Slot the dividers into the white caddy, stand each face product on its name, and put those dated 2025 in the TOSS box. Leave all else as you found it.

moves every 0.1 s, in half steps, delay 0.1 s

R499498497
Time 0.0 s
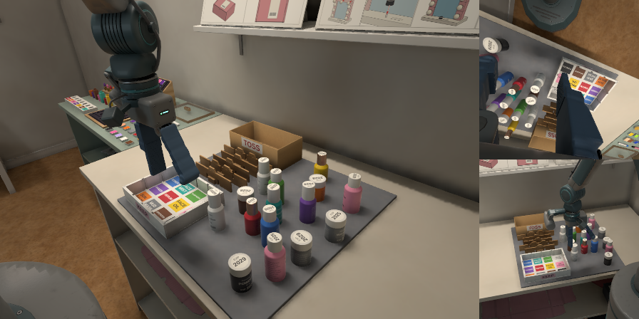C529 R455574377500600500426500568090e440433323

B500505500
B500517500
B500534500
B500548500
B501555500
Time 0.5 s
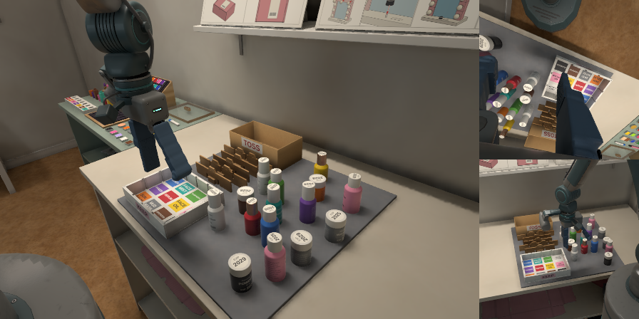C529 R449574382500600501426499568090e435433327

B501555500
B501547500
B500533500
hold
hold
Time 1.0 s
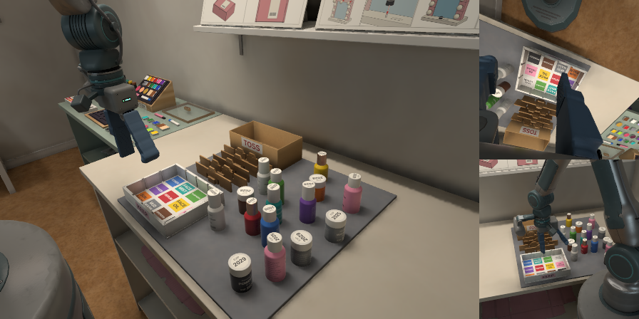C529 R432574399500600500426500568090e418433343

hold
hold
hold
hold
hold
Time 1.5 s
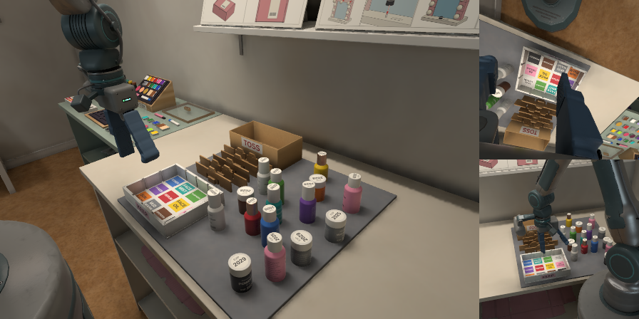C529 R433574398500600500426500568090e417433344

hold
R512490507500506500500
R526482520500514500460
R548480540500530500460
R564484554500546500460
R568490558500560500460
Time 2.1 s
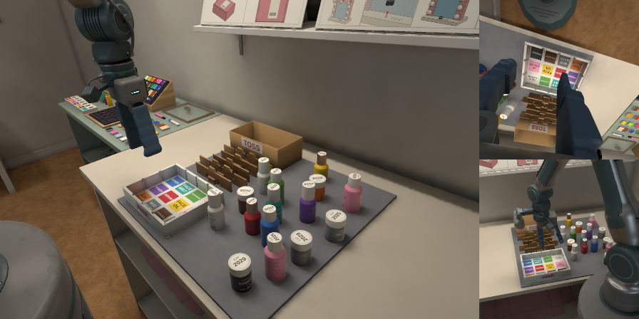C529 R439571403500600500437500577055e419433345

R564494554501566498461
R554496546501570498500
R548498540501572498500
R547498539501574498500
R546500536501572498500
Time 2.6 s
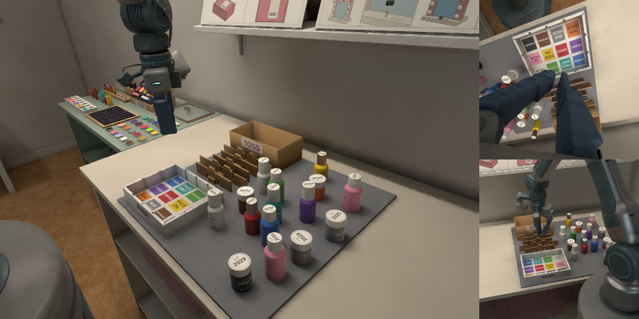C529 R454571416500600500491500600009e427439353

R548506537501572498500
R548514540500572500500
R554528546500570500500
R560542552501566498500
R562568553501556498500
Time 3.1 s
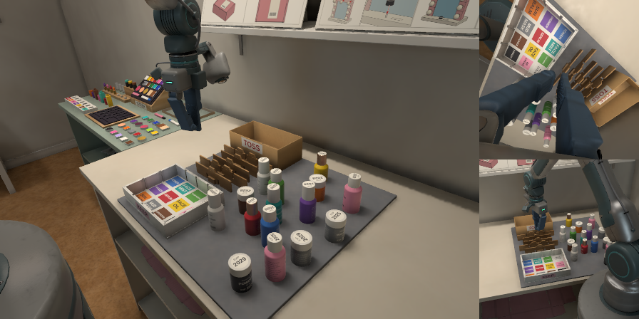C529 R467575427499600499551501586009e434447361

R560588549501544498500
R544598535501528498500
R528592523503516499500
R513570510
R506548501
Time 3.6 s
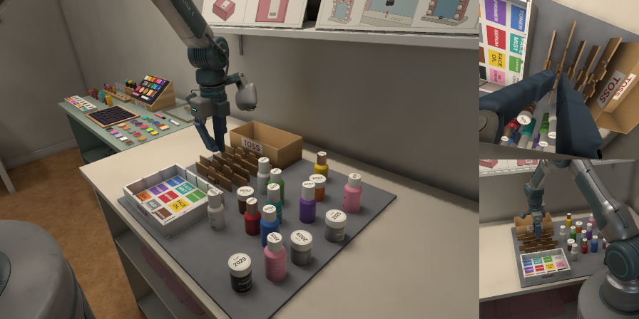C529 R478597437499600499574501567009e445466375

R501522498
R499508497501500498500
hold
hold
hold
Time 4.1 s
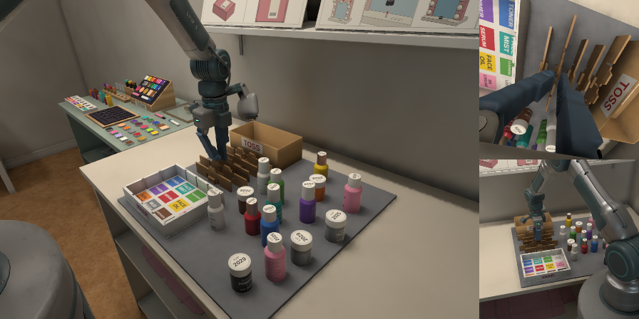C529 R479602437500600500574500567009e446470378

hold
R499496497
R500494496
hold
hold
R499496497
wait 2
R499506497
R500516496501500498500
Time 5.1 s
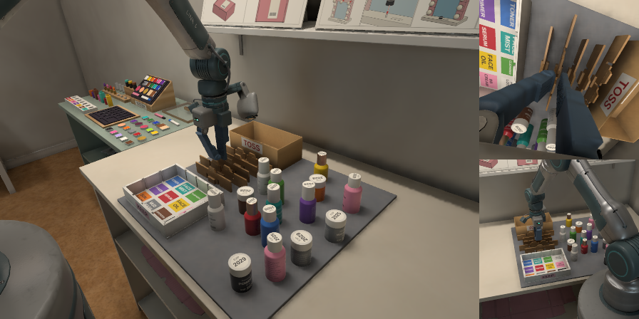C529 R479601437500600500574500567009e446470377

R502530497
R502536497
R499536497
R498528496500500500491
R498514496
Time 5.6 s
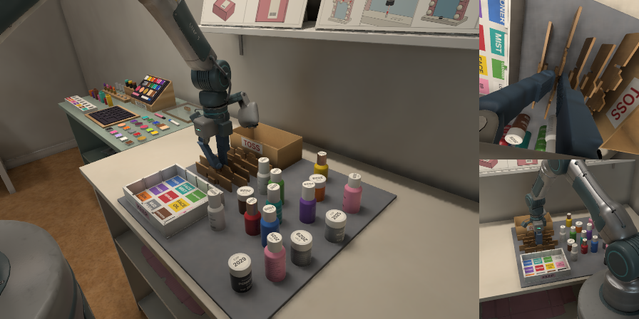C529 R479609437500600500574500567009e447474380

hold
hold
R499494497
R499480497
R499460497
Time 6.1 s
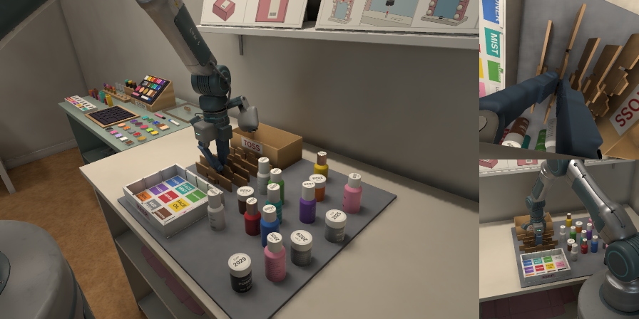C529 R479611436501600500574500567003e448475380

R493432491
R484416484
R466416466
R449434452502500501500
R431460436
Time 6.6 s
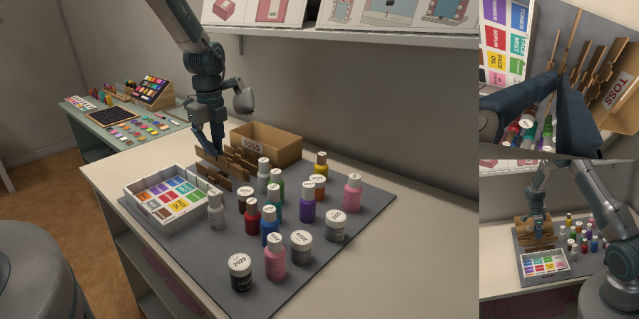C529 R475596433501600501574499567004e443463374

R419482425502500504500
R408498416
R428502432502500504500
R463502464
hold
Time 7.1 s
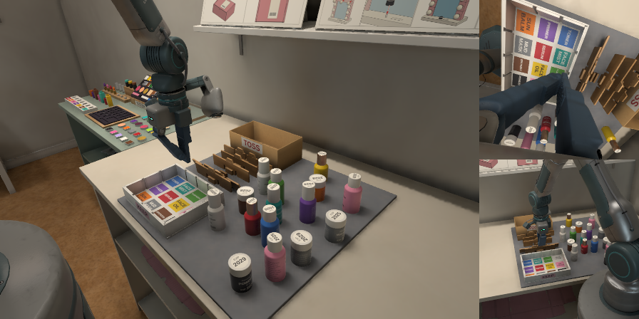C529 R456591417500600503574498567000e433449364

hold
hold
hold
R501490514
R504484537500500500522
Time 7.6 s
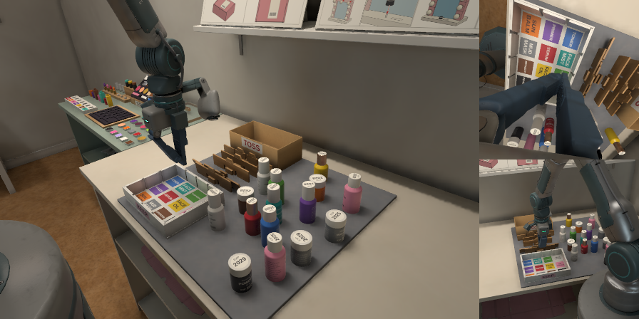C529 R455591416499600503574499567000e433449364

R506484573498500499500
R510490601
R513504621497498498500
R512520623
R508544605498498499500
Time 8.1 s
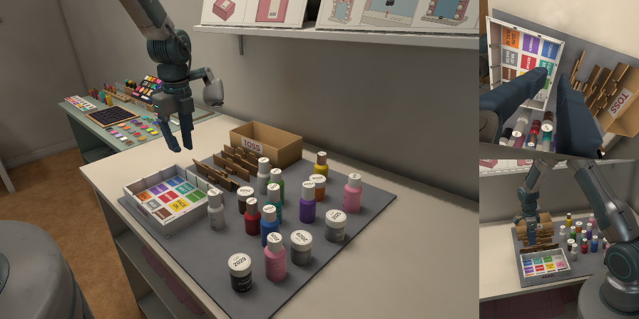C529 R458590438499600500574500568022e434461376

R507558576
R505558542501500498500
R502546520
R501524503
R499508497
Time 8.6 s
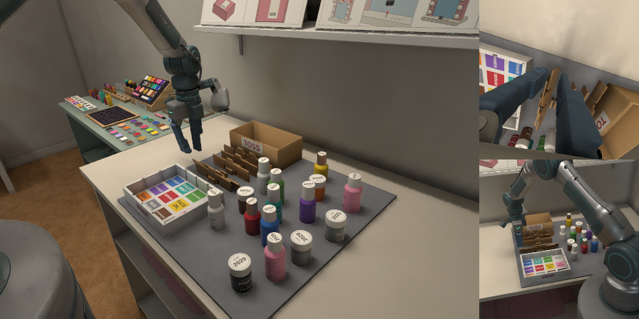C529 R459602453500600499573501568022e435475385

hold
hold
hold
R503510499
R505524499
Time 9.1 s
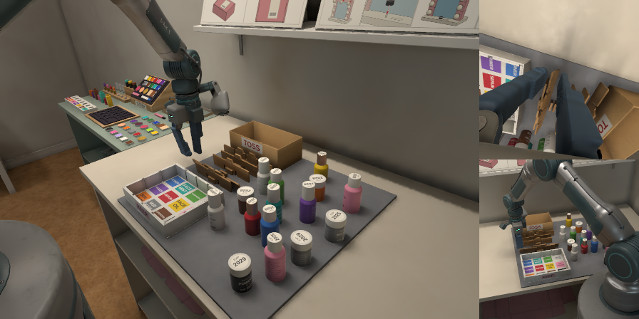C529 R459604453500600500573500568022e435475386

R504536498
R501534498502500501494
R498526496
R499518497
hold
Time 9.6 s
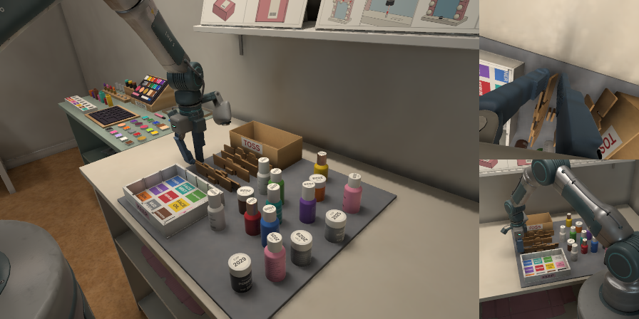C529 R459612453500600500573500568016e436480388

hold
R499496497
R500496496500500500496
hold
R499496497500500500497
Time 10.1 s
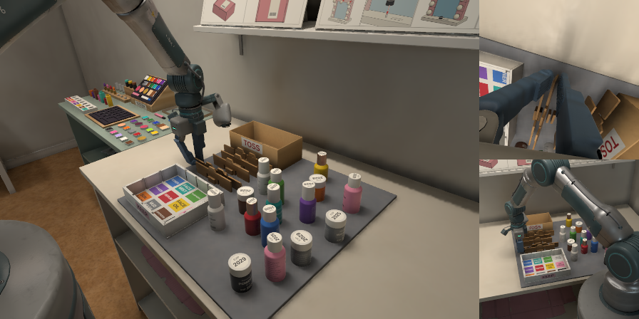C529 R459613453500600500573500568012e436481388

R499498497
R499498497500500500492
hold
hold
hold
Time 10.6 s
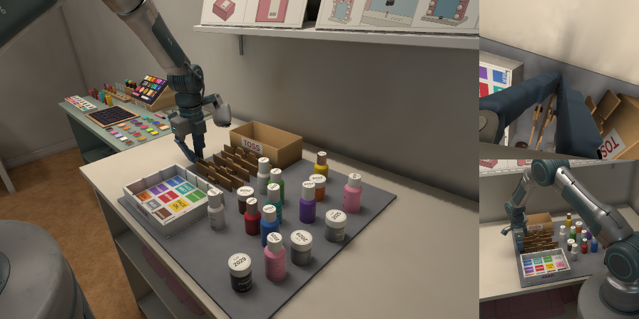C529 R459613453500600500573500568003e436481388

R498496499
R493496505
R485496514
R471496529
R458496545
R444496555
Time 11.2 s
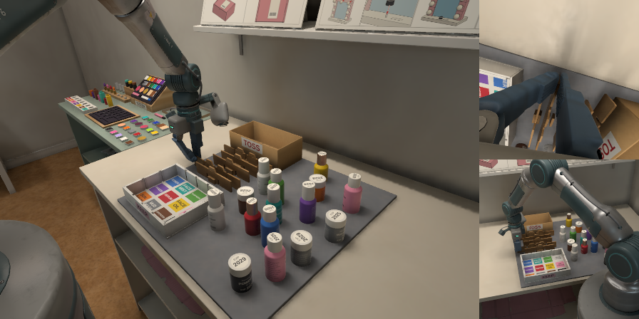C529 R457612456500600500574500568003e434483390

R442496559
R449496551
R461498540
R475498523502502501500
R486498512502502501510
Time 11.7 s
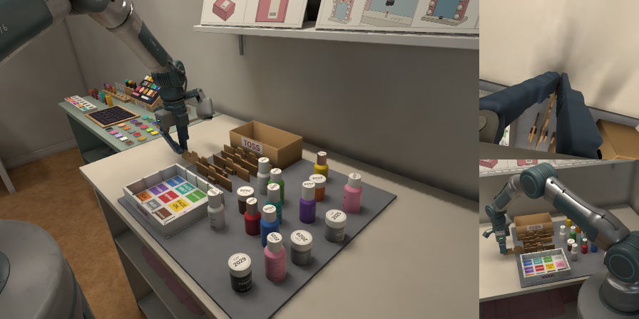C529 R444612470500600500573500568003e427491395

R495498501500500500503
R500498500
R503496499
R504494500
hold
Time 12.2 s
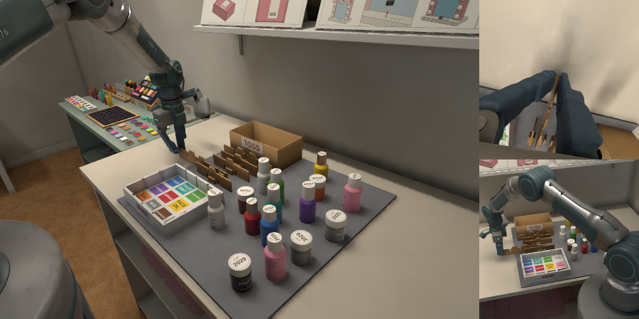C529 R442613472500600500574500568008e426492396

hold
hold
hold
R505496491500502500505
R512494484
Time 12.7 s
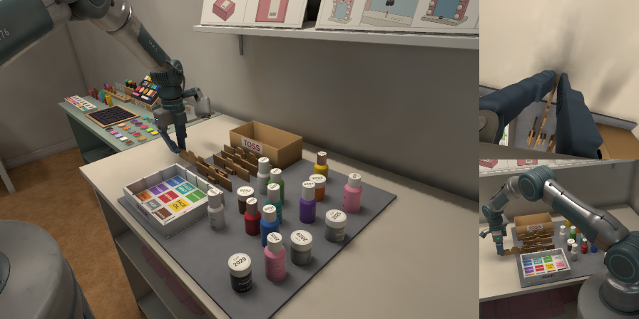C529 R443612472500600500574500568008e426493396

R527492470
R539492458
R550492446
R554492439
R549494443
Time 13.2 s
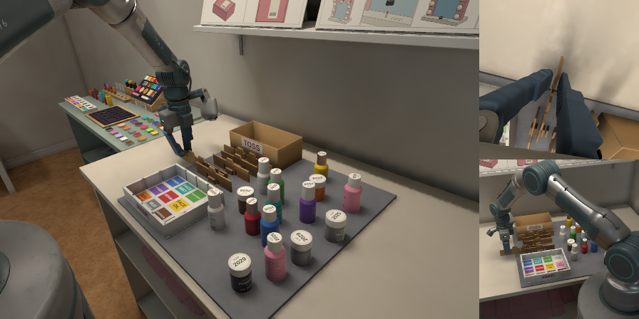C529 R450612464500600500574500567013e430487393

R540496452500500500497
R527496465
R517496475
R506496485
R502498492501500498490
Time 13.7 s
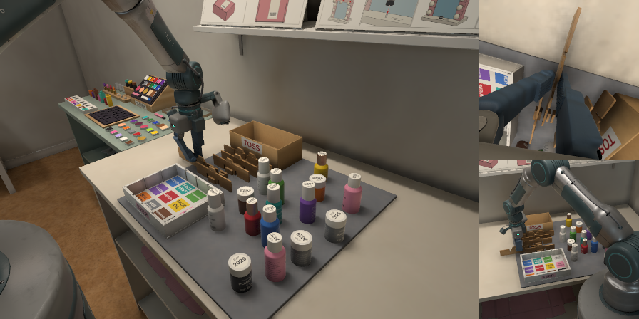C529 R459611454499600500574500567010e436481388

R499498495
R500498496500500500500
hold
R501494498
R499478497
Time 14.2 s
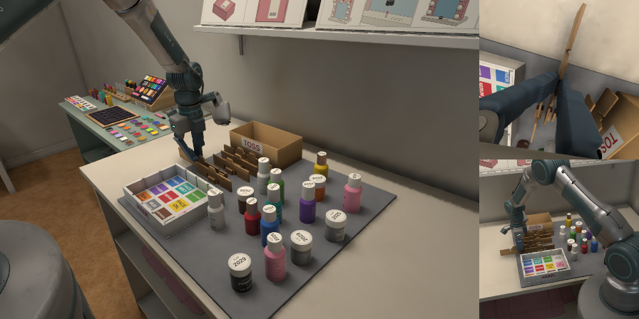C529 R459611453500600500574500567003e436480388

R499456497
R499436495
R497426489
R488428461
R479436430
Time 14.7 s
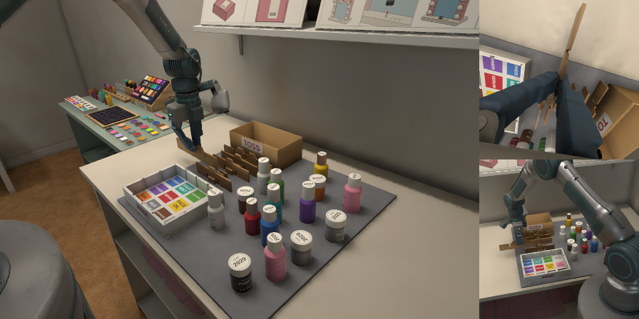C529 R459601452500600501574500567003e435473384

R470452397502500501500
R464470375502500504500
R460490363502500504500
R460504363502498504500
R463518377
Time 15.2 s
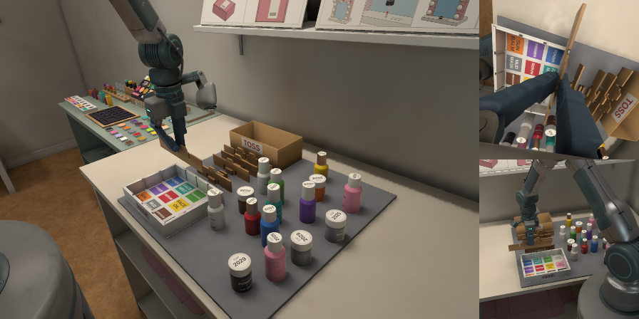C529 R451591428499600503574499567003e431453369

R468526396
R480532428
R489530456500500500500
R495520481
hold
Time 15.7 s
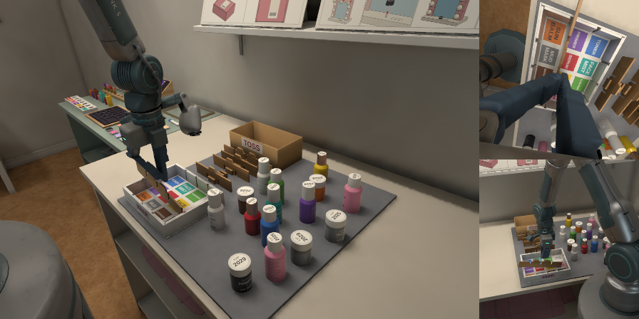C529 R444597405498600504574499568000e430448364

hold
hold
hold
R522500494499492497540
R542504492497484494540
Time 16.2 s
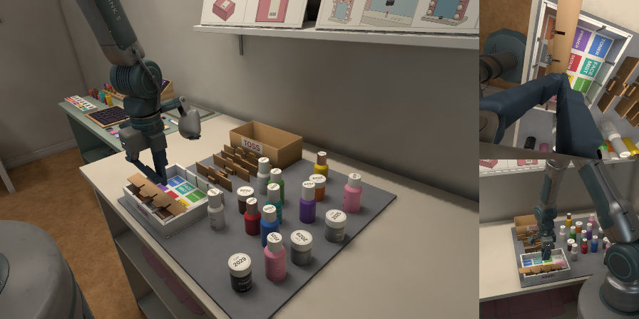C529 R444599405498600504573499568000e431448364

R553520492496478491540
R546536492496480491540
R529548494499486495527
R512548495
R500542496501500498500
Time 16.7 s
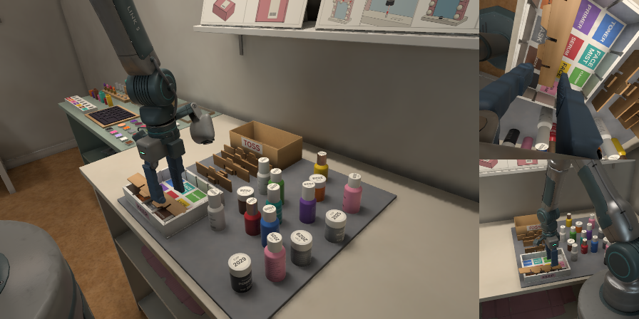C529 R454605404503600501563497578046e436454368

R498532496
R498520496
R498510496
R498504496
R498500496
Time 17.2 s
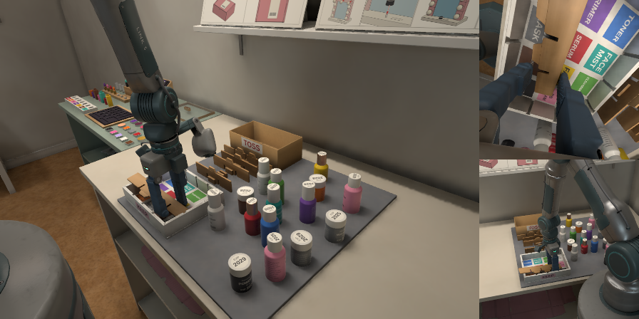C529 R454613403504600502563496578046e438459373

hold
R499498497500500500478
hold
hold
R501496498
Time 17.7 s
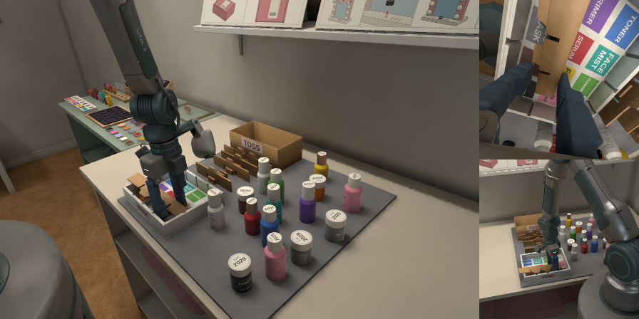C529 R454614403504600502563496578040e438460373

hold
hold
hold
R497496498
R493494500502500501500
R482492510502504504500
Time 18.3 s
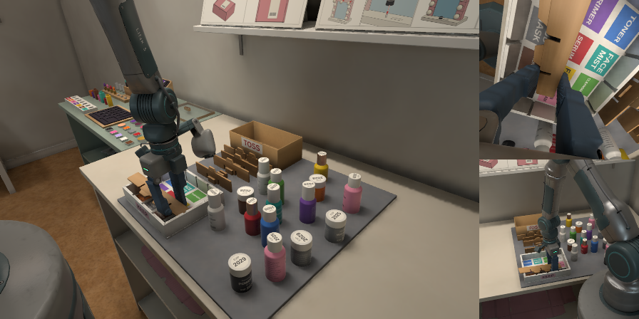C529 R453613403504600502563496578034e438459373

R472492521503506506500
R463494527505508507500
R461494528507510509500
R464496525507510509500
R471498522505508507500
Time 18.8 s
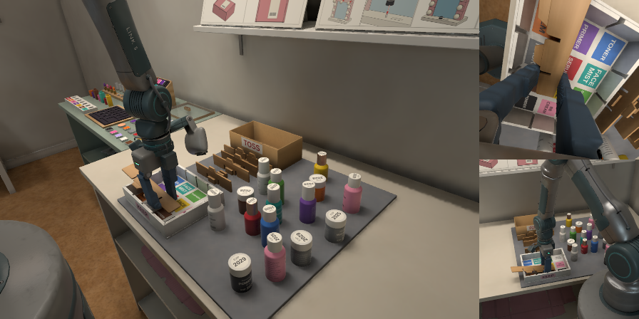C529 R446612409499600505568497573034e434459374

R480500514
R490500506501502503510
R497498501502500501507
hold
hold
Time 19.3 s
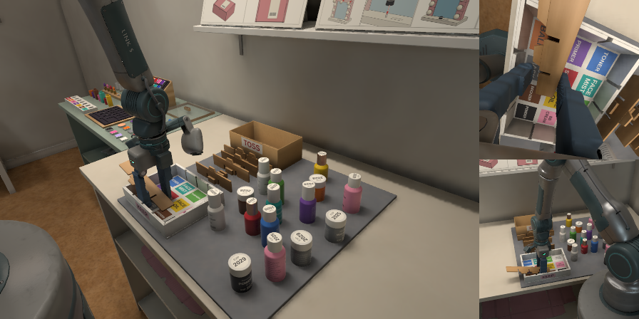C529 R443613412496600507570498571042e433460375

R499496497
R501492498
R502484501
R503468499
R503452499
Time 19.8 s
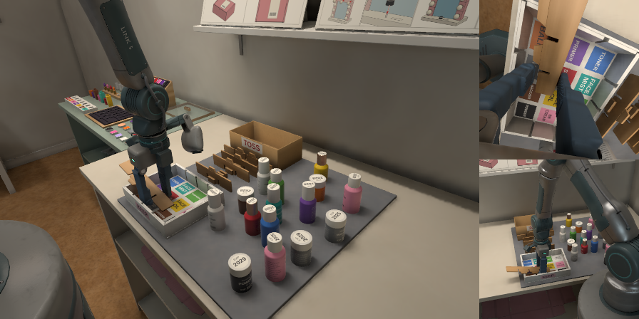C529 R443611412496600507570498571042e432459374

R501446498
R499450497
R499468497
hold
hold
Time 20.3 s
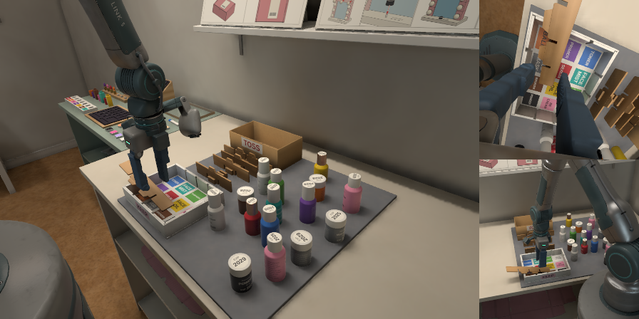C529 R443601412496600507570497571042e430451368

hold
hold
R499474497503500499500
R499450502509502496500
R495430516519506491500
R489430526527512486500
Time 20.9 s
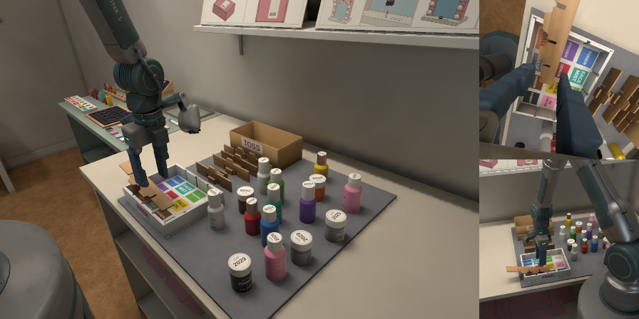C529 R443596413497600510570495571042e429448365

R484446535530518488500
R479466536532520493500
R482482536533522496500
R473486538540526498500
R463490543548530501500
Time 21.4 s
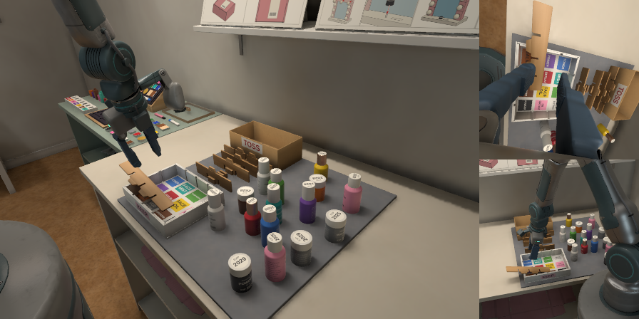C529 R439585421509594533578473556042e421441357

R447494543554532495500
R447498531551532484473
R446500513546526469500
R448500497541520457500
R449502484538514448500
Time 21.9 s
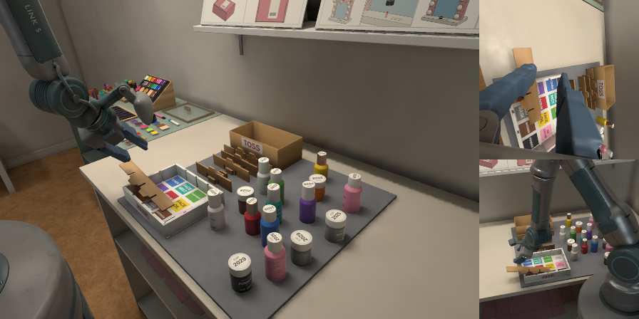C529 R427585430534567565582444515020e401450371

R452504474531510444500
R455512467525506441500
R457520463521504440500
R463542464515502446500
R473564470511500458500
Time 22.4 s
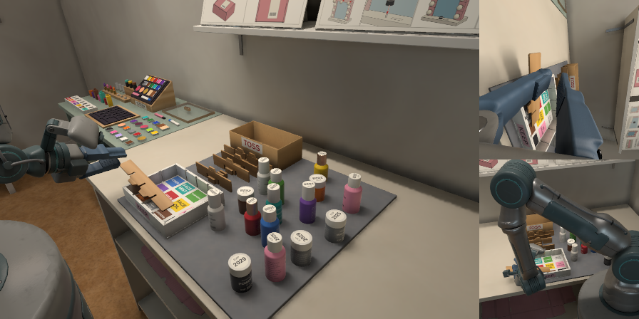C529 R416587424561531573551414495015e373473383

R486568480505500473500
R494558490500500488500
R499532497
hold
R501500498
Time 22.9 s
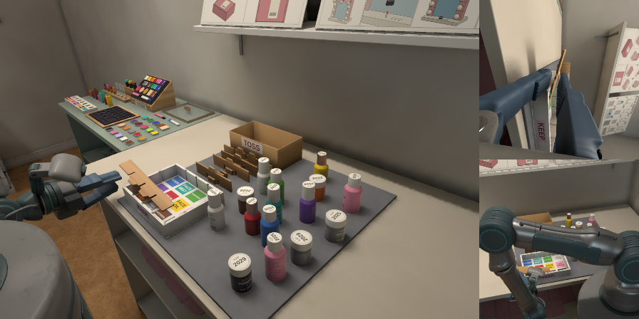C529 R412601420566515574531405491015e360499388

hold
hold
R513498510
R525498521
R536498530
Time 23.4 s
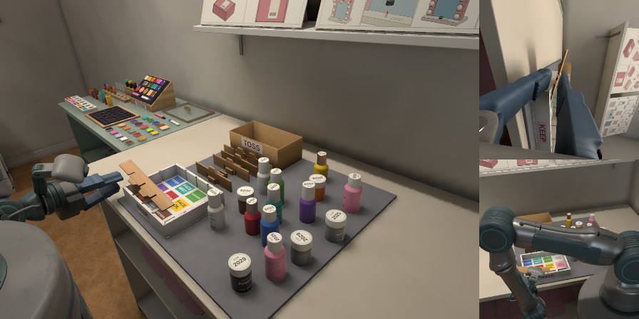C529 R413602422566515574531405492015e361499389

R536498530
R531498523499500497500
R523498516
R511498509
R507498504502500501485
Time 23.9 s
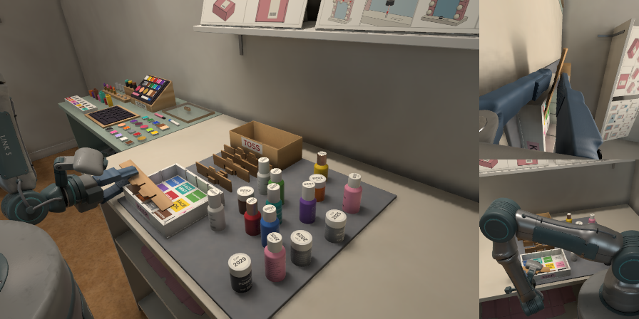C529 R421602428566515574530405492015e372499394

R502498501
hold
hold
R499494497
R499486497499500502500
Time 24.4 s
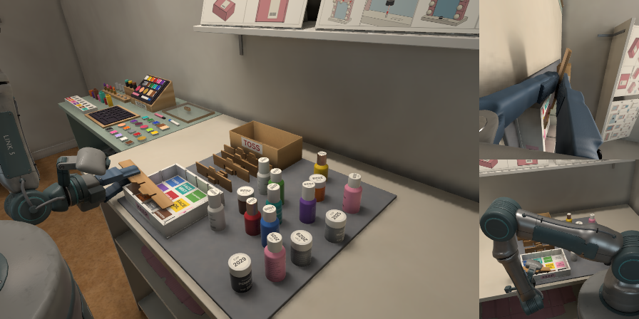C529 R421602429566515574531405491003e373499394

R501476498498500503500
R502468497499498506500
R505462496498498511500
R509458493490496524500
R511458490481496540500
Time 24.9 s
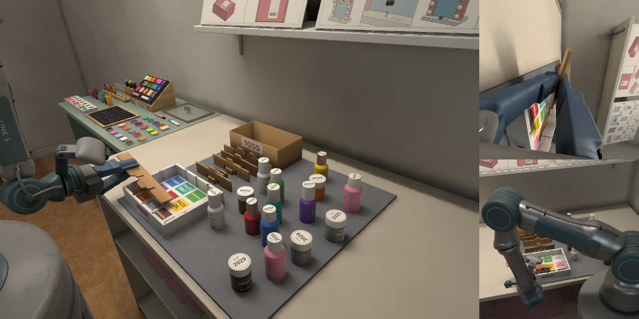C529 R422596428564520574537407493003e375491392

R514464485474496552500
R515472483475496555500
R516480484472494556500
R515486483469494553500
R517488480466492550500
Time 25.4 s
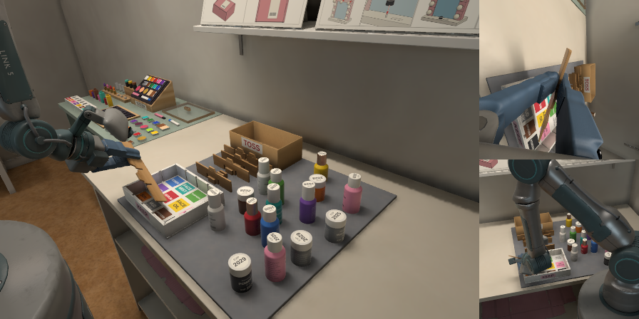C529 R425589425543559568573433513003e395459378

R518490478463488543500
R520494477459484534500
R520494477457482526500
R518498478459482515500
R517502480461482507500
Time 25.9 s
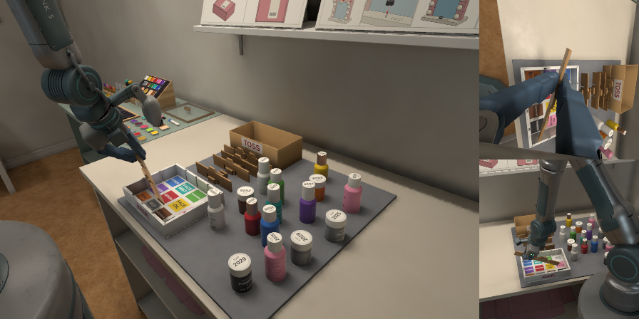C529 R430587421513588546586467539003e415442360

R513508482465480505500
R516516481460478505500
R519526476457476507500
R518536478460480509500
R509540484469486510500
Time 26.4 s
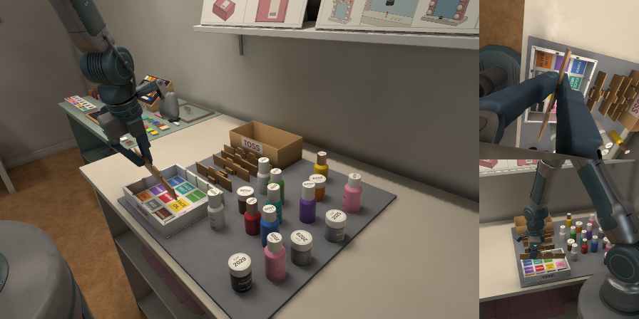C529 R434592416502599515577489563003e421444361

R503534490483492506500
R501524494492496502500
R499512495
hold
hold
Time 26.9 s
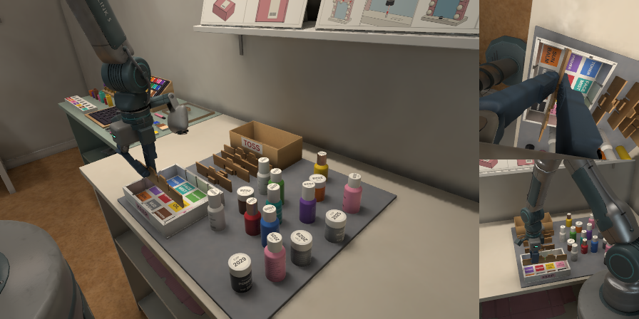C529 R435599415497600503574500567003e424451369

R501496498
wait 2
R499504497
R498510499501498498500
R498514499
R499512497
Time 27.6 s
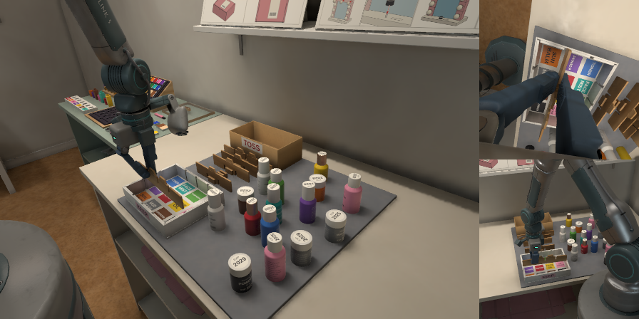C529 R435600415498600503574499567003e424451370

R503510495
R504508493
R503508495
R502514497
R499526497498500496500
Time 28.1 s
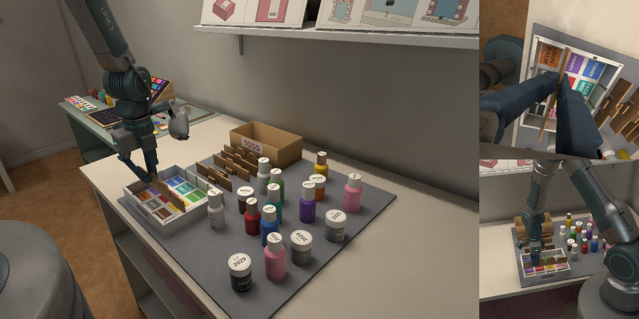C529 R435603414498600504573499568003e425453372

R498536499494500494500
R498536499
R499526497
R499512497501500498500
hold
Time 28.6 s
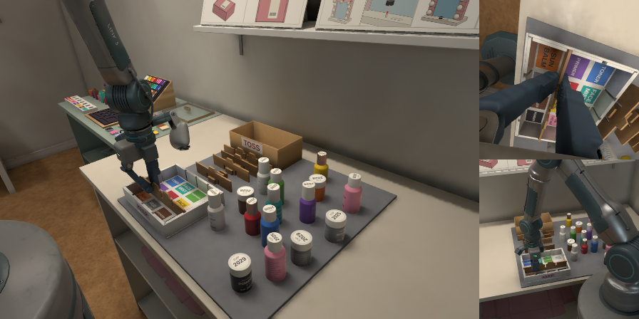C529 R435611414501600501574499568003e425459377

hold
hold
R501498498500500500510
R501498498500500500504
R501486498
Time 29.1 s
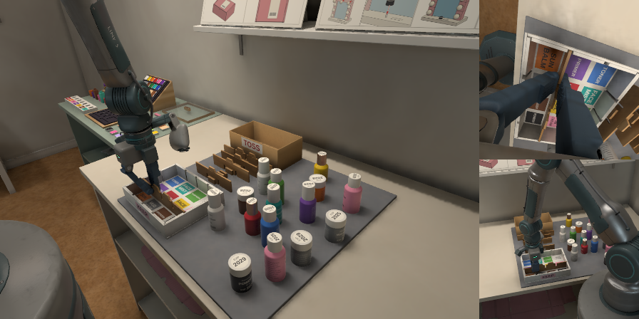C529 R435612415501600501574498568006e425460378

R501468498
R505450503
R512444507
R532448524
R562458545
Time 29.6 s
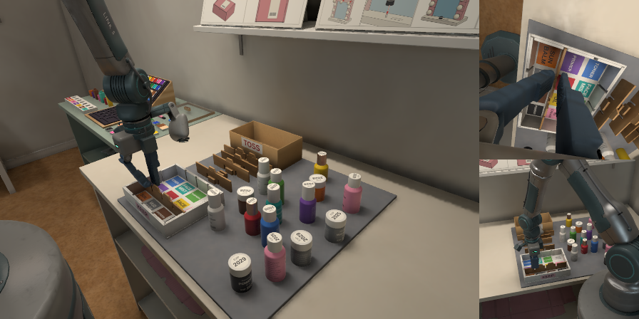C529 R436604415501600501574498568010e424455373

R589472566499500502500
R605486578
R611496584
R611498584
R613498585
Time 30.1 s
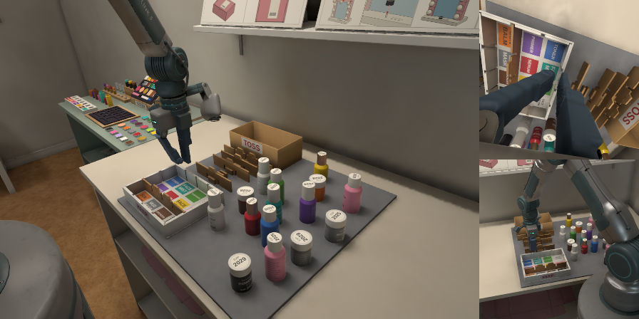C529 R458598432500600500574500568010e435460375

R613498585500502500500
R606502581
R596508573
R576512556
R552516538
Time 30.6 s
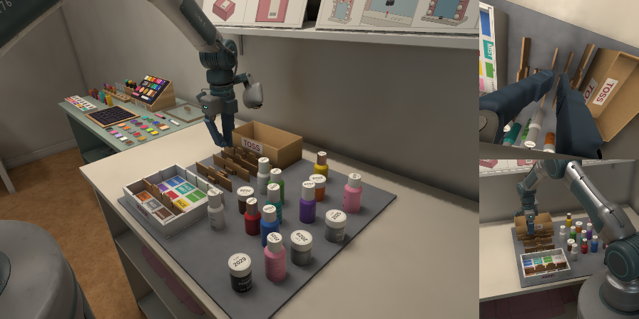C529 R485599452499600499574501567010e448480383

R529512522
R512506507
hold
hold
hold
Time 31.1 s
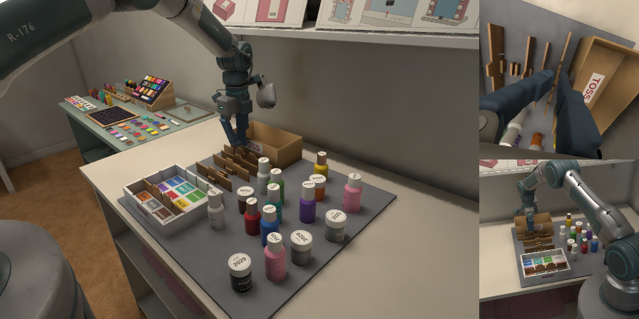C529 R493602457500600499574501567010e452490385

R498502499
R499508497
R499522497
R499534497
R498536496
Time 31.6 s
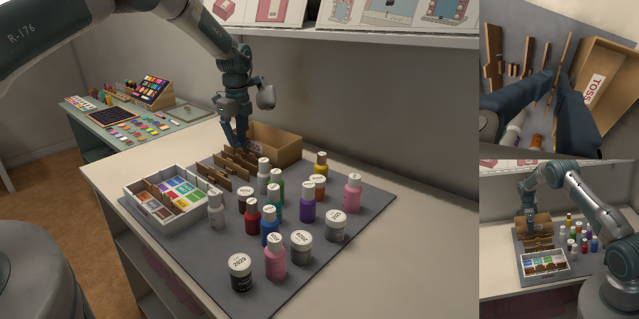C529 R493604458500600500574500567010e452491386

R499528495502498501490
R500512496
R500504496
hold
R499496497
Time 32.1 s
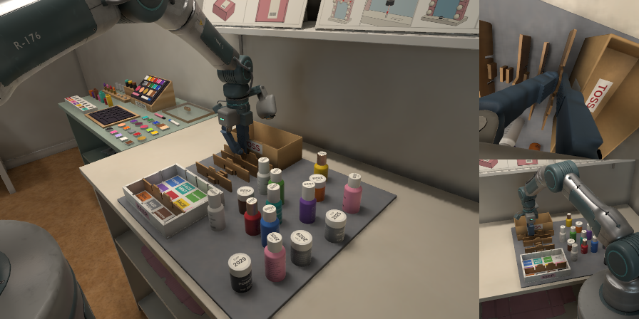C529 R492610457500600500574500568003e453495387

R499482497
R499462497
R498438496
R493428491
R476430477
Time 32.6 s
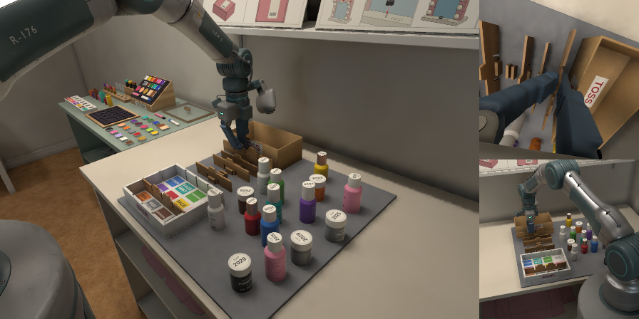C529 R492604457500600500574500568003e452490385

R457442459498500499500
R434458438
R420476423497502498500
R410490412497500498500
R405496409497500498500
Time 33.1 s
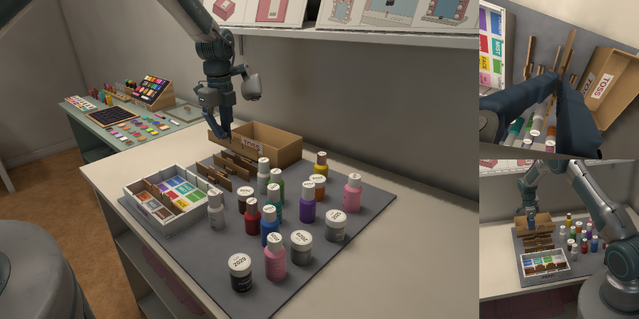C529 R480592446501600500574499567003e444470378

R403502408497500498500
R405506409497500498500
R415514420
R429518431
R451522453
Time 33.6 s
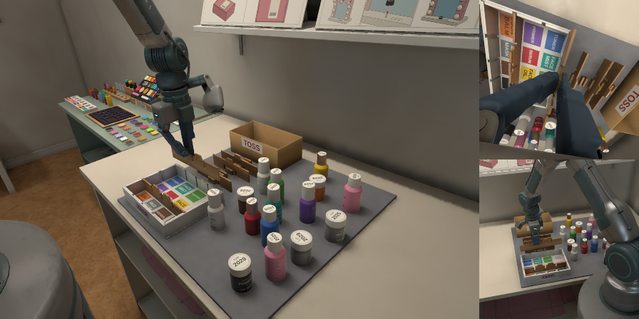C529 R456594425504600498574498568003e432455371

R469522470
R488514486
hold
hold
hold
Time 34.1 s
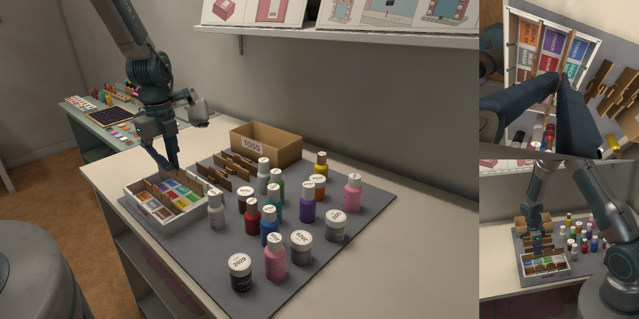C529 R449598418503600498574499568003e430454371

hold
R499498497501502498500
R498500496
R498506496
R499510497
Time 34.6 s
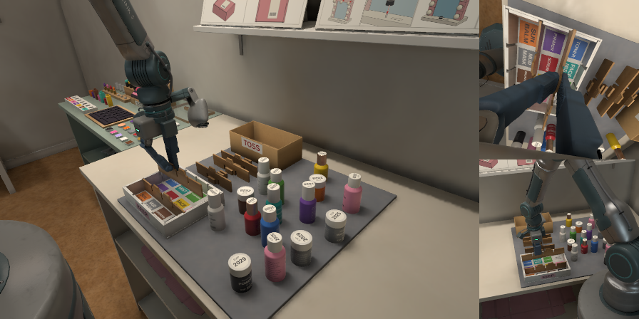C529 R449598418504600498574498567003e429454371

R498510499
R497508501
R497510501
R497514501
R498524499504500505500
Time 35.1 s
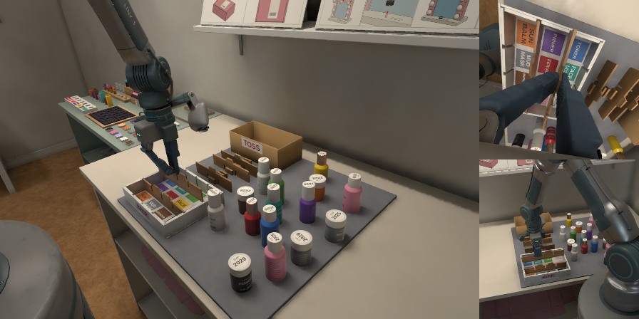C529 R449602419504600498574498567003e430456373

R499530497508500507500
R500530496
R500524496
R499514497
hold
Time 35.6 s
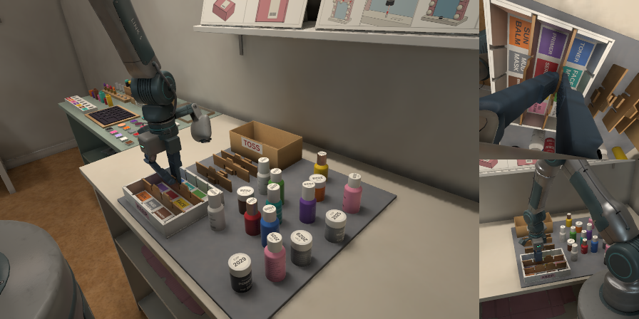C529 R449609419501600501574498567003e432460375

hold
R499498497502500501510
R499498497500500500504
R499496497
R501484498
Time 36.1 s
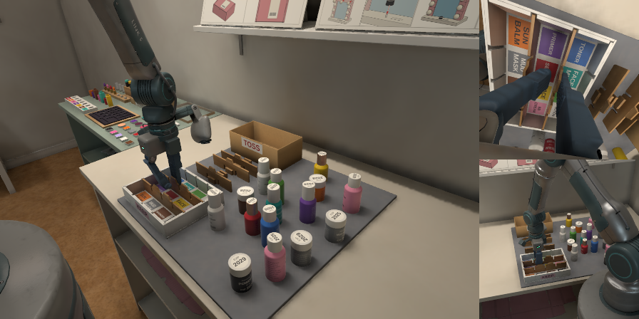C529 R449609419502600501574498567016e432460376

R506470501
R518458508
R536458518
R562466532499500502500
R582478541
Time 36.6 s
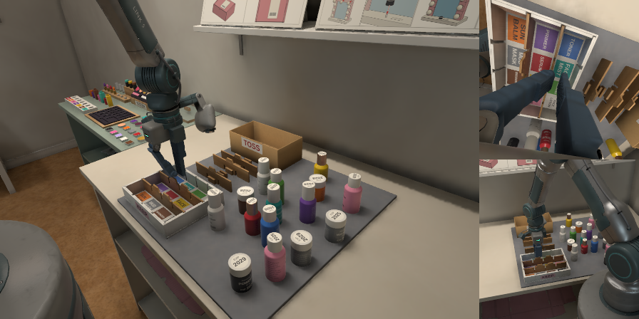C529 R453602421501600501574498567010e433457373

R586492543499500502500
R576500537
R556506528500500500500
R537508517
R517506507
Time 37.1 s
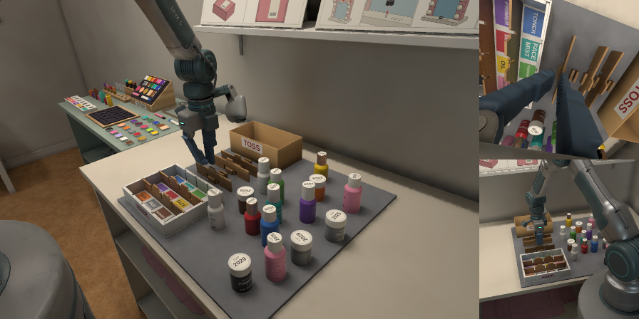C529 R472601431500600499574501567010e443465375

hold
R499496497
hold
hold
R499506497
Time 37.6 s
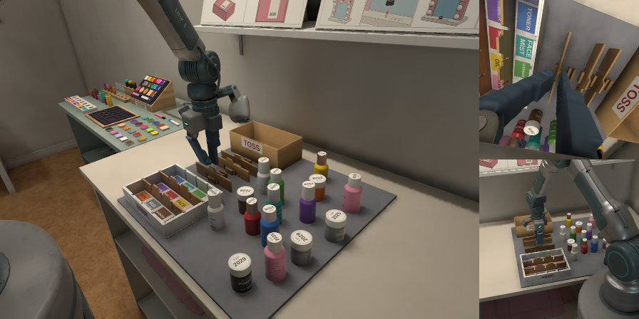C529 R473602431500600500574500567010e444466375

R499514497
R499528497
R501536498
R499536497
R498528496501500498490
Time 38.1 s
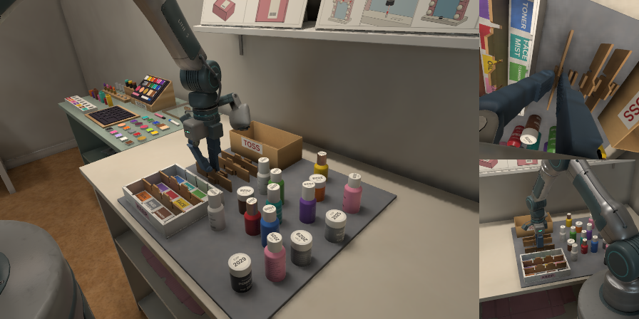C529 R473608431500600500574500567010e445469377

R498514496
hold
hold
hold
hold
R501494498
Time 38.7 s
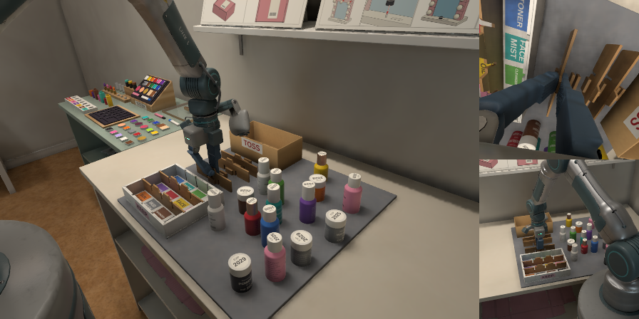C529 R473611431501600500574499567003e445471379

R501478498
R499458497500498500500
R495440497502496501500
R485434494502490501500
R466440487502472501500
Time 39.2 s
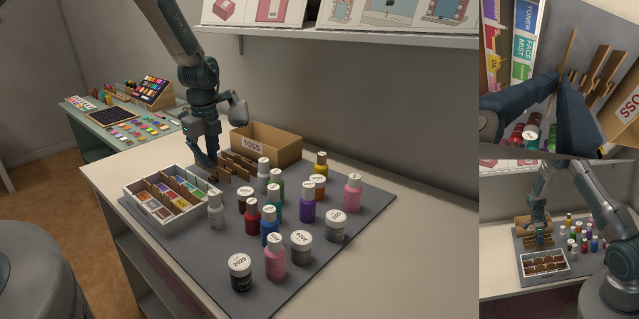C529 R472603431501600501573499568003e444467376

R448452479499452502500
R442470476501438503500
R449482480501432503500
R457492482501428503500
R461492484500426504500
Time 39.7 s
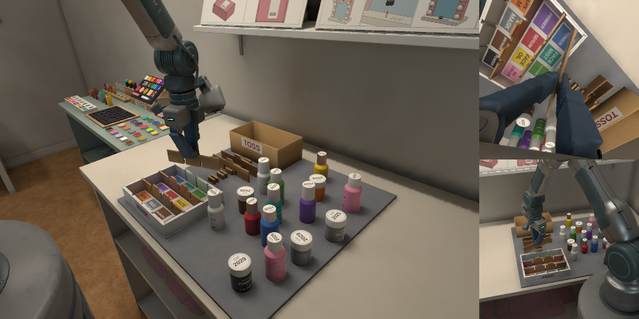C529 R460594427500600501534499594003e437457371

R461496484500426504500
R462496485501426505500
R462498482500426504500
R458498480500426504500
R449504477498428503500
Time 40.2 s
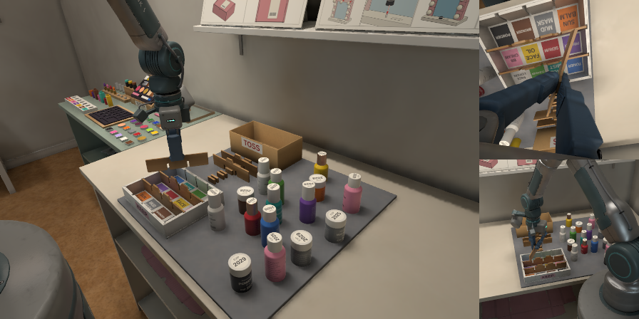C529 R451594423496600500470499596003e432454370

R442510476500434504500
R449518480499452502500
R465520484499470502500
R481514489
hold
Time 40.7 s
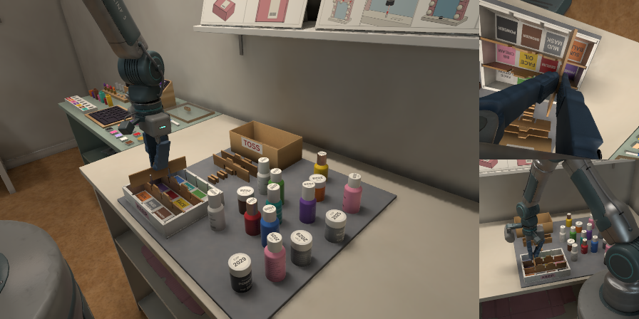C529 R439598419495600496433500574003e427454372

R499498497502500501500
hold
hold
hold
R501506498
R501512498501500498500
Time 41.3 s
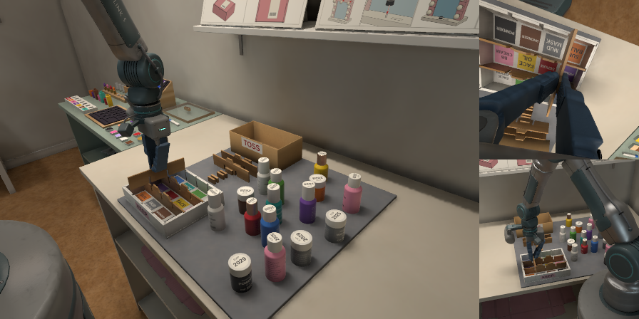C529 R439599419495600497433499574003e427454372

R502514501
R503508502
R502510501
R503514499
R501526498505500496500
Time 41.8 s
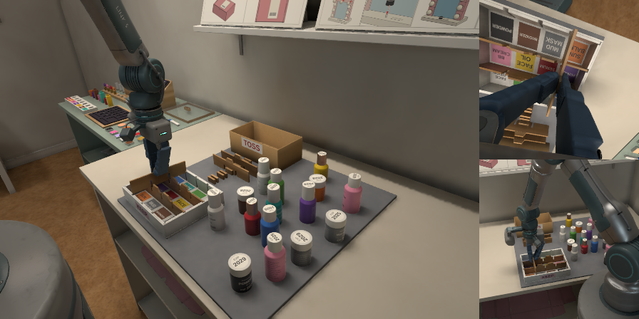C529 R439602419496600497433499574003e427456374

R499532497510500492500
R498532496
R498524496
R499514497
hold
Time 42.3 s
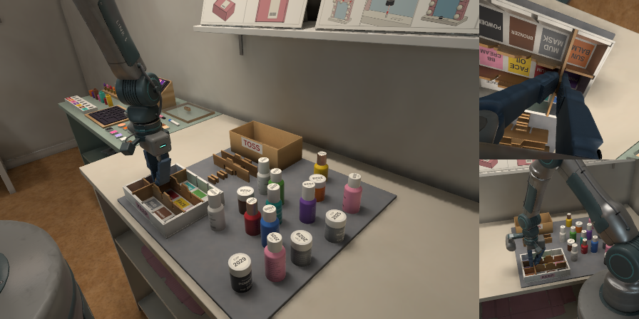C529 R439609419499600501433499574003e427460377

hold
R501498498500500500510
R501498498500500500504
R501496498
R499480497
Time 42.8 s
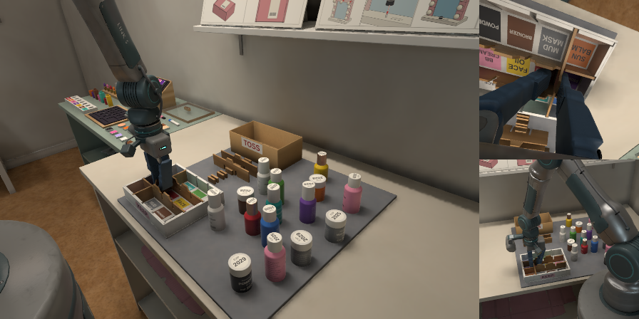C529 R439610420500600501433499574013e427460378

R498462499
R500444500
R504440500500498500500
R528456512500486500500
R554478527500472500500
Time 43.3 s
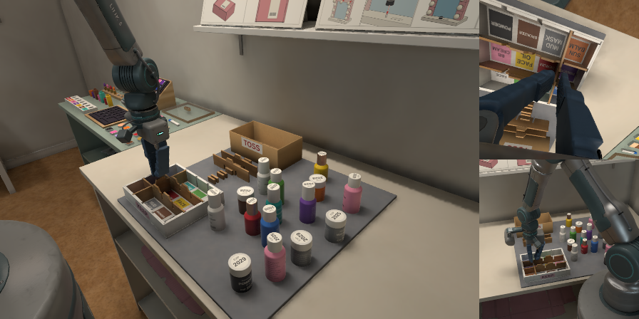C529 R439600420500600501432499573010e426454373

R573494538500456500500
R578496541500442500500
R574496536500432500500
R565496531500428500500
R557496529501428498500
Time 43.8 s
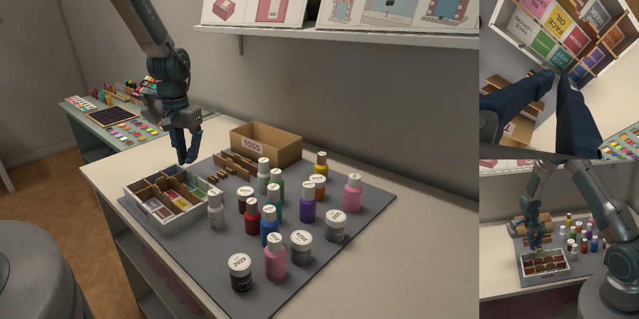C529 R457598429499600500407499536010e434459374

R554496527501428498500
R554498527501428498500
R556498528500428500500
R561498531500428500500
R566500534501430498500
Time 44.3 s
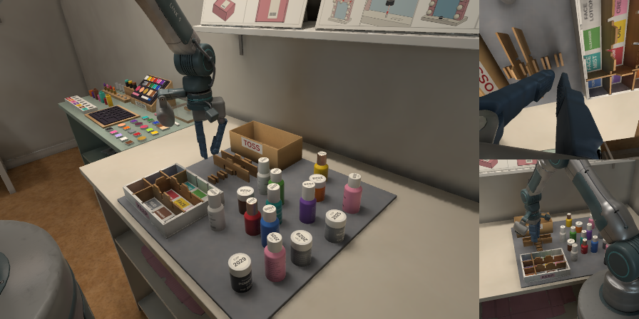C529 R471598437499600500404499474010e441465376

R574506536501438498500
R576508537501448498500
R562512529500464500500
R542514520503478499500
R518508508
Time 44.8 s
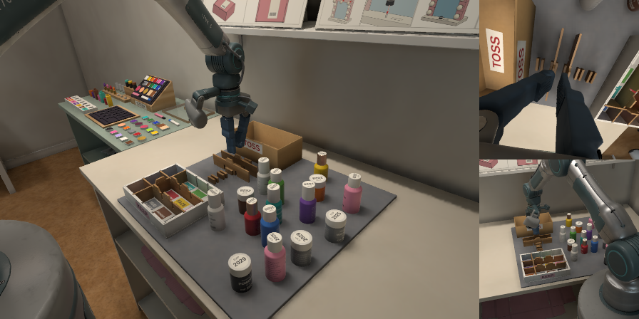C529 R488601445500600499425499434010e450477380

R506500501501498498500
hold
hold
hold
R499506497
R498516496
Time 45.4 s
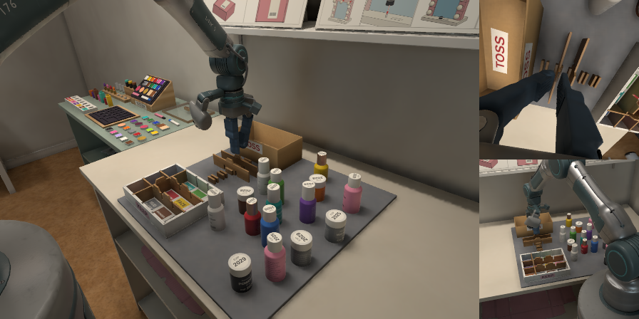C529 R490602446500600500426500433010e451479381

R498530496
R499538497
R500536500
R502526501503500499490
R501514498
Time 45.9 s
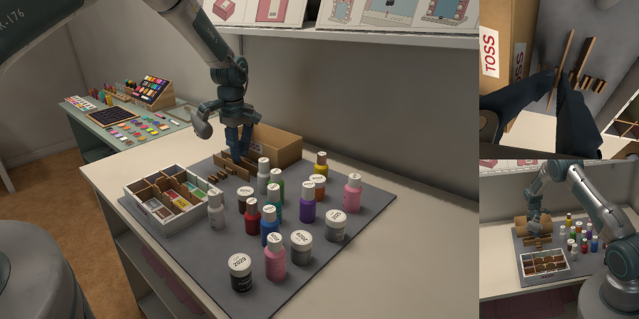C529 R490609446500600500426500433010e452484383

hold
hold
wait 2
R499494497
R499478497
R498458496
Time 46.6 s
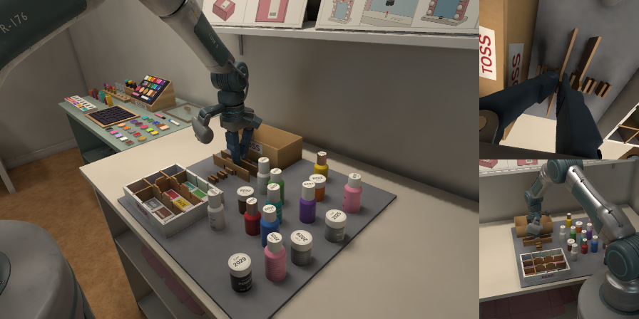C529 R490611446501600501426501433003e452485383

R492432490500504500500
R482420483499510502500
R465422468499520502500
R450438455499534502500
R442462445502550501500
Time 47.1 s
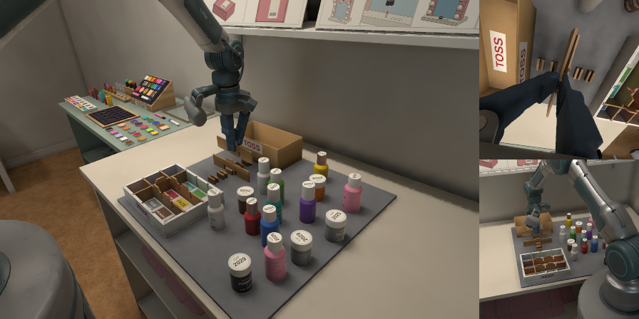C529 R486596443500600501422501438003e449473378

R440480444501562503500
R444494449501566503500
R452498456501568503500
R455498458502570501500
R456498460502570501500
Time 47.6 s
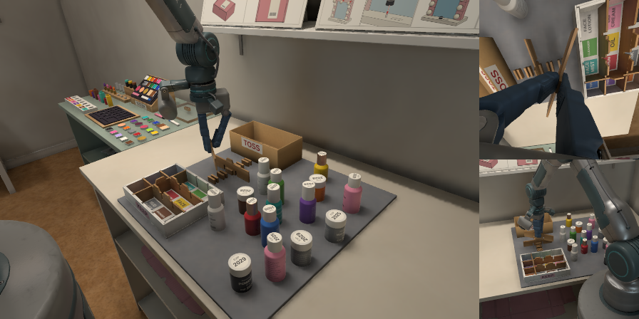C529 R472592431500600502401500485003e441459371

R456498460502570501500
R457500459502570501500
R453502454503570499500
R446506450503566499500
R440512444503558499500
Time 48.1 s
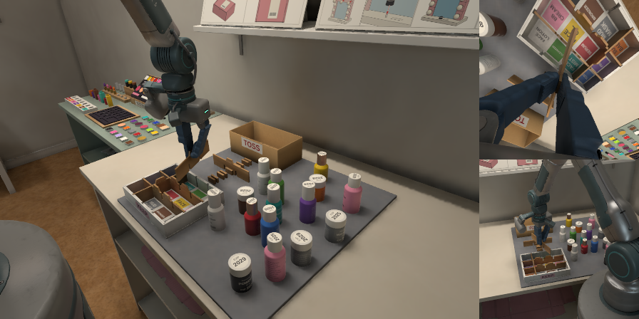C529 R461592421501600504410499544003e436452367

R438520443502548501500
R453526454500532500500
R471524471500518500500
R488516486500508500500
hold
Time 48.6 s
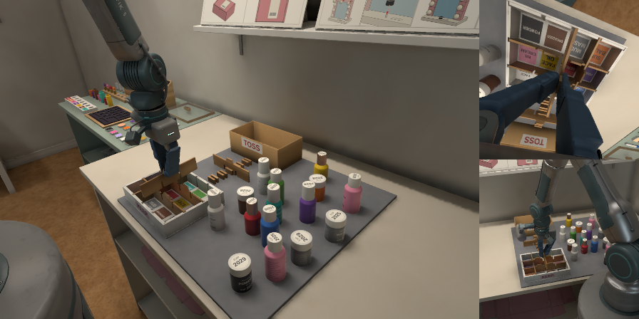C529 R448598410503600505432499574003e430450366

hold
hold
R501504498
R501512498
R500514496
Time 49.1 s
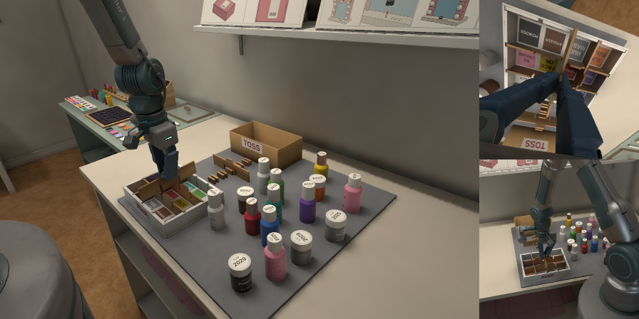C529 R448600410503600504433499574003e430450366

R497510494
R497510494
R498514496
R499526497495500504500
R501534498493500508500
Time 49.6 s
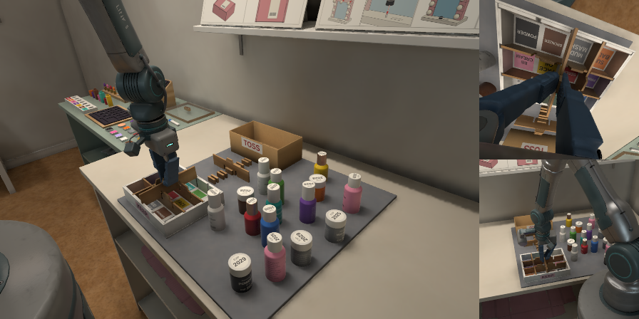C529 R448603410503600505433499574003e431452369

R501534498493500508500
R501524498
R499512497
hold
hold
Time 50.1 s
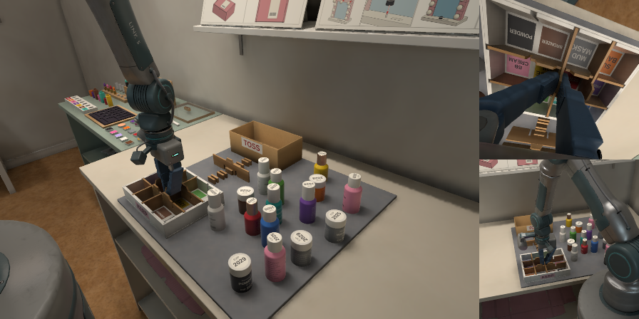C529 R448610410499600501433499574003e434458374

hold
R501498498500500500510
R501498498500500500504
R501494498
R499482497
R498464499
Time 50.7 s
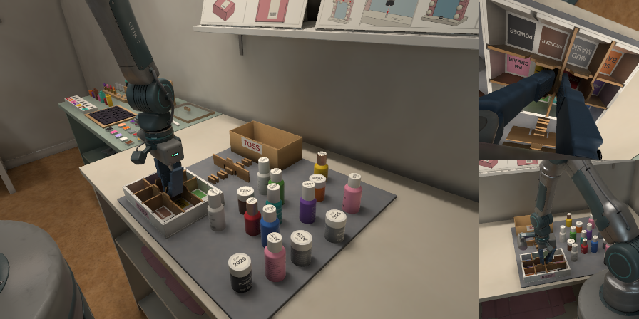C529 R448610410499600501433499574010e434458374

R498448499
R505444503500496500500
R522456518500486500500
R541474533500472500500
R553488545500454500500
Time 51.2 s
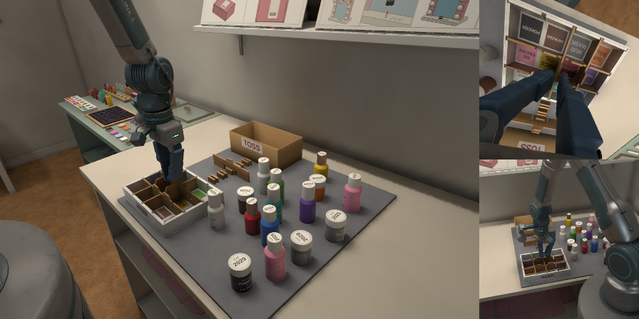C529 R450599412500600501428499570010e432452368

R554494546500440500500
R550496541500434500500
R544498535500432500500
R539498532502430501500
R536498530503430499500
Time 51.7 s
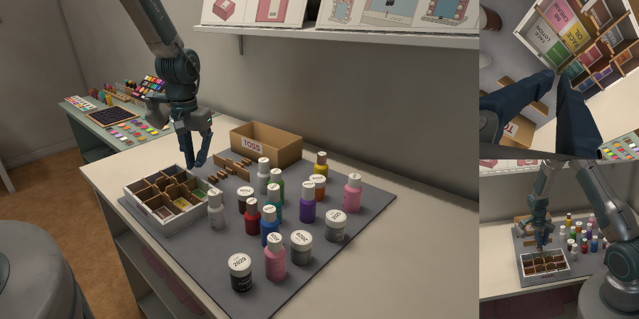C529 R463598423499600500403499524010e438457371

R536498530501430498500
R537498531501430498500
R541500533500430500500
R544502535500432500500
R552504542501438498500
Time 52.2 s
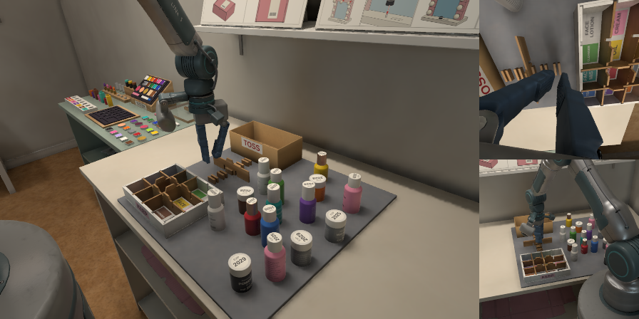C529 R473599431499600499407499464010e443463374

R554506546501446498500
R545510538503460499500
R531512525502476501500
R516508512501490498500
hold
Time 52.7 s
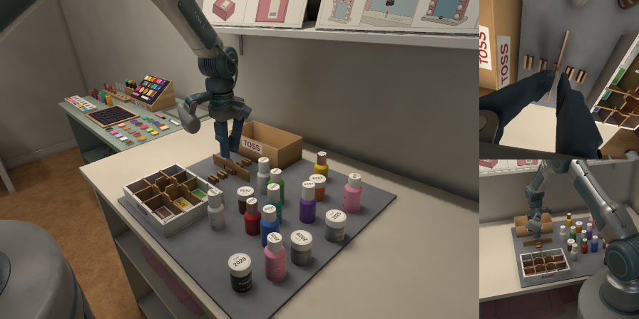C529 R483601440499600500426499433010e448473378

hold
hold
hold
R497508498
R494518499499500502500
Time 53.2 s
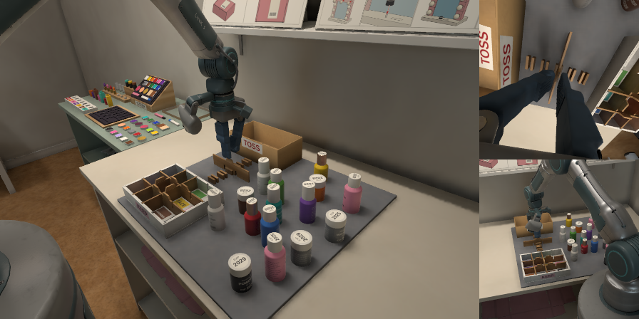C529 R484602441501600500426500433010e448474379

R497532498
R498538499
R501536498
R501528498501500498490
hold
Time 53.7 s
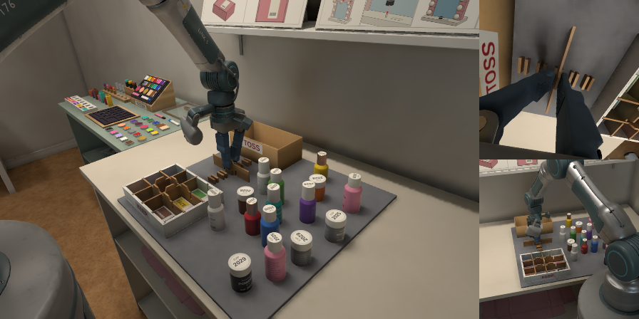C529 R483610441500600499426499433010e450479381

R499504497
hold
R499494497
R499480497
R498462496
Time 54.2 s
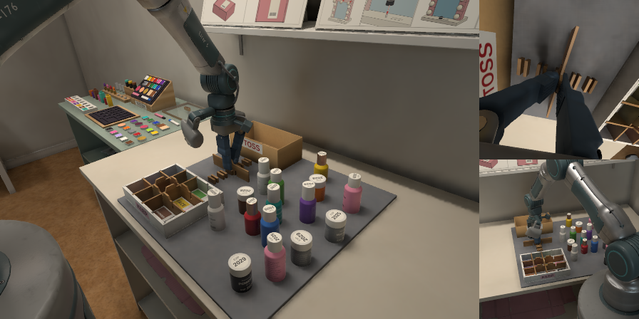C529 R483611441500600499426500433003e450480382

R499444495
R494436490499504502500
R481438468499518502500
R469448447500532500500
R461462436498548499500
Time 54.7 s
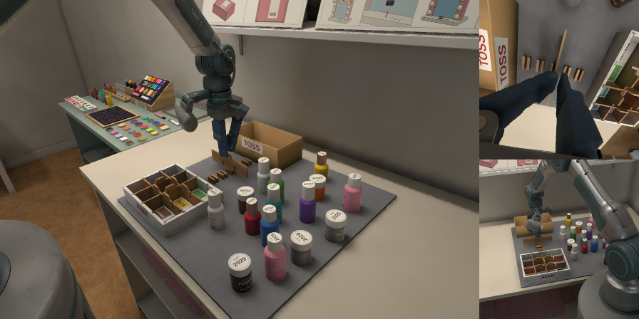C529 R481598438500600499421500439003e447471378

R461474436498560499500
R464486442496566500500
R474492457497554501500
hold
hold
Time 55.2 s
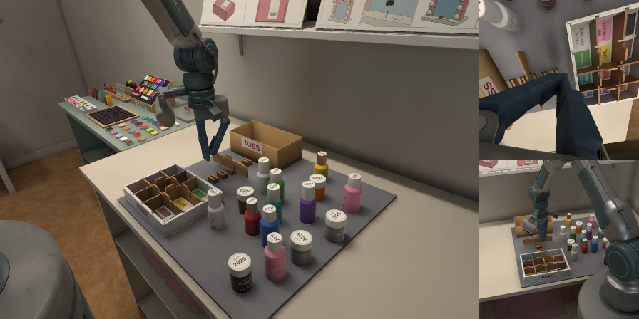C529 R472594425500600498402500481000e442459370

hold
hold
R508492510500492500512
R518490525502482501500
R526490538502462501500
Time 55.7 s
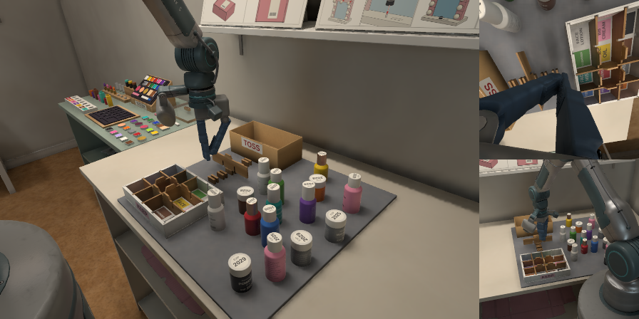C529 R474593426500600498402499478002e442459370

R529496545503446499500
R530502548503438499500
R529510545503442499500
R524516535502460501500
R516520523502480501500
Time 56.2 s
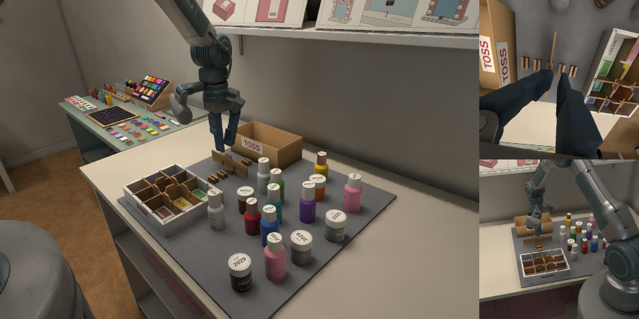C529 R481594438500600499422500438012e446466375

R508514510503492499500
hold
hold
R499496497500502500500
hold
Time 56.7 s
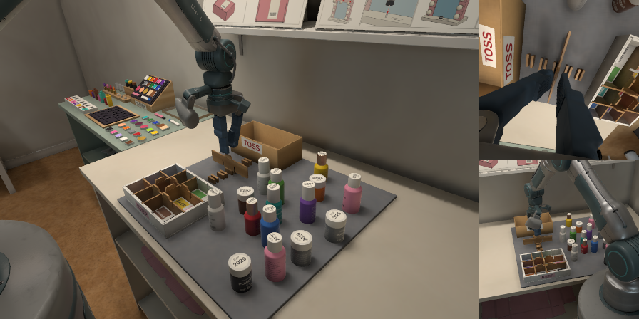C529 R483597440500600500426500433012e447470377

hold
R499510497
R498522496
R498536496
R499538497
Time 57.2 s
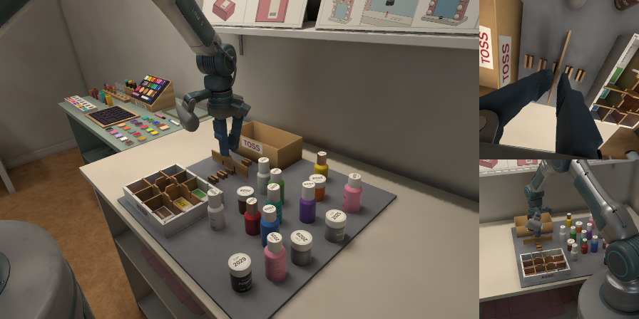C529 R483600440500600500425500434012e448471378

R503536499
R504528500500498500488
hold
R501502498
hold
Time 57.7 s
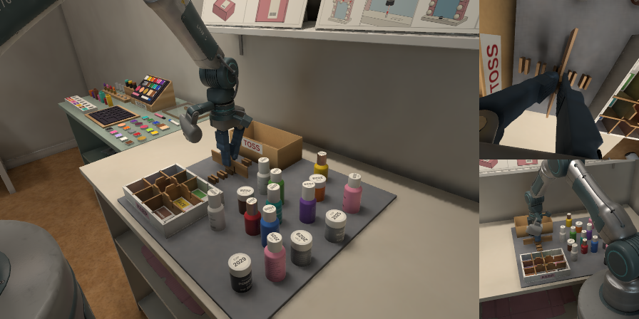C529 R483608440500600499426500433003e449477380

R499496497
R497482494500504500500
R492464486500508500500
R480448467500520500500
R466444448500534500500
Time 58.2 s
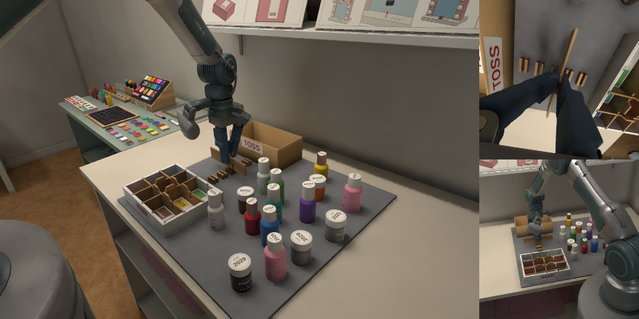C529 R482604439500600500423500436003e448474379

R460452437498548499500
R462466438496558500500
R468482444496564500500
R471488451497568501500
R473492454497568501500
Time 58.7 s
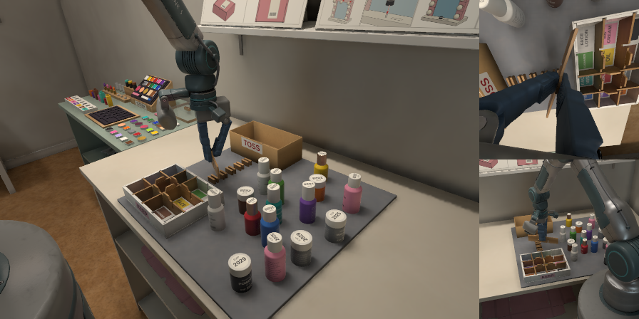C529 R472595424500600498401500483003e442459370

R472494456497568501500
R474498457497568501500
R472498456497568501500
R470500452496568502500
R466500448496566502500
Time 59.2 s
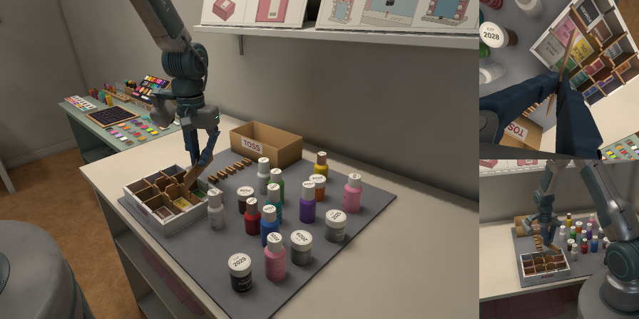C529 R466595414498600497407499536003e440454367

R462506438497560501500
R460510435499552502500
R467516446499536502500
R479518465499522502500
R490512482
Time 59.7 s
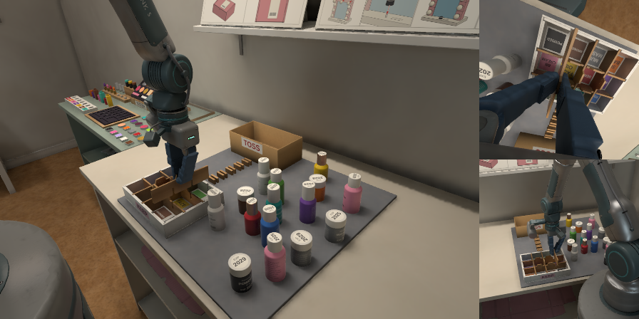C529 R457598401495600497431499572003e438450363

hold
hold
R499498497501500498500
hold
hold
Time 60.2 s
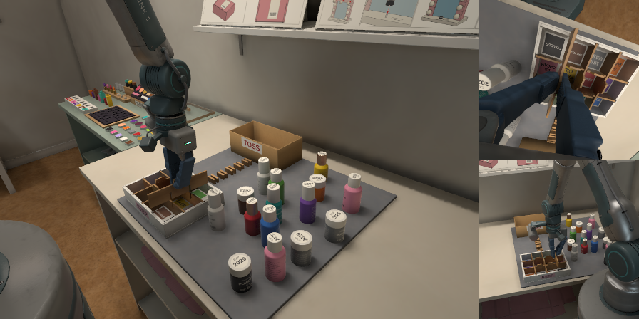C529 R456599400495600497433499574003e439450363

hold
R500504500
R500512500
R501514503
R503510502503500499500
R503510502
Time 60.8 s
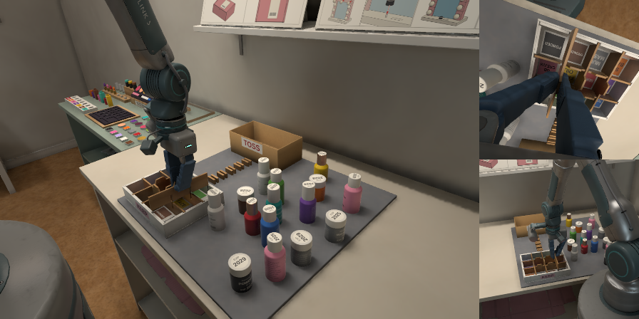C529 R456601400495600497433499574003e439452365

R503514499
R500524500505500496500
R498532499508500491500
R499532497
R499526497
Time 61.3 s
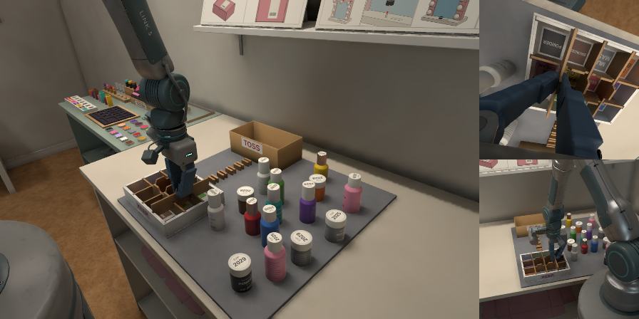C529 R457607400498600500433499574003e440455367

R499514497
hold
hold
R499498497500500500510
R499498497500500500504
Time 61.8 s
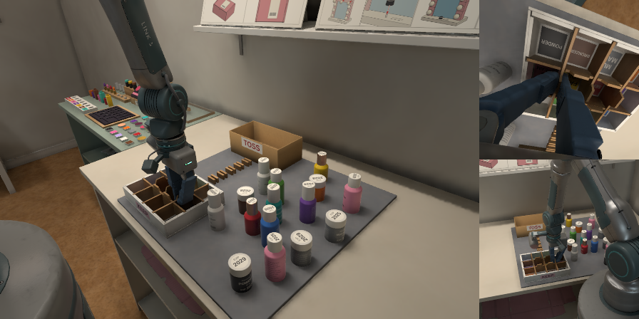C529 R457611400500600501433499574003e441457369

R499496497
R498482499
R497462501
R497436501
R502420497
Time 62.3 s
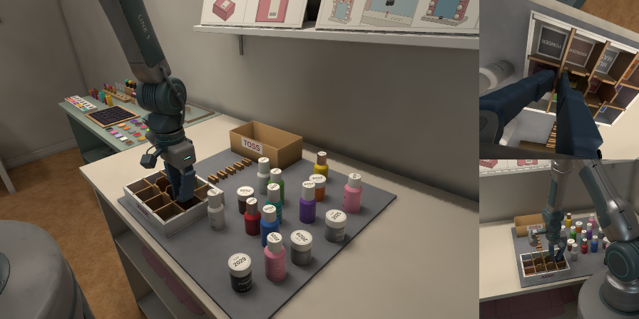C529 R456604401500600501433499574010e439453366

R513416489
R528424479500500500525
R546442469
R559460458
R568482452
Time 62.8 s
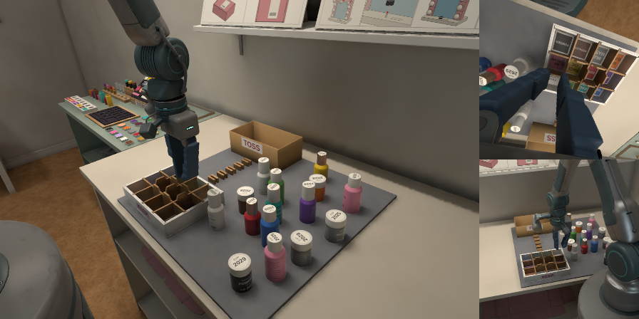C529 R463588396500600501433499574028e437443354

R568496452498500499500
R553506461
R534506474
R515504486498500499500
R506500494
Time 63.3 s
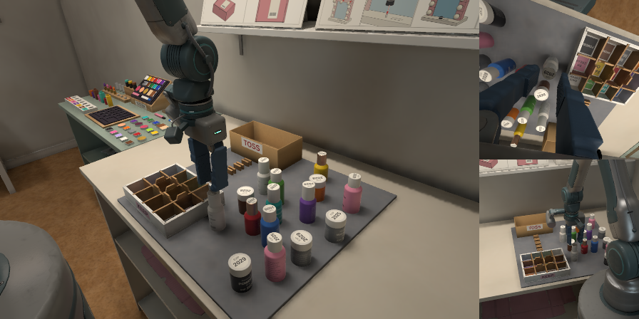C529 R476588387500600501433499574035e444443348

hold
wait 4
R498498499
hold
hold
R498530499
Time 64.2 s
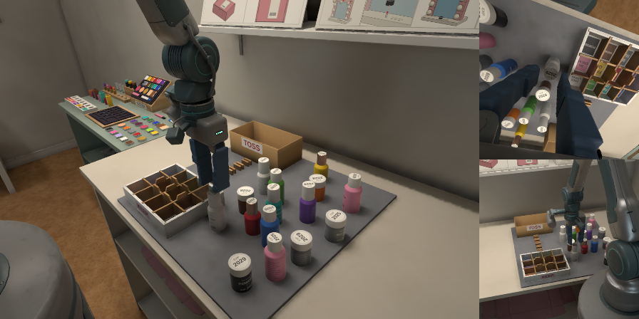C529 R476589387500600500433500574035e444443349

R498556496
R499556495
R501528494
R501508494
hold
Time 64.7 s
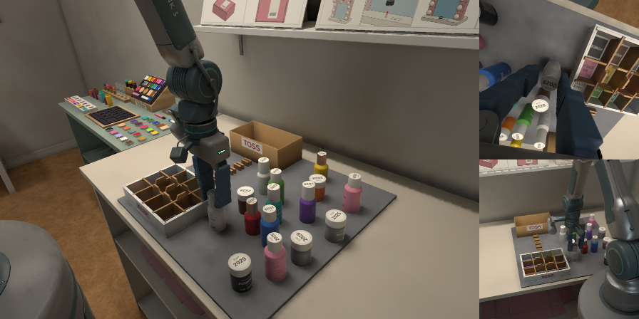C529 R476598386500600500433500574035e449448354

hold
R498498499500500500484
R498498499
hold
hold
R498494499
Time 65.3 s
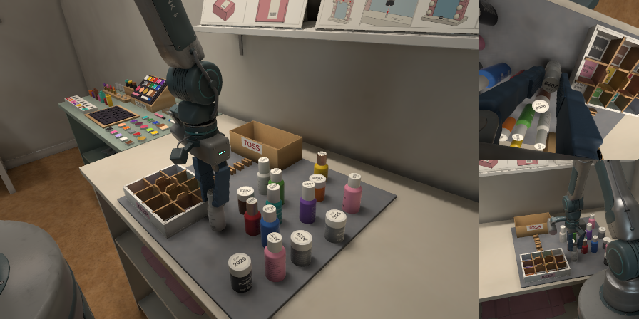C529 R476598386500600500433500574026e449449354

R500482500
R498464503
R494442515501500498490
R487428527
R482434543
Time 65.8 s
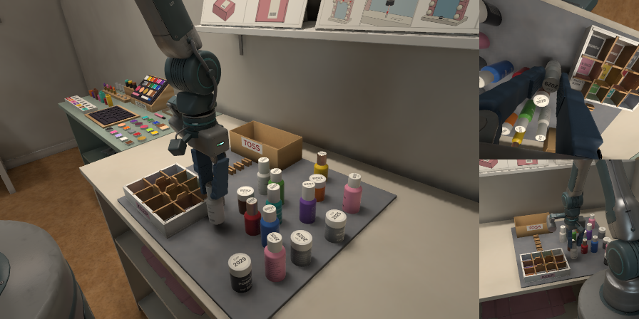C529 R476593387500600500433500574025e446445351

R478454554
R474480564499500502500
R472494567
R477504556
R483506537
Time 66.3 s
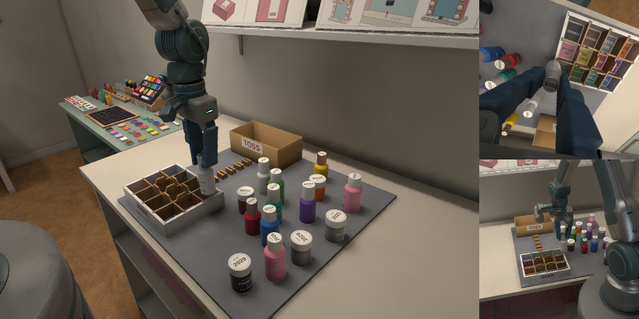C529 R471583401500600499433500574025e439443353

R491504516
hold
hold
hold
hold
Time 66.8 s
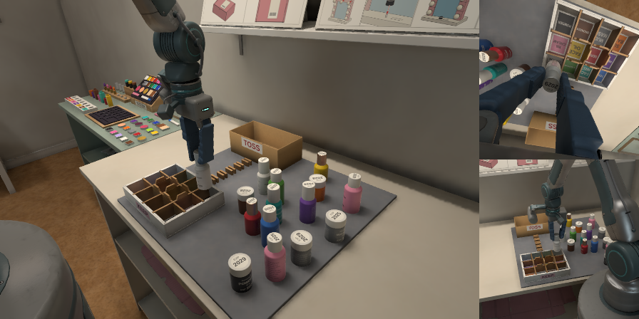C529 R468584407500600500433500574025e438445356

hold
R499516497
R499534497
R499552497
R499554497
R499544497
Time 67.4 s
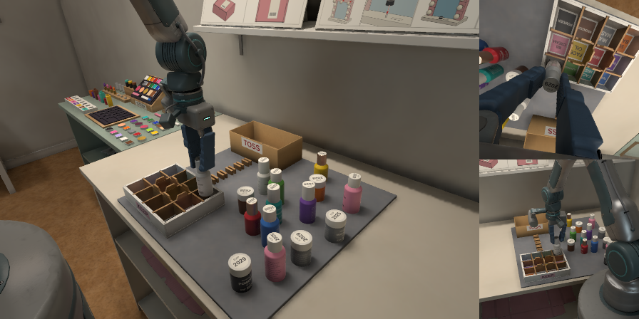C529 R468590406500600500433500574025e440448359

R499528497
R499510497
R499502497
hold
hold
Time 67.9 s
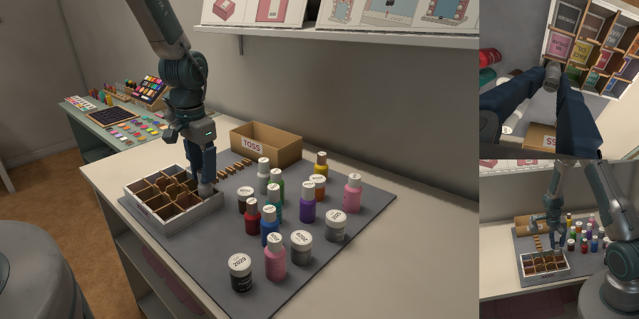C529 R468597406500600500433500574025e442452363

R498500499500500500510
R498500499500500500509
hold
hold
hold
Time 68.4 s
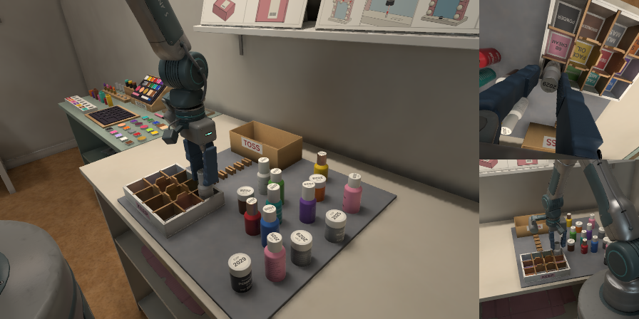C529 R468598406500600500433500574034e442452363

hold
R499488497
R498474499
R497454501
R497442501
R513446494
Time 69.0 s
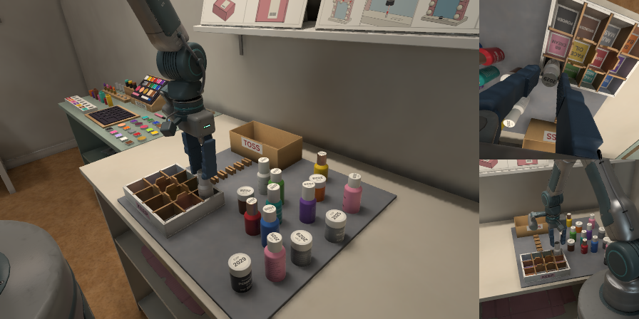C529 R468592407500600500433500574034e441450361

R536466482
R565486468
R589494459
R605496451
R615498447
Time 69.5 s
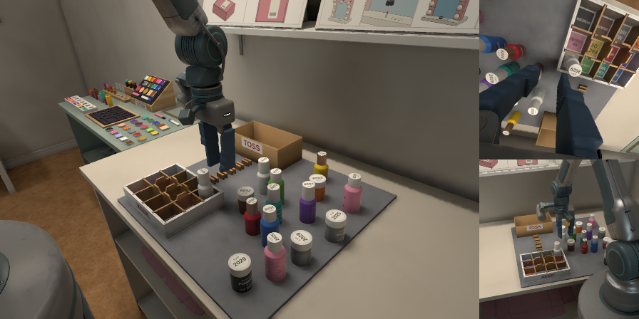C529 R482586401500600500433500574034e444447354

R609502448
R596508454
R574510465
R551512476
R526510487
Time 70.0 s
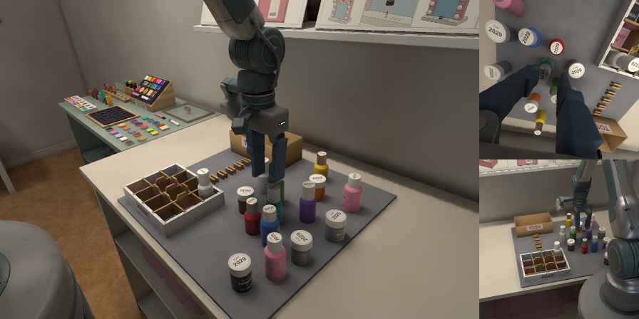C529 R506588389499600500433499574034e458451348

R509504493
R501500498
hold
hold
R498526499
R497552498
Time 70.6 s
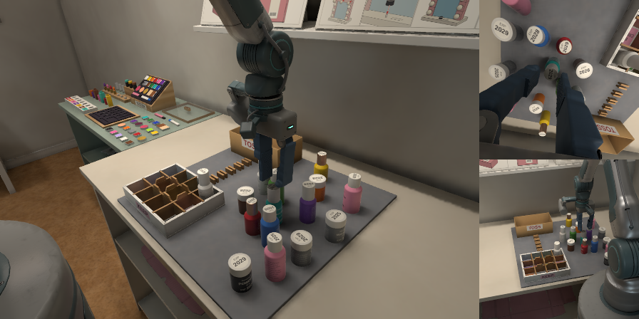C529 R508589388500600500433500574034e460452348

R499554495
R502528497501500498485
R500508496
hold
hold
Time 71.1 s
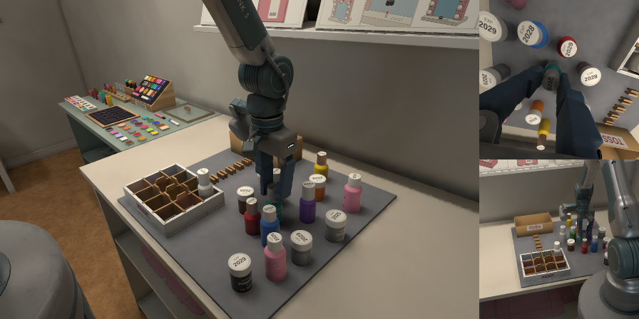C529 R508598388500600500433500574026e464457351

R498496499
R498482499
R495462501500500500490
R484434507
R472412516
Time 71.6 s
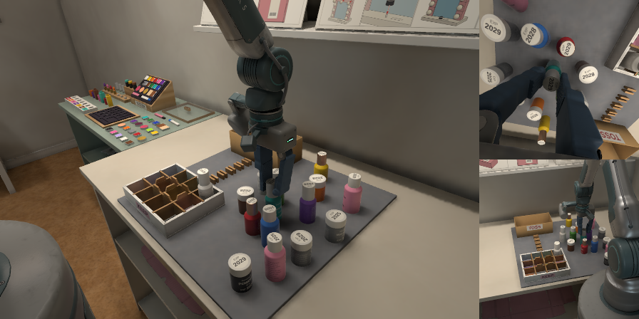C529 R508594388500600500433500574025e463455350

R453400528
R435402540
R417418551
R407436559
R398458563
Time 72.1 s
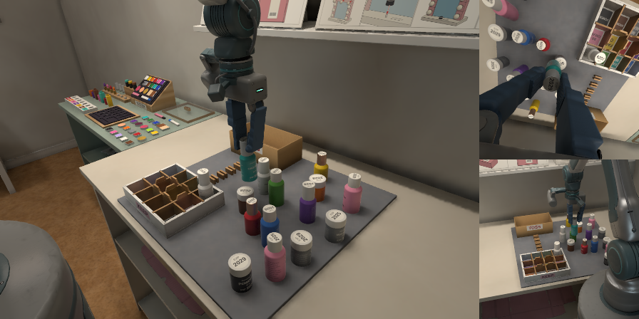C529 R493572397501600500433501574025e448443346

R393476567
R391496568
R392510569
R396526567
R401540562
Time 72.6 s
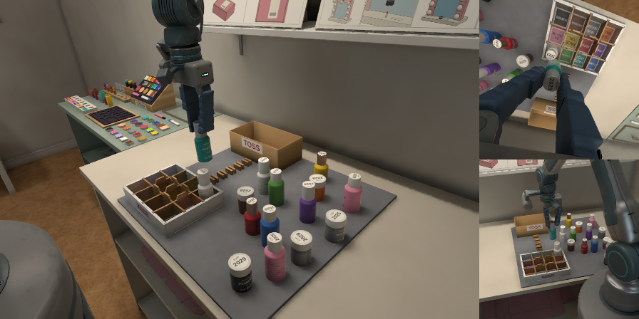C529 R467569415501600499433501574025e434441352

R417554551
R438560538
R466554522
R486540508
R496520500
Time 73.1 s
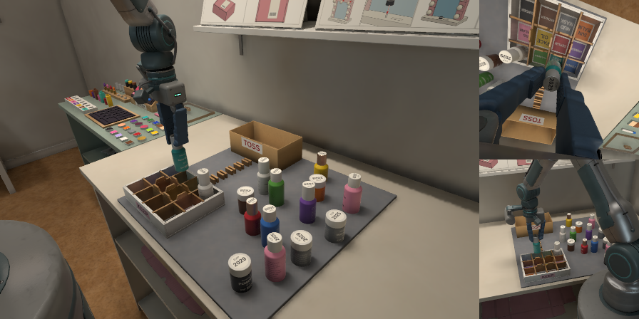C529 R451582426500600500433501574025e429448364

hold
hold
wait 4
R502498497
hold
hold
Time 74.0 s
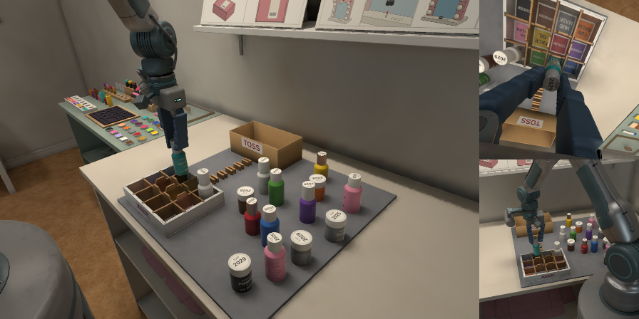C529 R451584426500600500433500574025e429449366

hold
R499512497
R499530497
R498550499
R500554500
R501544498
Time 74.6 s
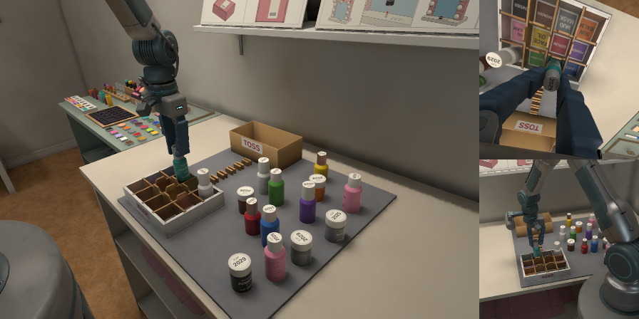C529 R451590426500600500433500574025e430452369

R502526497
R499510497
hold
R499500497
hold
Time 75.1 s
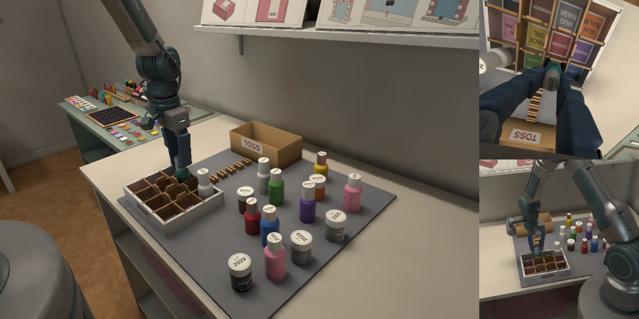C529 R451597426501600500433500574025e431456372

hold
R499498497
hold
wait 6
R499498497500500500510
R499498497500500500509
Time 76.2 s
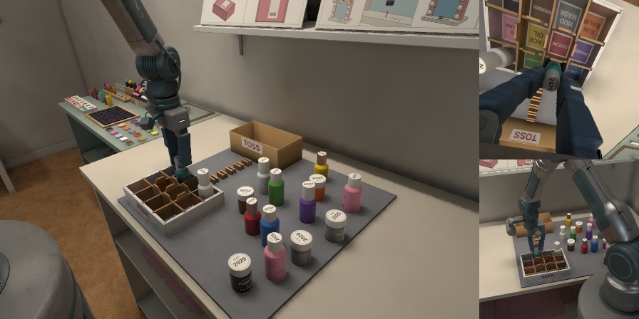C529 R451597426500600500433500574025e431456372

hold
R501496498
R501492498
R498478499
R497462501
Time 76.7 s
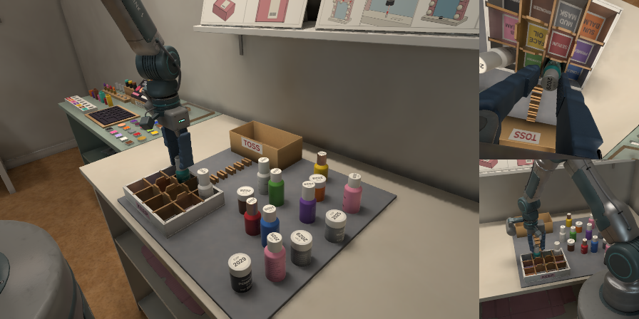C529 R451596426500600500433500574034e431456372

R498444499
R505440491
R525456473
R547480451499500502514
R572494429
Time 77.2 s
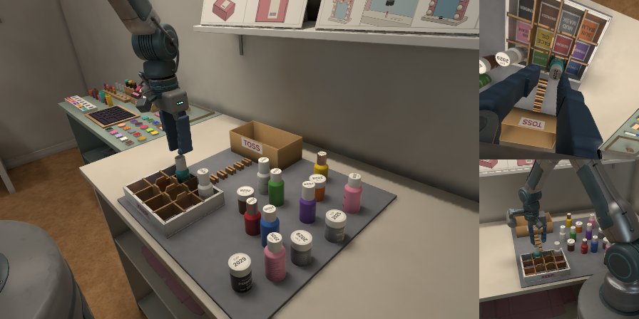C529 R454585423501600500433500574034e430449366

R590494414
R596494403
R597496402
R598498404
R599498403
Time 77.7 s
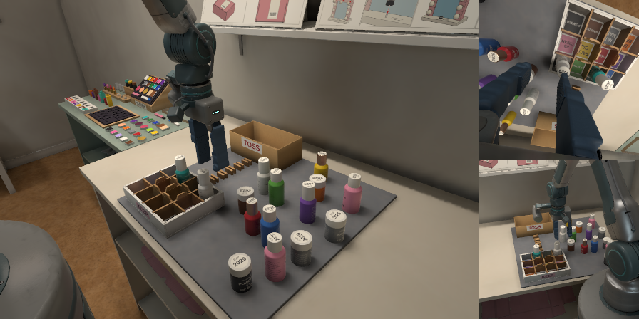C529 R476585401499600500433499574048e441445355

R599498403
R599498403
R599498403
R598502404
R593514408
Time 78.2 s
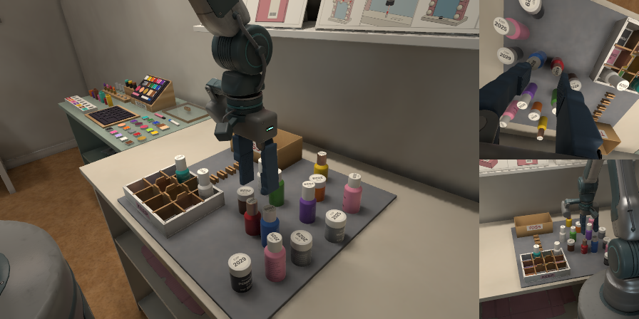C529 R500585377499600500433499574048e454445342

R584528417
R564542438
R541548461
R517548482
R503538495
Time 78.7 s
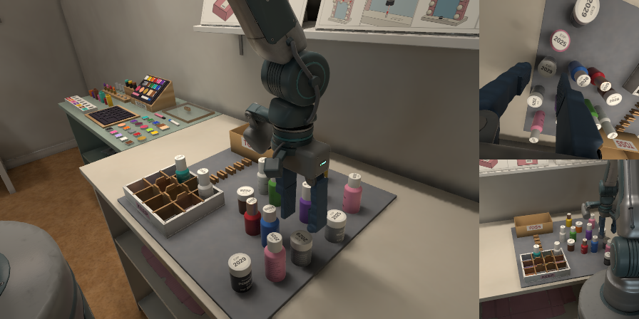C529 R517594361499600500433499574048e468451335

R498520499501500498500
hold
R498498499
hold
hold
hold
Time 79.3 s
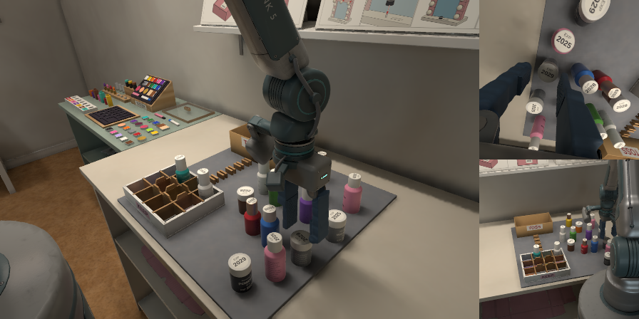C529 R517598360500600500433500574048e471454336

R497498501
R495498501
hold
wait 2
R497520501
R498542499
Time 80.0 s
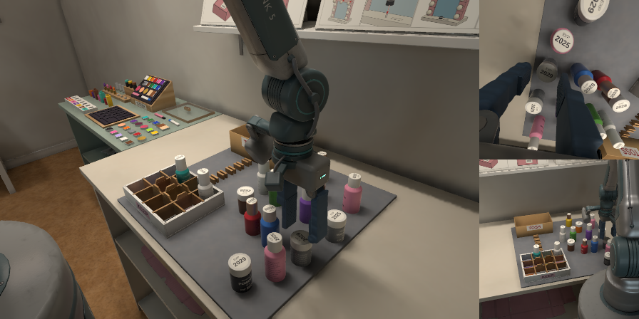C529 R517598361500600500433500574048e471454336

R499544497
R502524497500500500484
R500508496
hold
hold
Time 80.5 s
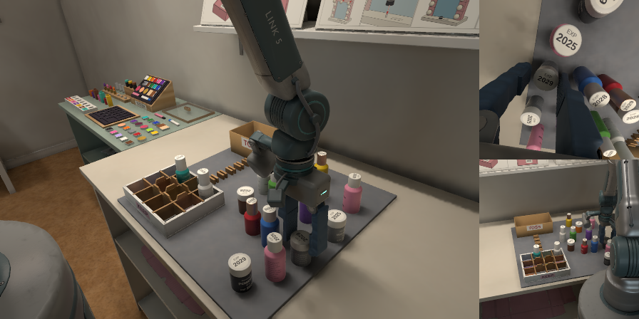C529 R517606360499600500433500574042e475459338

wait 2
R497494501
R497478501500500500490
R497454501
R495418501
R488390505
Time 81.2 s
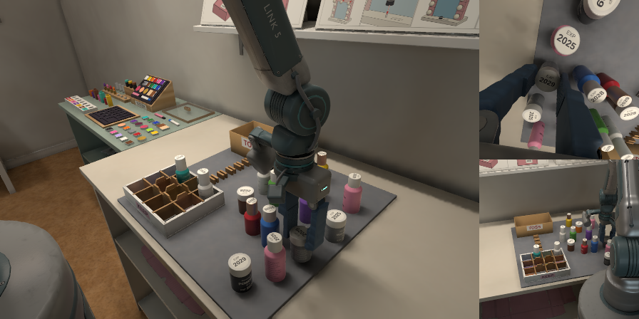C529 R517602360499600500433500574038e473457337

R470380515
R450392526
R432424537
R419456543
R401484554
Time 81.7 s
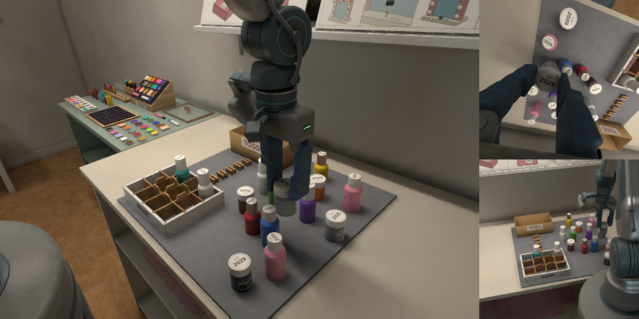C529 R509577365500600500433500574038e455441332

R386494563500500500500
R374498568
R370498568
R372500569
R372502569
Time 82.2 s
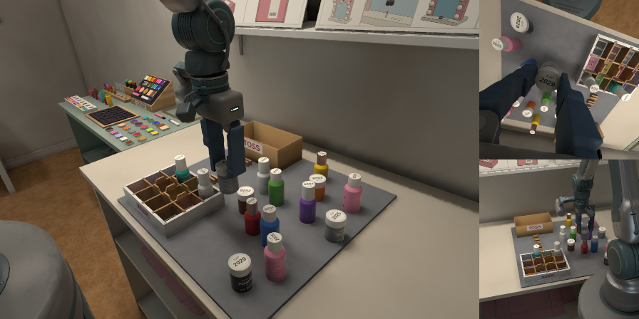C529 R481575381501600499433501574038e440436338

R372508569
R373514570
R374524568
R378534565
R392546557
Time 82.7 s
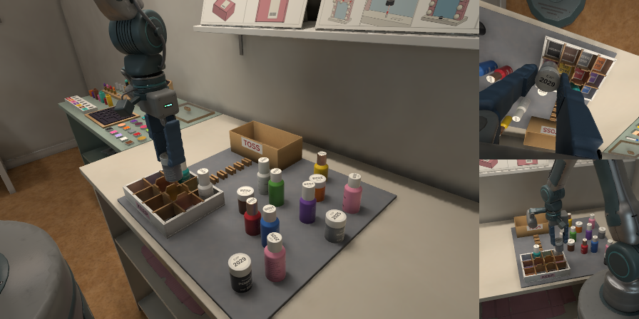C529 R450579398501600499433501574038e427437348

R412552548
R442550531
R470542515502500501500
R491524504
hold
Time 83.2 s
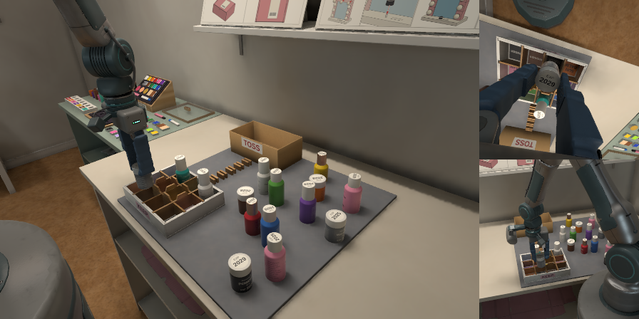C529 R431590409500600500433500574038e420444362

R498498499
hold
hold
R501498498
R502498497
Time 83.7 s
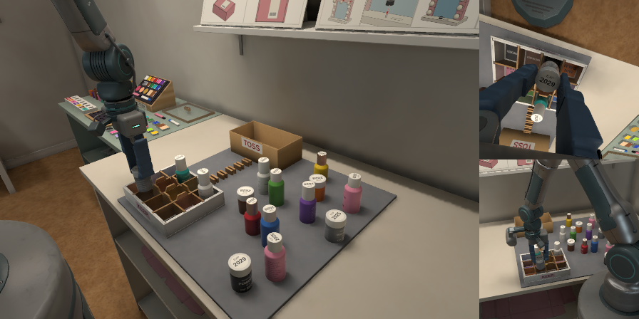C529 R430592410500600500433500574038e420445363

R505498496
hold
R502498497
hold
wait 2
R498514499
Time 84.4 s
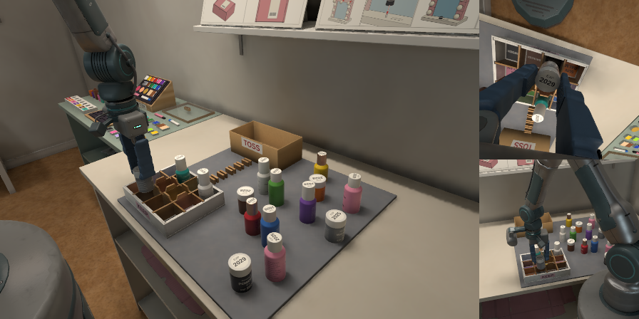C529 R431592409500600500433500574038e420445363

R497532501
R498550499
R500554500
R500544496
R500528496
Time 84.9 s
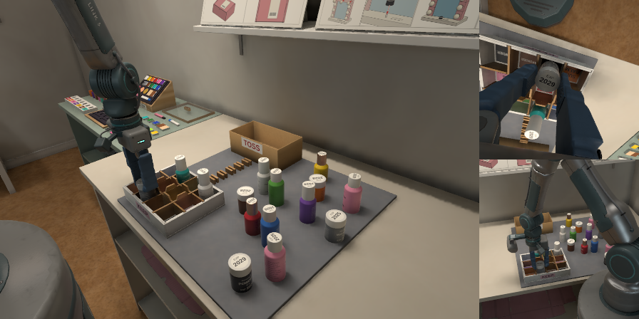C529 R431603410500600500433500574038e421451370

R500512496
hold
hold
R501498498
hold
hold
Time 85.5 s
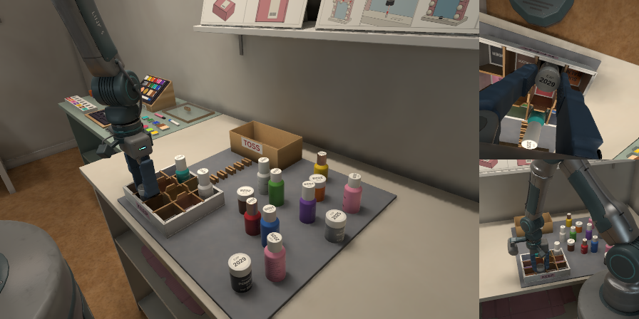C529 R431605410500600500433500574038e422453372

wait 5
R499498497500500500510
R499498497500500500509
hold
hold
hold
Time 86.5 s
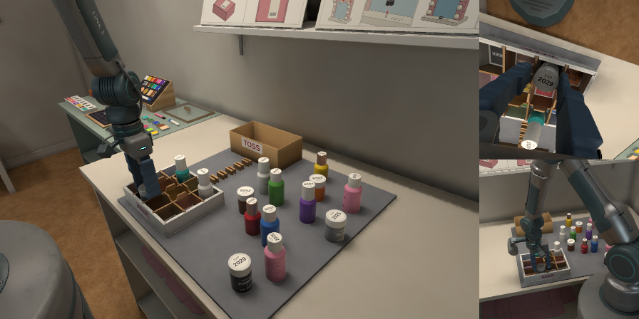C529 R431605410500600500433500574047e422453372

R501488498
R497472501
R498456499
R499446497
R515452483
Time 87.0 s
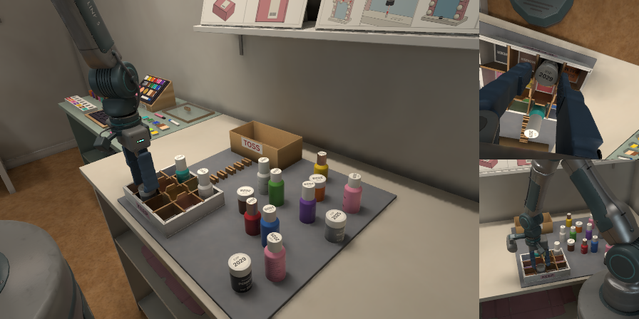C529 R431598410500600500433500574047e421449368

R532466465
R555482442
R572492424
R583496410
R589498404
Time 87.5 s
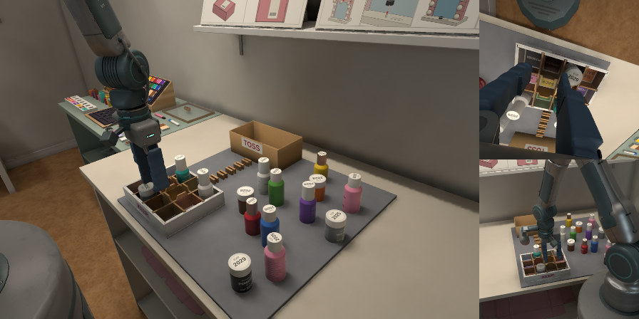C529 R442594398500600500433500574047e426444360

R590498402
R592498403
R592498403
R590498402
R589502404
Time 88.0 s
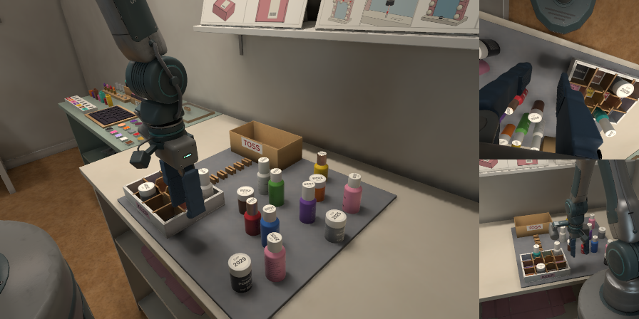C529 R465594374499600501433499574047e441441348

R591504405
R584508412
R573512422
R555516442
R538518459
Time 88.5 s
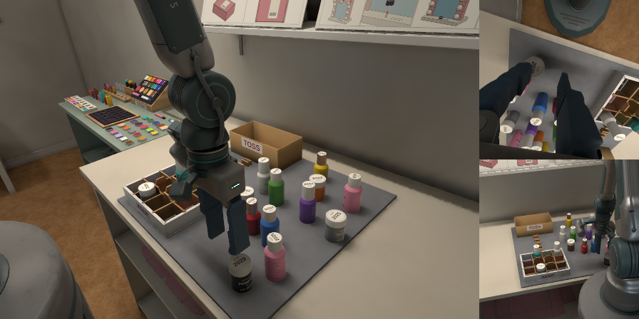C529 R485596352499600501433499574047e455442335

R519514479
hold
hold
hold
hold
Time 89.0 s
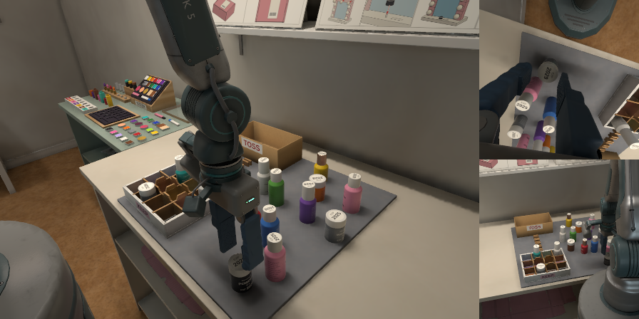C529 R488598348500600500433500574047e461444332

hold
hold
R497498501
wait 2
R497500501
R497520498
R497542498
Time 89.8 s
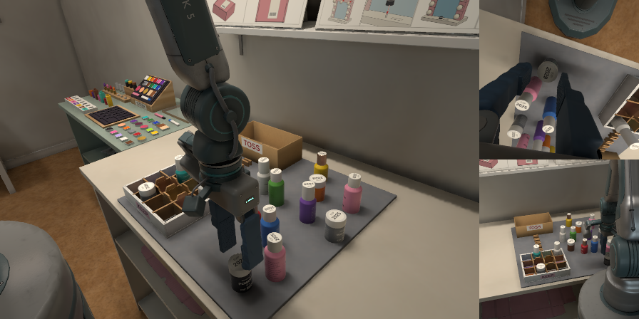C529 R488598348500600500433500574047e460444333

R500542496
R502526497502500501485
R500508496
hold
hold
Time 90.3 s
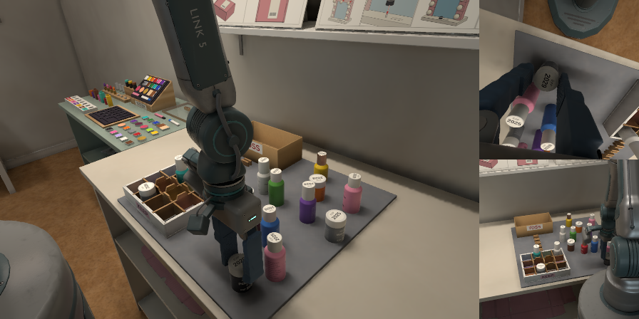C529 R489606347499600500433499574039e467450335

R497496501
R496480502498498499500
R490462506500496500490
R474440520501486498500
R456428535501474498500
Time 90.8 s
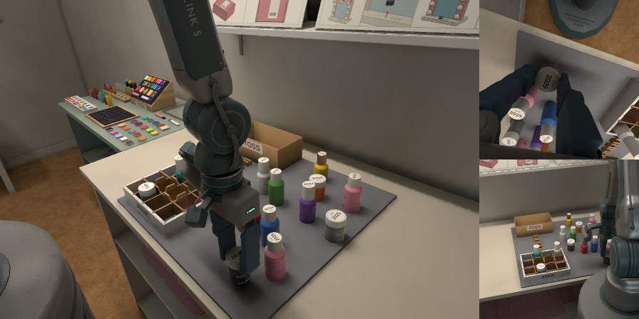C529 R488602348500600500431500573038e464448335

R441434549500456500500
R436450553499442502500
R440470551499434502500
R446480545501430503500
R452490539502428501500
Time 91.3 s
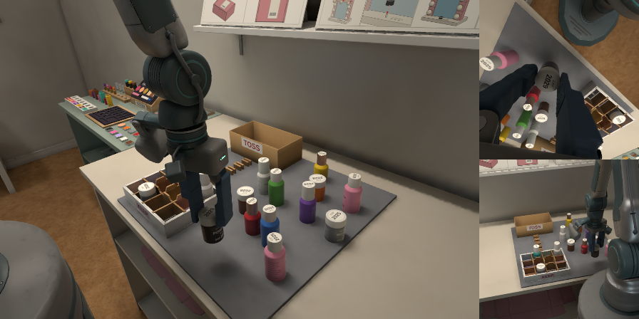C529 R474589360501600499407501536038e446438336

R455494536502428501500
R455498536502428501500
R453498537501428503500
R450500542500428500500
R445500547500430500500
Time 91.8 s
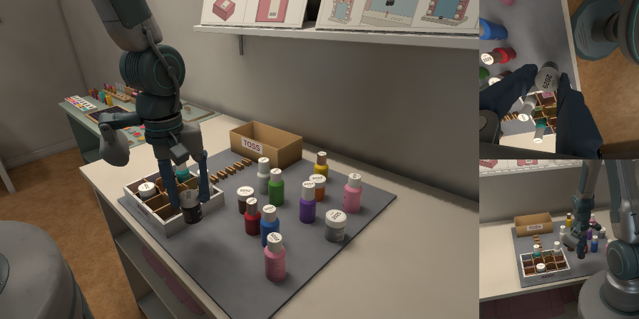C529 R463588370500600500403500474038e439437341

R438504550502438501500
R437508551502448501500
R448514541502464501500
R465514528502478501500
R483508513
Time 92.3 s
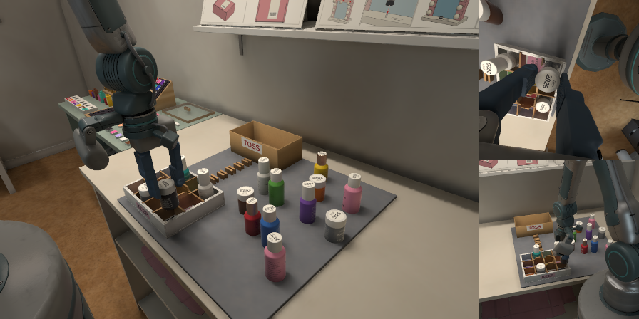C529 R449591382501600500425500434038e432438349

hold
R499498497
hold
hold
hold
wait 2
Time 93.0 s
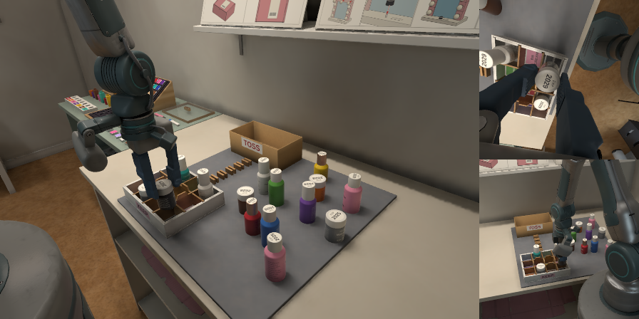C529 R448592383500600501426500433038e431439351

R500498496
hold
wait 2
R498514499
R498532499
R498552499
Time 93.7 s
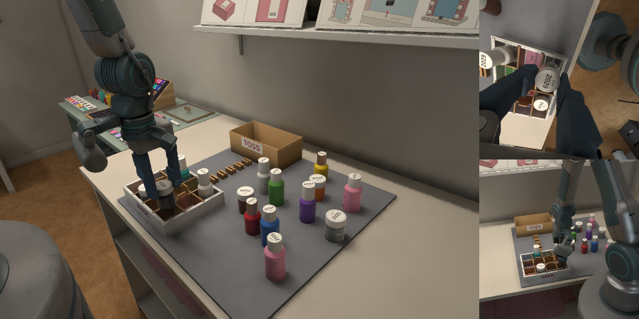C529 R448593383500600501426500433038e432440352

R499554497500500500500
R499544497
R499528497500500500500
R499512497
hold
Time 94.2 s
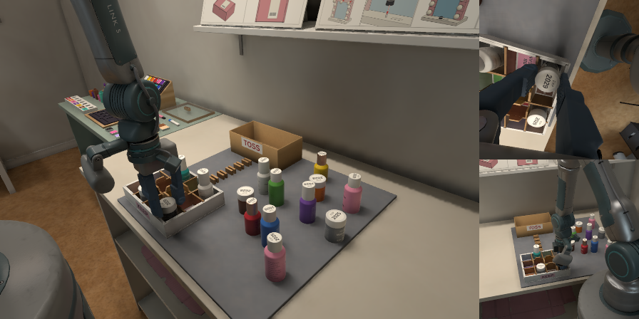C529 R448605383500600500426500433038e436448362

hold
R501498498500500500510
R501498498500500500509
hold
hold
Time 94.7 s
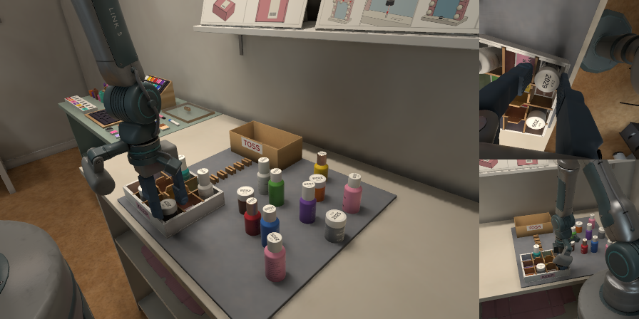C529 R448605383500600500426500433048e437449362

R498490496
R498472496
R498452496
R500438496
R516436493
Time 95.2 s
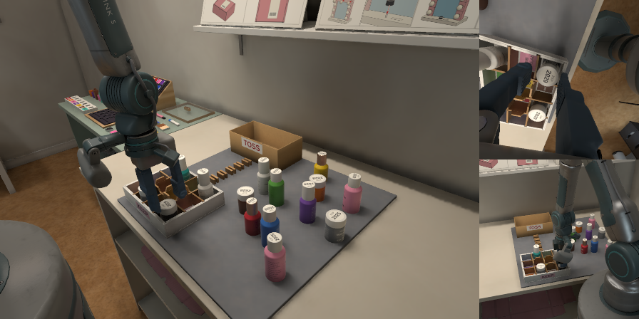C529 R447599383500600500426500433047e435445358

R540440487
R571452477500500500487
R600464468
R619478463
R624490462
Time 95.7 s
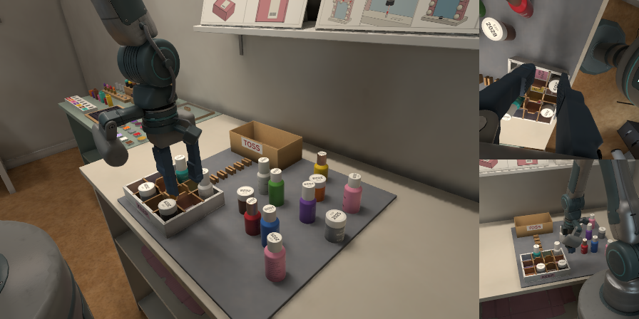C529 R463587378500600501426500433034e436437345

R627498461
R625504460
R619506463
R604510468
R581512476
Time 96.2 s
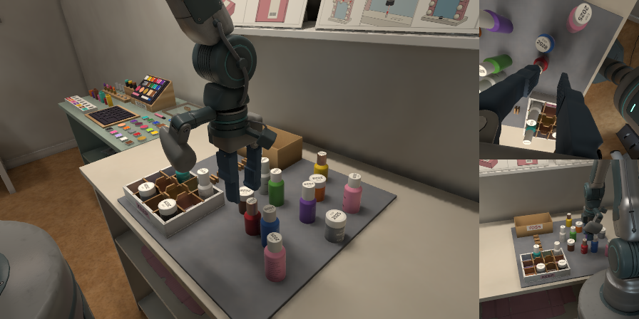C529 R494587368499600501426500433034e452441338

R555514481
R529512489
R512506495
hold
hold
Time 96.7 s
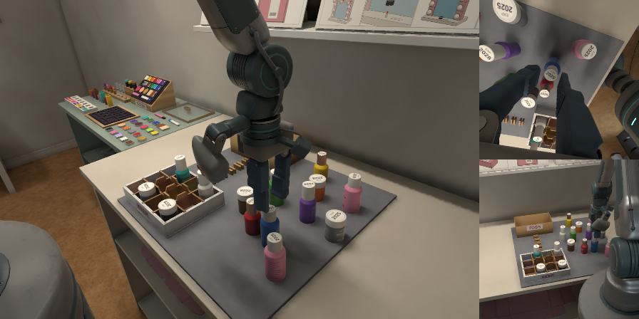C529 R504590365500600500426500433034e460446337

hold
hold
hold
R496496502
hold
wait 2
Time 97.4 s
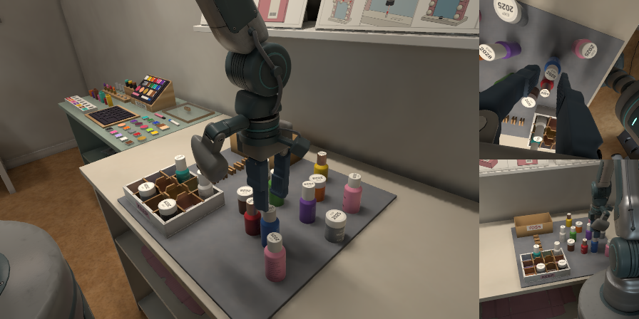C529 R504590365500600500426500433034e460446337

R497524498
R497546498
R498546499
R503526502500500500484
hold
hold
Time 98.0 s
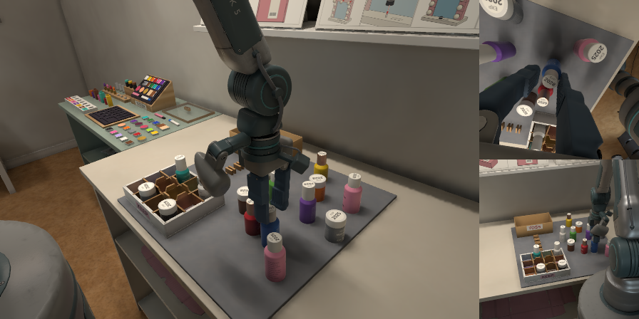C529 R504598365500600500426500433034e464451340

hold
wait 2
R497494501
R497478501500500500490
R498456499
R498426499
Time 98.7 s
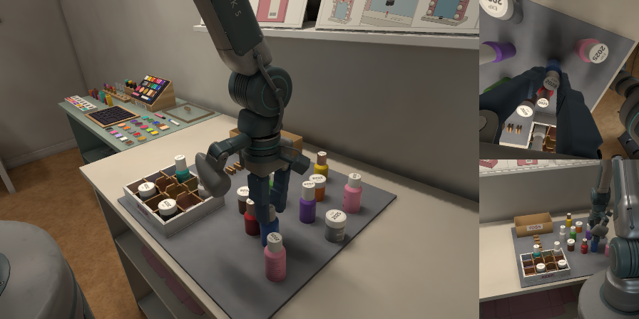C529 R504597366500600500426500433024e464450340

R497404501
R489396510
R478400522
R456414544
R435430564
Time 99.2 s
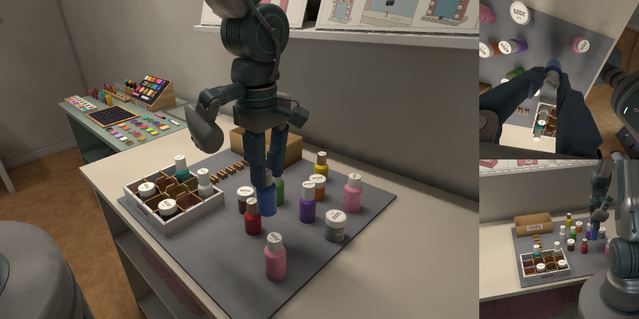C529 R503575367500600500426500433024e451439333

R415454582
R406476593
R401492597
R401498597
R401498597
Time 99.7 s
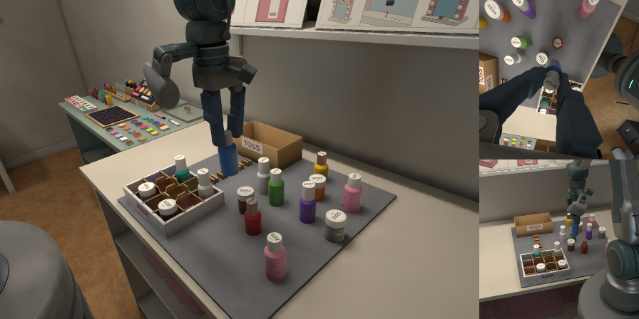C529 R483565388501600499426500433024e437434337

R401498597
R401500597
R401500597
R405504595
R411508589
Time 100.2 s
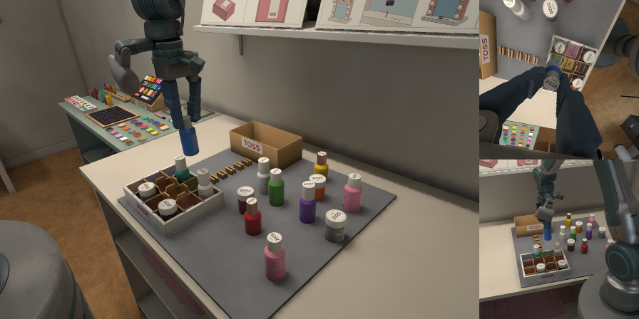C529 R459565413500600499426500433024e428437349

R424526574
R443544557
R466562534
R485568514
R497562501
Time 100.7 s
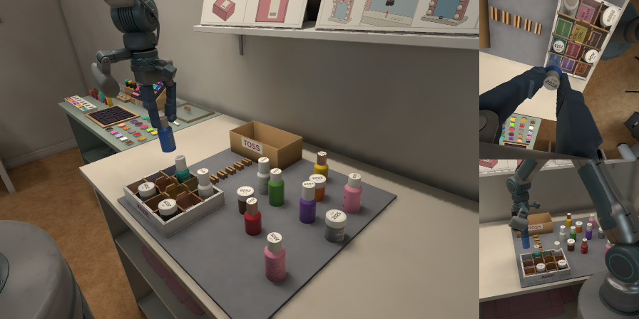C529 R442573430500600499426500433024e423445362

R500546496
R502524497
hold
hold
hold
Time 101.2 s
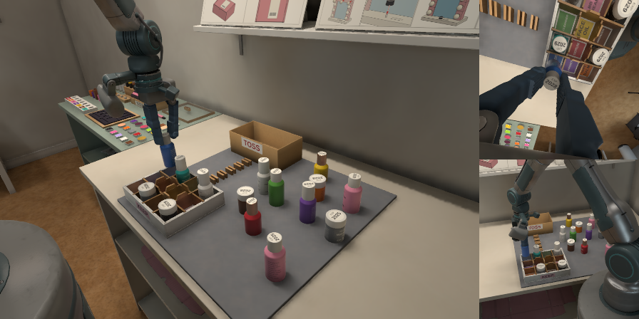C529 R442583431500600500426500433024e424450368

hold
hold
R502498497
R503496495
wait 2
R499498497
hold
R499506497
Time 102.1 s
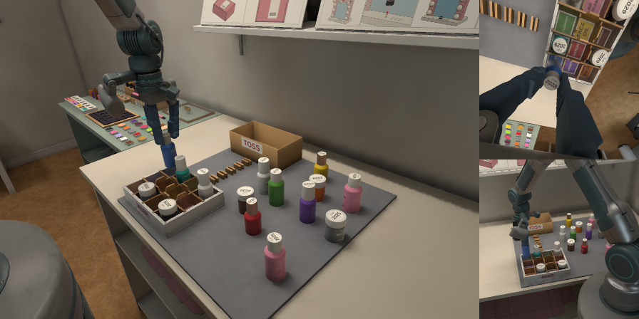C529 R442583430500600500426500433024e424449368

R500520496
R500538496
R499552497
R499550497
R499536497
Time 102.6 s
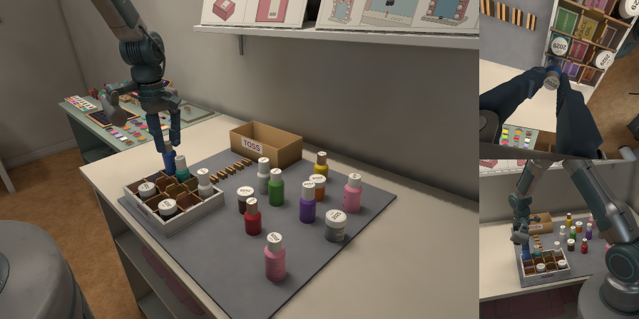C529 R442591430500600500426500433024e425453372

R501518498
R500506496
hold
hold
hold
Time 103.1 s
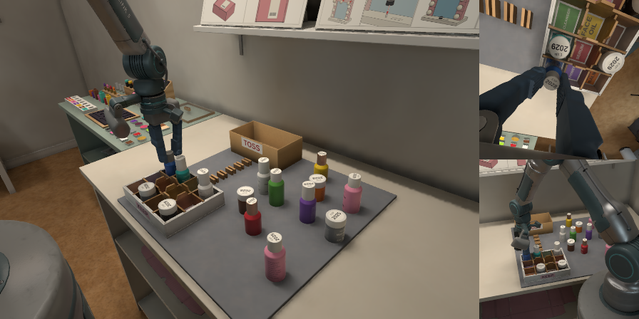C529 R442597430500600500426500433024e426456374

R501496498500500500510
R501496498500500500509
hold
hold
R499498497
hold
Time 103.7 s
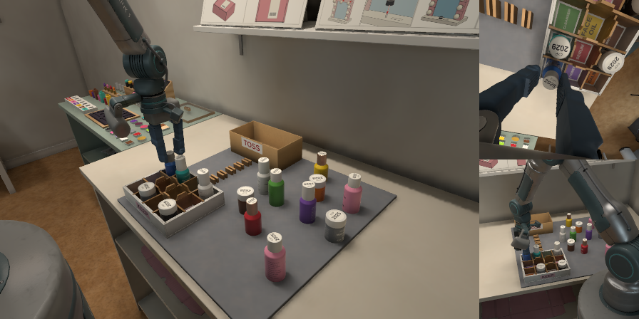C529 R442596430500600500426500433033e426456374

R499488497
R498470496
R499452495
R501442494
R519450488
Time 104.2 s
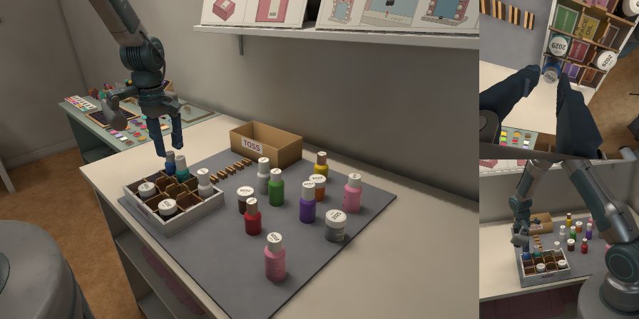C529 R442590430500600500426500433033e425454372

R545470478
R579488465
R602496456
R618496449
R623496445
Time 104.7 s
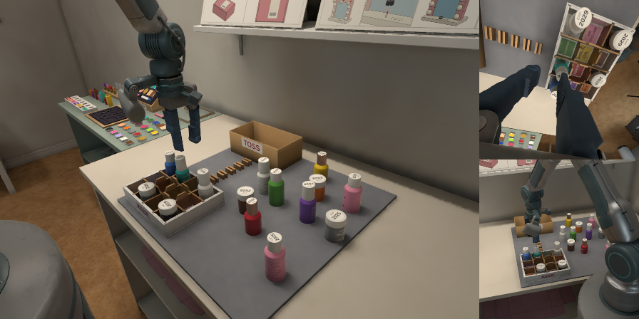C529 R458585423499600500426499433033e432450365

R623496445
R623498445
R625502446
R625506446
R615508449
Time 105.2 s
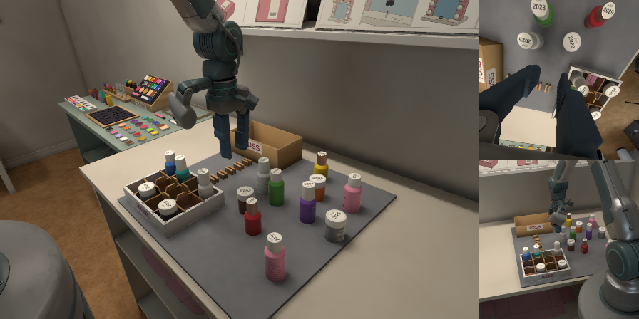C529 R492586408499600500426499433033e451452357

R601512455
R579514465
R554516476
R529512487
R510506494
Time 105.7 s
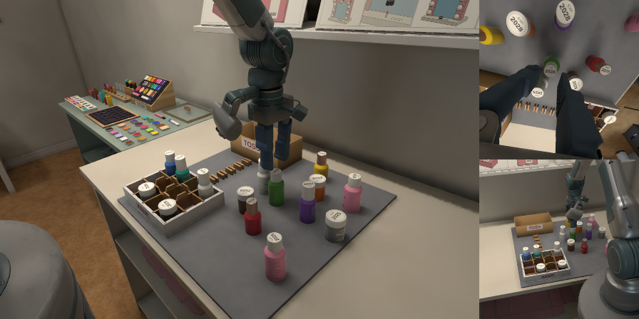C529 R510589400499600500426499433033e461457354

hold
hold
hold
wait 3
R497498501
hold
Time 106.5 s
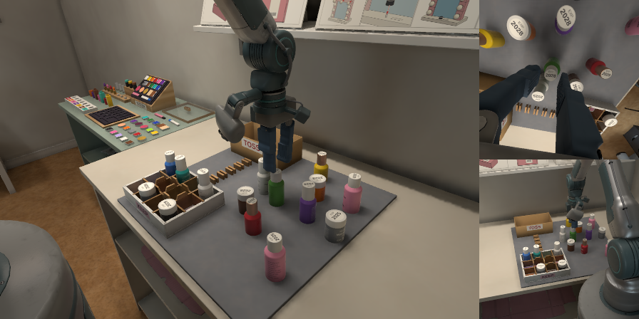C529 R511590399500600500426500433033e462457354

hold
hold
R497520498
R498542496
R498544499
R503526502500500500485
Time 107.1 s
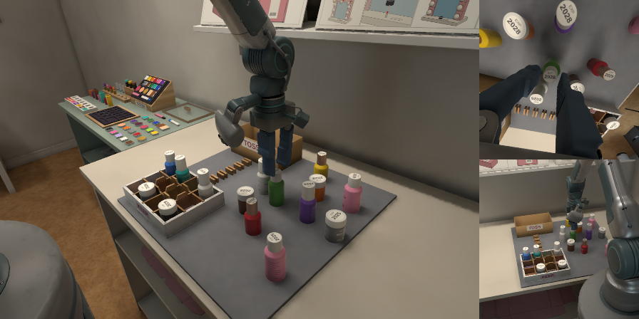C529 R510594400500600500426500433033e463460356

hold
hold
R498498499
R498494499
R498480499
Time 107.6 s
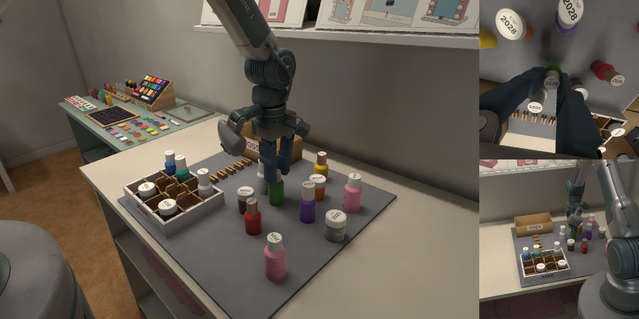C529 R511598400500600500426499433024e465462357

R496460500
R487430502501500498490
R475406504
R457390507
R438392510
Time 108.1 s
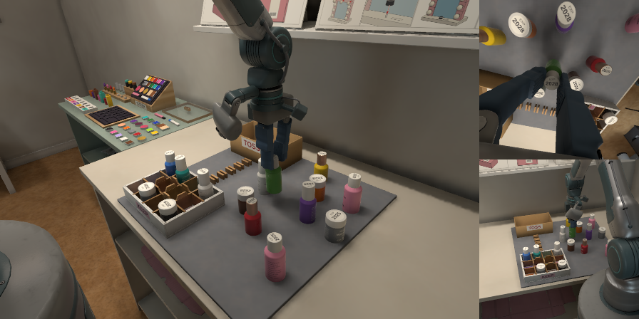C529 R509586401501600500426501433024e459455353

R415406518
R400426520
R385454523
R379480524
R375504524
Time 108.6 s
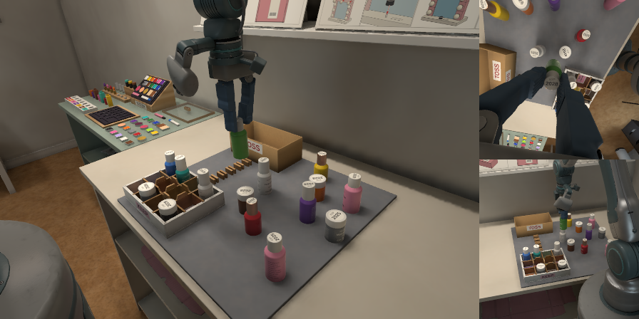C529 R485565406501600500426501433024e438439347

R380518523
R401532519
R427544513
R459556506
R483560502
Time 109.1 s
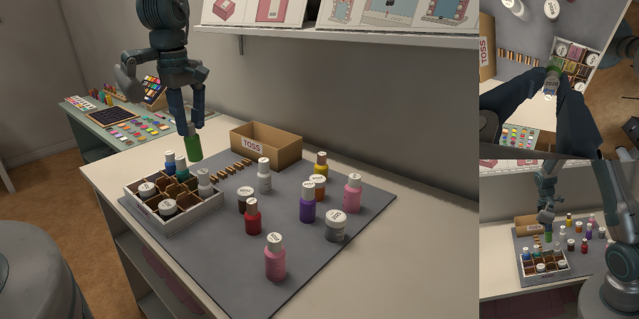C529 R462571411501600500426500433024e431439351

R497554498
R499540497
R499520497
R499506497
hold
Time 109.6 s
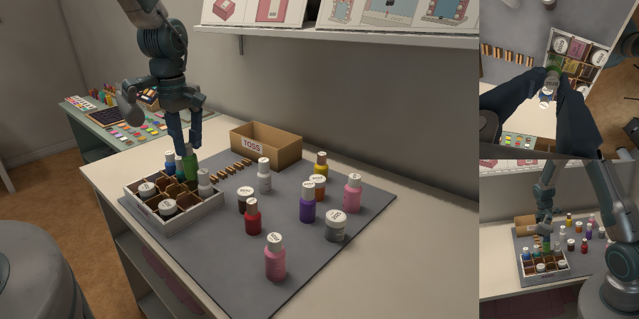C529 R459583411500600500426500433024e433444358

hold
hold
hold
R502496497
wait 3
R499516495
R497534494
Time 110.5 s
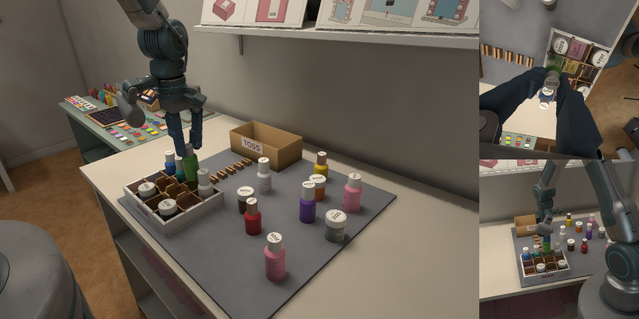C529 R460583411500600500426500433024e433444358

R497552494
R499554497
R499546497
R499528497
R499510497
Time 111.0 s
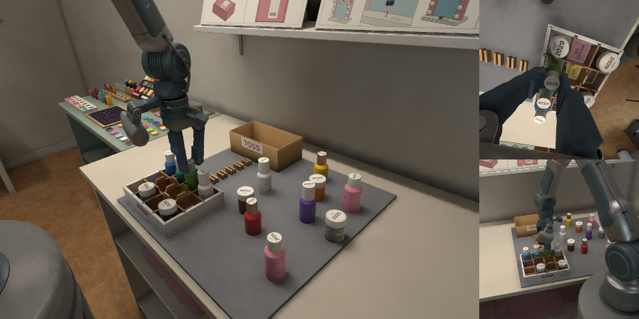C529 R459595411500600500426500433024e436450364

hold
hold
R499498497500500500510
R501498498500500500509
hold
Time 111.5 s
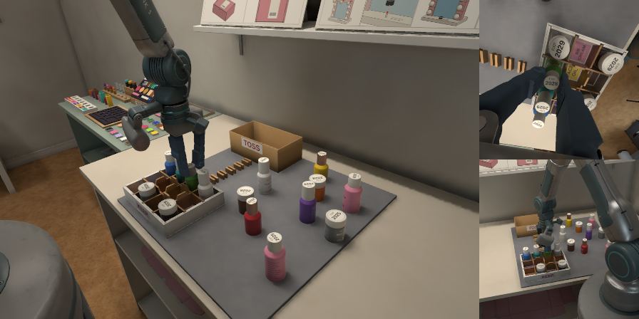C529 R459596411500600500426500433031e437451365

hold
R499494497
R498482496
R496466495
R500454493
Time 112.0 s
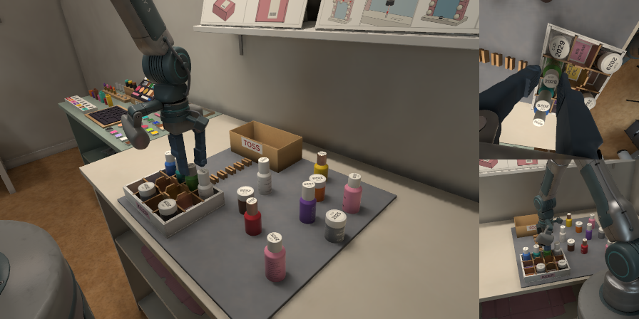C529 R459595411500600500426500433033e436451365

R507450492500500500515
R529458482
R552470470
R579482456
R594492446
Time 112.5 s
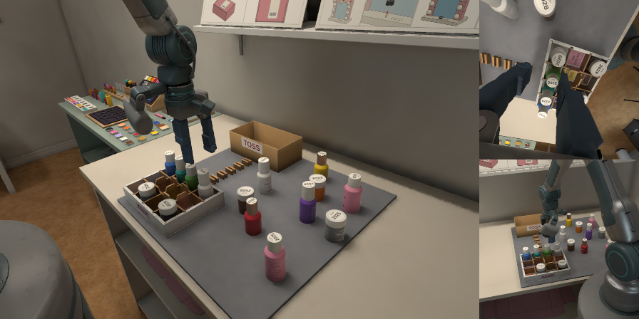C529 R466585406500600500426500433048e436445357

R601508443
R593526443
R576546454
R554556467
R530552480
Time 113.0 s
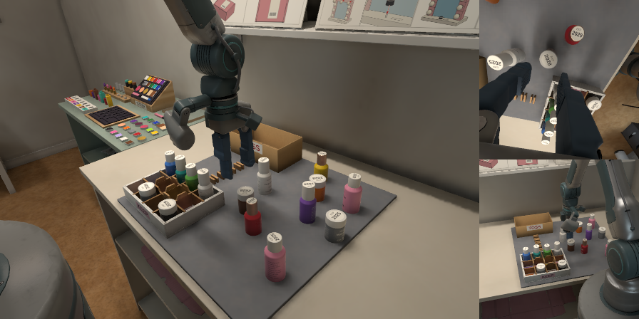C529 R488591394499600500426500433048e450448352

R512538491
R502520497
hold
hold
hold
hold
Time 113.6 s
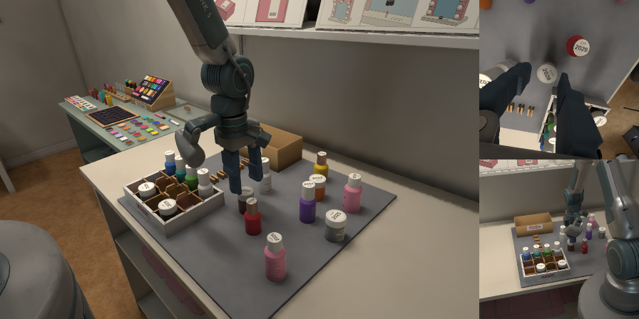C529 R491598392500600500426500433048e456454355

hold
R498498499
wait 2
R497516501
R497534501
R499536502
R502522504502500501484
hold
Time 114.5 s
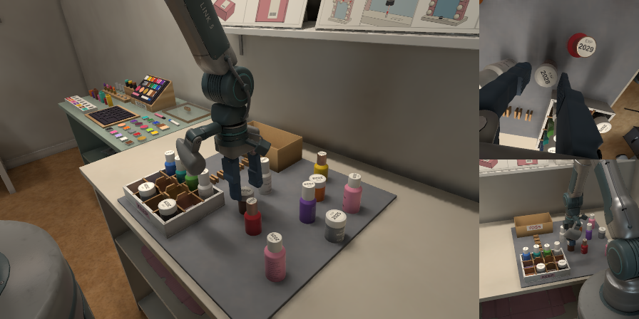C529 R491604393500600499426500433048e458457358

hold
hold
R498496499
R498480499500500500491
R498460499
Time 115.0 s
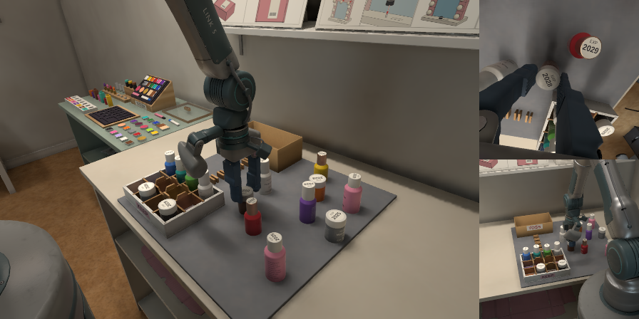C529 R491605393499600500426500433038e458458358

R497428498
R489408498
R469394498
R442398496
R411412497
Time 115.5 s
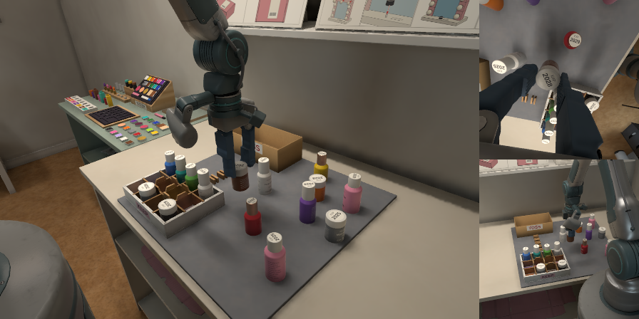C529 R487585393500600500426500433038e450447350

R391434496
R376462497
R370488496
R370516496499500502500
R376538494
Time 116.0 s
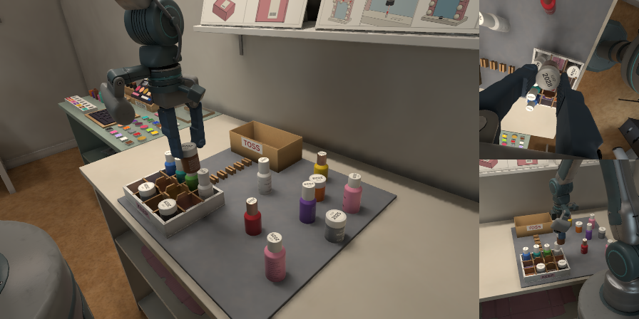C529 R459574393501600500426500433038e431435342

R400556497
R426566496
R458560496
R479546497
R494522499
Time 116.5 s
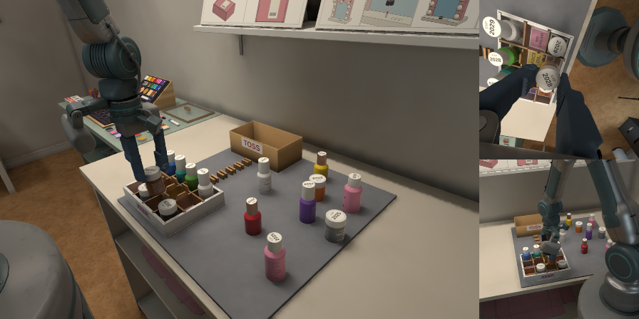C529 R439588393500600500426500433038e424438352

hold
hold
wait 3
R502498497
R502498497501500498500
hold
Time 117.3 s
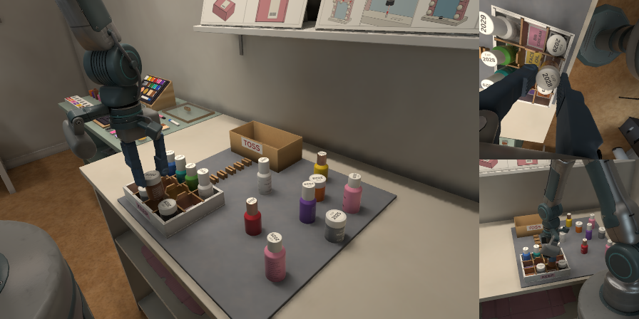C529 R439590393500600500426500433038e425440354

hold
hold
R498516499
R497536501
R497554501
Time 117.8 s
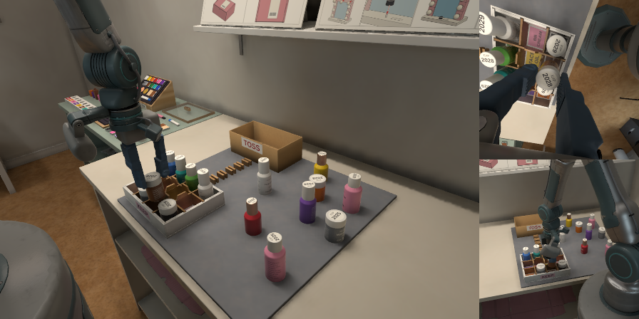C529 R439592392500600500426500433038e425440355

R498556499
R499544497
R499528497
R499512497
hold
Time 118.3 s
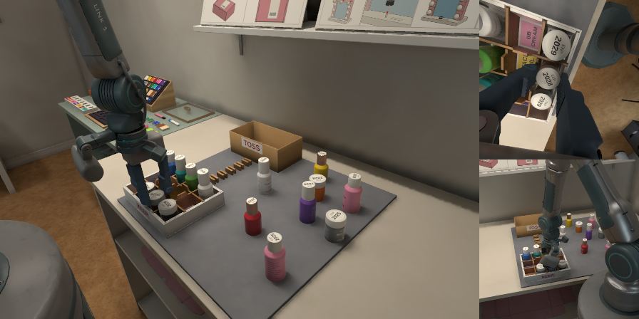C529 R439603393500600500426500433038e428448365

hold
R499500497499500502510
R499500497499500502509
hold
hold
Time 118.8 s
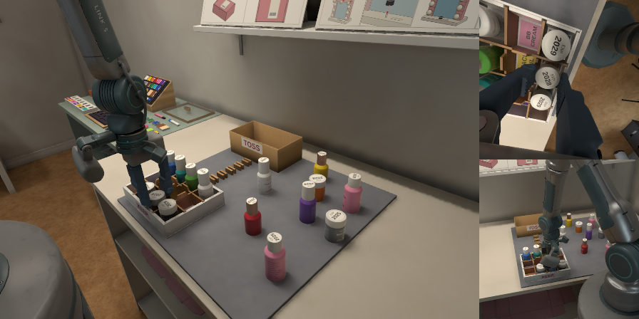C529 R439604393500600500426500433046e429449365

R499494497
R499478497
R500458496
R505442496
R517438498
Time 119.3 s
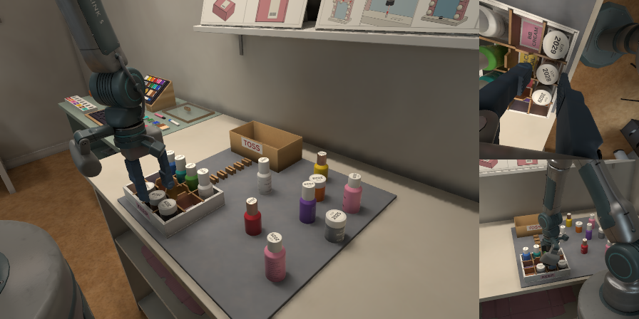C529 R439599393500600500426500433047e428446363

R551444504
R585456508
R618474509
R633488511
R641498513
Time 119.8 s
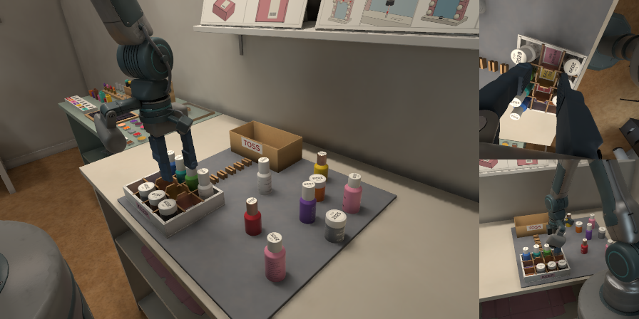C529 R457588394499600500426499433047e433441353

R641500513
R642500511
R642500511
R642502514
R642506514
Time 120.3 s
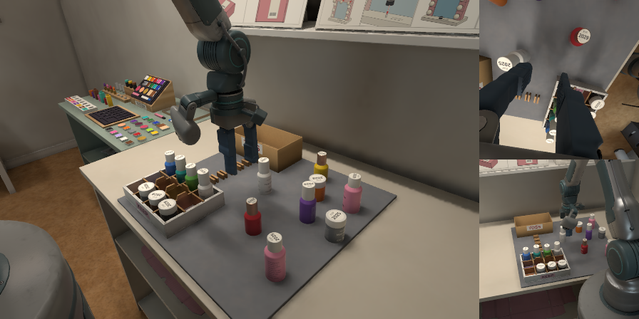C529 R493588397499600500426499433047e451449353

R641514513
R638520514
R625528513
R605532511
R570534506
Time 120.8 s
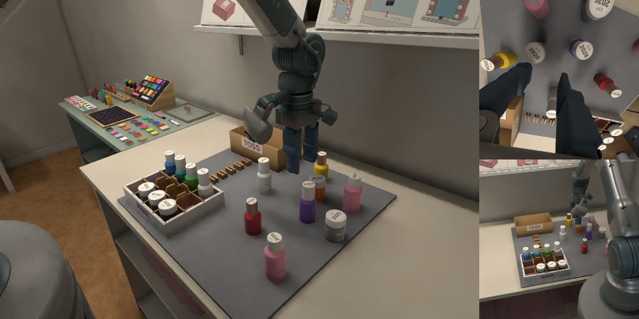C529 R529594400499600499426499433047e472468355

R541530505
R516518505
R503508502
hold
hold
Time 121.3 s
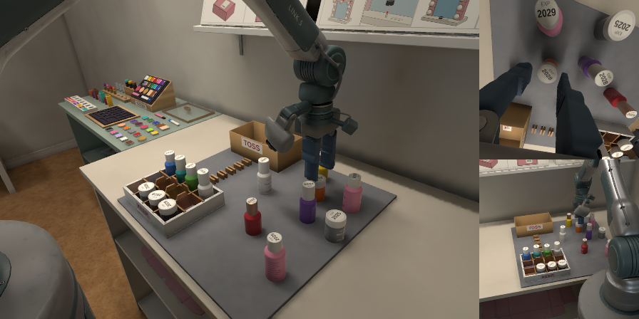C529 R535598401500600500426499433047e476474356

hold
hold
hold
R495496501
hold
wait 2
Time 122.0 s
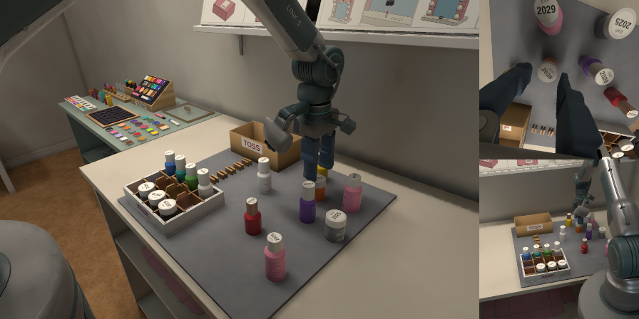C529 R534598401500600500426500433047e475474356

R498520499
R499542497
R498544499
R502524501501500498485
R501508503
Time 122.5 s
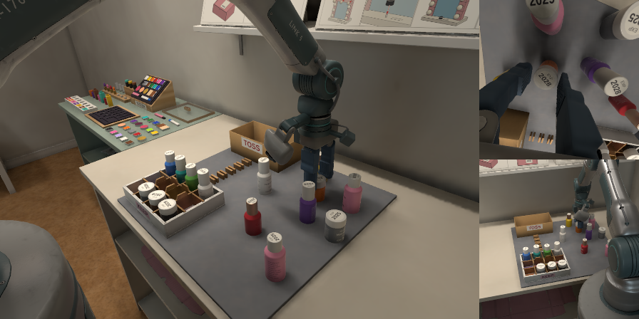C529 R535605401500600500426500433047e477478357

hold
hold
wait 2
R497494498
R494478499500500500490
R491454499
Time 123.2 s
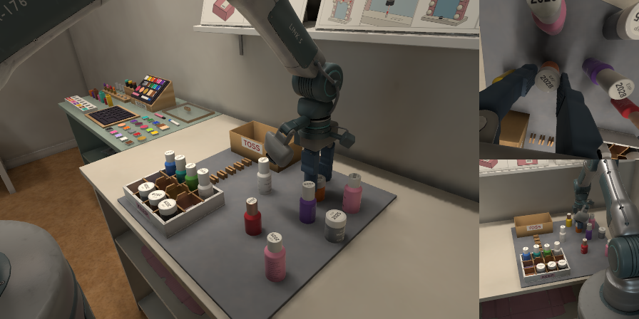C529 R535606401500600500426500433038e478479358

R476420502
R457398503
R427392506
R401402507499500502500
R378426510
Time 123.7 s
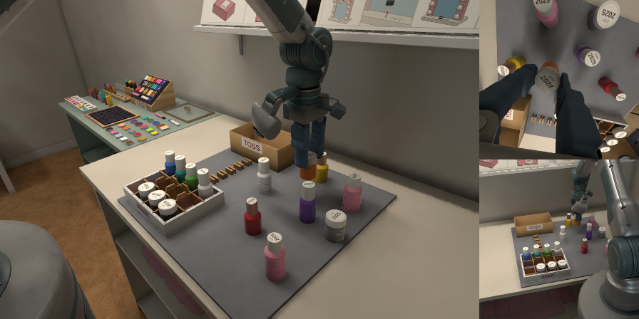C529 R527588402501600500426501433038e468464354

R365450509
R357476511
R354488512
R352496511
R353498509
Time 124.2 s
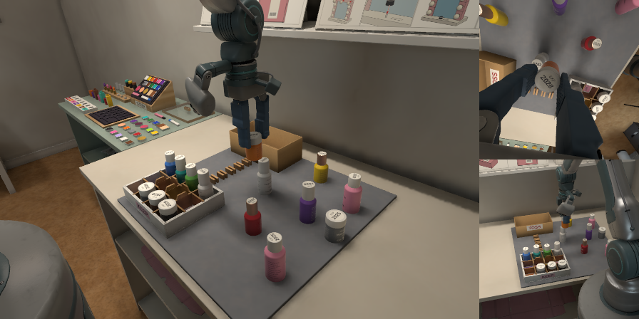C529 R494576405501600500426501433038e448447352

R353502509
R355502510
R355508510
R355512510
R357522511
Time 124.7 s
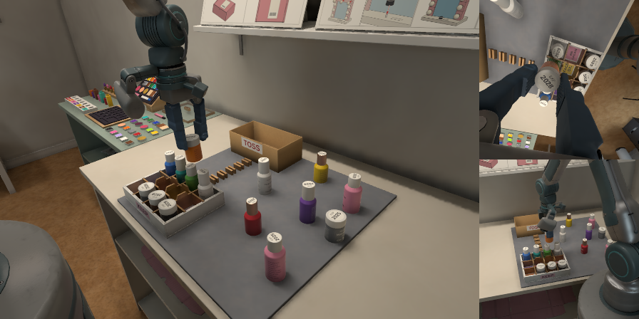C529 R458577409501600500426500433038e430440353

R359530510
R375544508
R397550505
R432548504
R464540502
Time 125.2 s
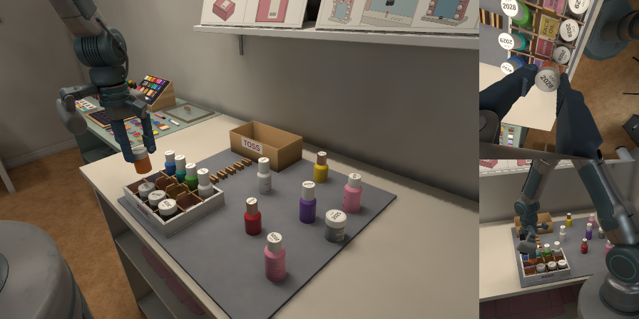C529 R426586412501600500426500433038e416442360

R487524499
R497510498
hold
hold
hold
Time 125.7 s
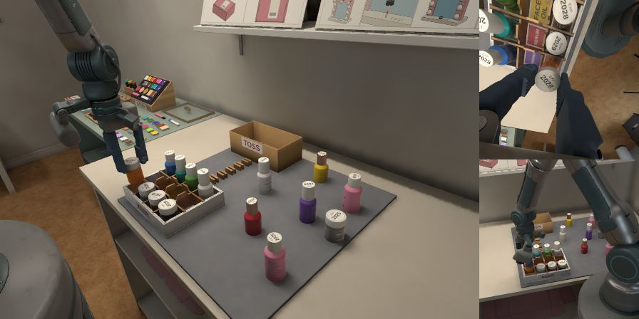C529 R421592412500600500426500433038e414445365

hold
hold
R502496497
hold
R502498497
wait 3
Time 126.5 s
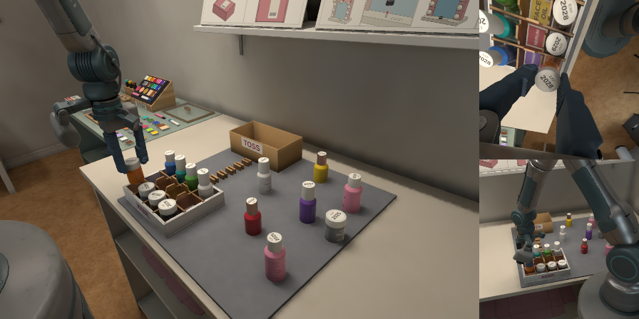C529 R421592412500600500426500433038e415445365

R499514497
R501532498
R500550500
R500554500
R499544497
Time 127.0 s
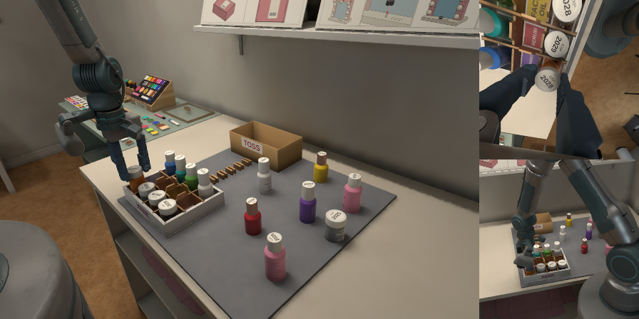C529 R422599412500600500426499433038e415449369

R499528497
R500510496
hold
hold
hold
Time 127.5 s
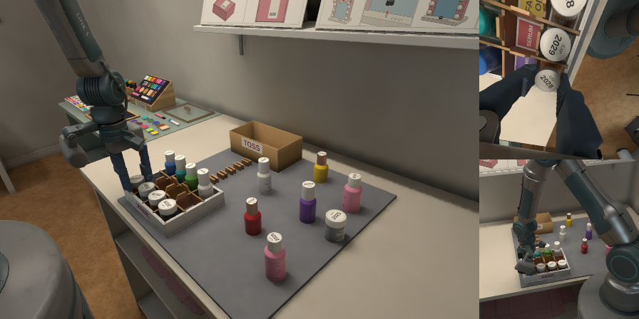C529 R421605412500600500426500433038e416454374

R501498498500500500510
R501498498500500500509
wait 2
R499494497
R498478496
R498460496
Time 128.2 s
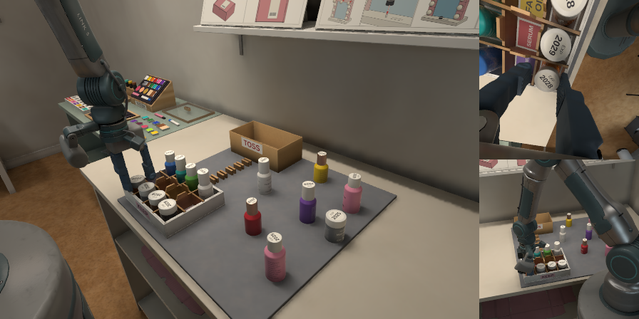C529 R422605412500600500426500433047e416454374

R501444494
R512440491500502500500
R542444480500510500500
R575452467500518500485
R603466454500530500500
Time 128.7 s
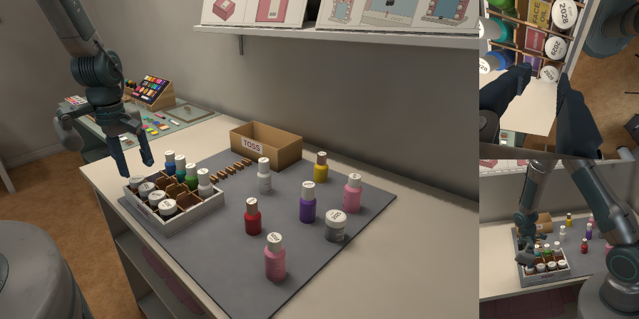C529 R424593410500600500424500434047e417446365

R619480447500542500500
R626492444498556499500
R627496445499566497500
R626498444499572497500
R626500444499574497500
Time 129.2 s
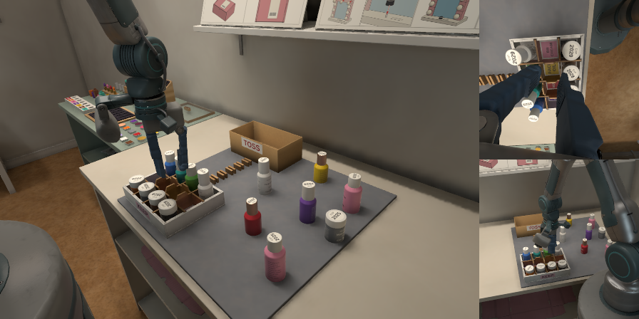C529 R453589398499600500405499468032e432442355

R627502445498568499500
R626506447499558497500
R615508449499544497500
R601512455499532497500
R575512467499518497500
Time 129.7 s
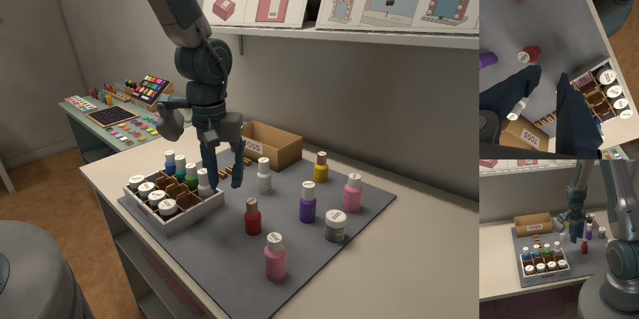C529 R484590384499600500402499521032e449445347

R547514479499510497500
R522508490
hold
hold
hold
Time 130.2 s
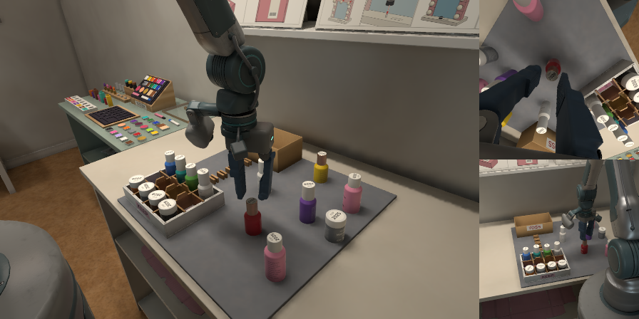C529 R495592379500600500405500530032e456448345

hold
hold
R497498501
R496498502
hold
hold
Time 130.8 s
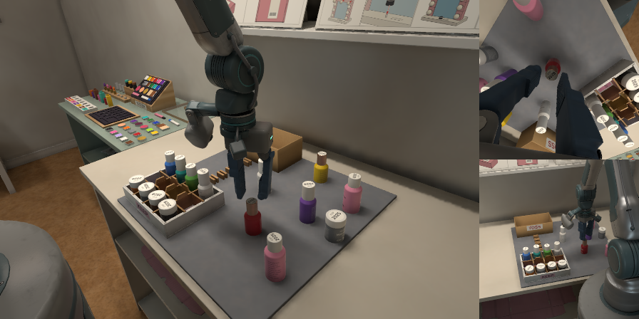C529 R495592380500600500405500530032e456448346

hold
R498524499
R500548500
R503548499
R504526498500500500484
R500508496
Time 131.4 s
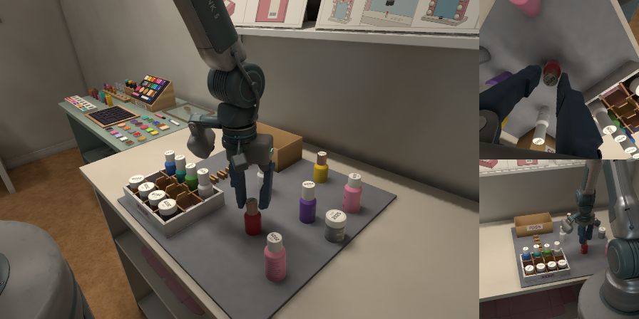C529 R495600380500600500405500530032e460452349

hold
hold
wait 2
R498494499
R498478499500500500490
R495456501
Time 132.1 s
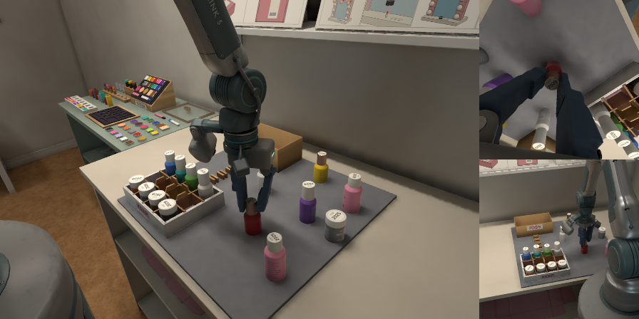C529 R496601379500600500405500530023e461453349

R480424511
R464402523
R440394539
R420404550
R399426561
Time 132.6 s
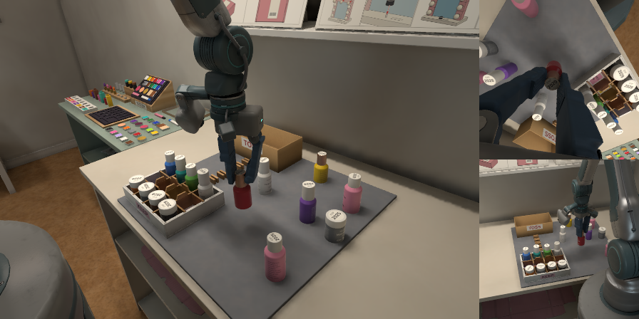C529 R489583384500600500405500530022e448442344

R390448570
R383474573
R381490576
R380510574
R387526570
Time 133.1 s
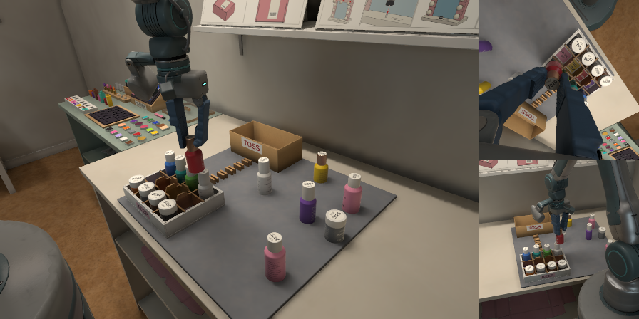C529 R462571401501600500405501530022e431436346

R406548558
R428562544
R457562526
R480550511
R495526501
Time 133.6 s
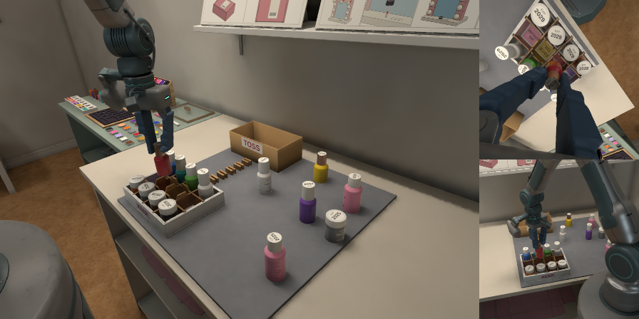C529 R441583415500600499405500530022e424443360

hold
hold
hold
hold
R502498497
hold
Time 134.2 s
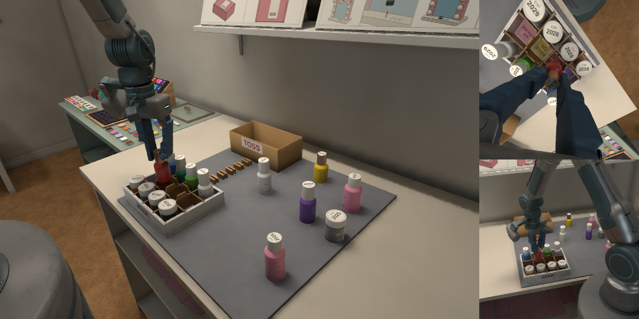C529 R441586416500600500405500530022e424445362

hold
hold
R500516496
R500536496
R500554496
R501554498
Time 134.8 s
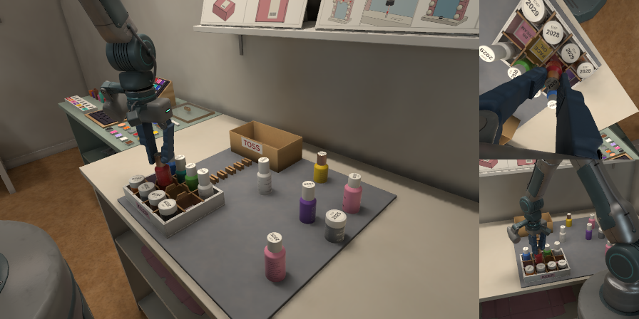C529 R441590415500600500405500530022e425447364

R499544497
R499528497
R499512497
hold
hold
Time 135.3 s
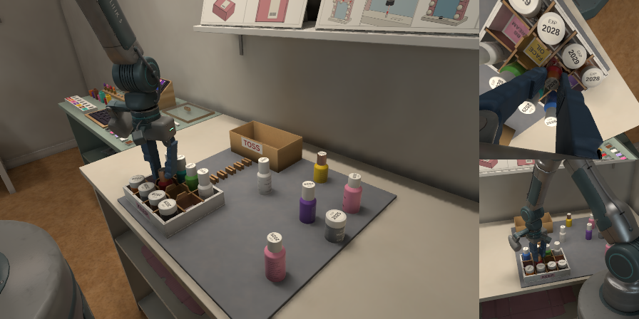C529 R441600415500600500405500530023e427453370

R501498498
hold
hold
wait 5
R499498497500500500510
R499498497500500500508
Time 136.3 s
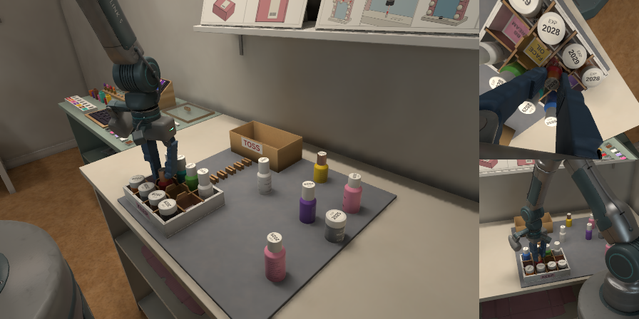C529 R441600415500600500405500530022e427453370

hold
hold
R499492497
R498478499
R497462498
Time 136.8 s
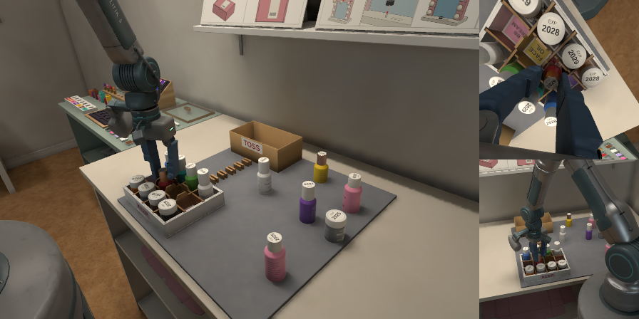C529 R441599416500600500405500530031e426452370

R499448497
R507444495
R532448489
R562460478500500500504
R594476467
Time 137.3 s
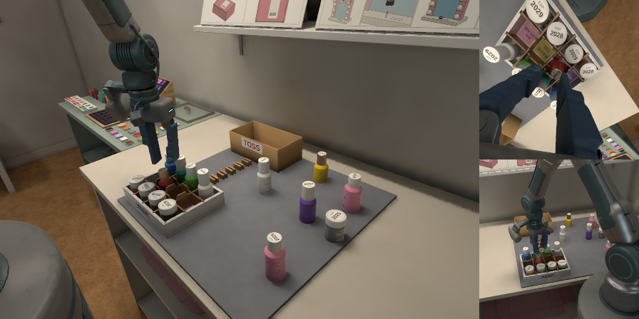C529 R444588414500600500405500530031e426446363

R614488460
R626496455
R630498456
R631498454
R631498454
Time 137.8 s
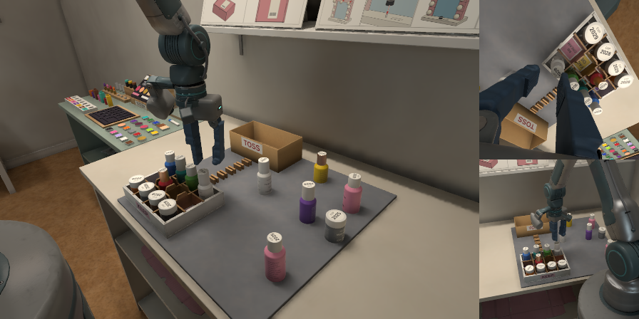C529 R474586404499600500405499530035e440446356

R630498456
R632502457
R630504456
R627506456
R615506463
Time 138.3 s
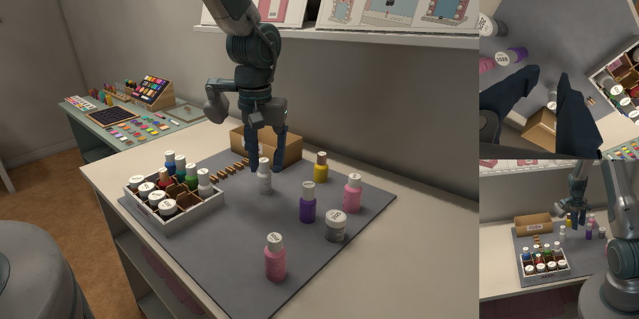C529 R506586393499600500405499530035e457451350

R595510468
R569510478
R544510484
R520506493
hold
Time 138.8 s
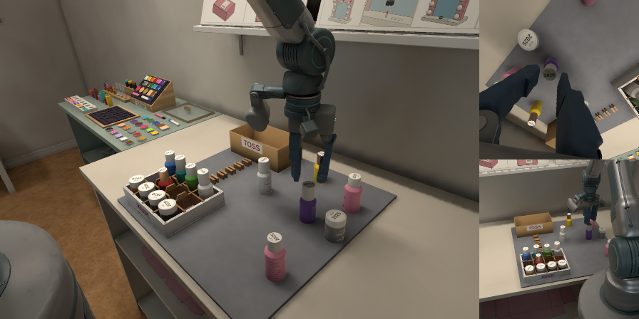C529 R526589386499600500405499530035e469458347

hold
hold
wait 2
R496496500
hold
hold
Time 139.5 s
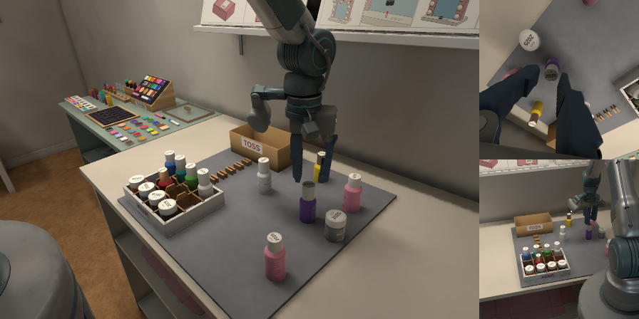C529 R526589386500600500405500530035e469459347

R497498501
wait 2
R498516499
R498544499
R500554500
R503538499500500500484
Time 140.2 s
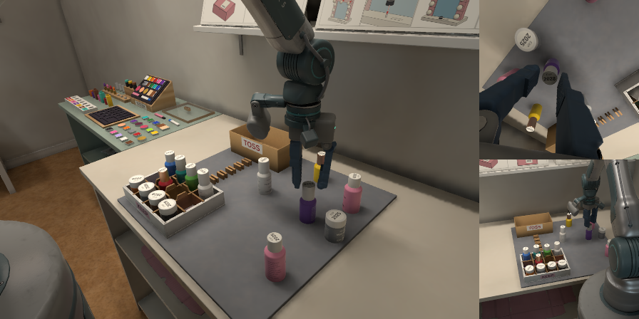C529 R525595386500600500405500530035e471461348

R503514499
R499502497
hold
hold
R498486499
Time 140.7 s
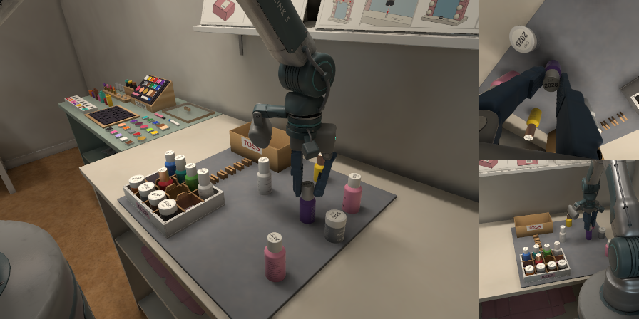C529 R526598386500600500405500530025e473464349

R496468500501500498490
R481440505
R460414513
R435402524500498500500
R414406533499496502500
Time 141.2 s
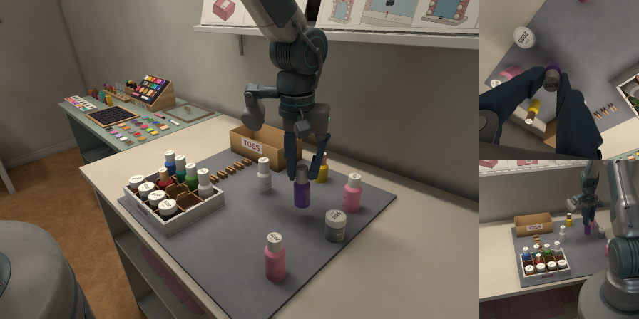C529 R521586388501600501405501530025e467457347

R395422541499494502500
R383436545499492502500
R375452547500490500500
R372464548499488502500
R369478549501486503500
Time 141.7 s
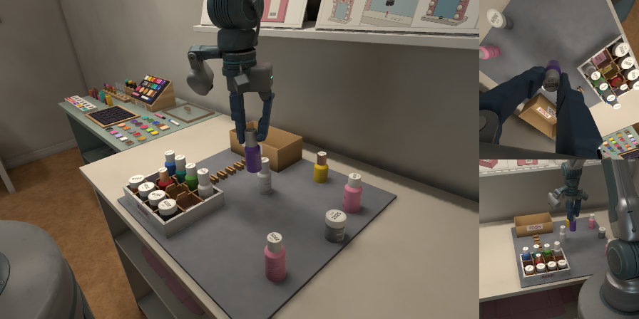C529 R494569399501600500403501524025e447443346

R369490549501484503500
R369496549502484501500
R369498549500486500500
R368498550501486503500
R367502549501488503500
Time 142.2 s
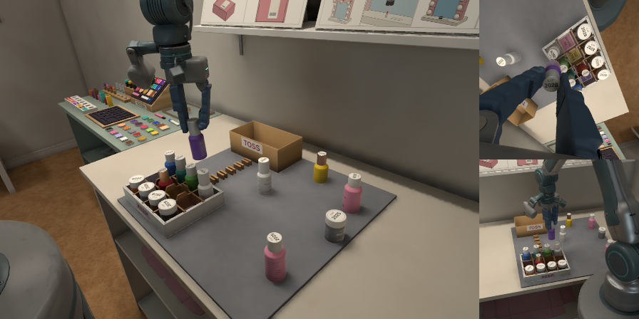C529 R462567412501600500401501512025e431438349

R373514546501490503500
R381530544
R407548536501496503500
R437562524
R469562510502498501500
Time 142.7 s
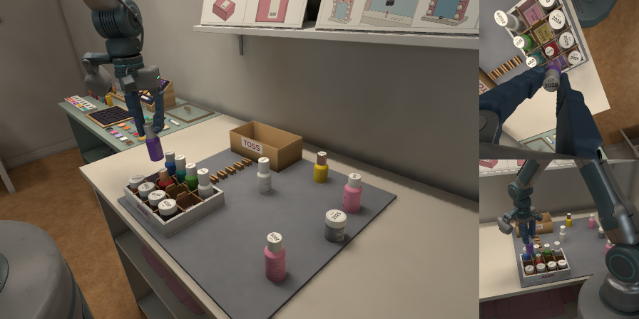C529 R434574423500600499400500505025e419441358

R487554502
R498534499
hold
hold
hold
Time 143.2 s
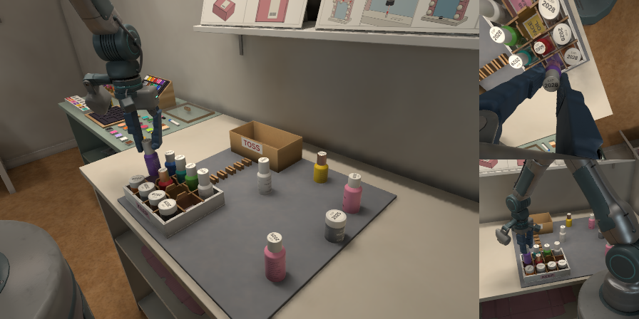C529 R431584425500600500400500505025e419446365

hold
hold
hold
R502498497
R503498495
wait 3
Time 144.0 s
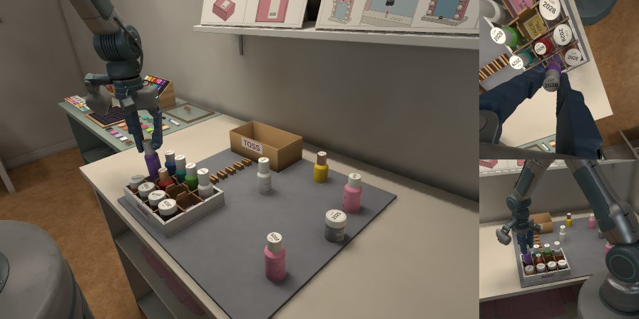C529 R432584424500600500400500505025e419446365

R498512499
R497530498
R497550498
R498556496
R499544497
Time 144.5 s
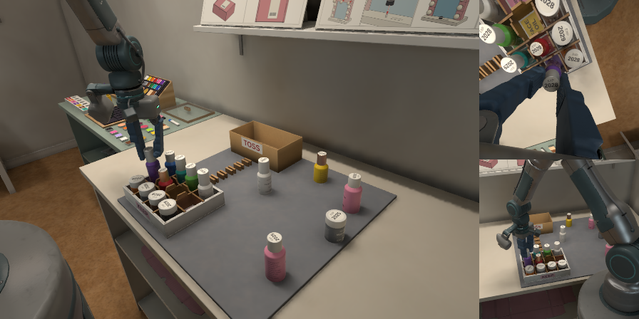C529 R431592424500600500400500505025e419449369

R499528497
R500510496
hold
hold
R501498498500500500510
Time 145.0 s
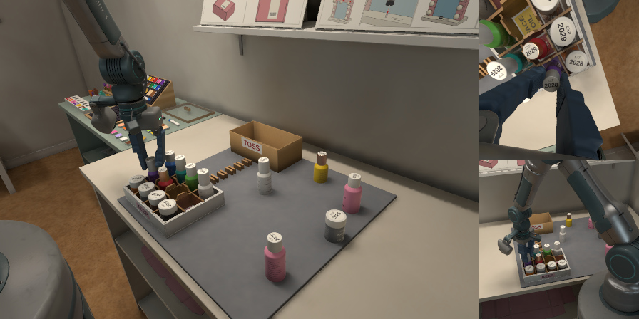C529 R431597424500600500400500505025e420453373

R501498498500500500509
hold
hold
R499496497
R497480498
R497462498
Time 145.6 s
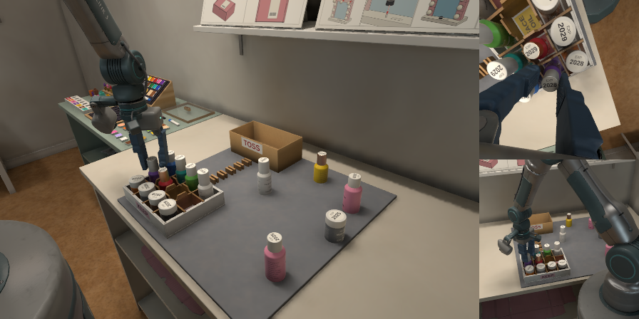C529 R431597424500600500400500505034e420453373

R497442498
R502438497
R524452498500502500500
R553474501500504500500
R587490502502506501500
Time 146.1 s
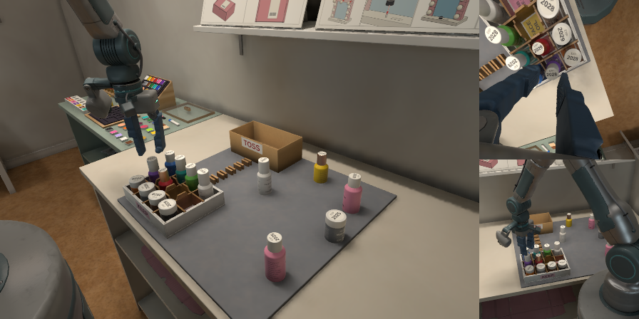C529 R432586424500600501400500505034e419447366

R612496503502508501497
R627498500504512500500
R632498501505516499500
R632496503506520497500
R632496503506524497500
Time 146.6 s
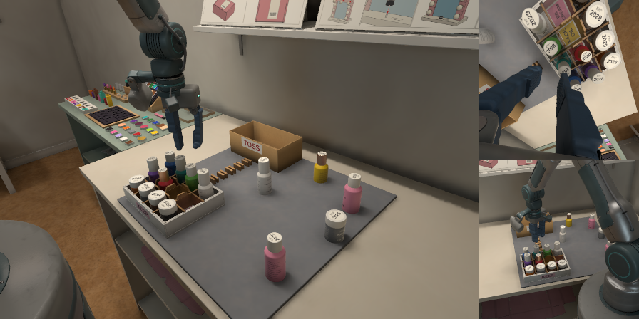C529 R460585425499600503401499513031e434450365

R634498504506526497500
R635498503507526495500
R634498504507526495500
R632498503509526496500
R632502503507524495500
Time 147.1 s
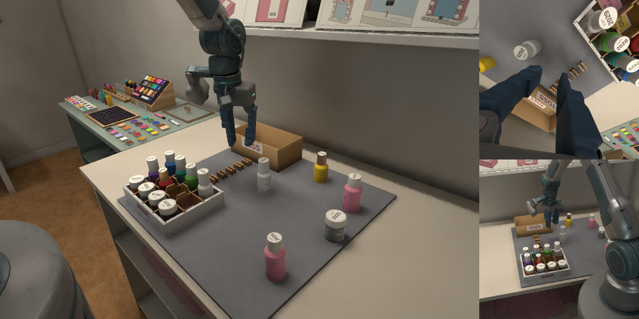C529 R493585426502600508406499534031e450457363

R634504504507522495500
R632508503506518494500
R630512504505514496500
R616516503502510497500
R597518504502508497500
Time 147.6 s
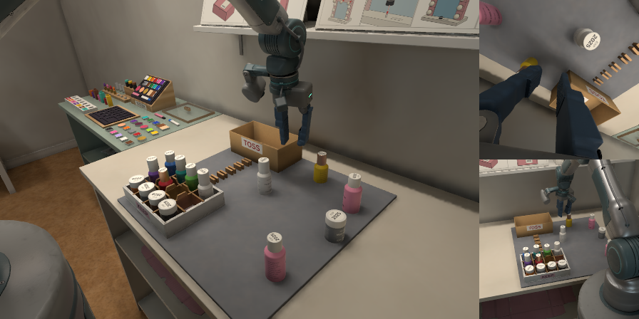C529 R527587427506599512413499550031e466470363

R566520502502506497500
R538520502
R516512500
hold
hold
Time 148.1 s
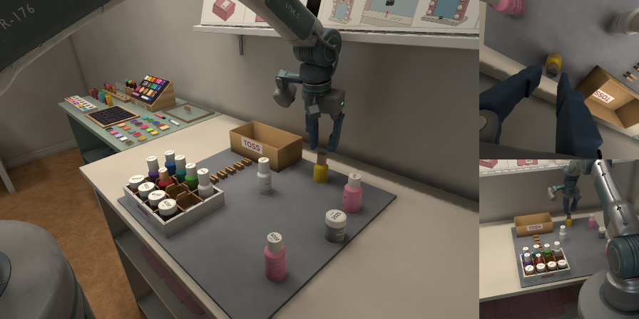C529 R543592427508599513416500554031e475482363

hold
hold
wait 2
R496496500
hold
hold
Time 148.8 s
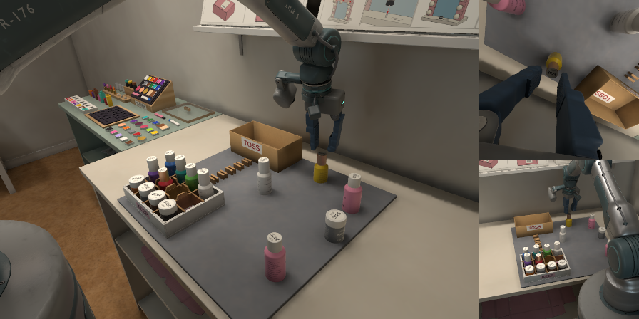C529 R543592427508599513416500554031e475482363

R498498499
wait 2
R498524499
R499550497
R500552496
R505528496500500500485
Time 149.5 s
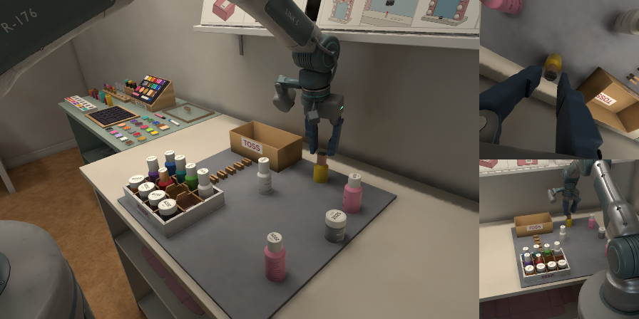C529 R543597427508599513416500554031e476485364

hold
R499500497
hold
R498496499
R497480498
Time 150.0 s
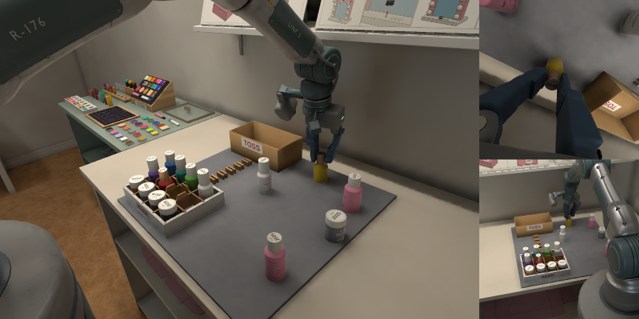C529 R543601427508599513416500554022e477487365

R490458497501500498490
R474424494
R452406488
R424400483
R402410477
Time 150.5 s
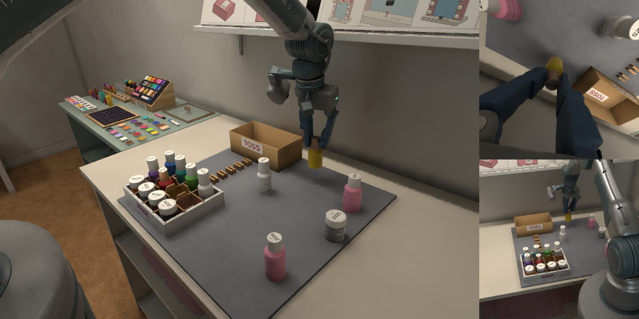C529 R537586425509599514416500554022e472476362

R383424473
R376440471
R367458471
R365472470
R363484469
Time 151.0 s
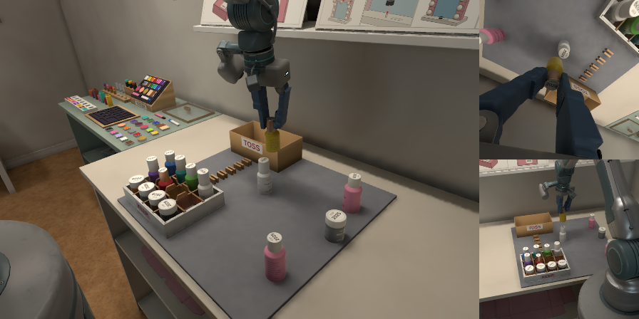C529 R508571419509599514416501554022e453451354

R361492468
R361498468
R361498468
R363500469
R368504469
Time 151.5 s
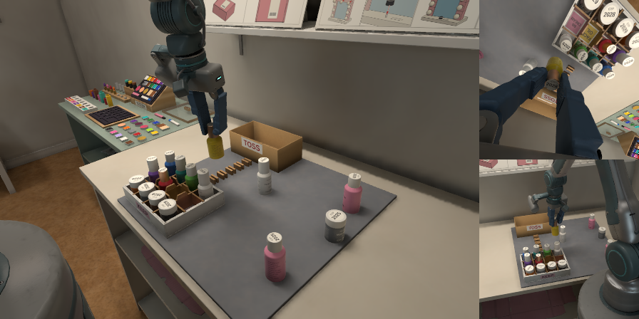C529 R473570412509599514416501554022e435438347

R384520472
R409536477
R444554486
R472562493
R490558497
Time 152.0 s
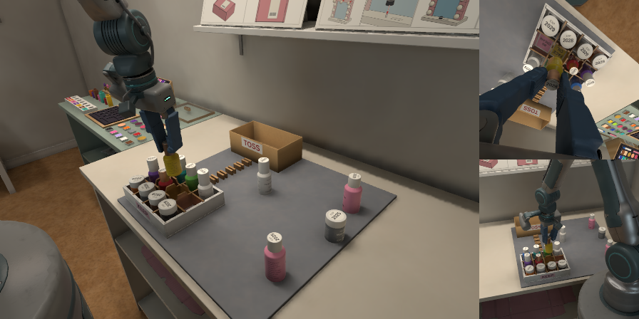C529 R451578407509599513416500554022e424436348

R498544496
R500524496
hold
hold
hold
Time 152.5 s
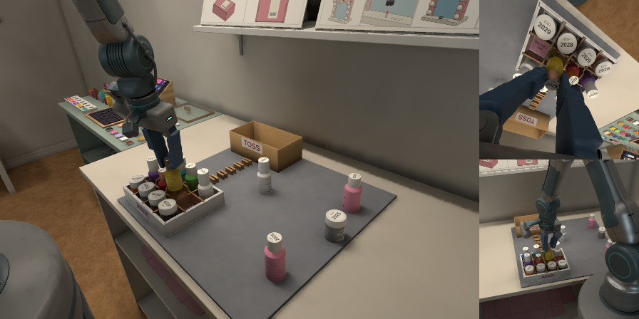C529 R450587407508599513416500554022e427440355

hold
hold
R501496498
hold
R502498497
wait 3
R498514499
R497532498
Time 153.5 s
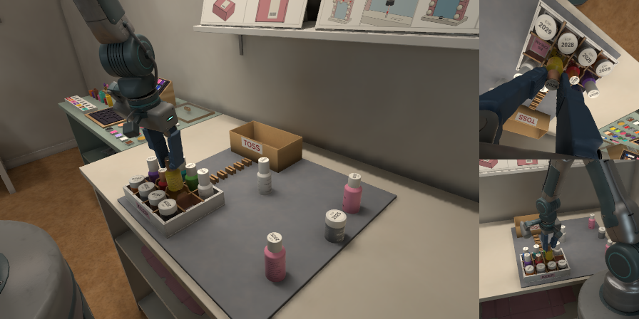C529 R450587407508599513416500554022e427441355

R497550498
R499554497
R499544497
R500528496
R499510497
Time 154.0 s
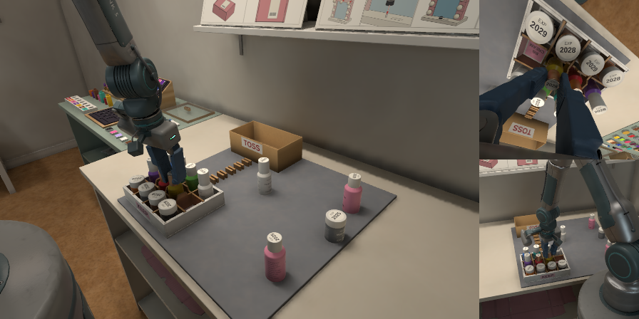C529 R450599407508599513416500554022e430448364

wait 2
R499498497
hold
R499498497500500500510
R499498497500500500509
hold
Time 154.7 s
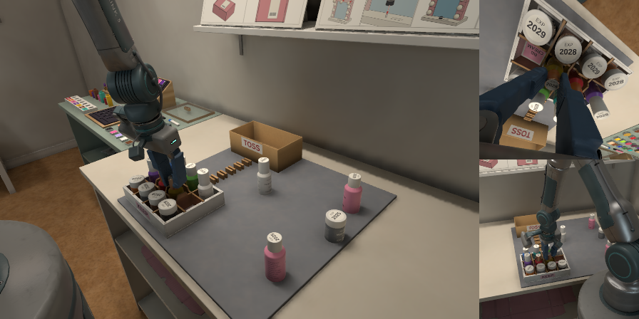C529 R450600407508599513416500554022e431448364

hold
hold
hold
R499488497
R498470499
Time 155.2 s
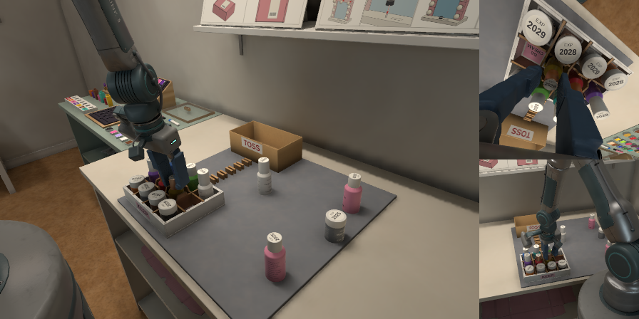C529 R450600407508599513416500554031e431448364

R498452499
R499442497
R518446497
R548464493
R582482490499500502503
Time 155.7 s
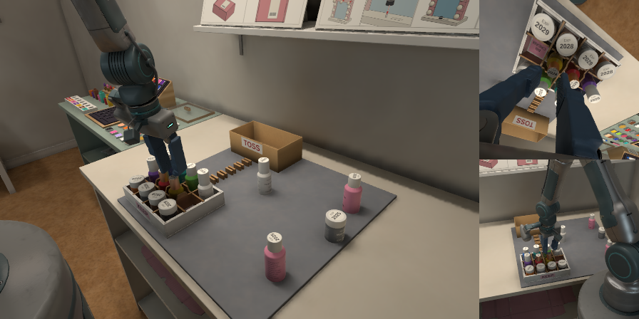C529 R451589407509599513416500554031e428442357

R610490486496502502500
R627492484496502502500
R635492484495500501500
R636494482495500501500
R636496482494500503500
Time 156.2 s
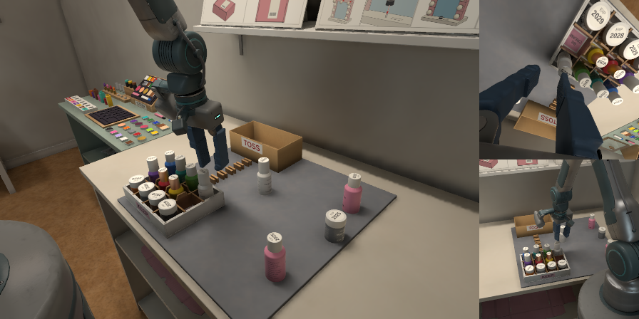C529 R477587404506599511416499554034e442444353

R634498481494500503500
R635498484492500502500
R635498484492500502500
R635500484492500502500
R635502484495500501500
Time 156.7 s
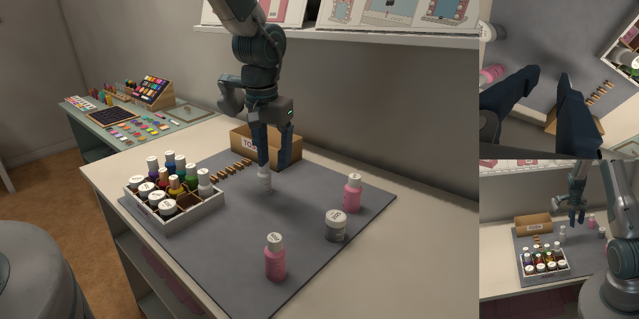C529 R511586399502600505416499554034e460454351

R633504483495500501500
R626506483
R612508487497500501500
R588510492498500499500
R561510494
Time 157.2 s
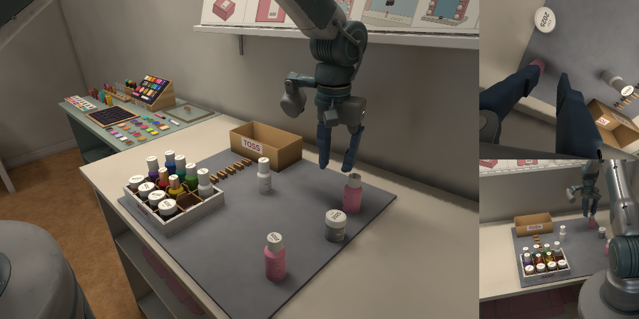C529 R544588395499600501416499554034e478471350

R533508496
R513502498
hold
hold
hold
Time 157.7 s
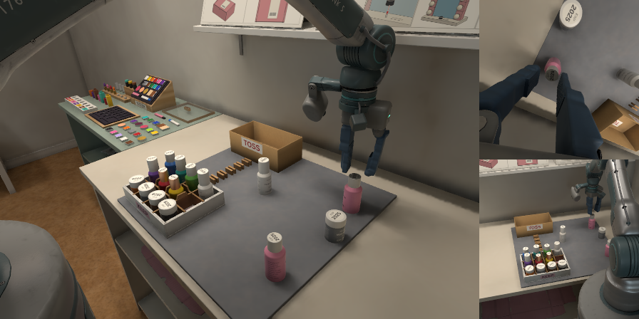C529 R553590394500600500416500554034e483478350

hold
R496496500
R494496503
hold
hold
hold
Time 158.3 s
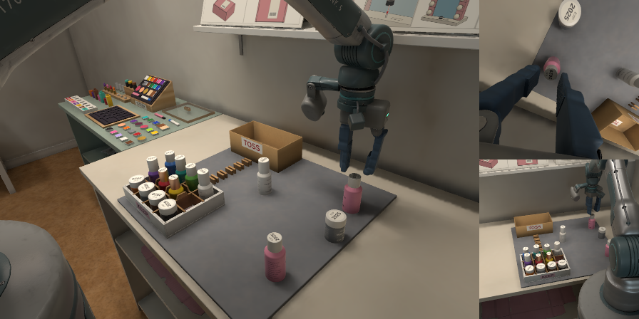C529 R553590394500600500416500554034e482478350

R497522498
R497542498
R498546496
R502524497500500500484
R502508497
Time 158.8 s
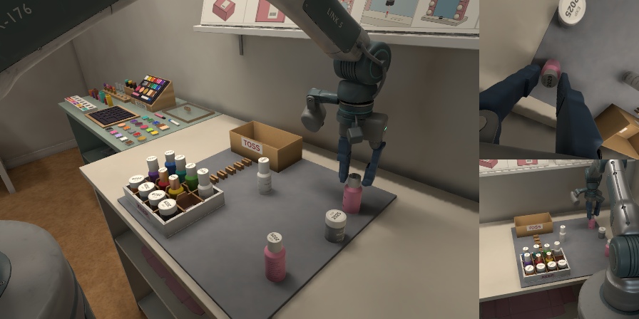C529 R553597394500600500416500554034e484482351

hold
hold
R497494501
R496478500
R491456499
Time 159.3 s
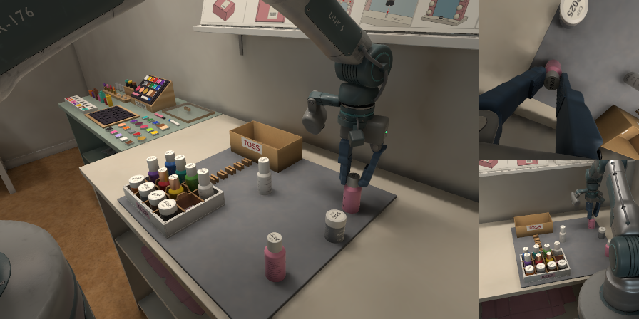C529 R553598394499600500416499554024e485483351

R472426500501500498490
R451406501
R422400503
R400408501
R382426500
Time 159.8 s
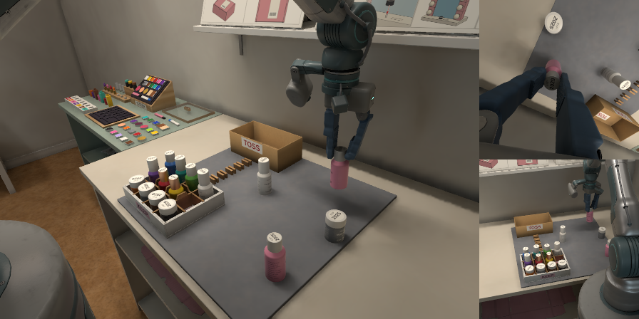C529 R542579394501600501416500554024e476467348

R372440501
R365458502
R362470502
R359484503
R359492503
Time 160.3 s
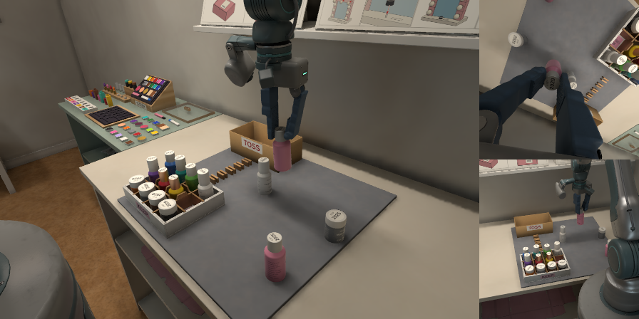C529 R510567395501600501416500554024e455446344

R357498502499500502500
R357498502
R358500500
R365504502
R382518500
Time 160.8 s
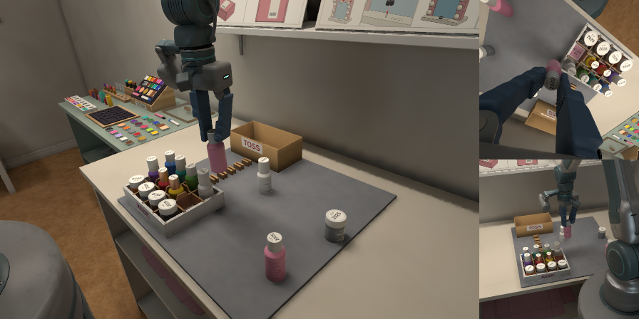C529 R475567397501600500416501554024e436436342

R407536501
R443554499
R472562500
R491558499
R497544498
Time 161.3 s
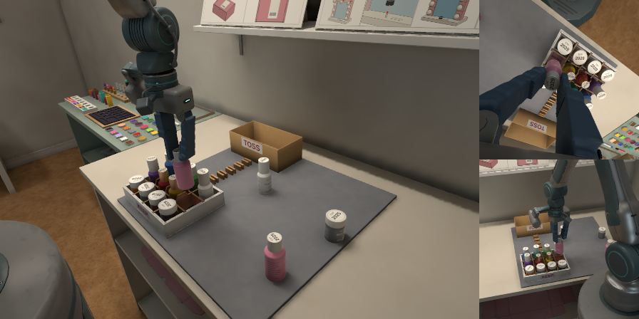C529 R458579397500600500416500554024e431437347

R498524496500500500500
hold
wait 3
R501498498
R502498497
R503498495
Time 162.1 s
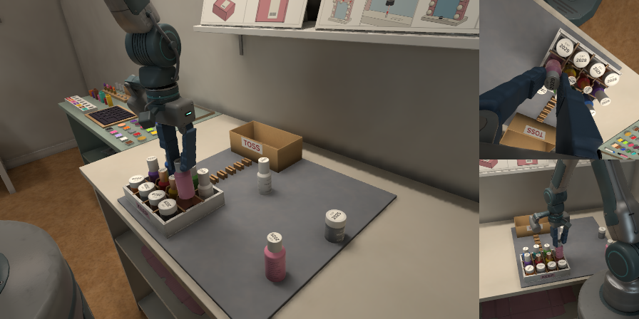C529 R458584397500600500416500554024e433440351

hold
hold
hold
R498514499
R496534500
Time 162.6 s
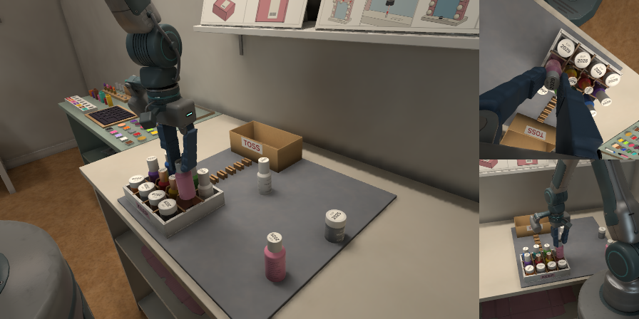C529 R459584397500600500416500554024e433440351

R496552500
R498554499
R499544497
R499528497
R499512497
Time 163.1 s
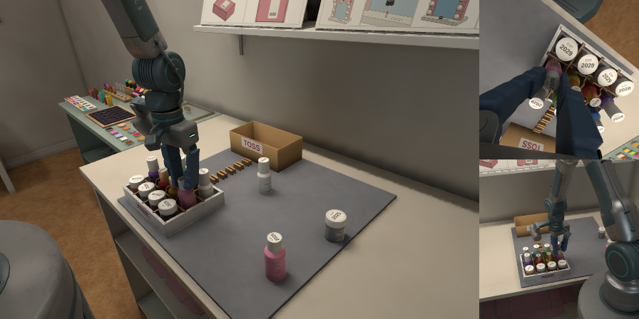C529 R458596397500600500416500554024e437446359

hold
hold
R499498497500500500510
R499498497500500500509
hold
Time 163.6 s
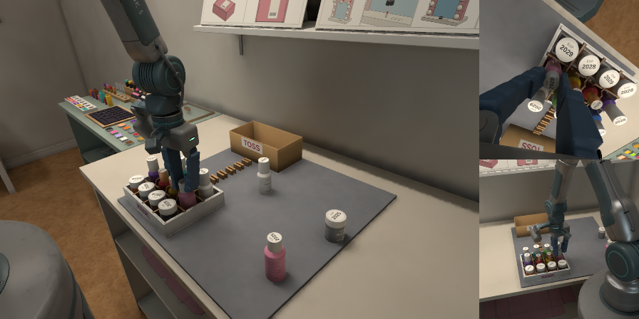C529 R458597397500600500416500554031e437447360

hold
R501496498
R498480499
R497462501
R496446500
R504442498
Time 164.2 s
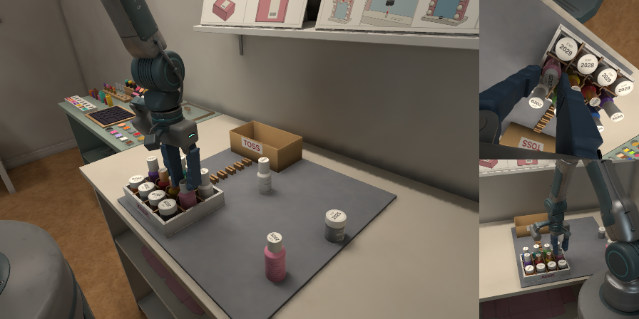C529 R458594397500600500416500554033e436445358

R528458491500502500500
R557478482501504498515
R588494473503506499500
R610496467504508498500
R623496463505510496500
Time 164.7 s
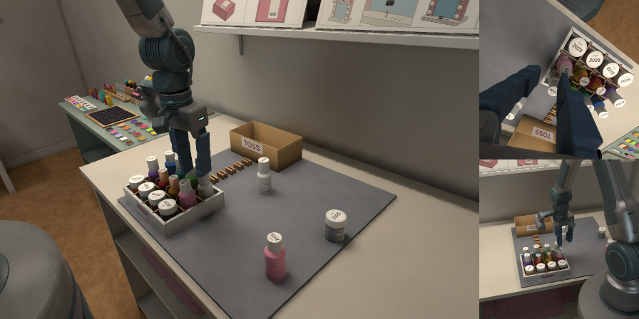C529 R468586395501600501417500556037e438441351

R626496463506512494500
R628496464509516493500
R627500465510518492500
R627504465508518491500
R625510464506516490500
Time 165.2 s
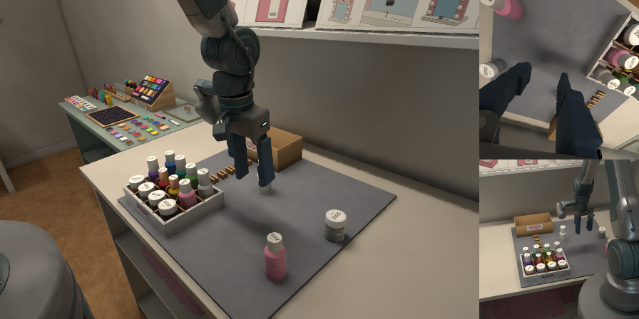C529 R499585385504600507424499565048e453445343

R625518464505514491500
R620526466504512493500
R605534471503508495500
R583540477
R553540485502502497500
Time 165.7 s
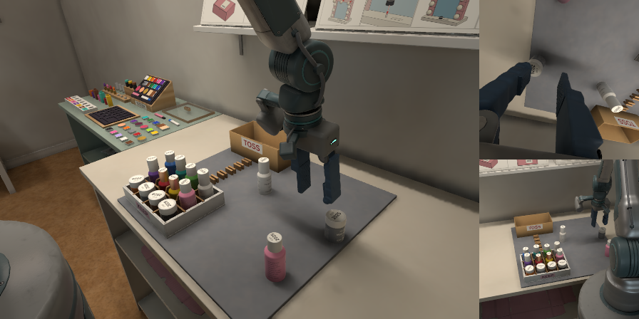C529 R529591377510599510432499573048e469454339

R527534493
R507518500
R500506500499500497500
hold
hold
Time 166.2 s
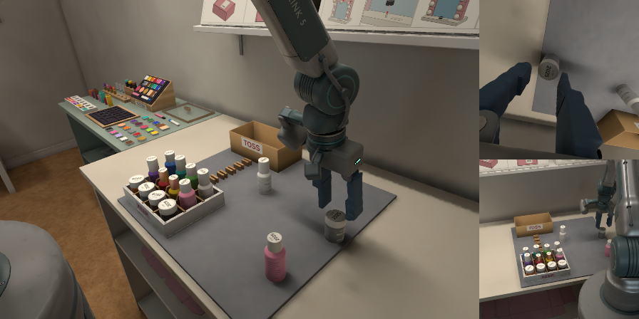C529 R537598374511599511433499574048e476461339

hold
hold
R496496500
R495496501
hold
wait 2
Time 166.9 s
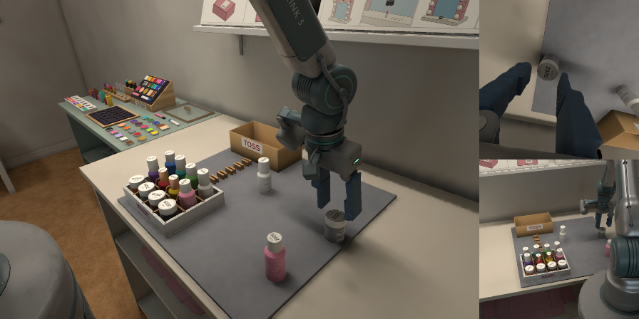C529 R537598375511599511433500574048e476461339

R497522501
R499544502
R501546498
R502524497500500500484
R500506496
hold
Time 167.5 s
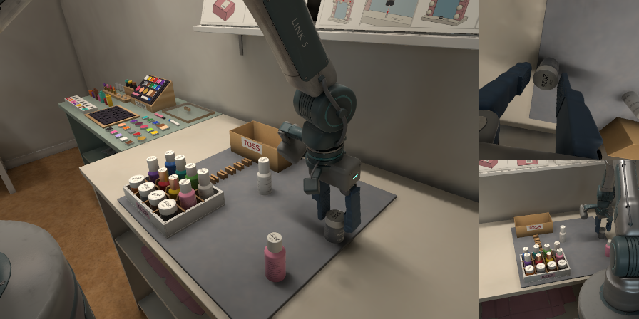C529 R537606374511599511433500574045e479466341

hold
R498496499
R496480502
R494458510500500500490
R484428532
R472412556
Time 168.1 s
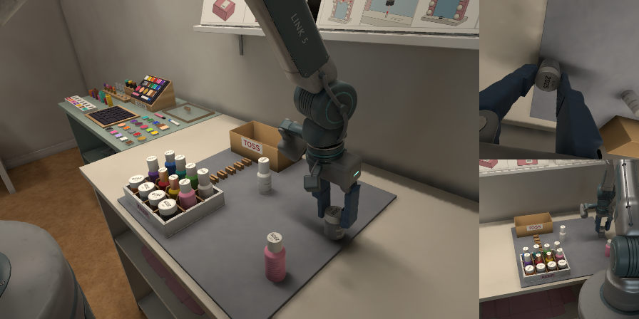C529 R537603375511599511433500574038e478464340

R461412586
R454424605
R449440619500500500500
R444454623
R442470626
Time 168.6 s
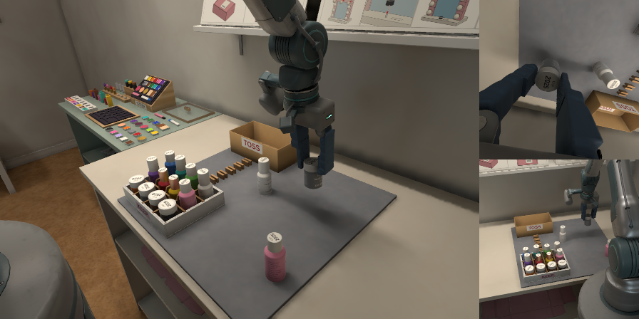C529 R528584396511599510433500574038e465455347

R440482630
R442490631
R442494631
R443498629
R443498629
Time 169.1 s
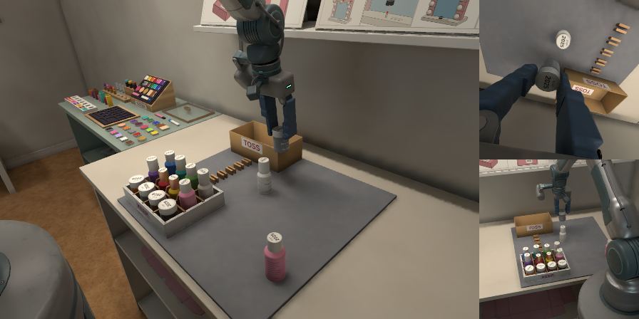C529 R515580429511599510433500574038e457461363

R443498629
R443500629
R445512625
R448524616
R460540588
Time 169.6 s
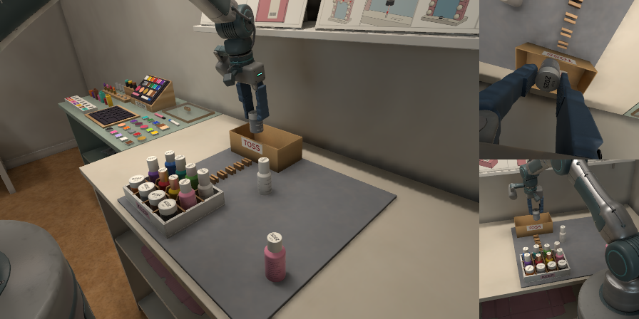C529 R501581462511599510433500574038e450478380

R474550557
R489550526
R499542506
R502524497501500498500
hold
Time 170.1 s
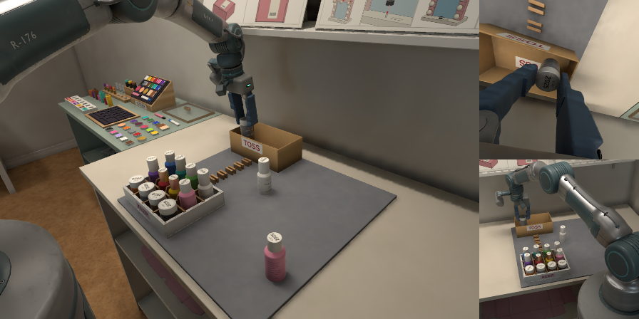C529 R495592477511599510433500574038e448495389

hold
hold
R499496497
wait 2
R501496494
R502496492
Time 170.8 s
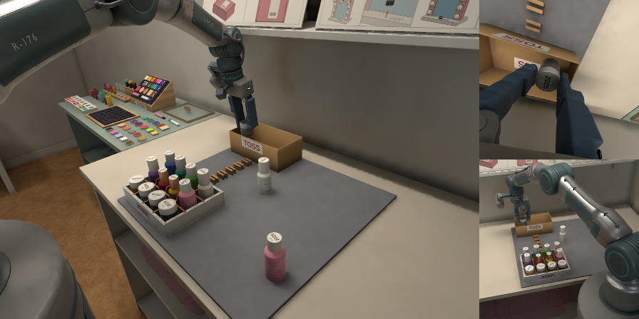C529 R495594476512599510433500574038e448496390

hold
hold
hold
R501514498
R501532498
R499544497
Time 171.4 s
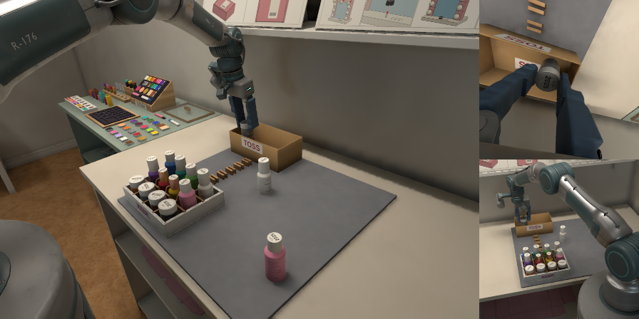C529 R495594476512599510433500574038e448496389

R499540497
R499534497
R499524497
R499512497
hold
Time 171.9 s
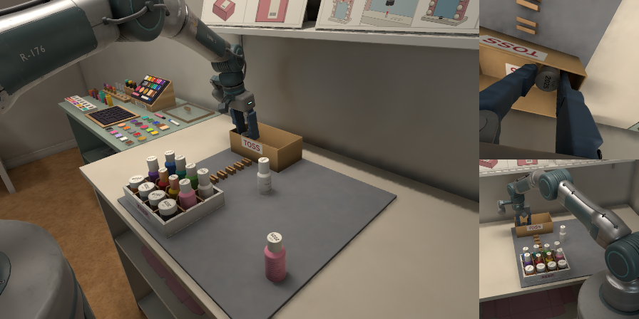C529 R495605476512599510433500574038e449502391

hold
R499496497
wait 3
R500498496500500500510
R500498496500500500509
hold
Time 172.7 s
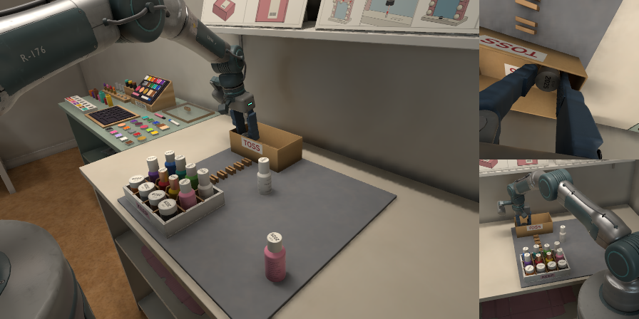C529 R495605476512599510433500574038e449503391

hold
R499490497
R497476498
R496456500
R498438496
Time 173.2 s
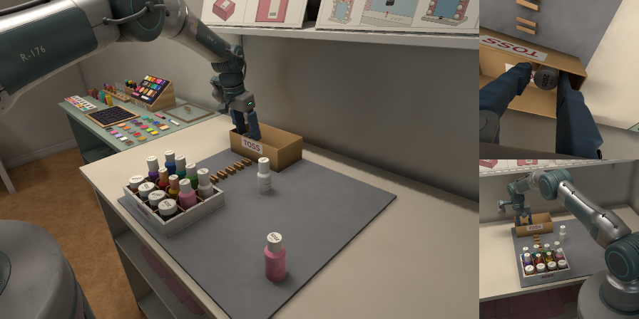C529 R495604476512599510433500574047e449502391

R501430487
R506430462
R511440434500500500487
R518454402
R521468380
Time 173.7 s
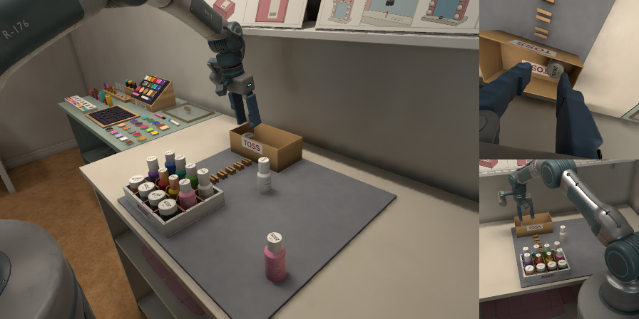C529 R496589470512599511433500574047e448486386

R524482368
R523494365499500502500
R522502367
R523504374
R520506387
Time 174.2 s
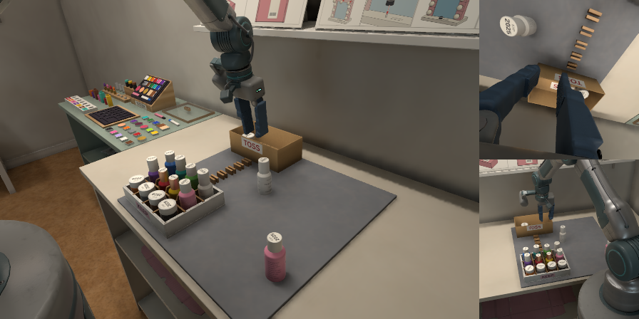C529 R501585439512599511433499574034e451463369

R517510408
R510512436
R504510461
R501506482
R501500494
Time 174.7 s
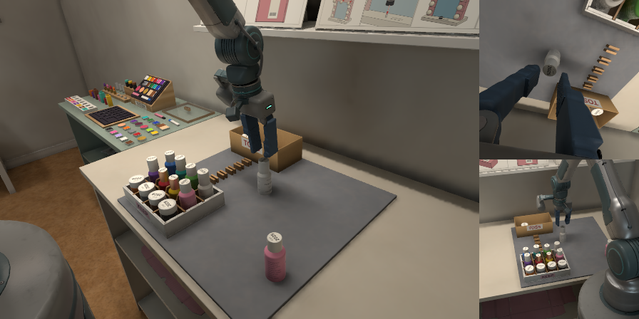C529 R505588419511599511433500574034e454457360

hold
hold
R498528499
R498556499
R499558497
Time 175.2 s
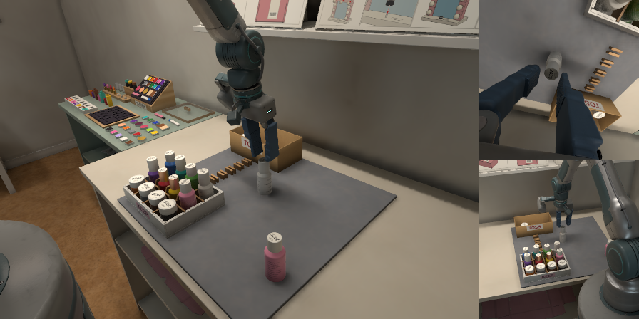C529 R505594418511599510433500574034e456460362

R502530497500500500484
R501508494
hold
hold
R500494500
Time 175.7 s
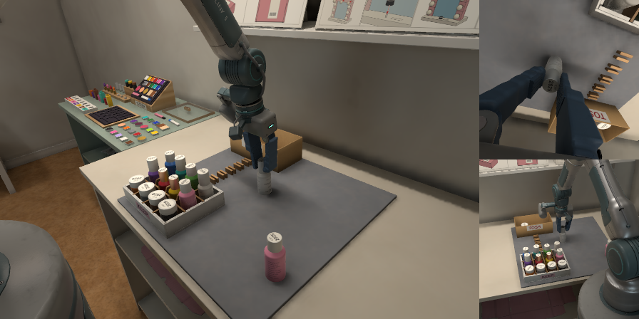C529 R505598418511599510433500574025e458462363

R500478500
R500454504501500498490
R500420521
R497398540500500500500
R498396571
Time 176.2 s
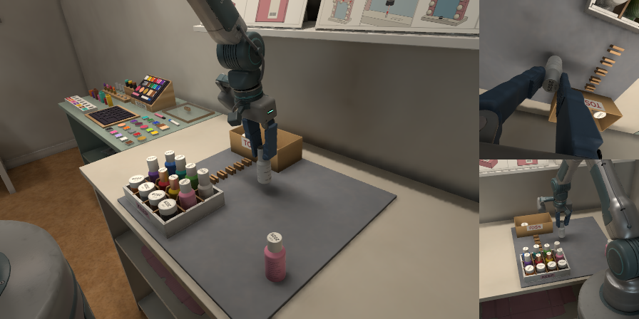C529 R506588420512599511433500574026e455458361

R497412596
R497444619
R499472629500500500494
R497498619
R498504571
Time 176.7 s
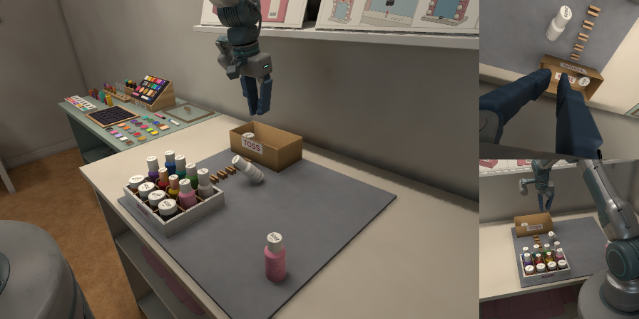C529 R506572447511599510433501574016e451462368

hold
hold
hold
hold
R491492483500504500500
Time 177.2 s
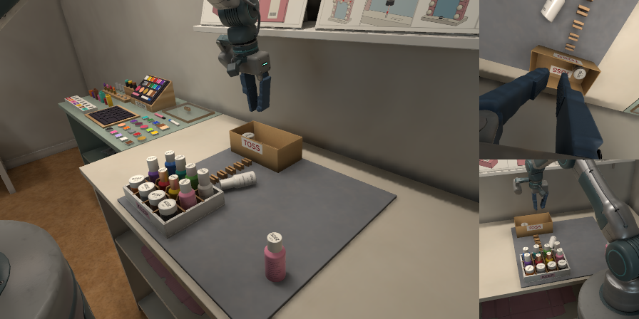C529 R505573453512599510433500574019e451469373

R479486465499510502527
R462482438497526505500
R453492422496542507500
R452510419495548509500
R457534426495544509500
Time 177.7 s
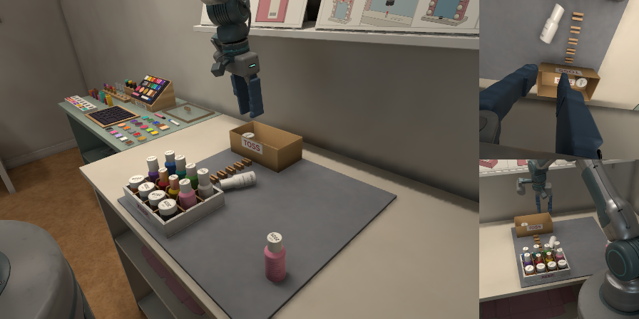C529 R498571441510599506450500586045e448460368

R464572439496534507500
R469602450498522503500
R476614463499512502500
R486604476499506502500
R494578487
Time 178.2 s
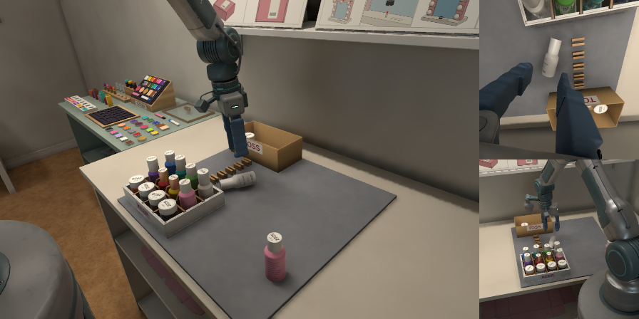C529 R490593429507600503470499596046e448461369

R497552494
R498524496
hold
hold
hold
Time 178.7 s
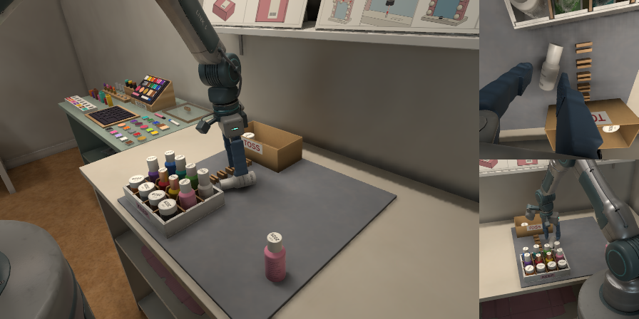C529 R489603428506600502471500596046e451467373

hold
R501514503500498500500
R501530503500496500500
R499546502
R499546497501498498497
R500536496501500498500
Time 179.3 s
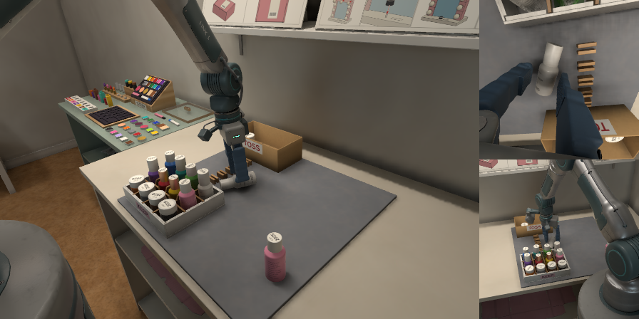C529 R489610428506600502469500595046e452471375

R501524491500500500481
R501510494
hold
hold
R499504497
R501488498500500500490
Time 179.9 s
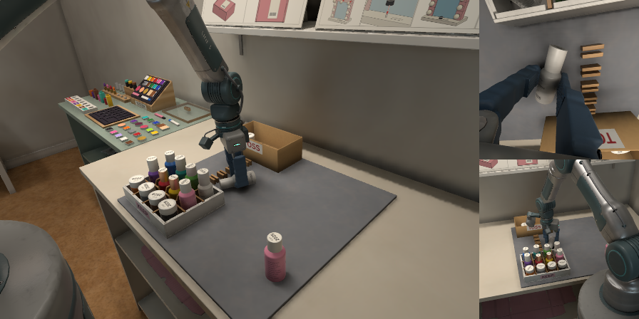C529 R490613428507600502469500595033e453474377

R503466502500498500500
R512430512500492500500
R520404521500484500500
R532404537498470499500
R538422546495454497500
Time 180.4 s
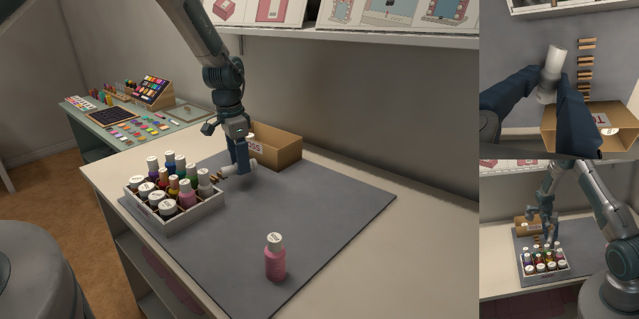C529 R492602430507600502464500593033e452469373

R542450548495442497500
R537470543495438497500
R534484536496436495500
R533490535497434494500
R533496538499432495500
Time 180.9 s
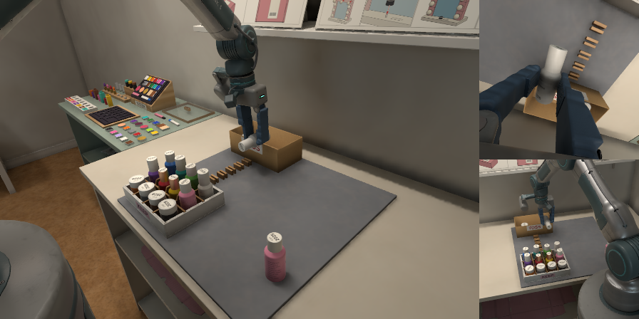C529 R502590442509600501421506561033e453473375

R536498542499434495500
R542502548499438495500
R546504552500444493500
R539510544500458496500
R527510532502474497500
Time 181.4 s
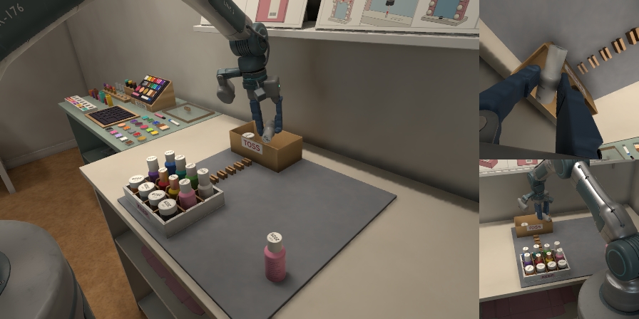C529 R511591453512599504402511516033e457483379

R514506515
hold
hold
hold
R499514497499500502500
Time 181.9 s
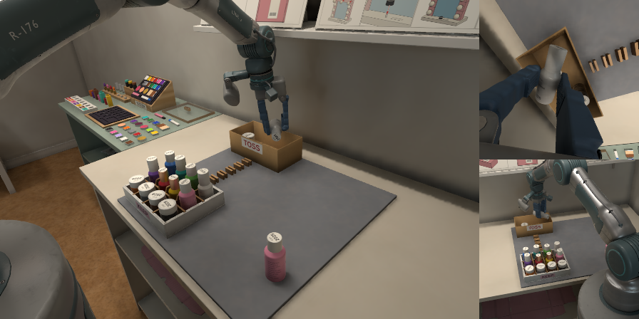C529 R515593457513599507401512505033e459489381

R498532496500500504500
R498552496499500506500
R499556497501500505500
R498560496502500508500
R498556496
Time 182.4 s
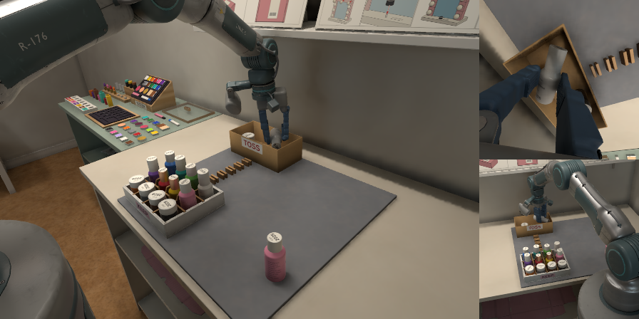C529 R515602457509599506400509505033e461496382

R499540497501500505500
R498526499
R499512497
R498506496
hold
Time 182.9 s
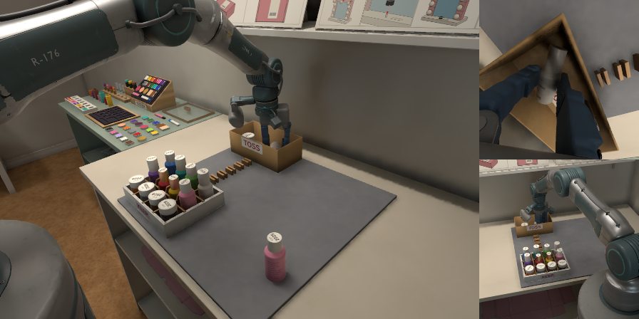C529 R515612457505600507400505505033e463504383

hold
hold
R499498497499500502510
R499498497499500502508
hold
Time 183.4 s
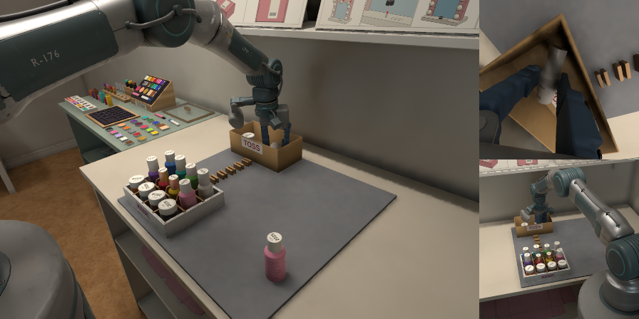C529 R515612457505600506400504505033e463504383

hold
hold
R497488498501500498500
R497476498
R497452498501500494500
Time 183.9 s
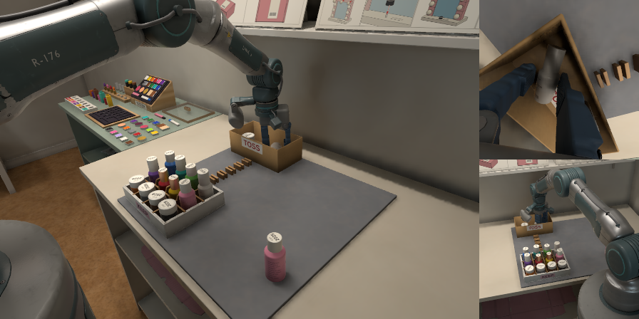C529 R515612457505600506400505505041e463504383

R499434497500500493500
R498420499501498491500
R500420496501500491500
R499436486500502493500
R498454468499504497500
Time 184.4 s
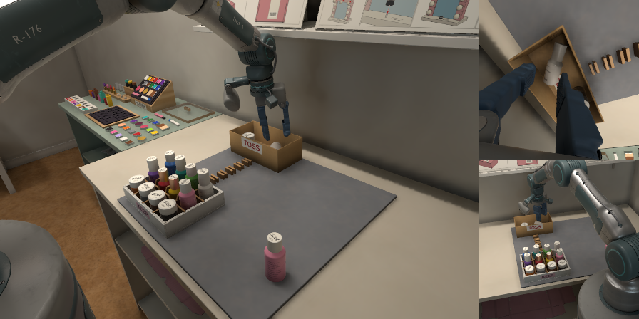C529 R515595457512599507401511505041e459491381

R494468439499508502500
R494468411501514503493
R491472386501520503500
R491478372503526502500
R490484367502536504500
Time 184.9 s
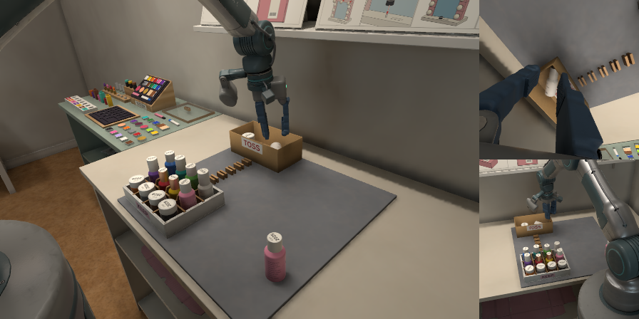C529 R513588437512599506402511516034e458472372

R491488365504542505500
R490492367504548505500
R490494367505554503500
R489496368505556503500
R489498368505556503500
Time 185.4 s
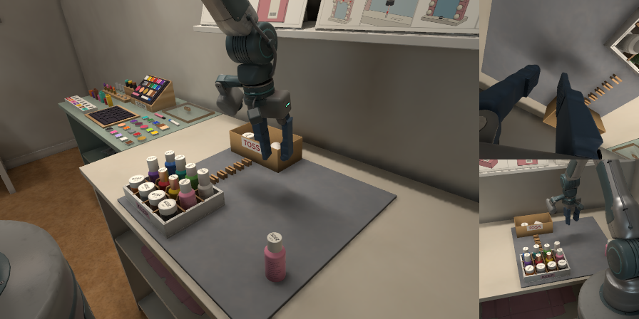C529 R510586404512599507416506554034e457454355

R490500367505552503500
R490500367506546501500
R491502369504538500500
R490502374503532499500
R491506386500524500500
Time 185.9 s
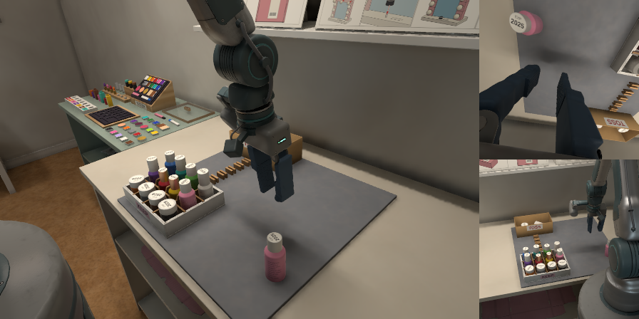C529 R508587371513599508444501583034e456444338

R491508400500518500500
R494510427500510500500
R495510453500506500500
R497506477
hold
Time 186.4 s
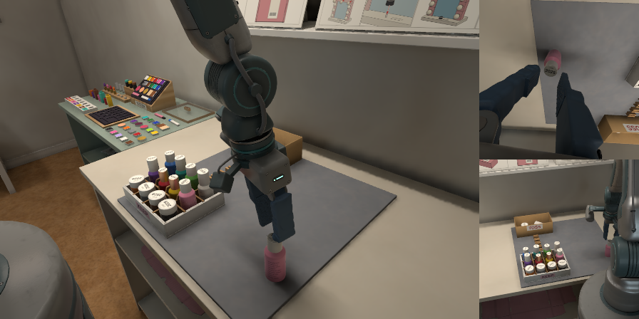C529 R506589352514599508454499589034e458441328

hold
hold
hold
hold
R496498502
hold
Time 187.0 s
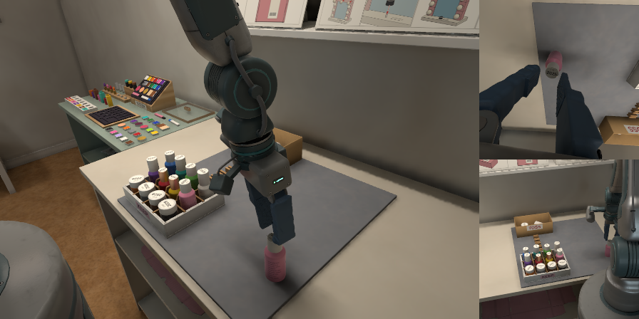C529 R506590352514599507454500589034e458441328

hold
hold
R498524499
R498548499
R501550498
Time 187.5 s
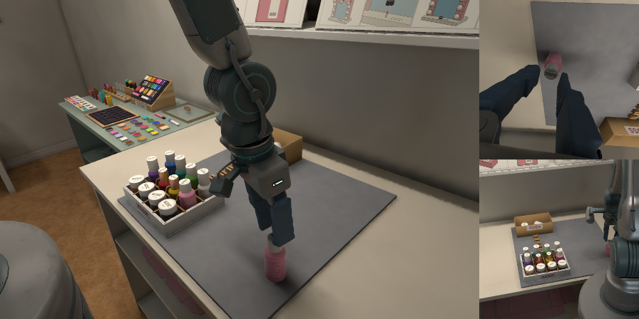C529 R506593352514599507454500589034e459442328

R502528497500500500484
hold
R498500496
hold
R498494499
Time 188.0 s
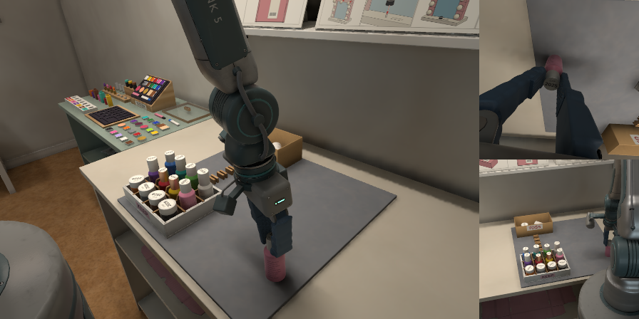C529 R507598351514599507454500589024e465447331

R498480503
R499460509500500500490
R497434528
R496418551500498500500
R495414583498496499500
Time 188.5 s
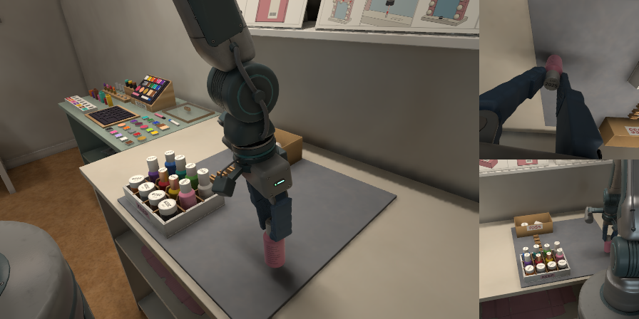C529 R507589355514599507454500589024e460443330

R495424604500496500500
R496438621500494500500
R496452625502492501500
R496466630502490501500
R495478631503490499500
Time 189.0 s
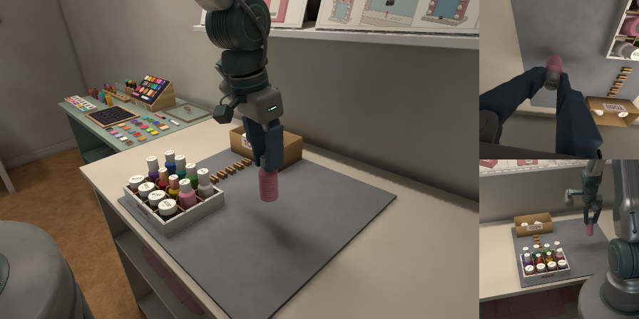C529 R506573386513599507449501586024e448440339

R496488634503488499500
R495494636503486499500
R496496634502486501500
R496498634503486499500
R496498634503488499500
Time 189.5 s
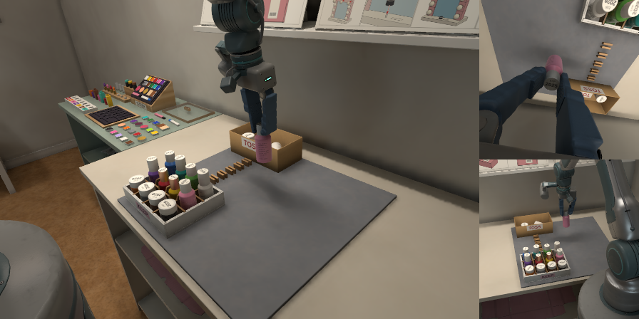C529 R506571420512599509440501580024e450450355

R496498634503488499500
R497498632503490499500
R498502631503492499500
R497512619503494499500
R498524603
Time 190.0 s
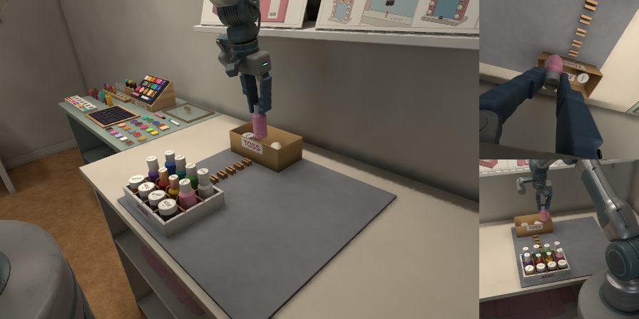C529 R505572450512599510434501575024e451464370

R498542575503498499500
R500554547
R502554520
R502542504
R500522496500498500500
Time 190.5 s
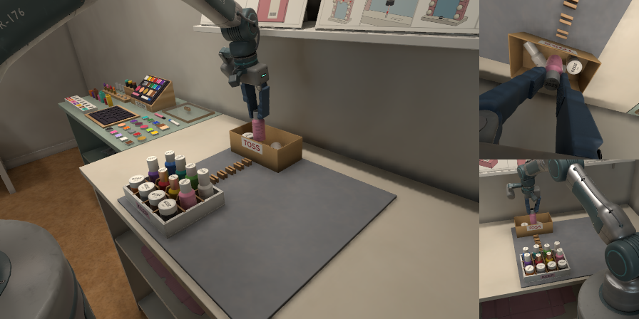C529 R505583465512599510433500574024e452483382

hold
hold
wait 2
R502496497
R503496495
hold
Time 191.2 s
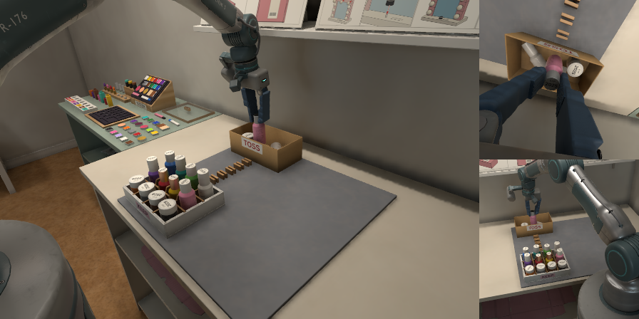C529 R505586465512599510432500574024e453485382

hold
hold
R497512498
R496530500
R497544498
R499542497
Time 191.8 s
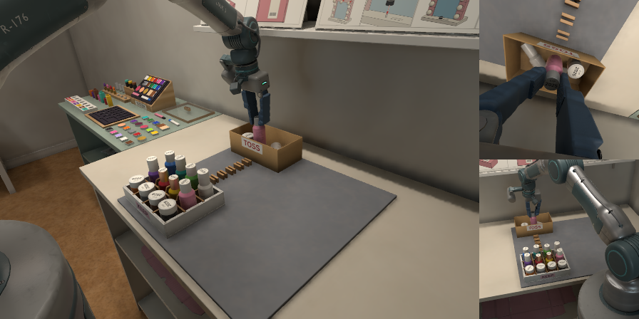C529 R505588465512599510433500574024e453486383

R499534497
R499526497
R498514496
hold
hold
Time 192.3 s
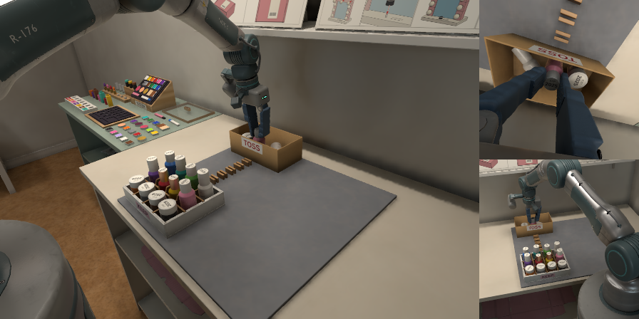C529 R505597465512599510433500574024e454491385

hold
R501498498500500500510
R501498498500500500509
hold
R500496496
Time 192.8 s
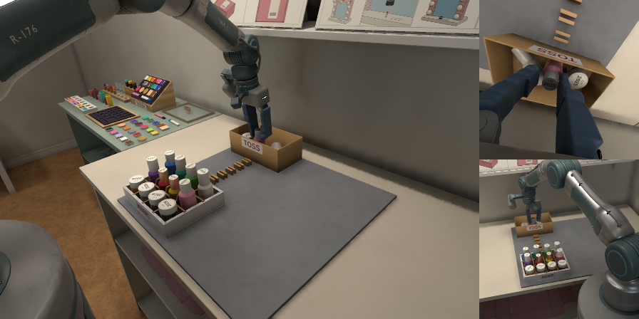C529 R505597465512599510433500574034e454491385

R499494497
R498480499
R496464500
R497436498
R498414492500500500540
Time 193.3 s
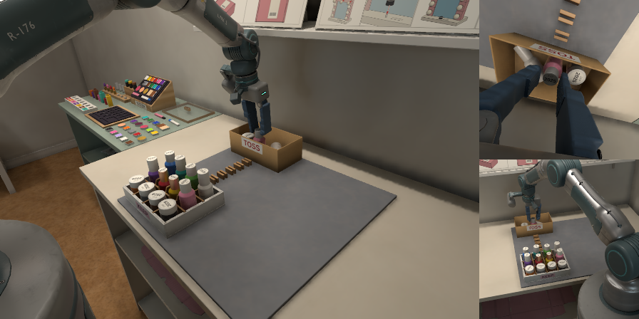C529 R505593465512599510433500574033e454489384

R495398481502500501540
R490398466500500500540
R488418453500500500540
R486446445500500500531
R484478437
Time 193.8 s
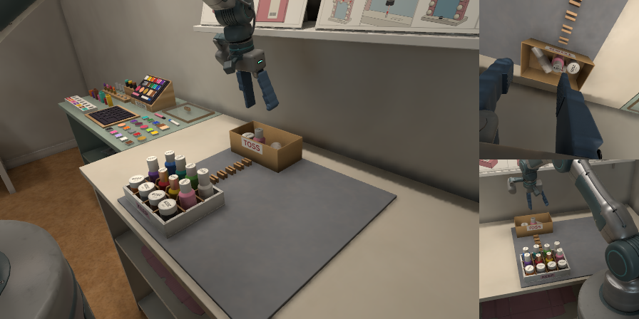C529 R503571458512599511432500574076e450472377

R481492433
R482504443
R489504459
R494504478
hold
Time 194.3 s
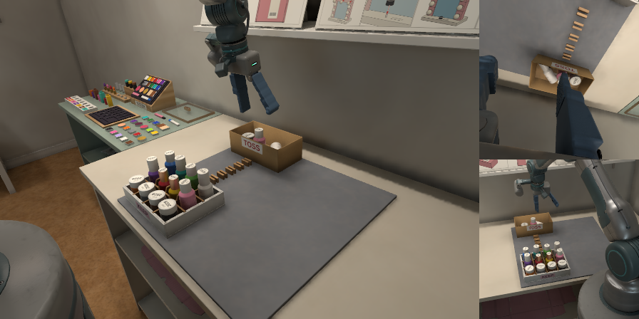C529 R499571446512599511432500574090e447460369

R499498497
hold
hold
hold
hold
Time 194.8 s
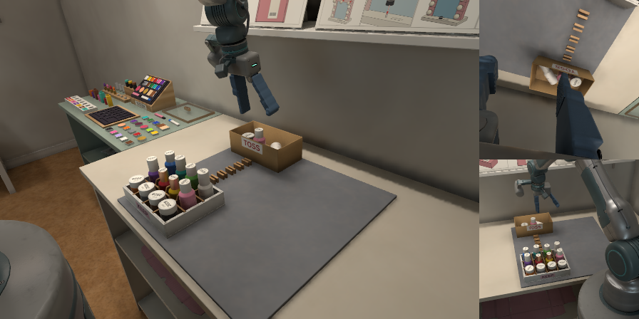C529 R499571446512599511432500574090e447460368

hold
hold
hold
hold
hold
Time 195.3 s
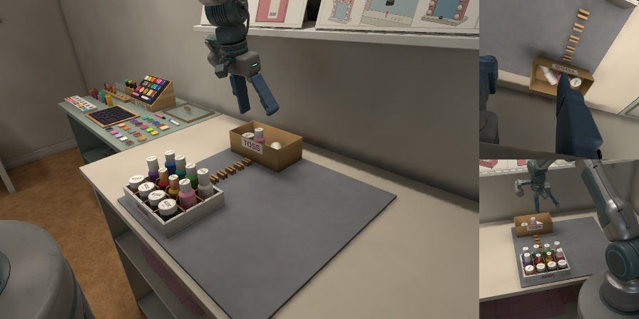C529 R499571446512599511432500574090e447460368

done
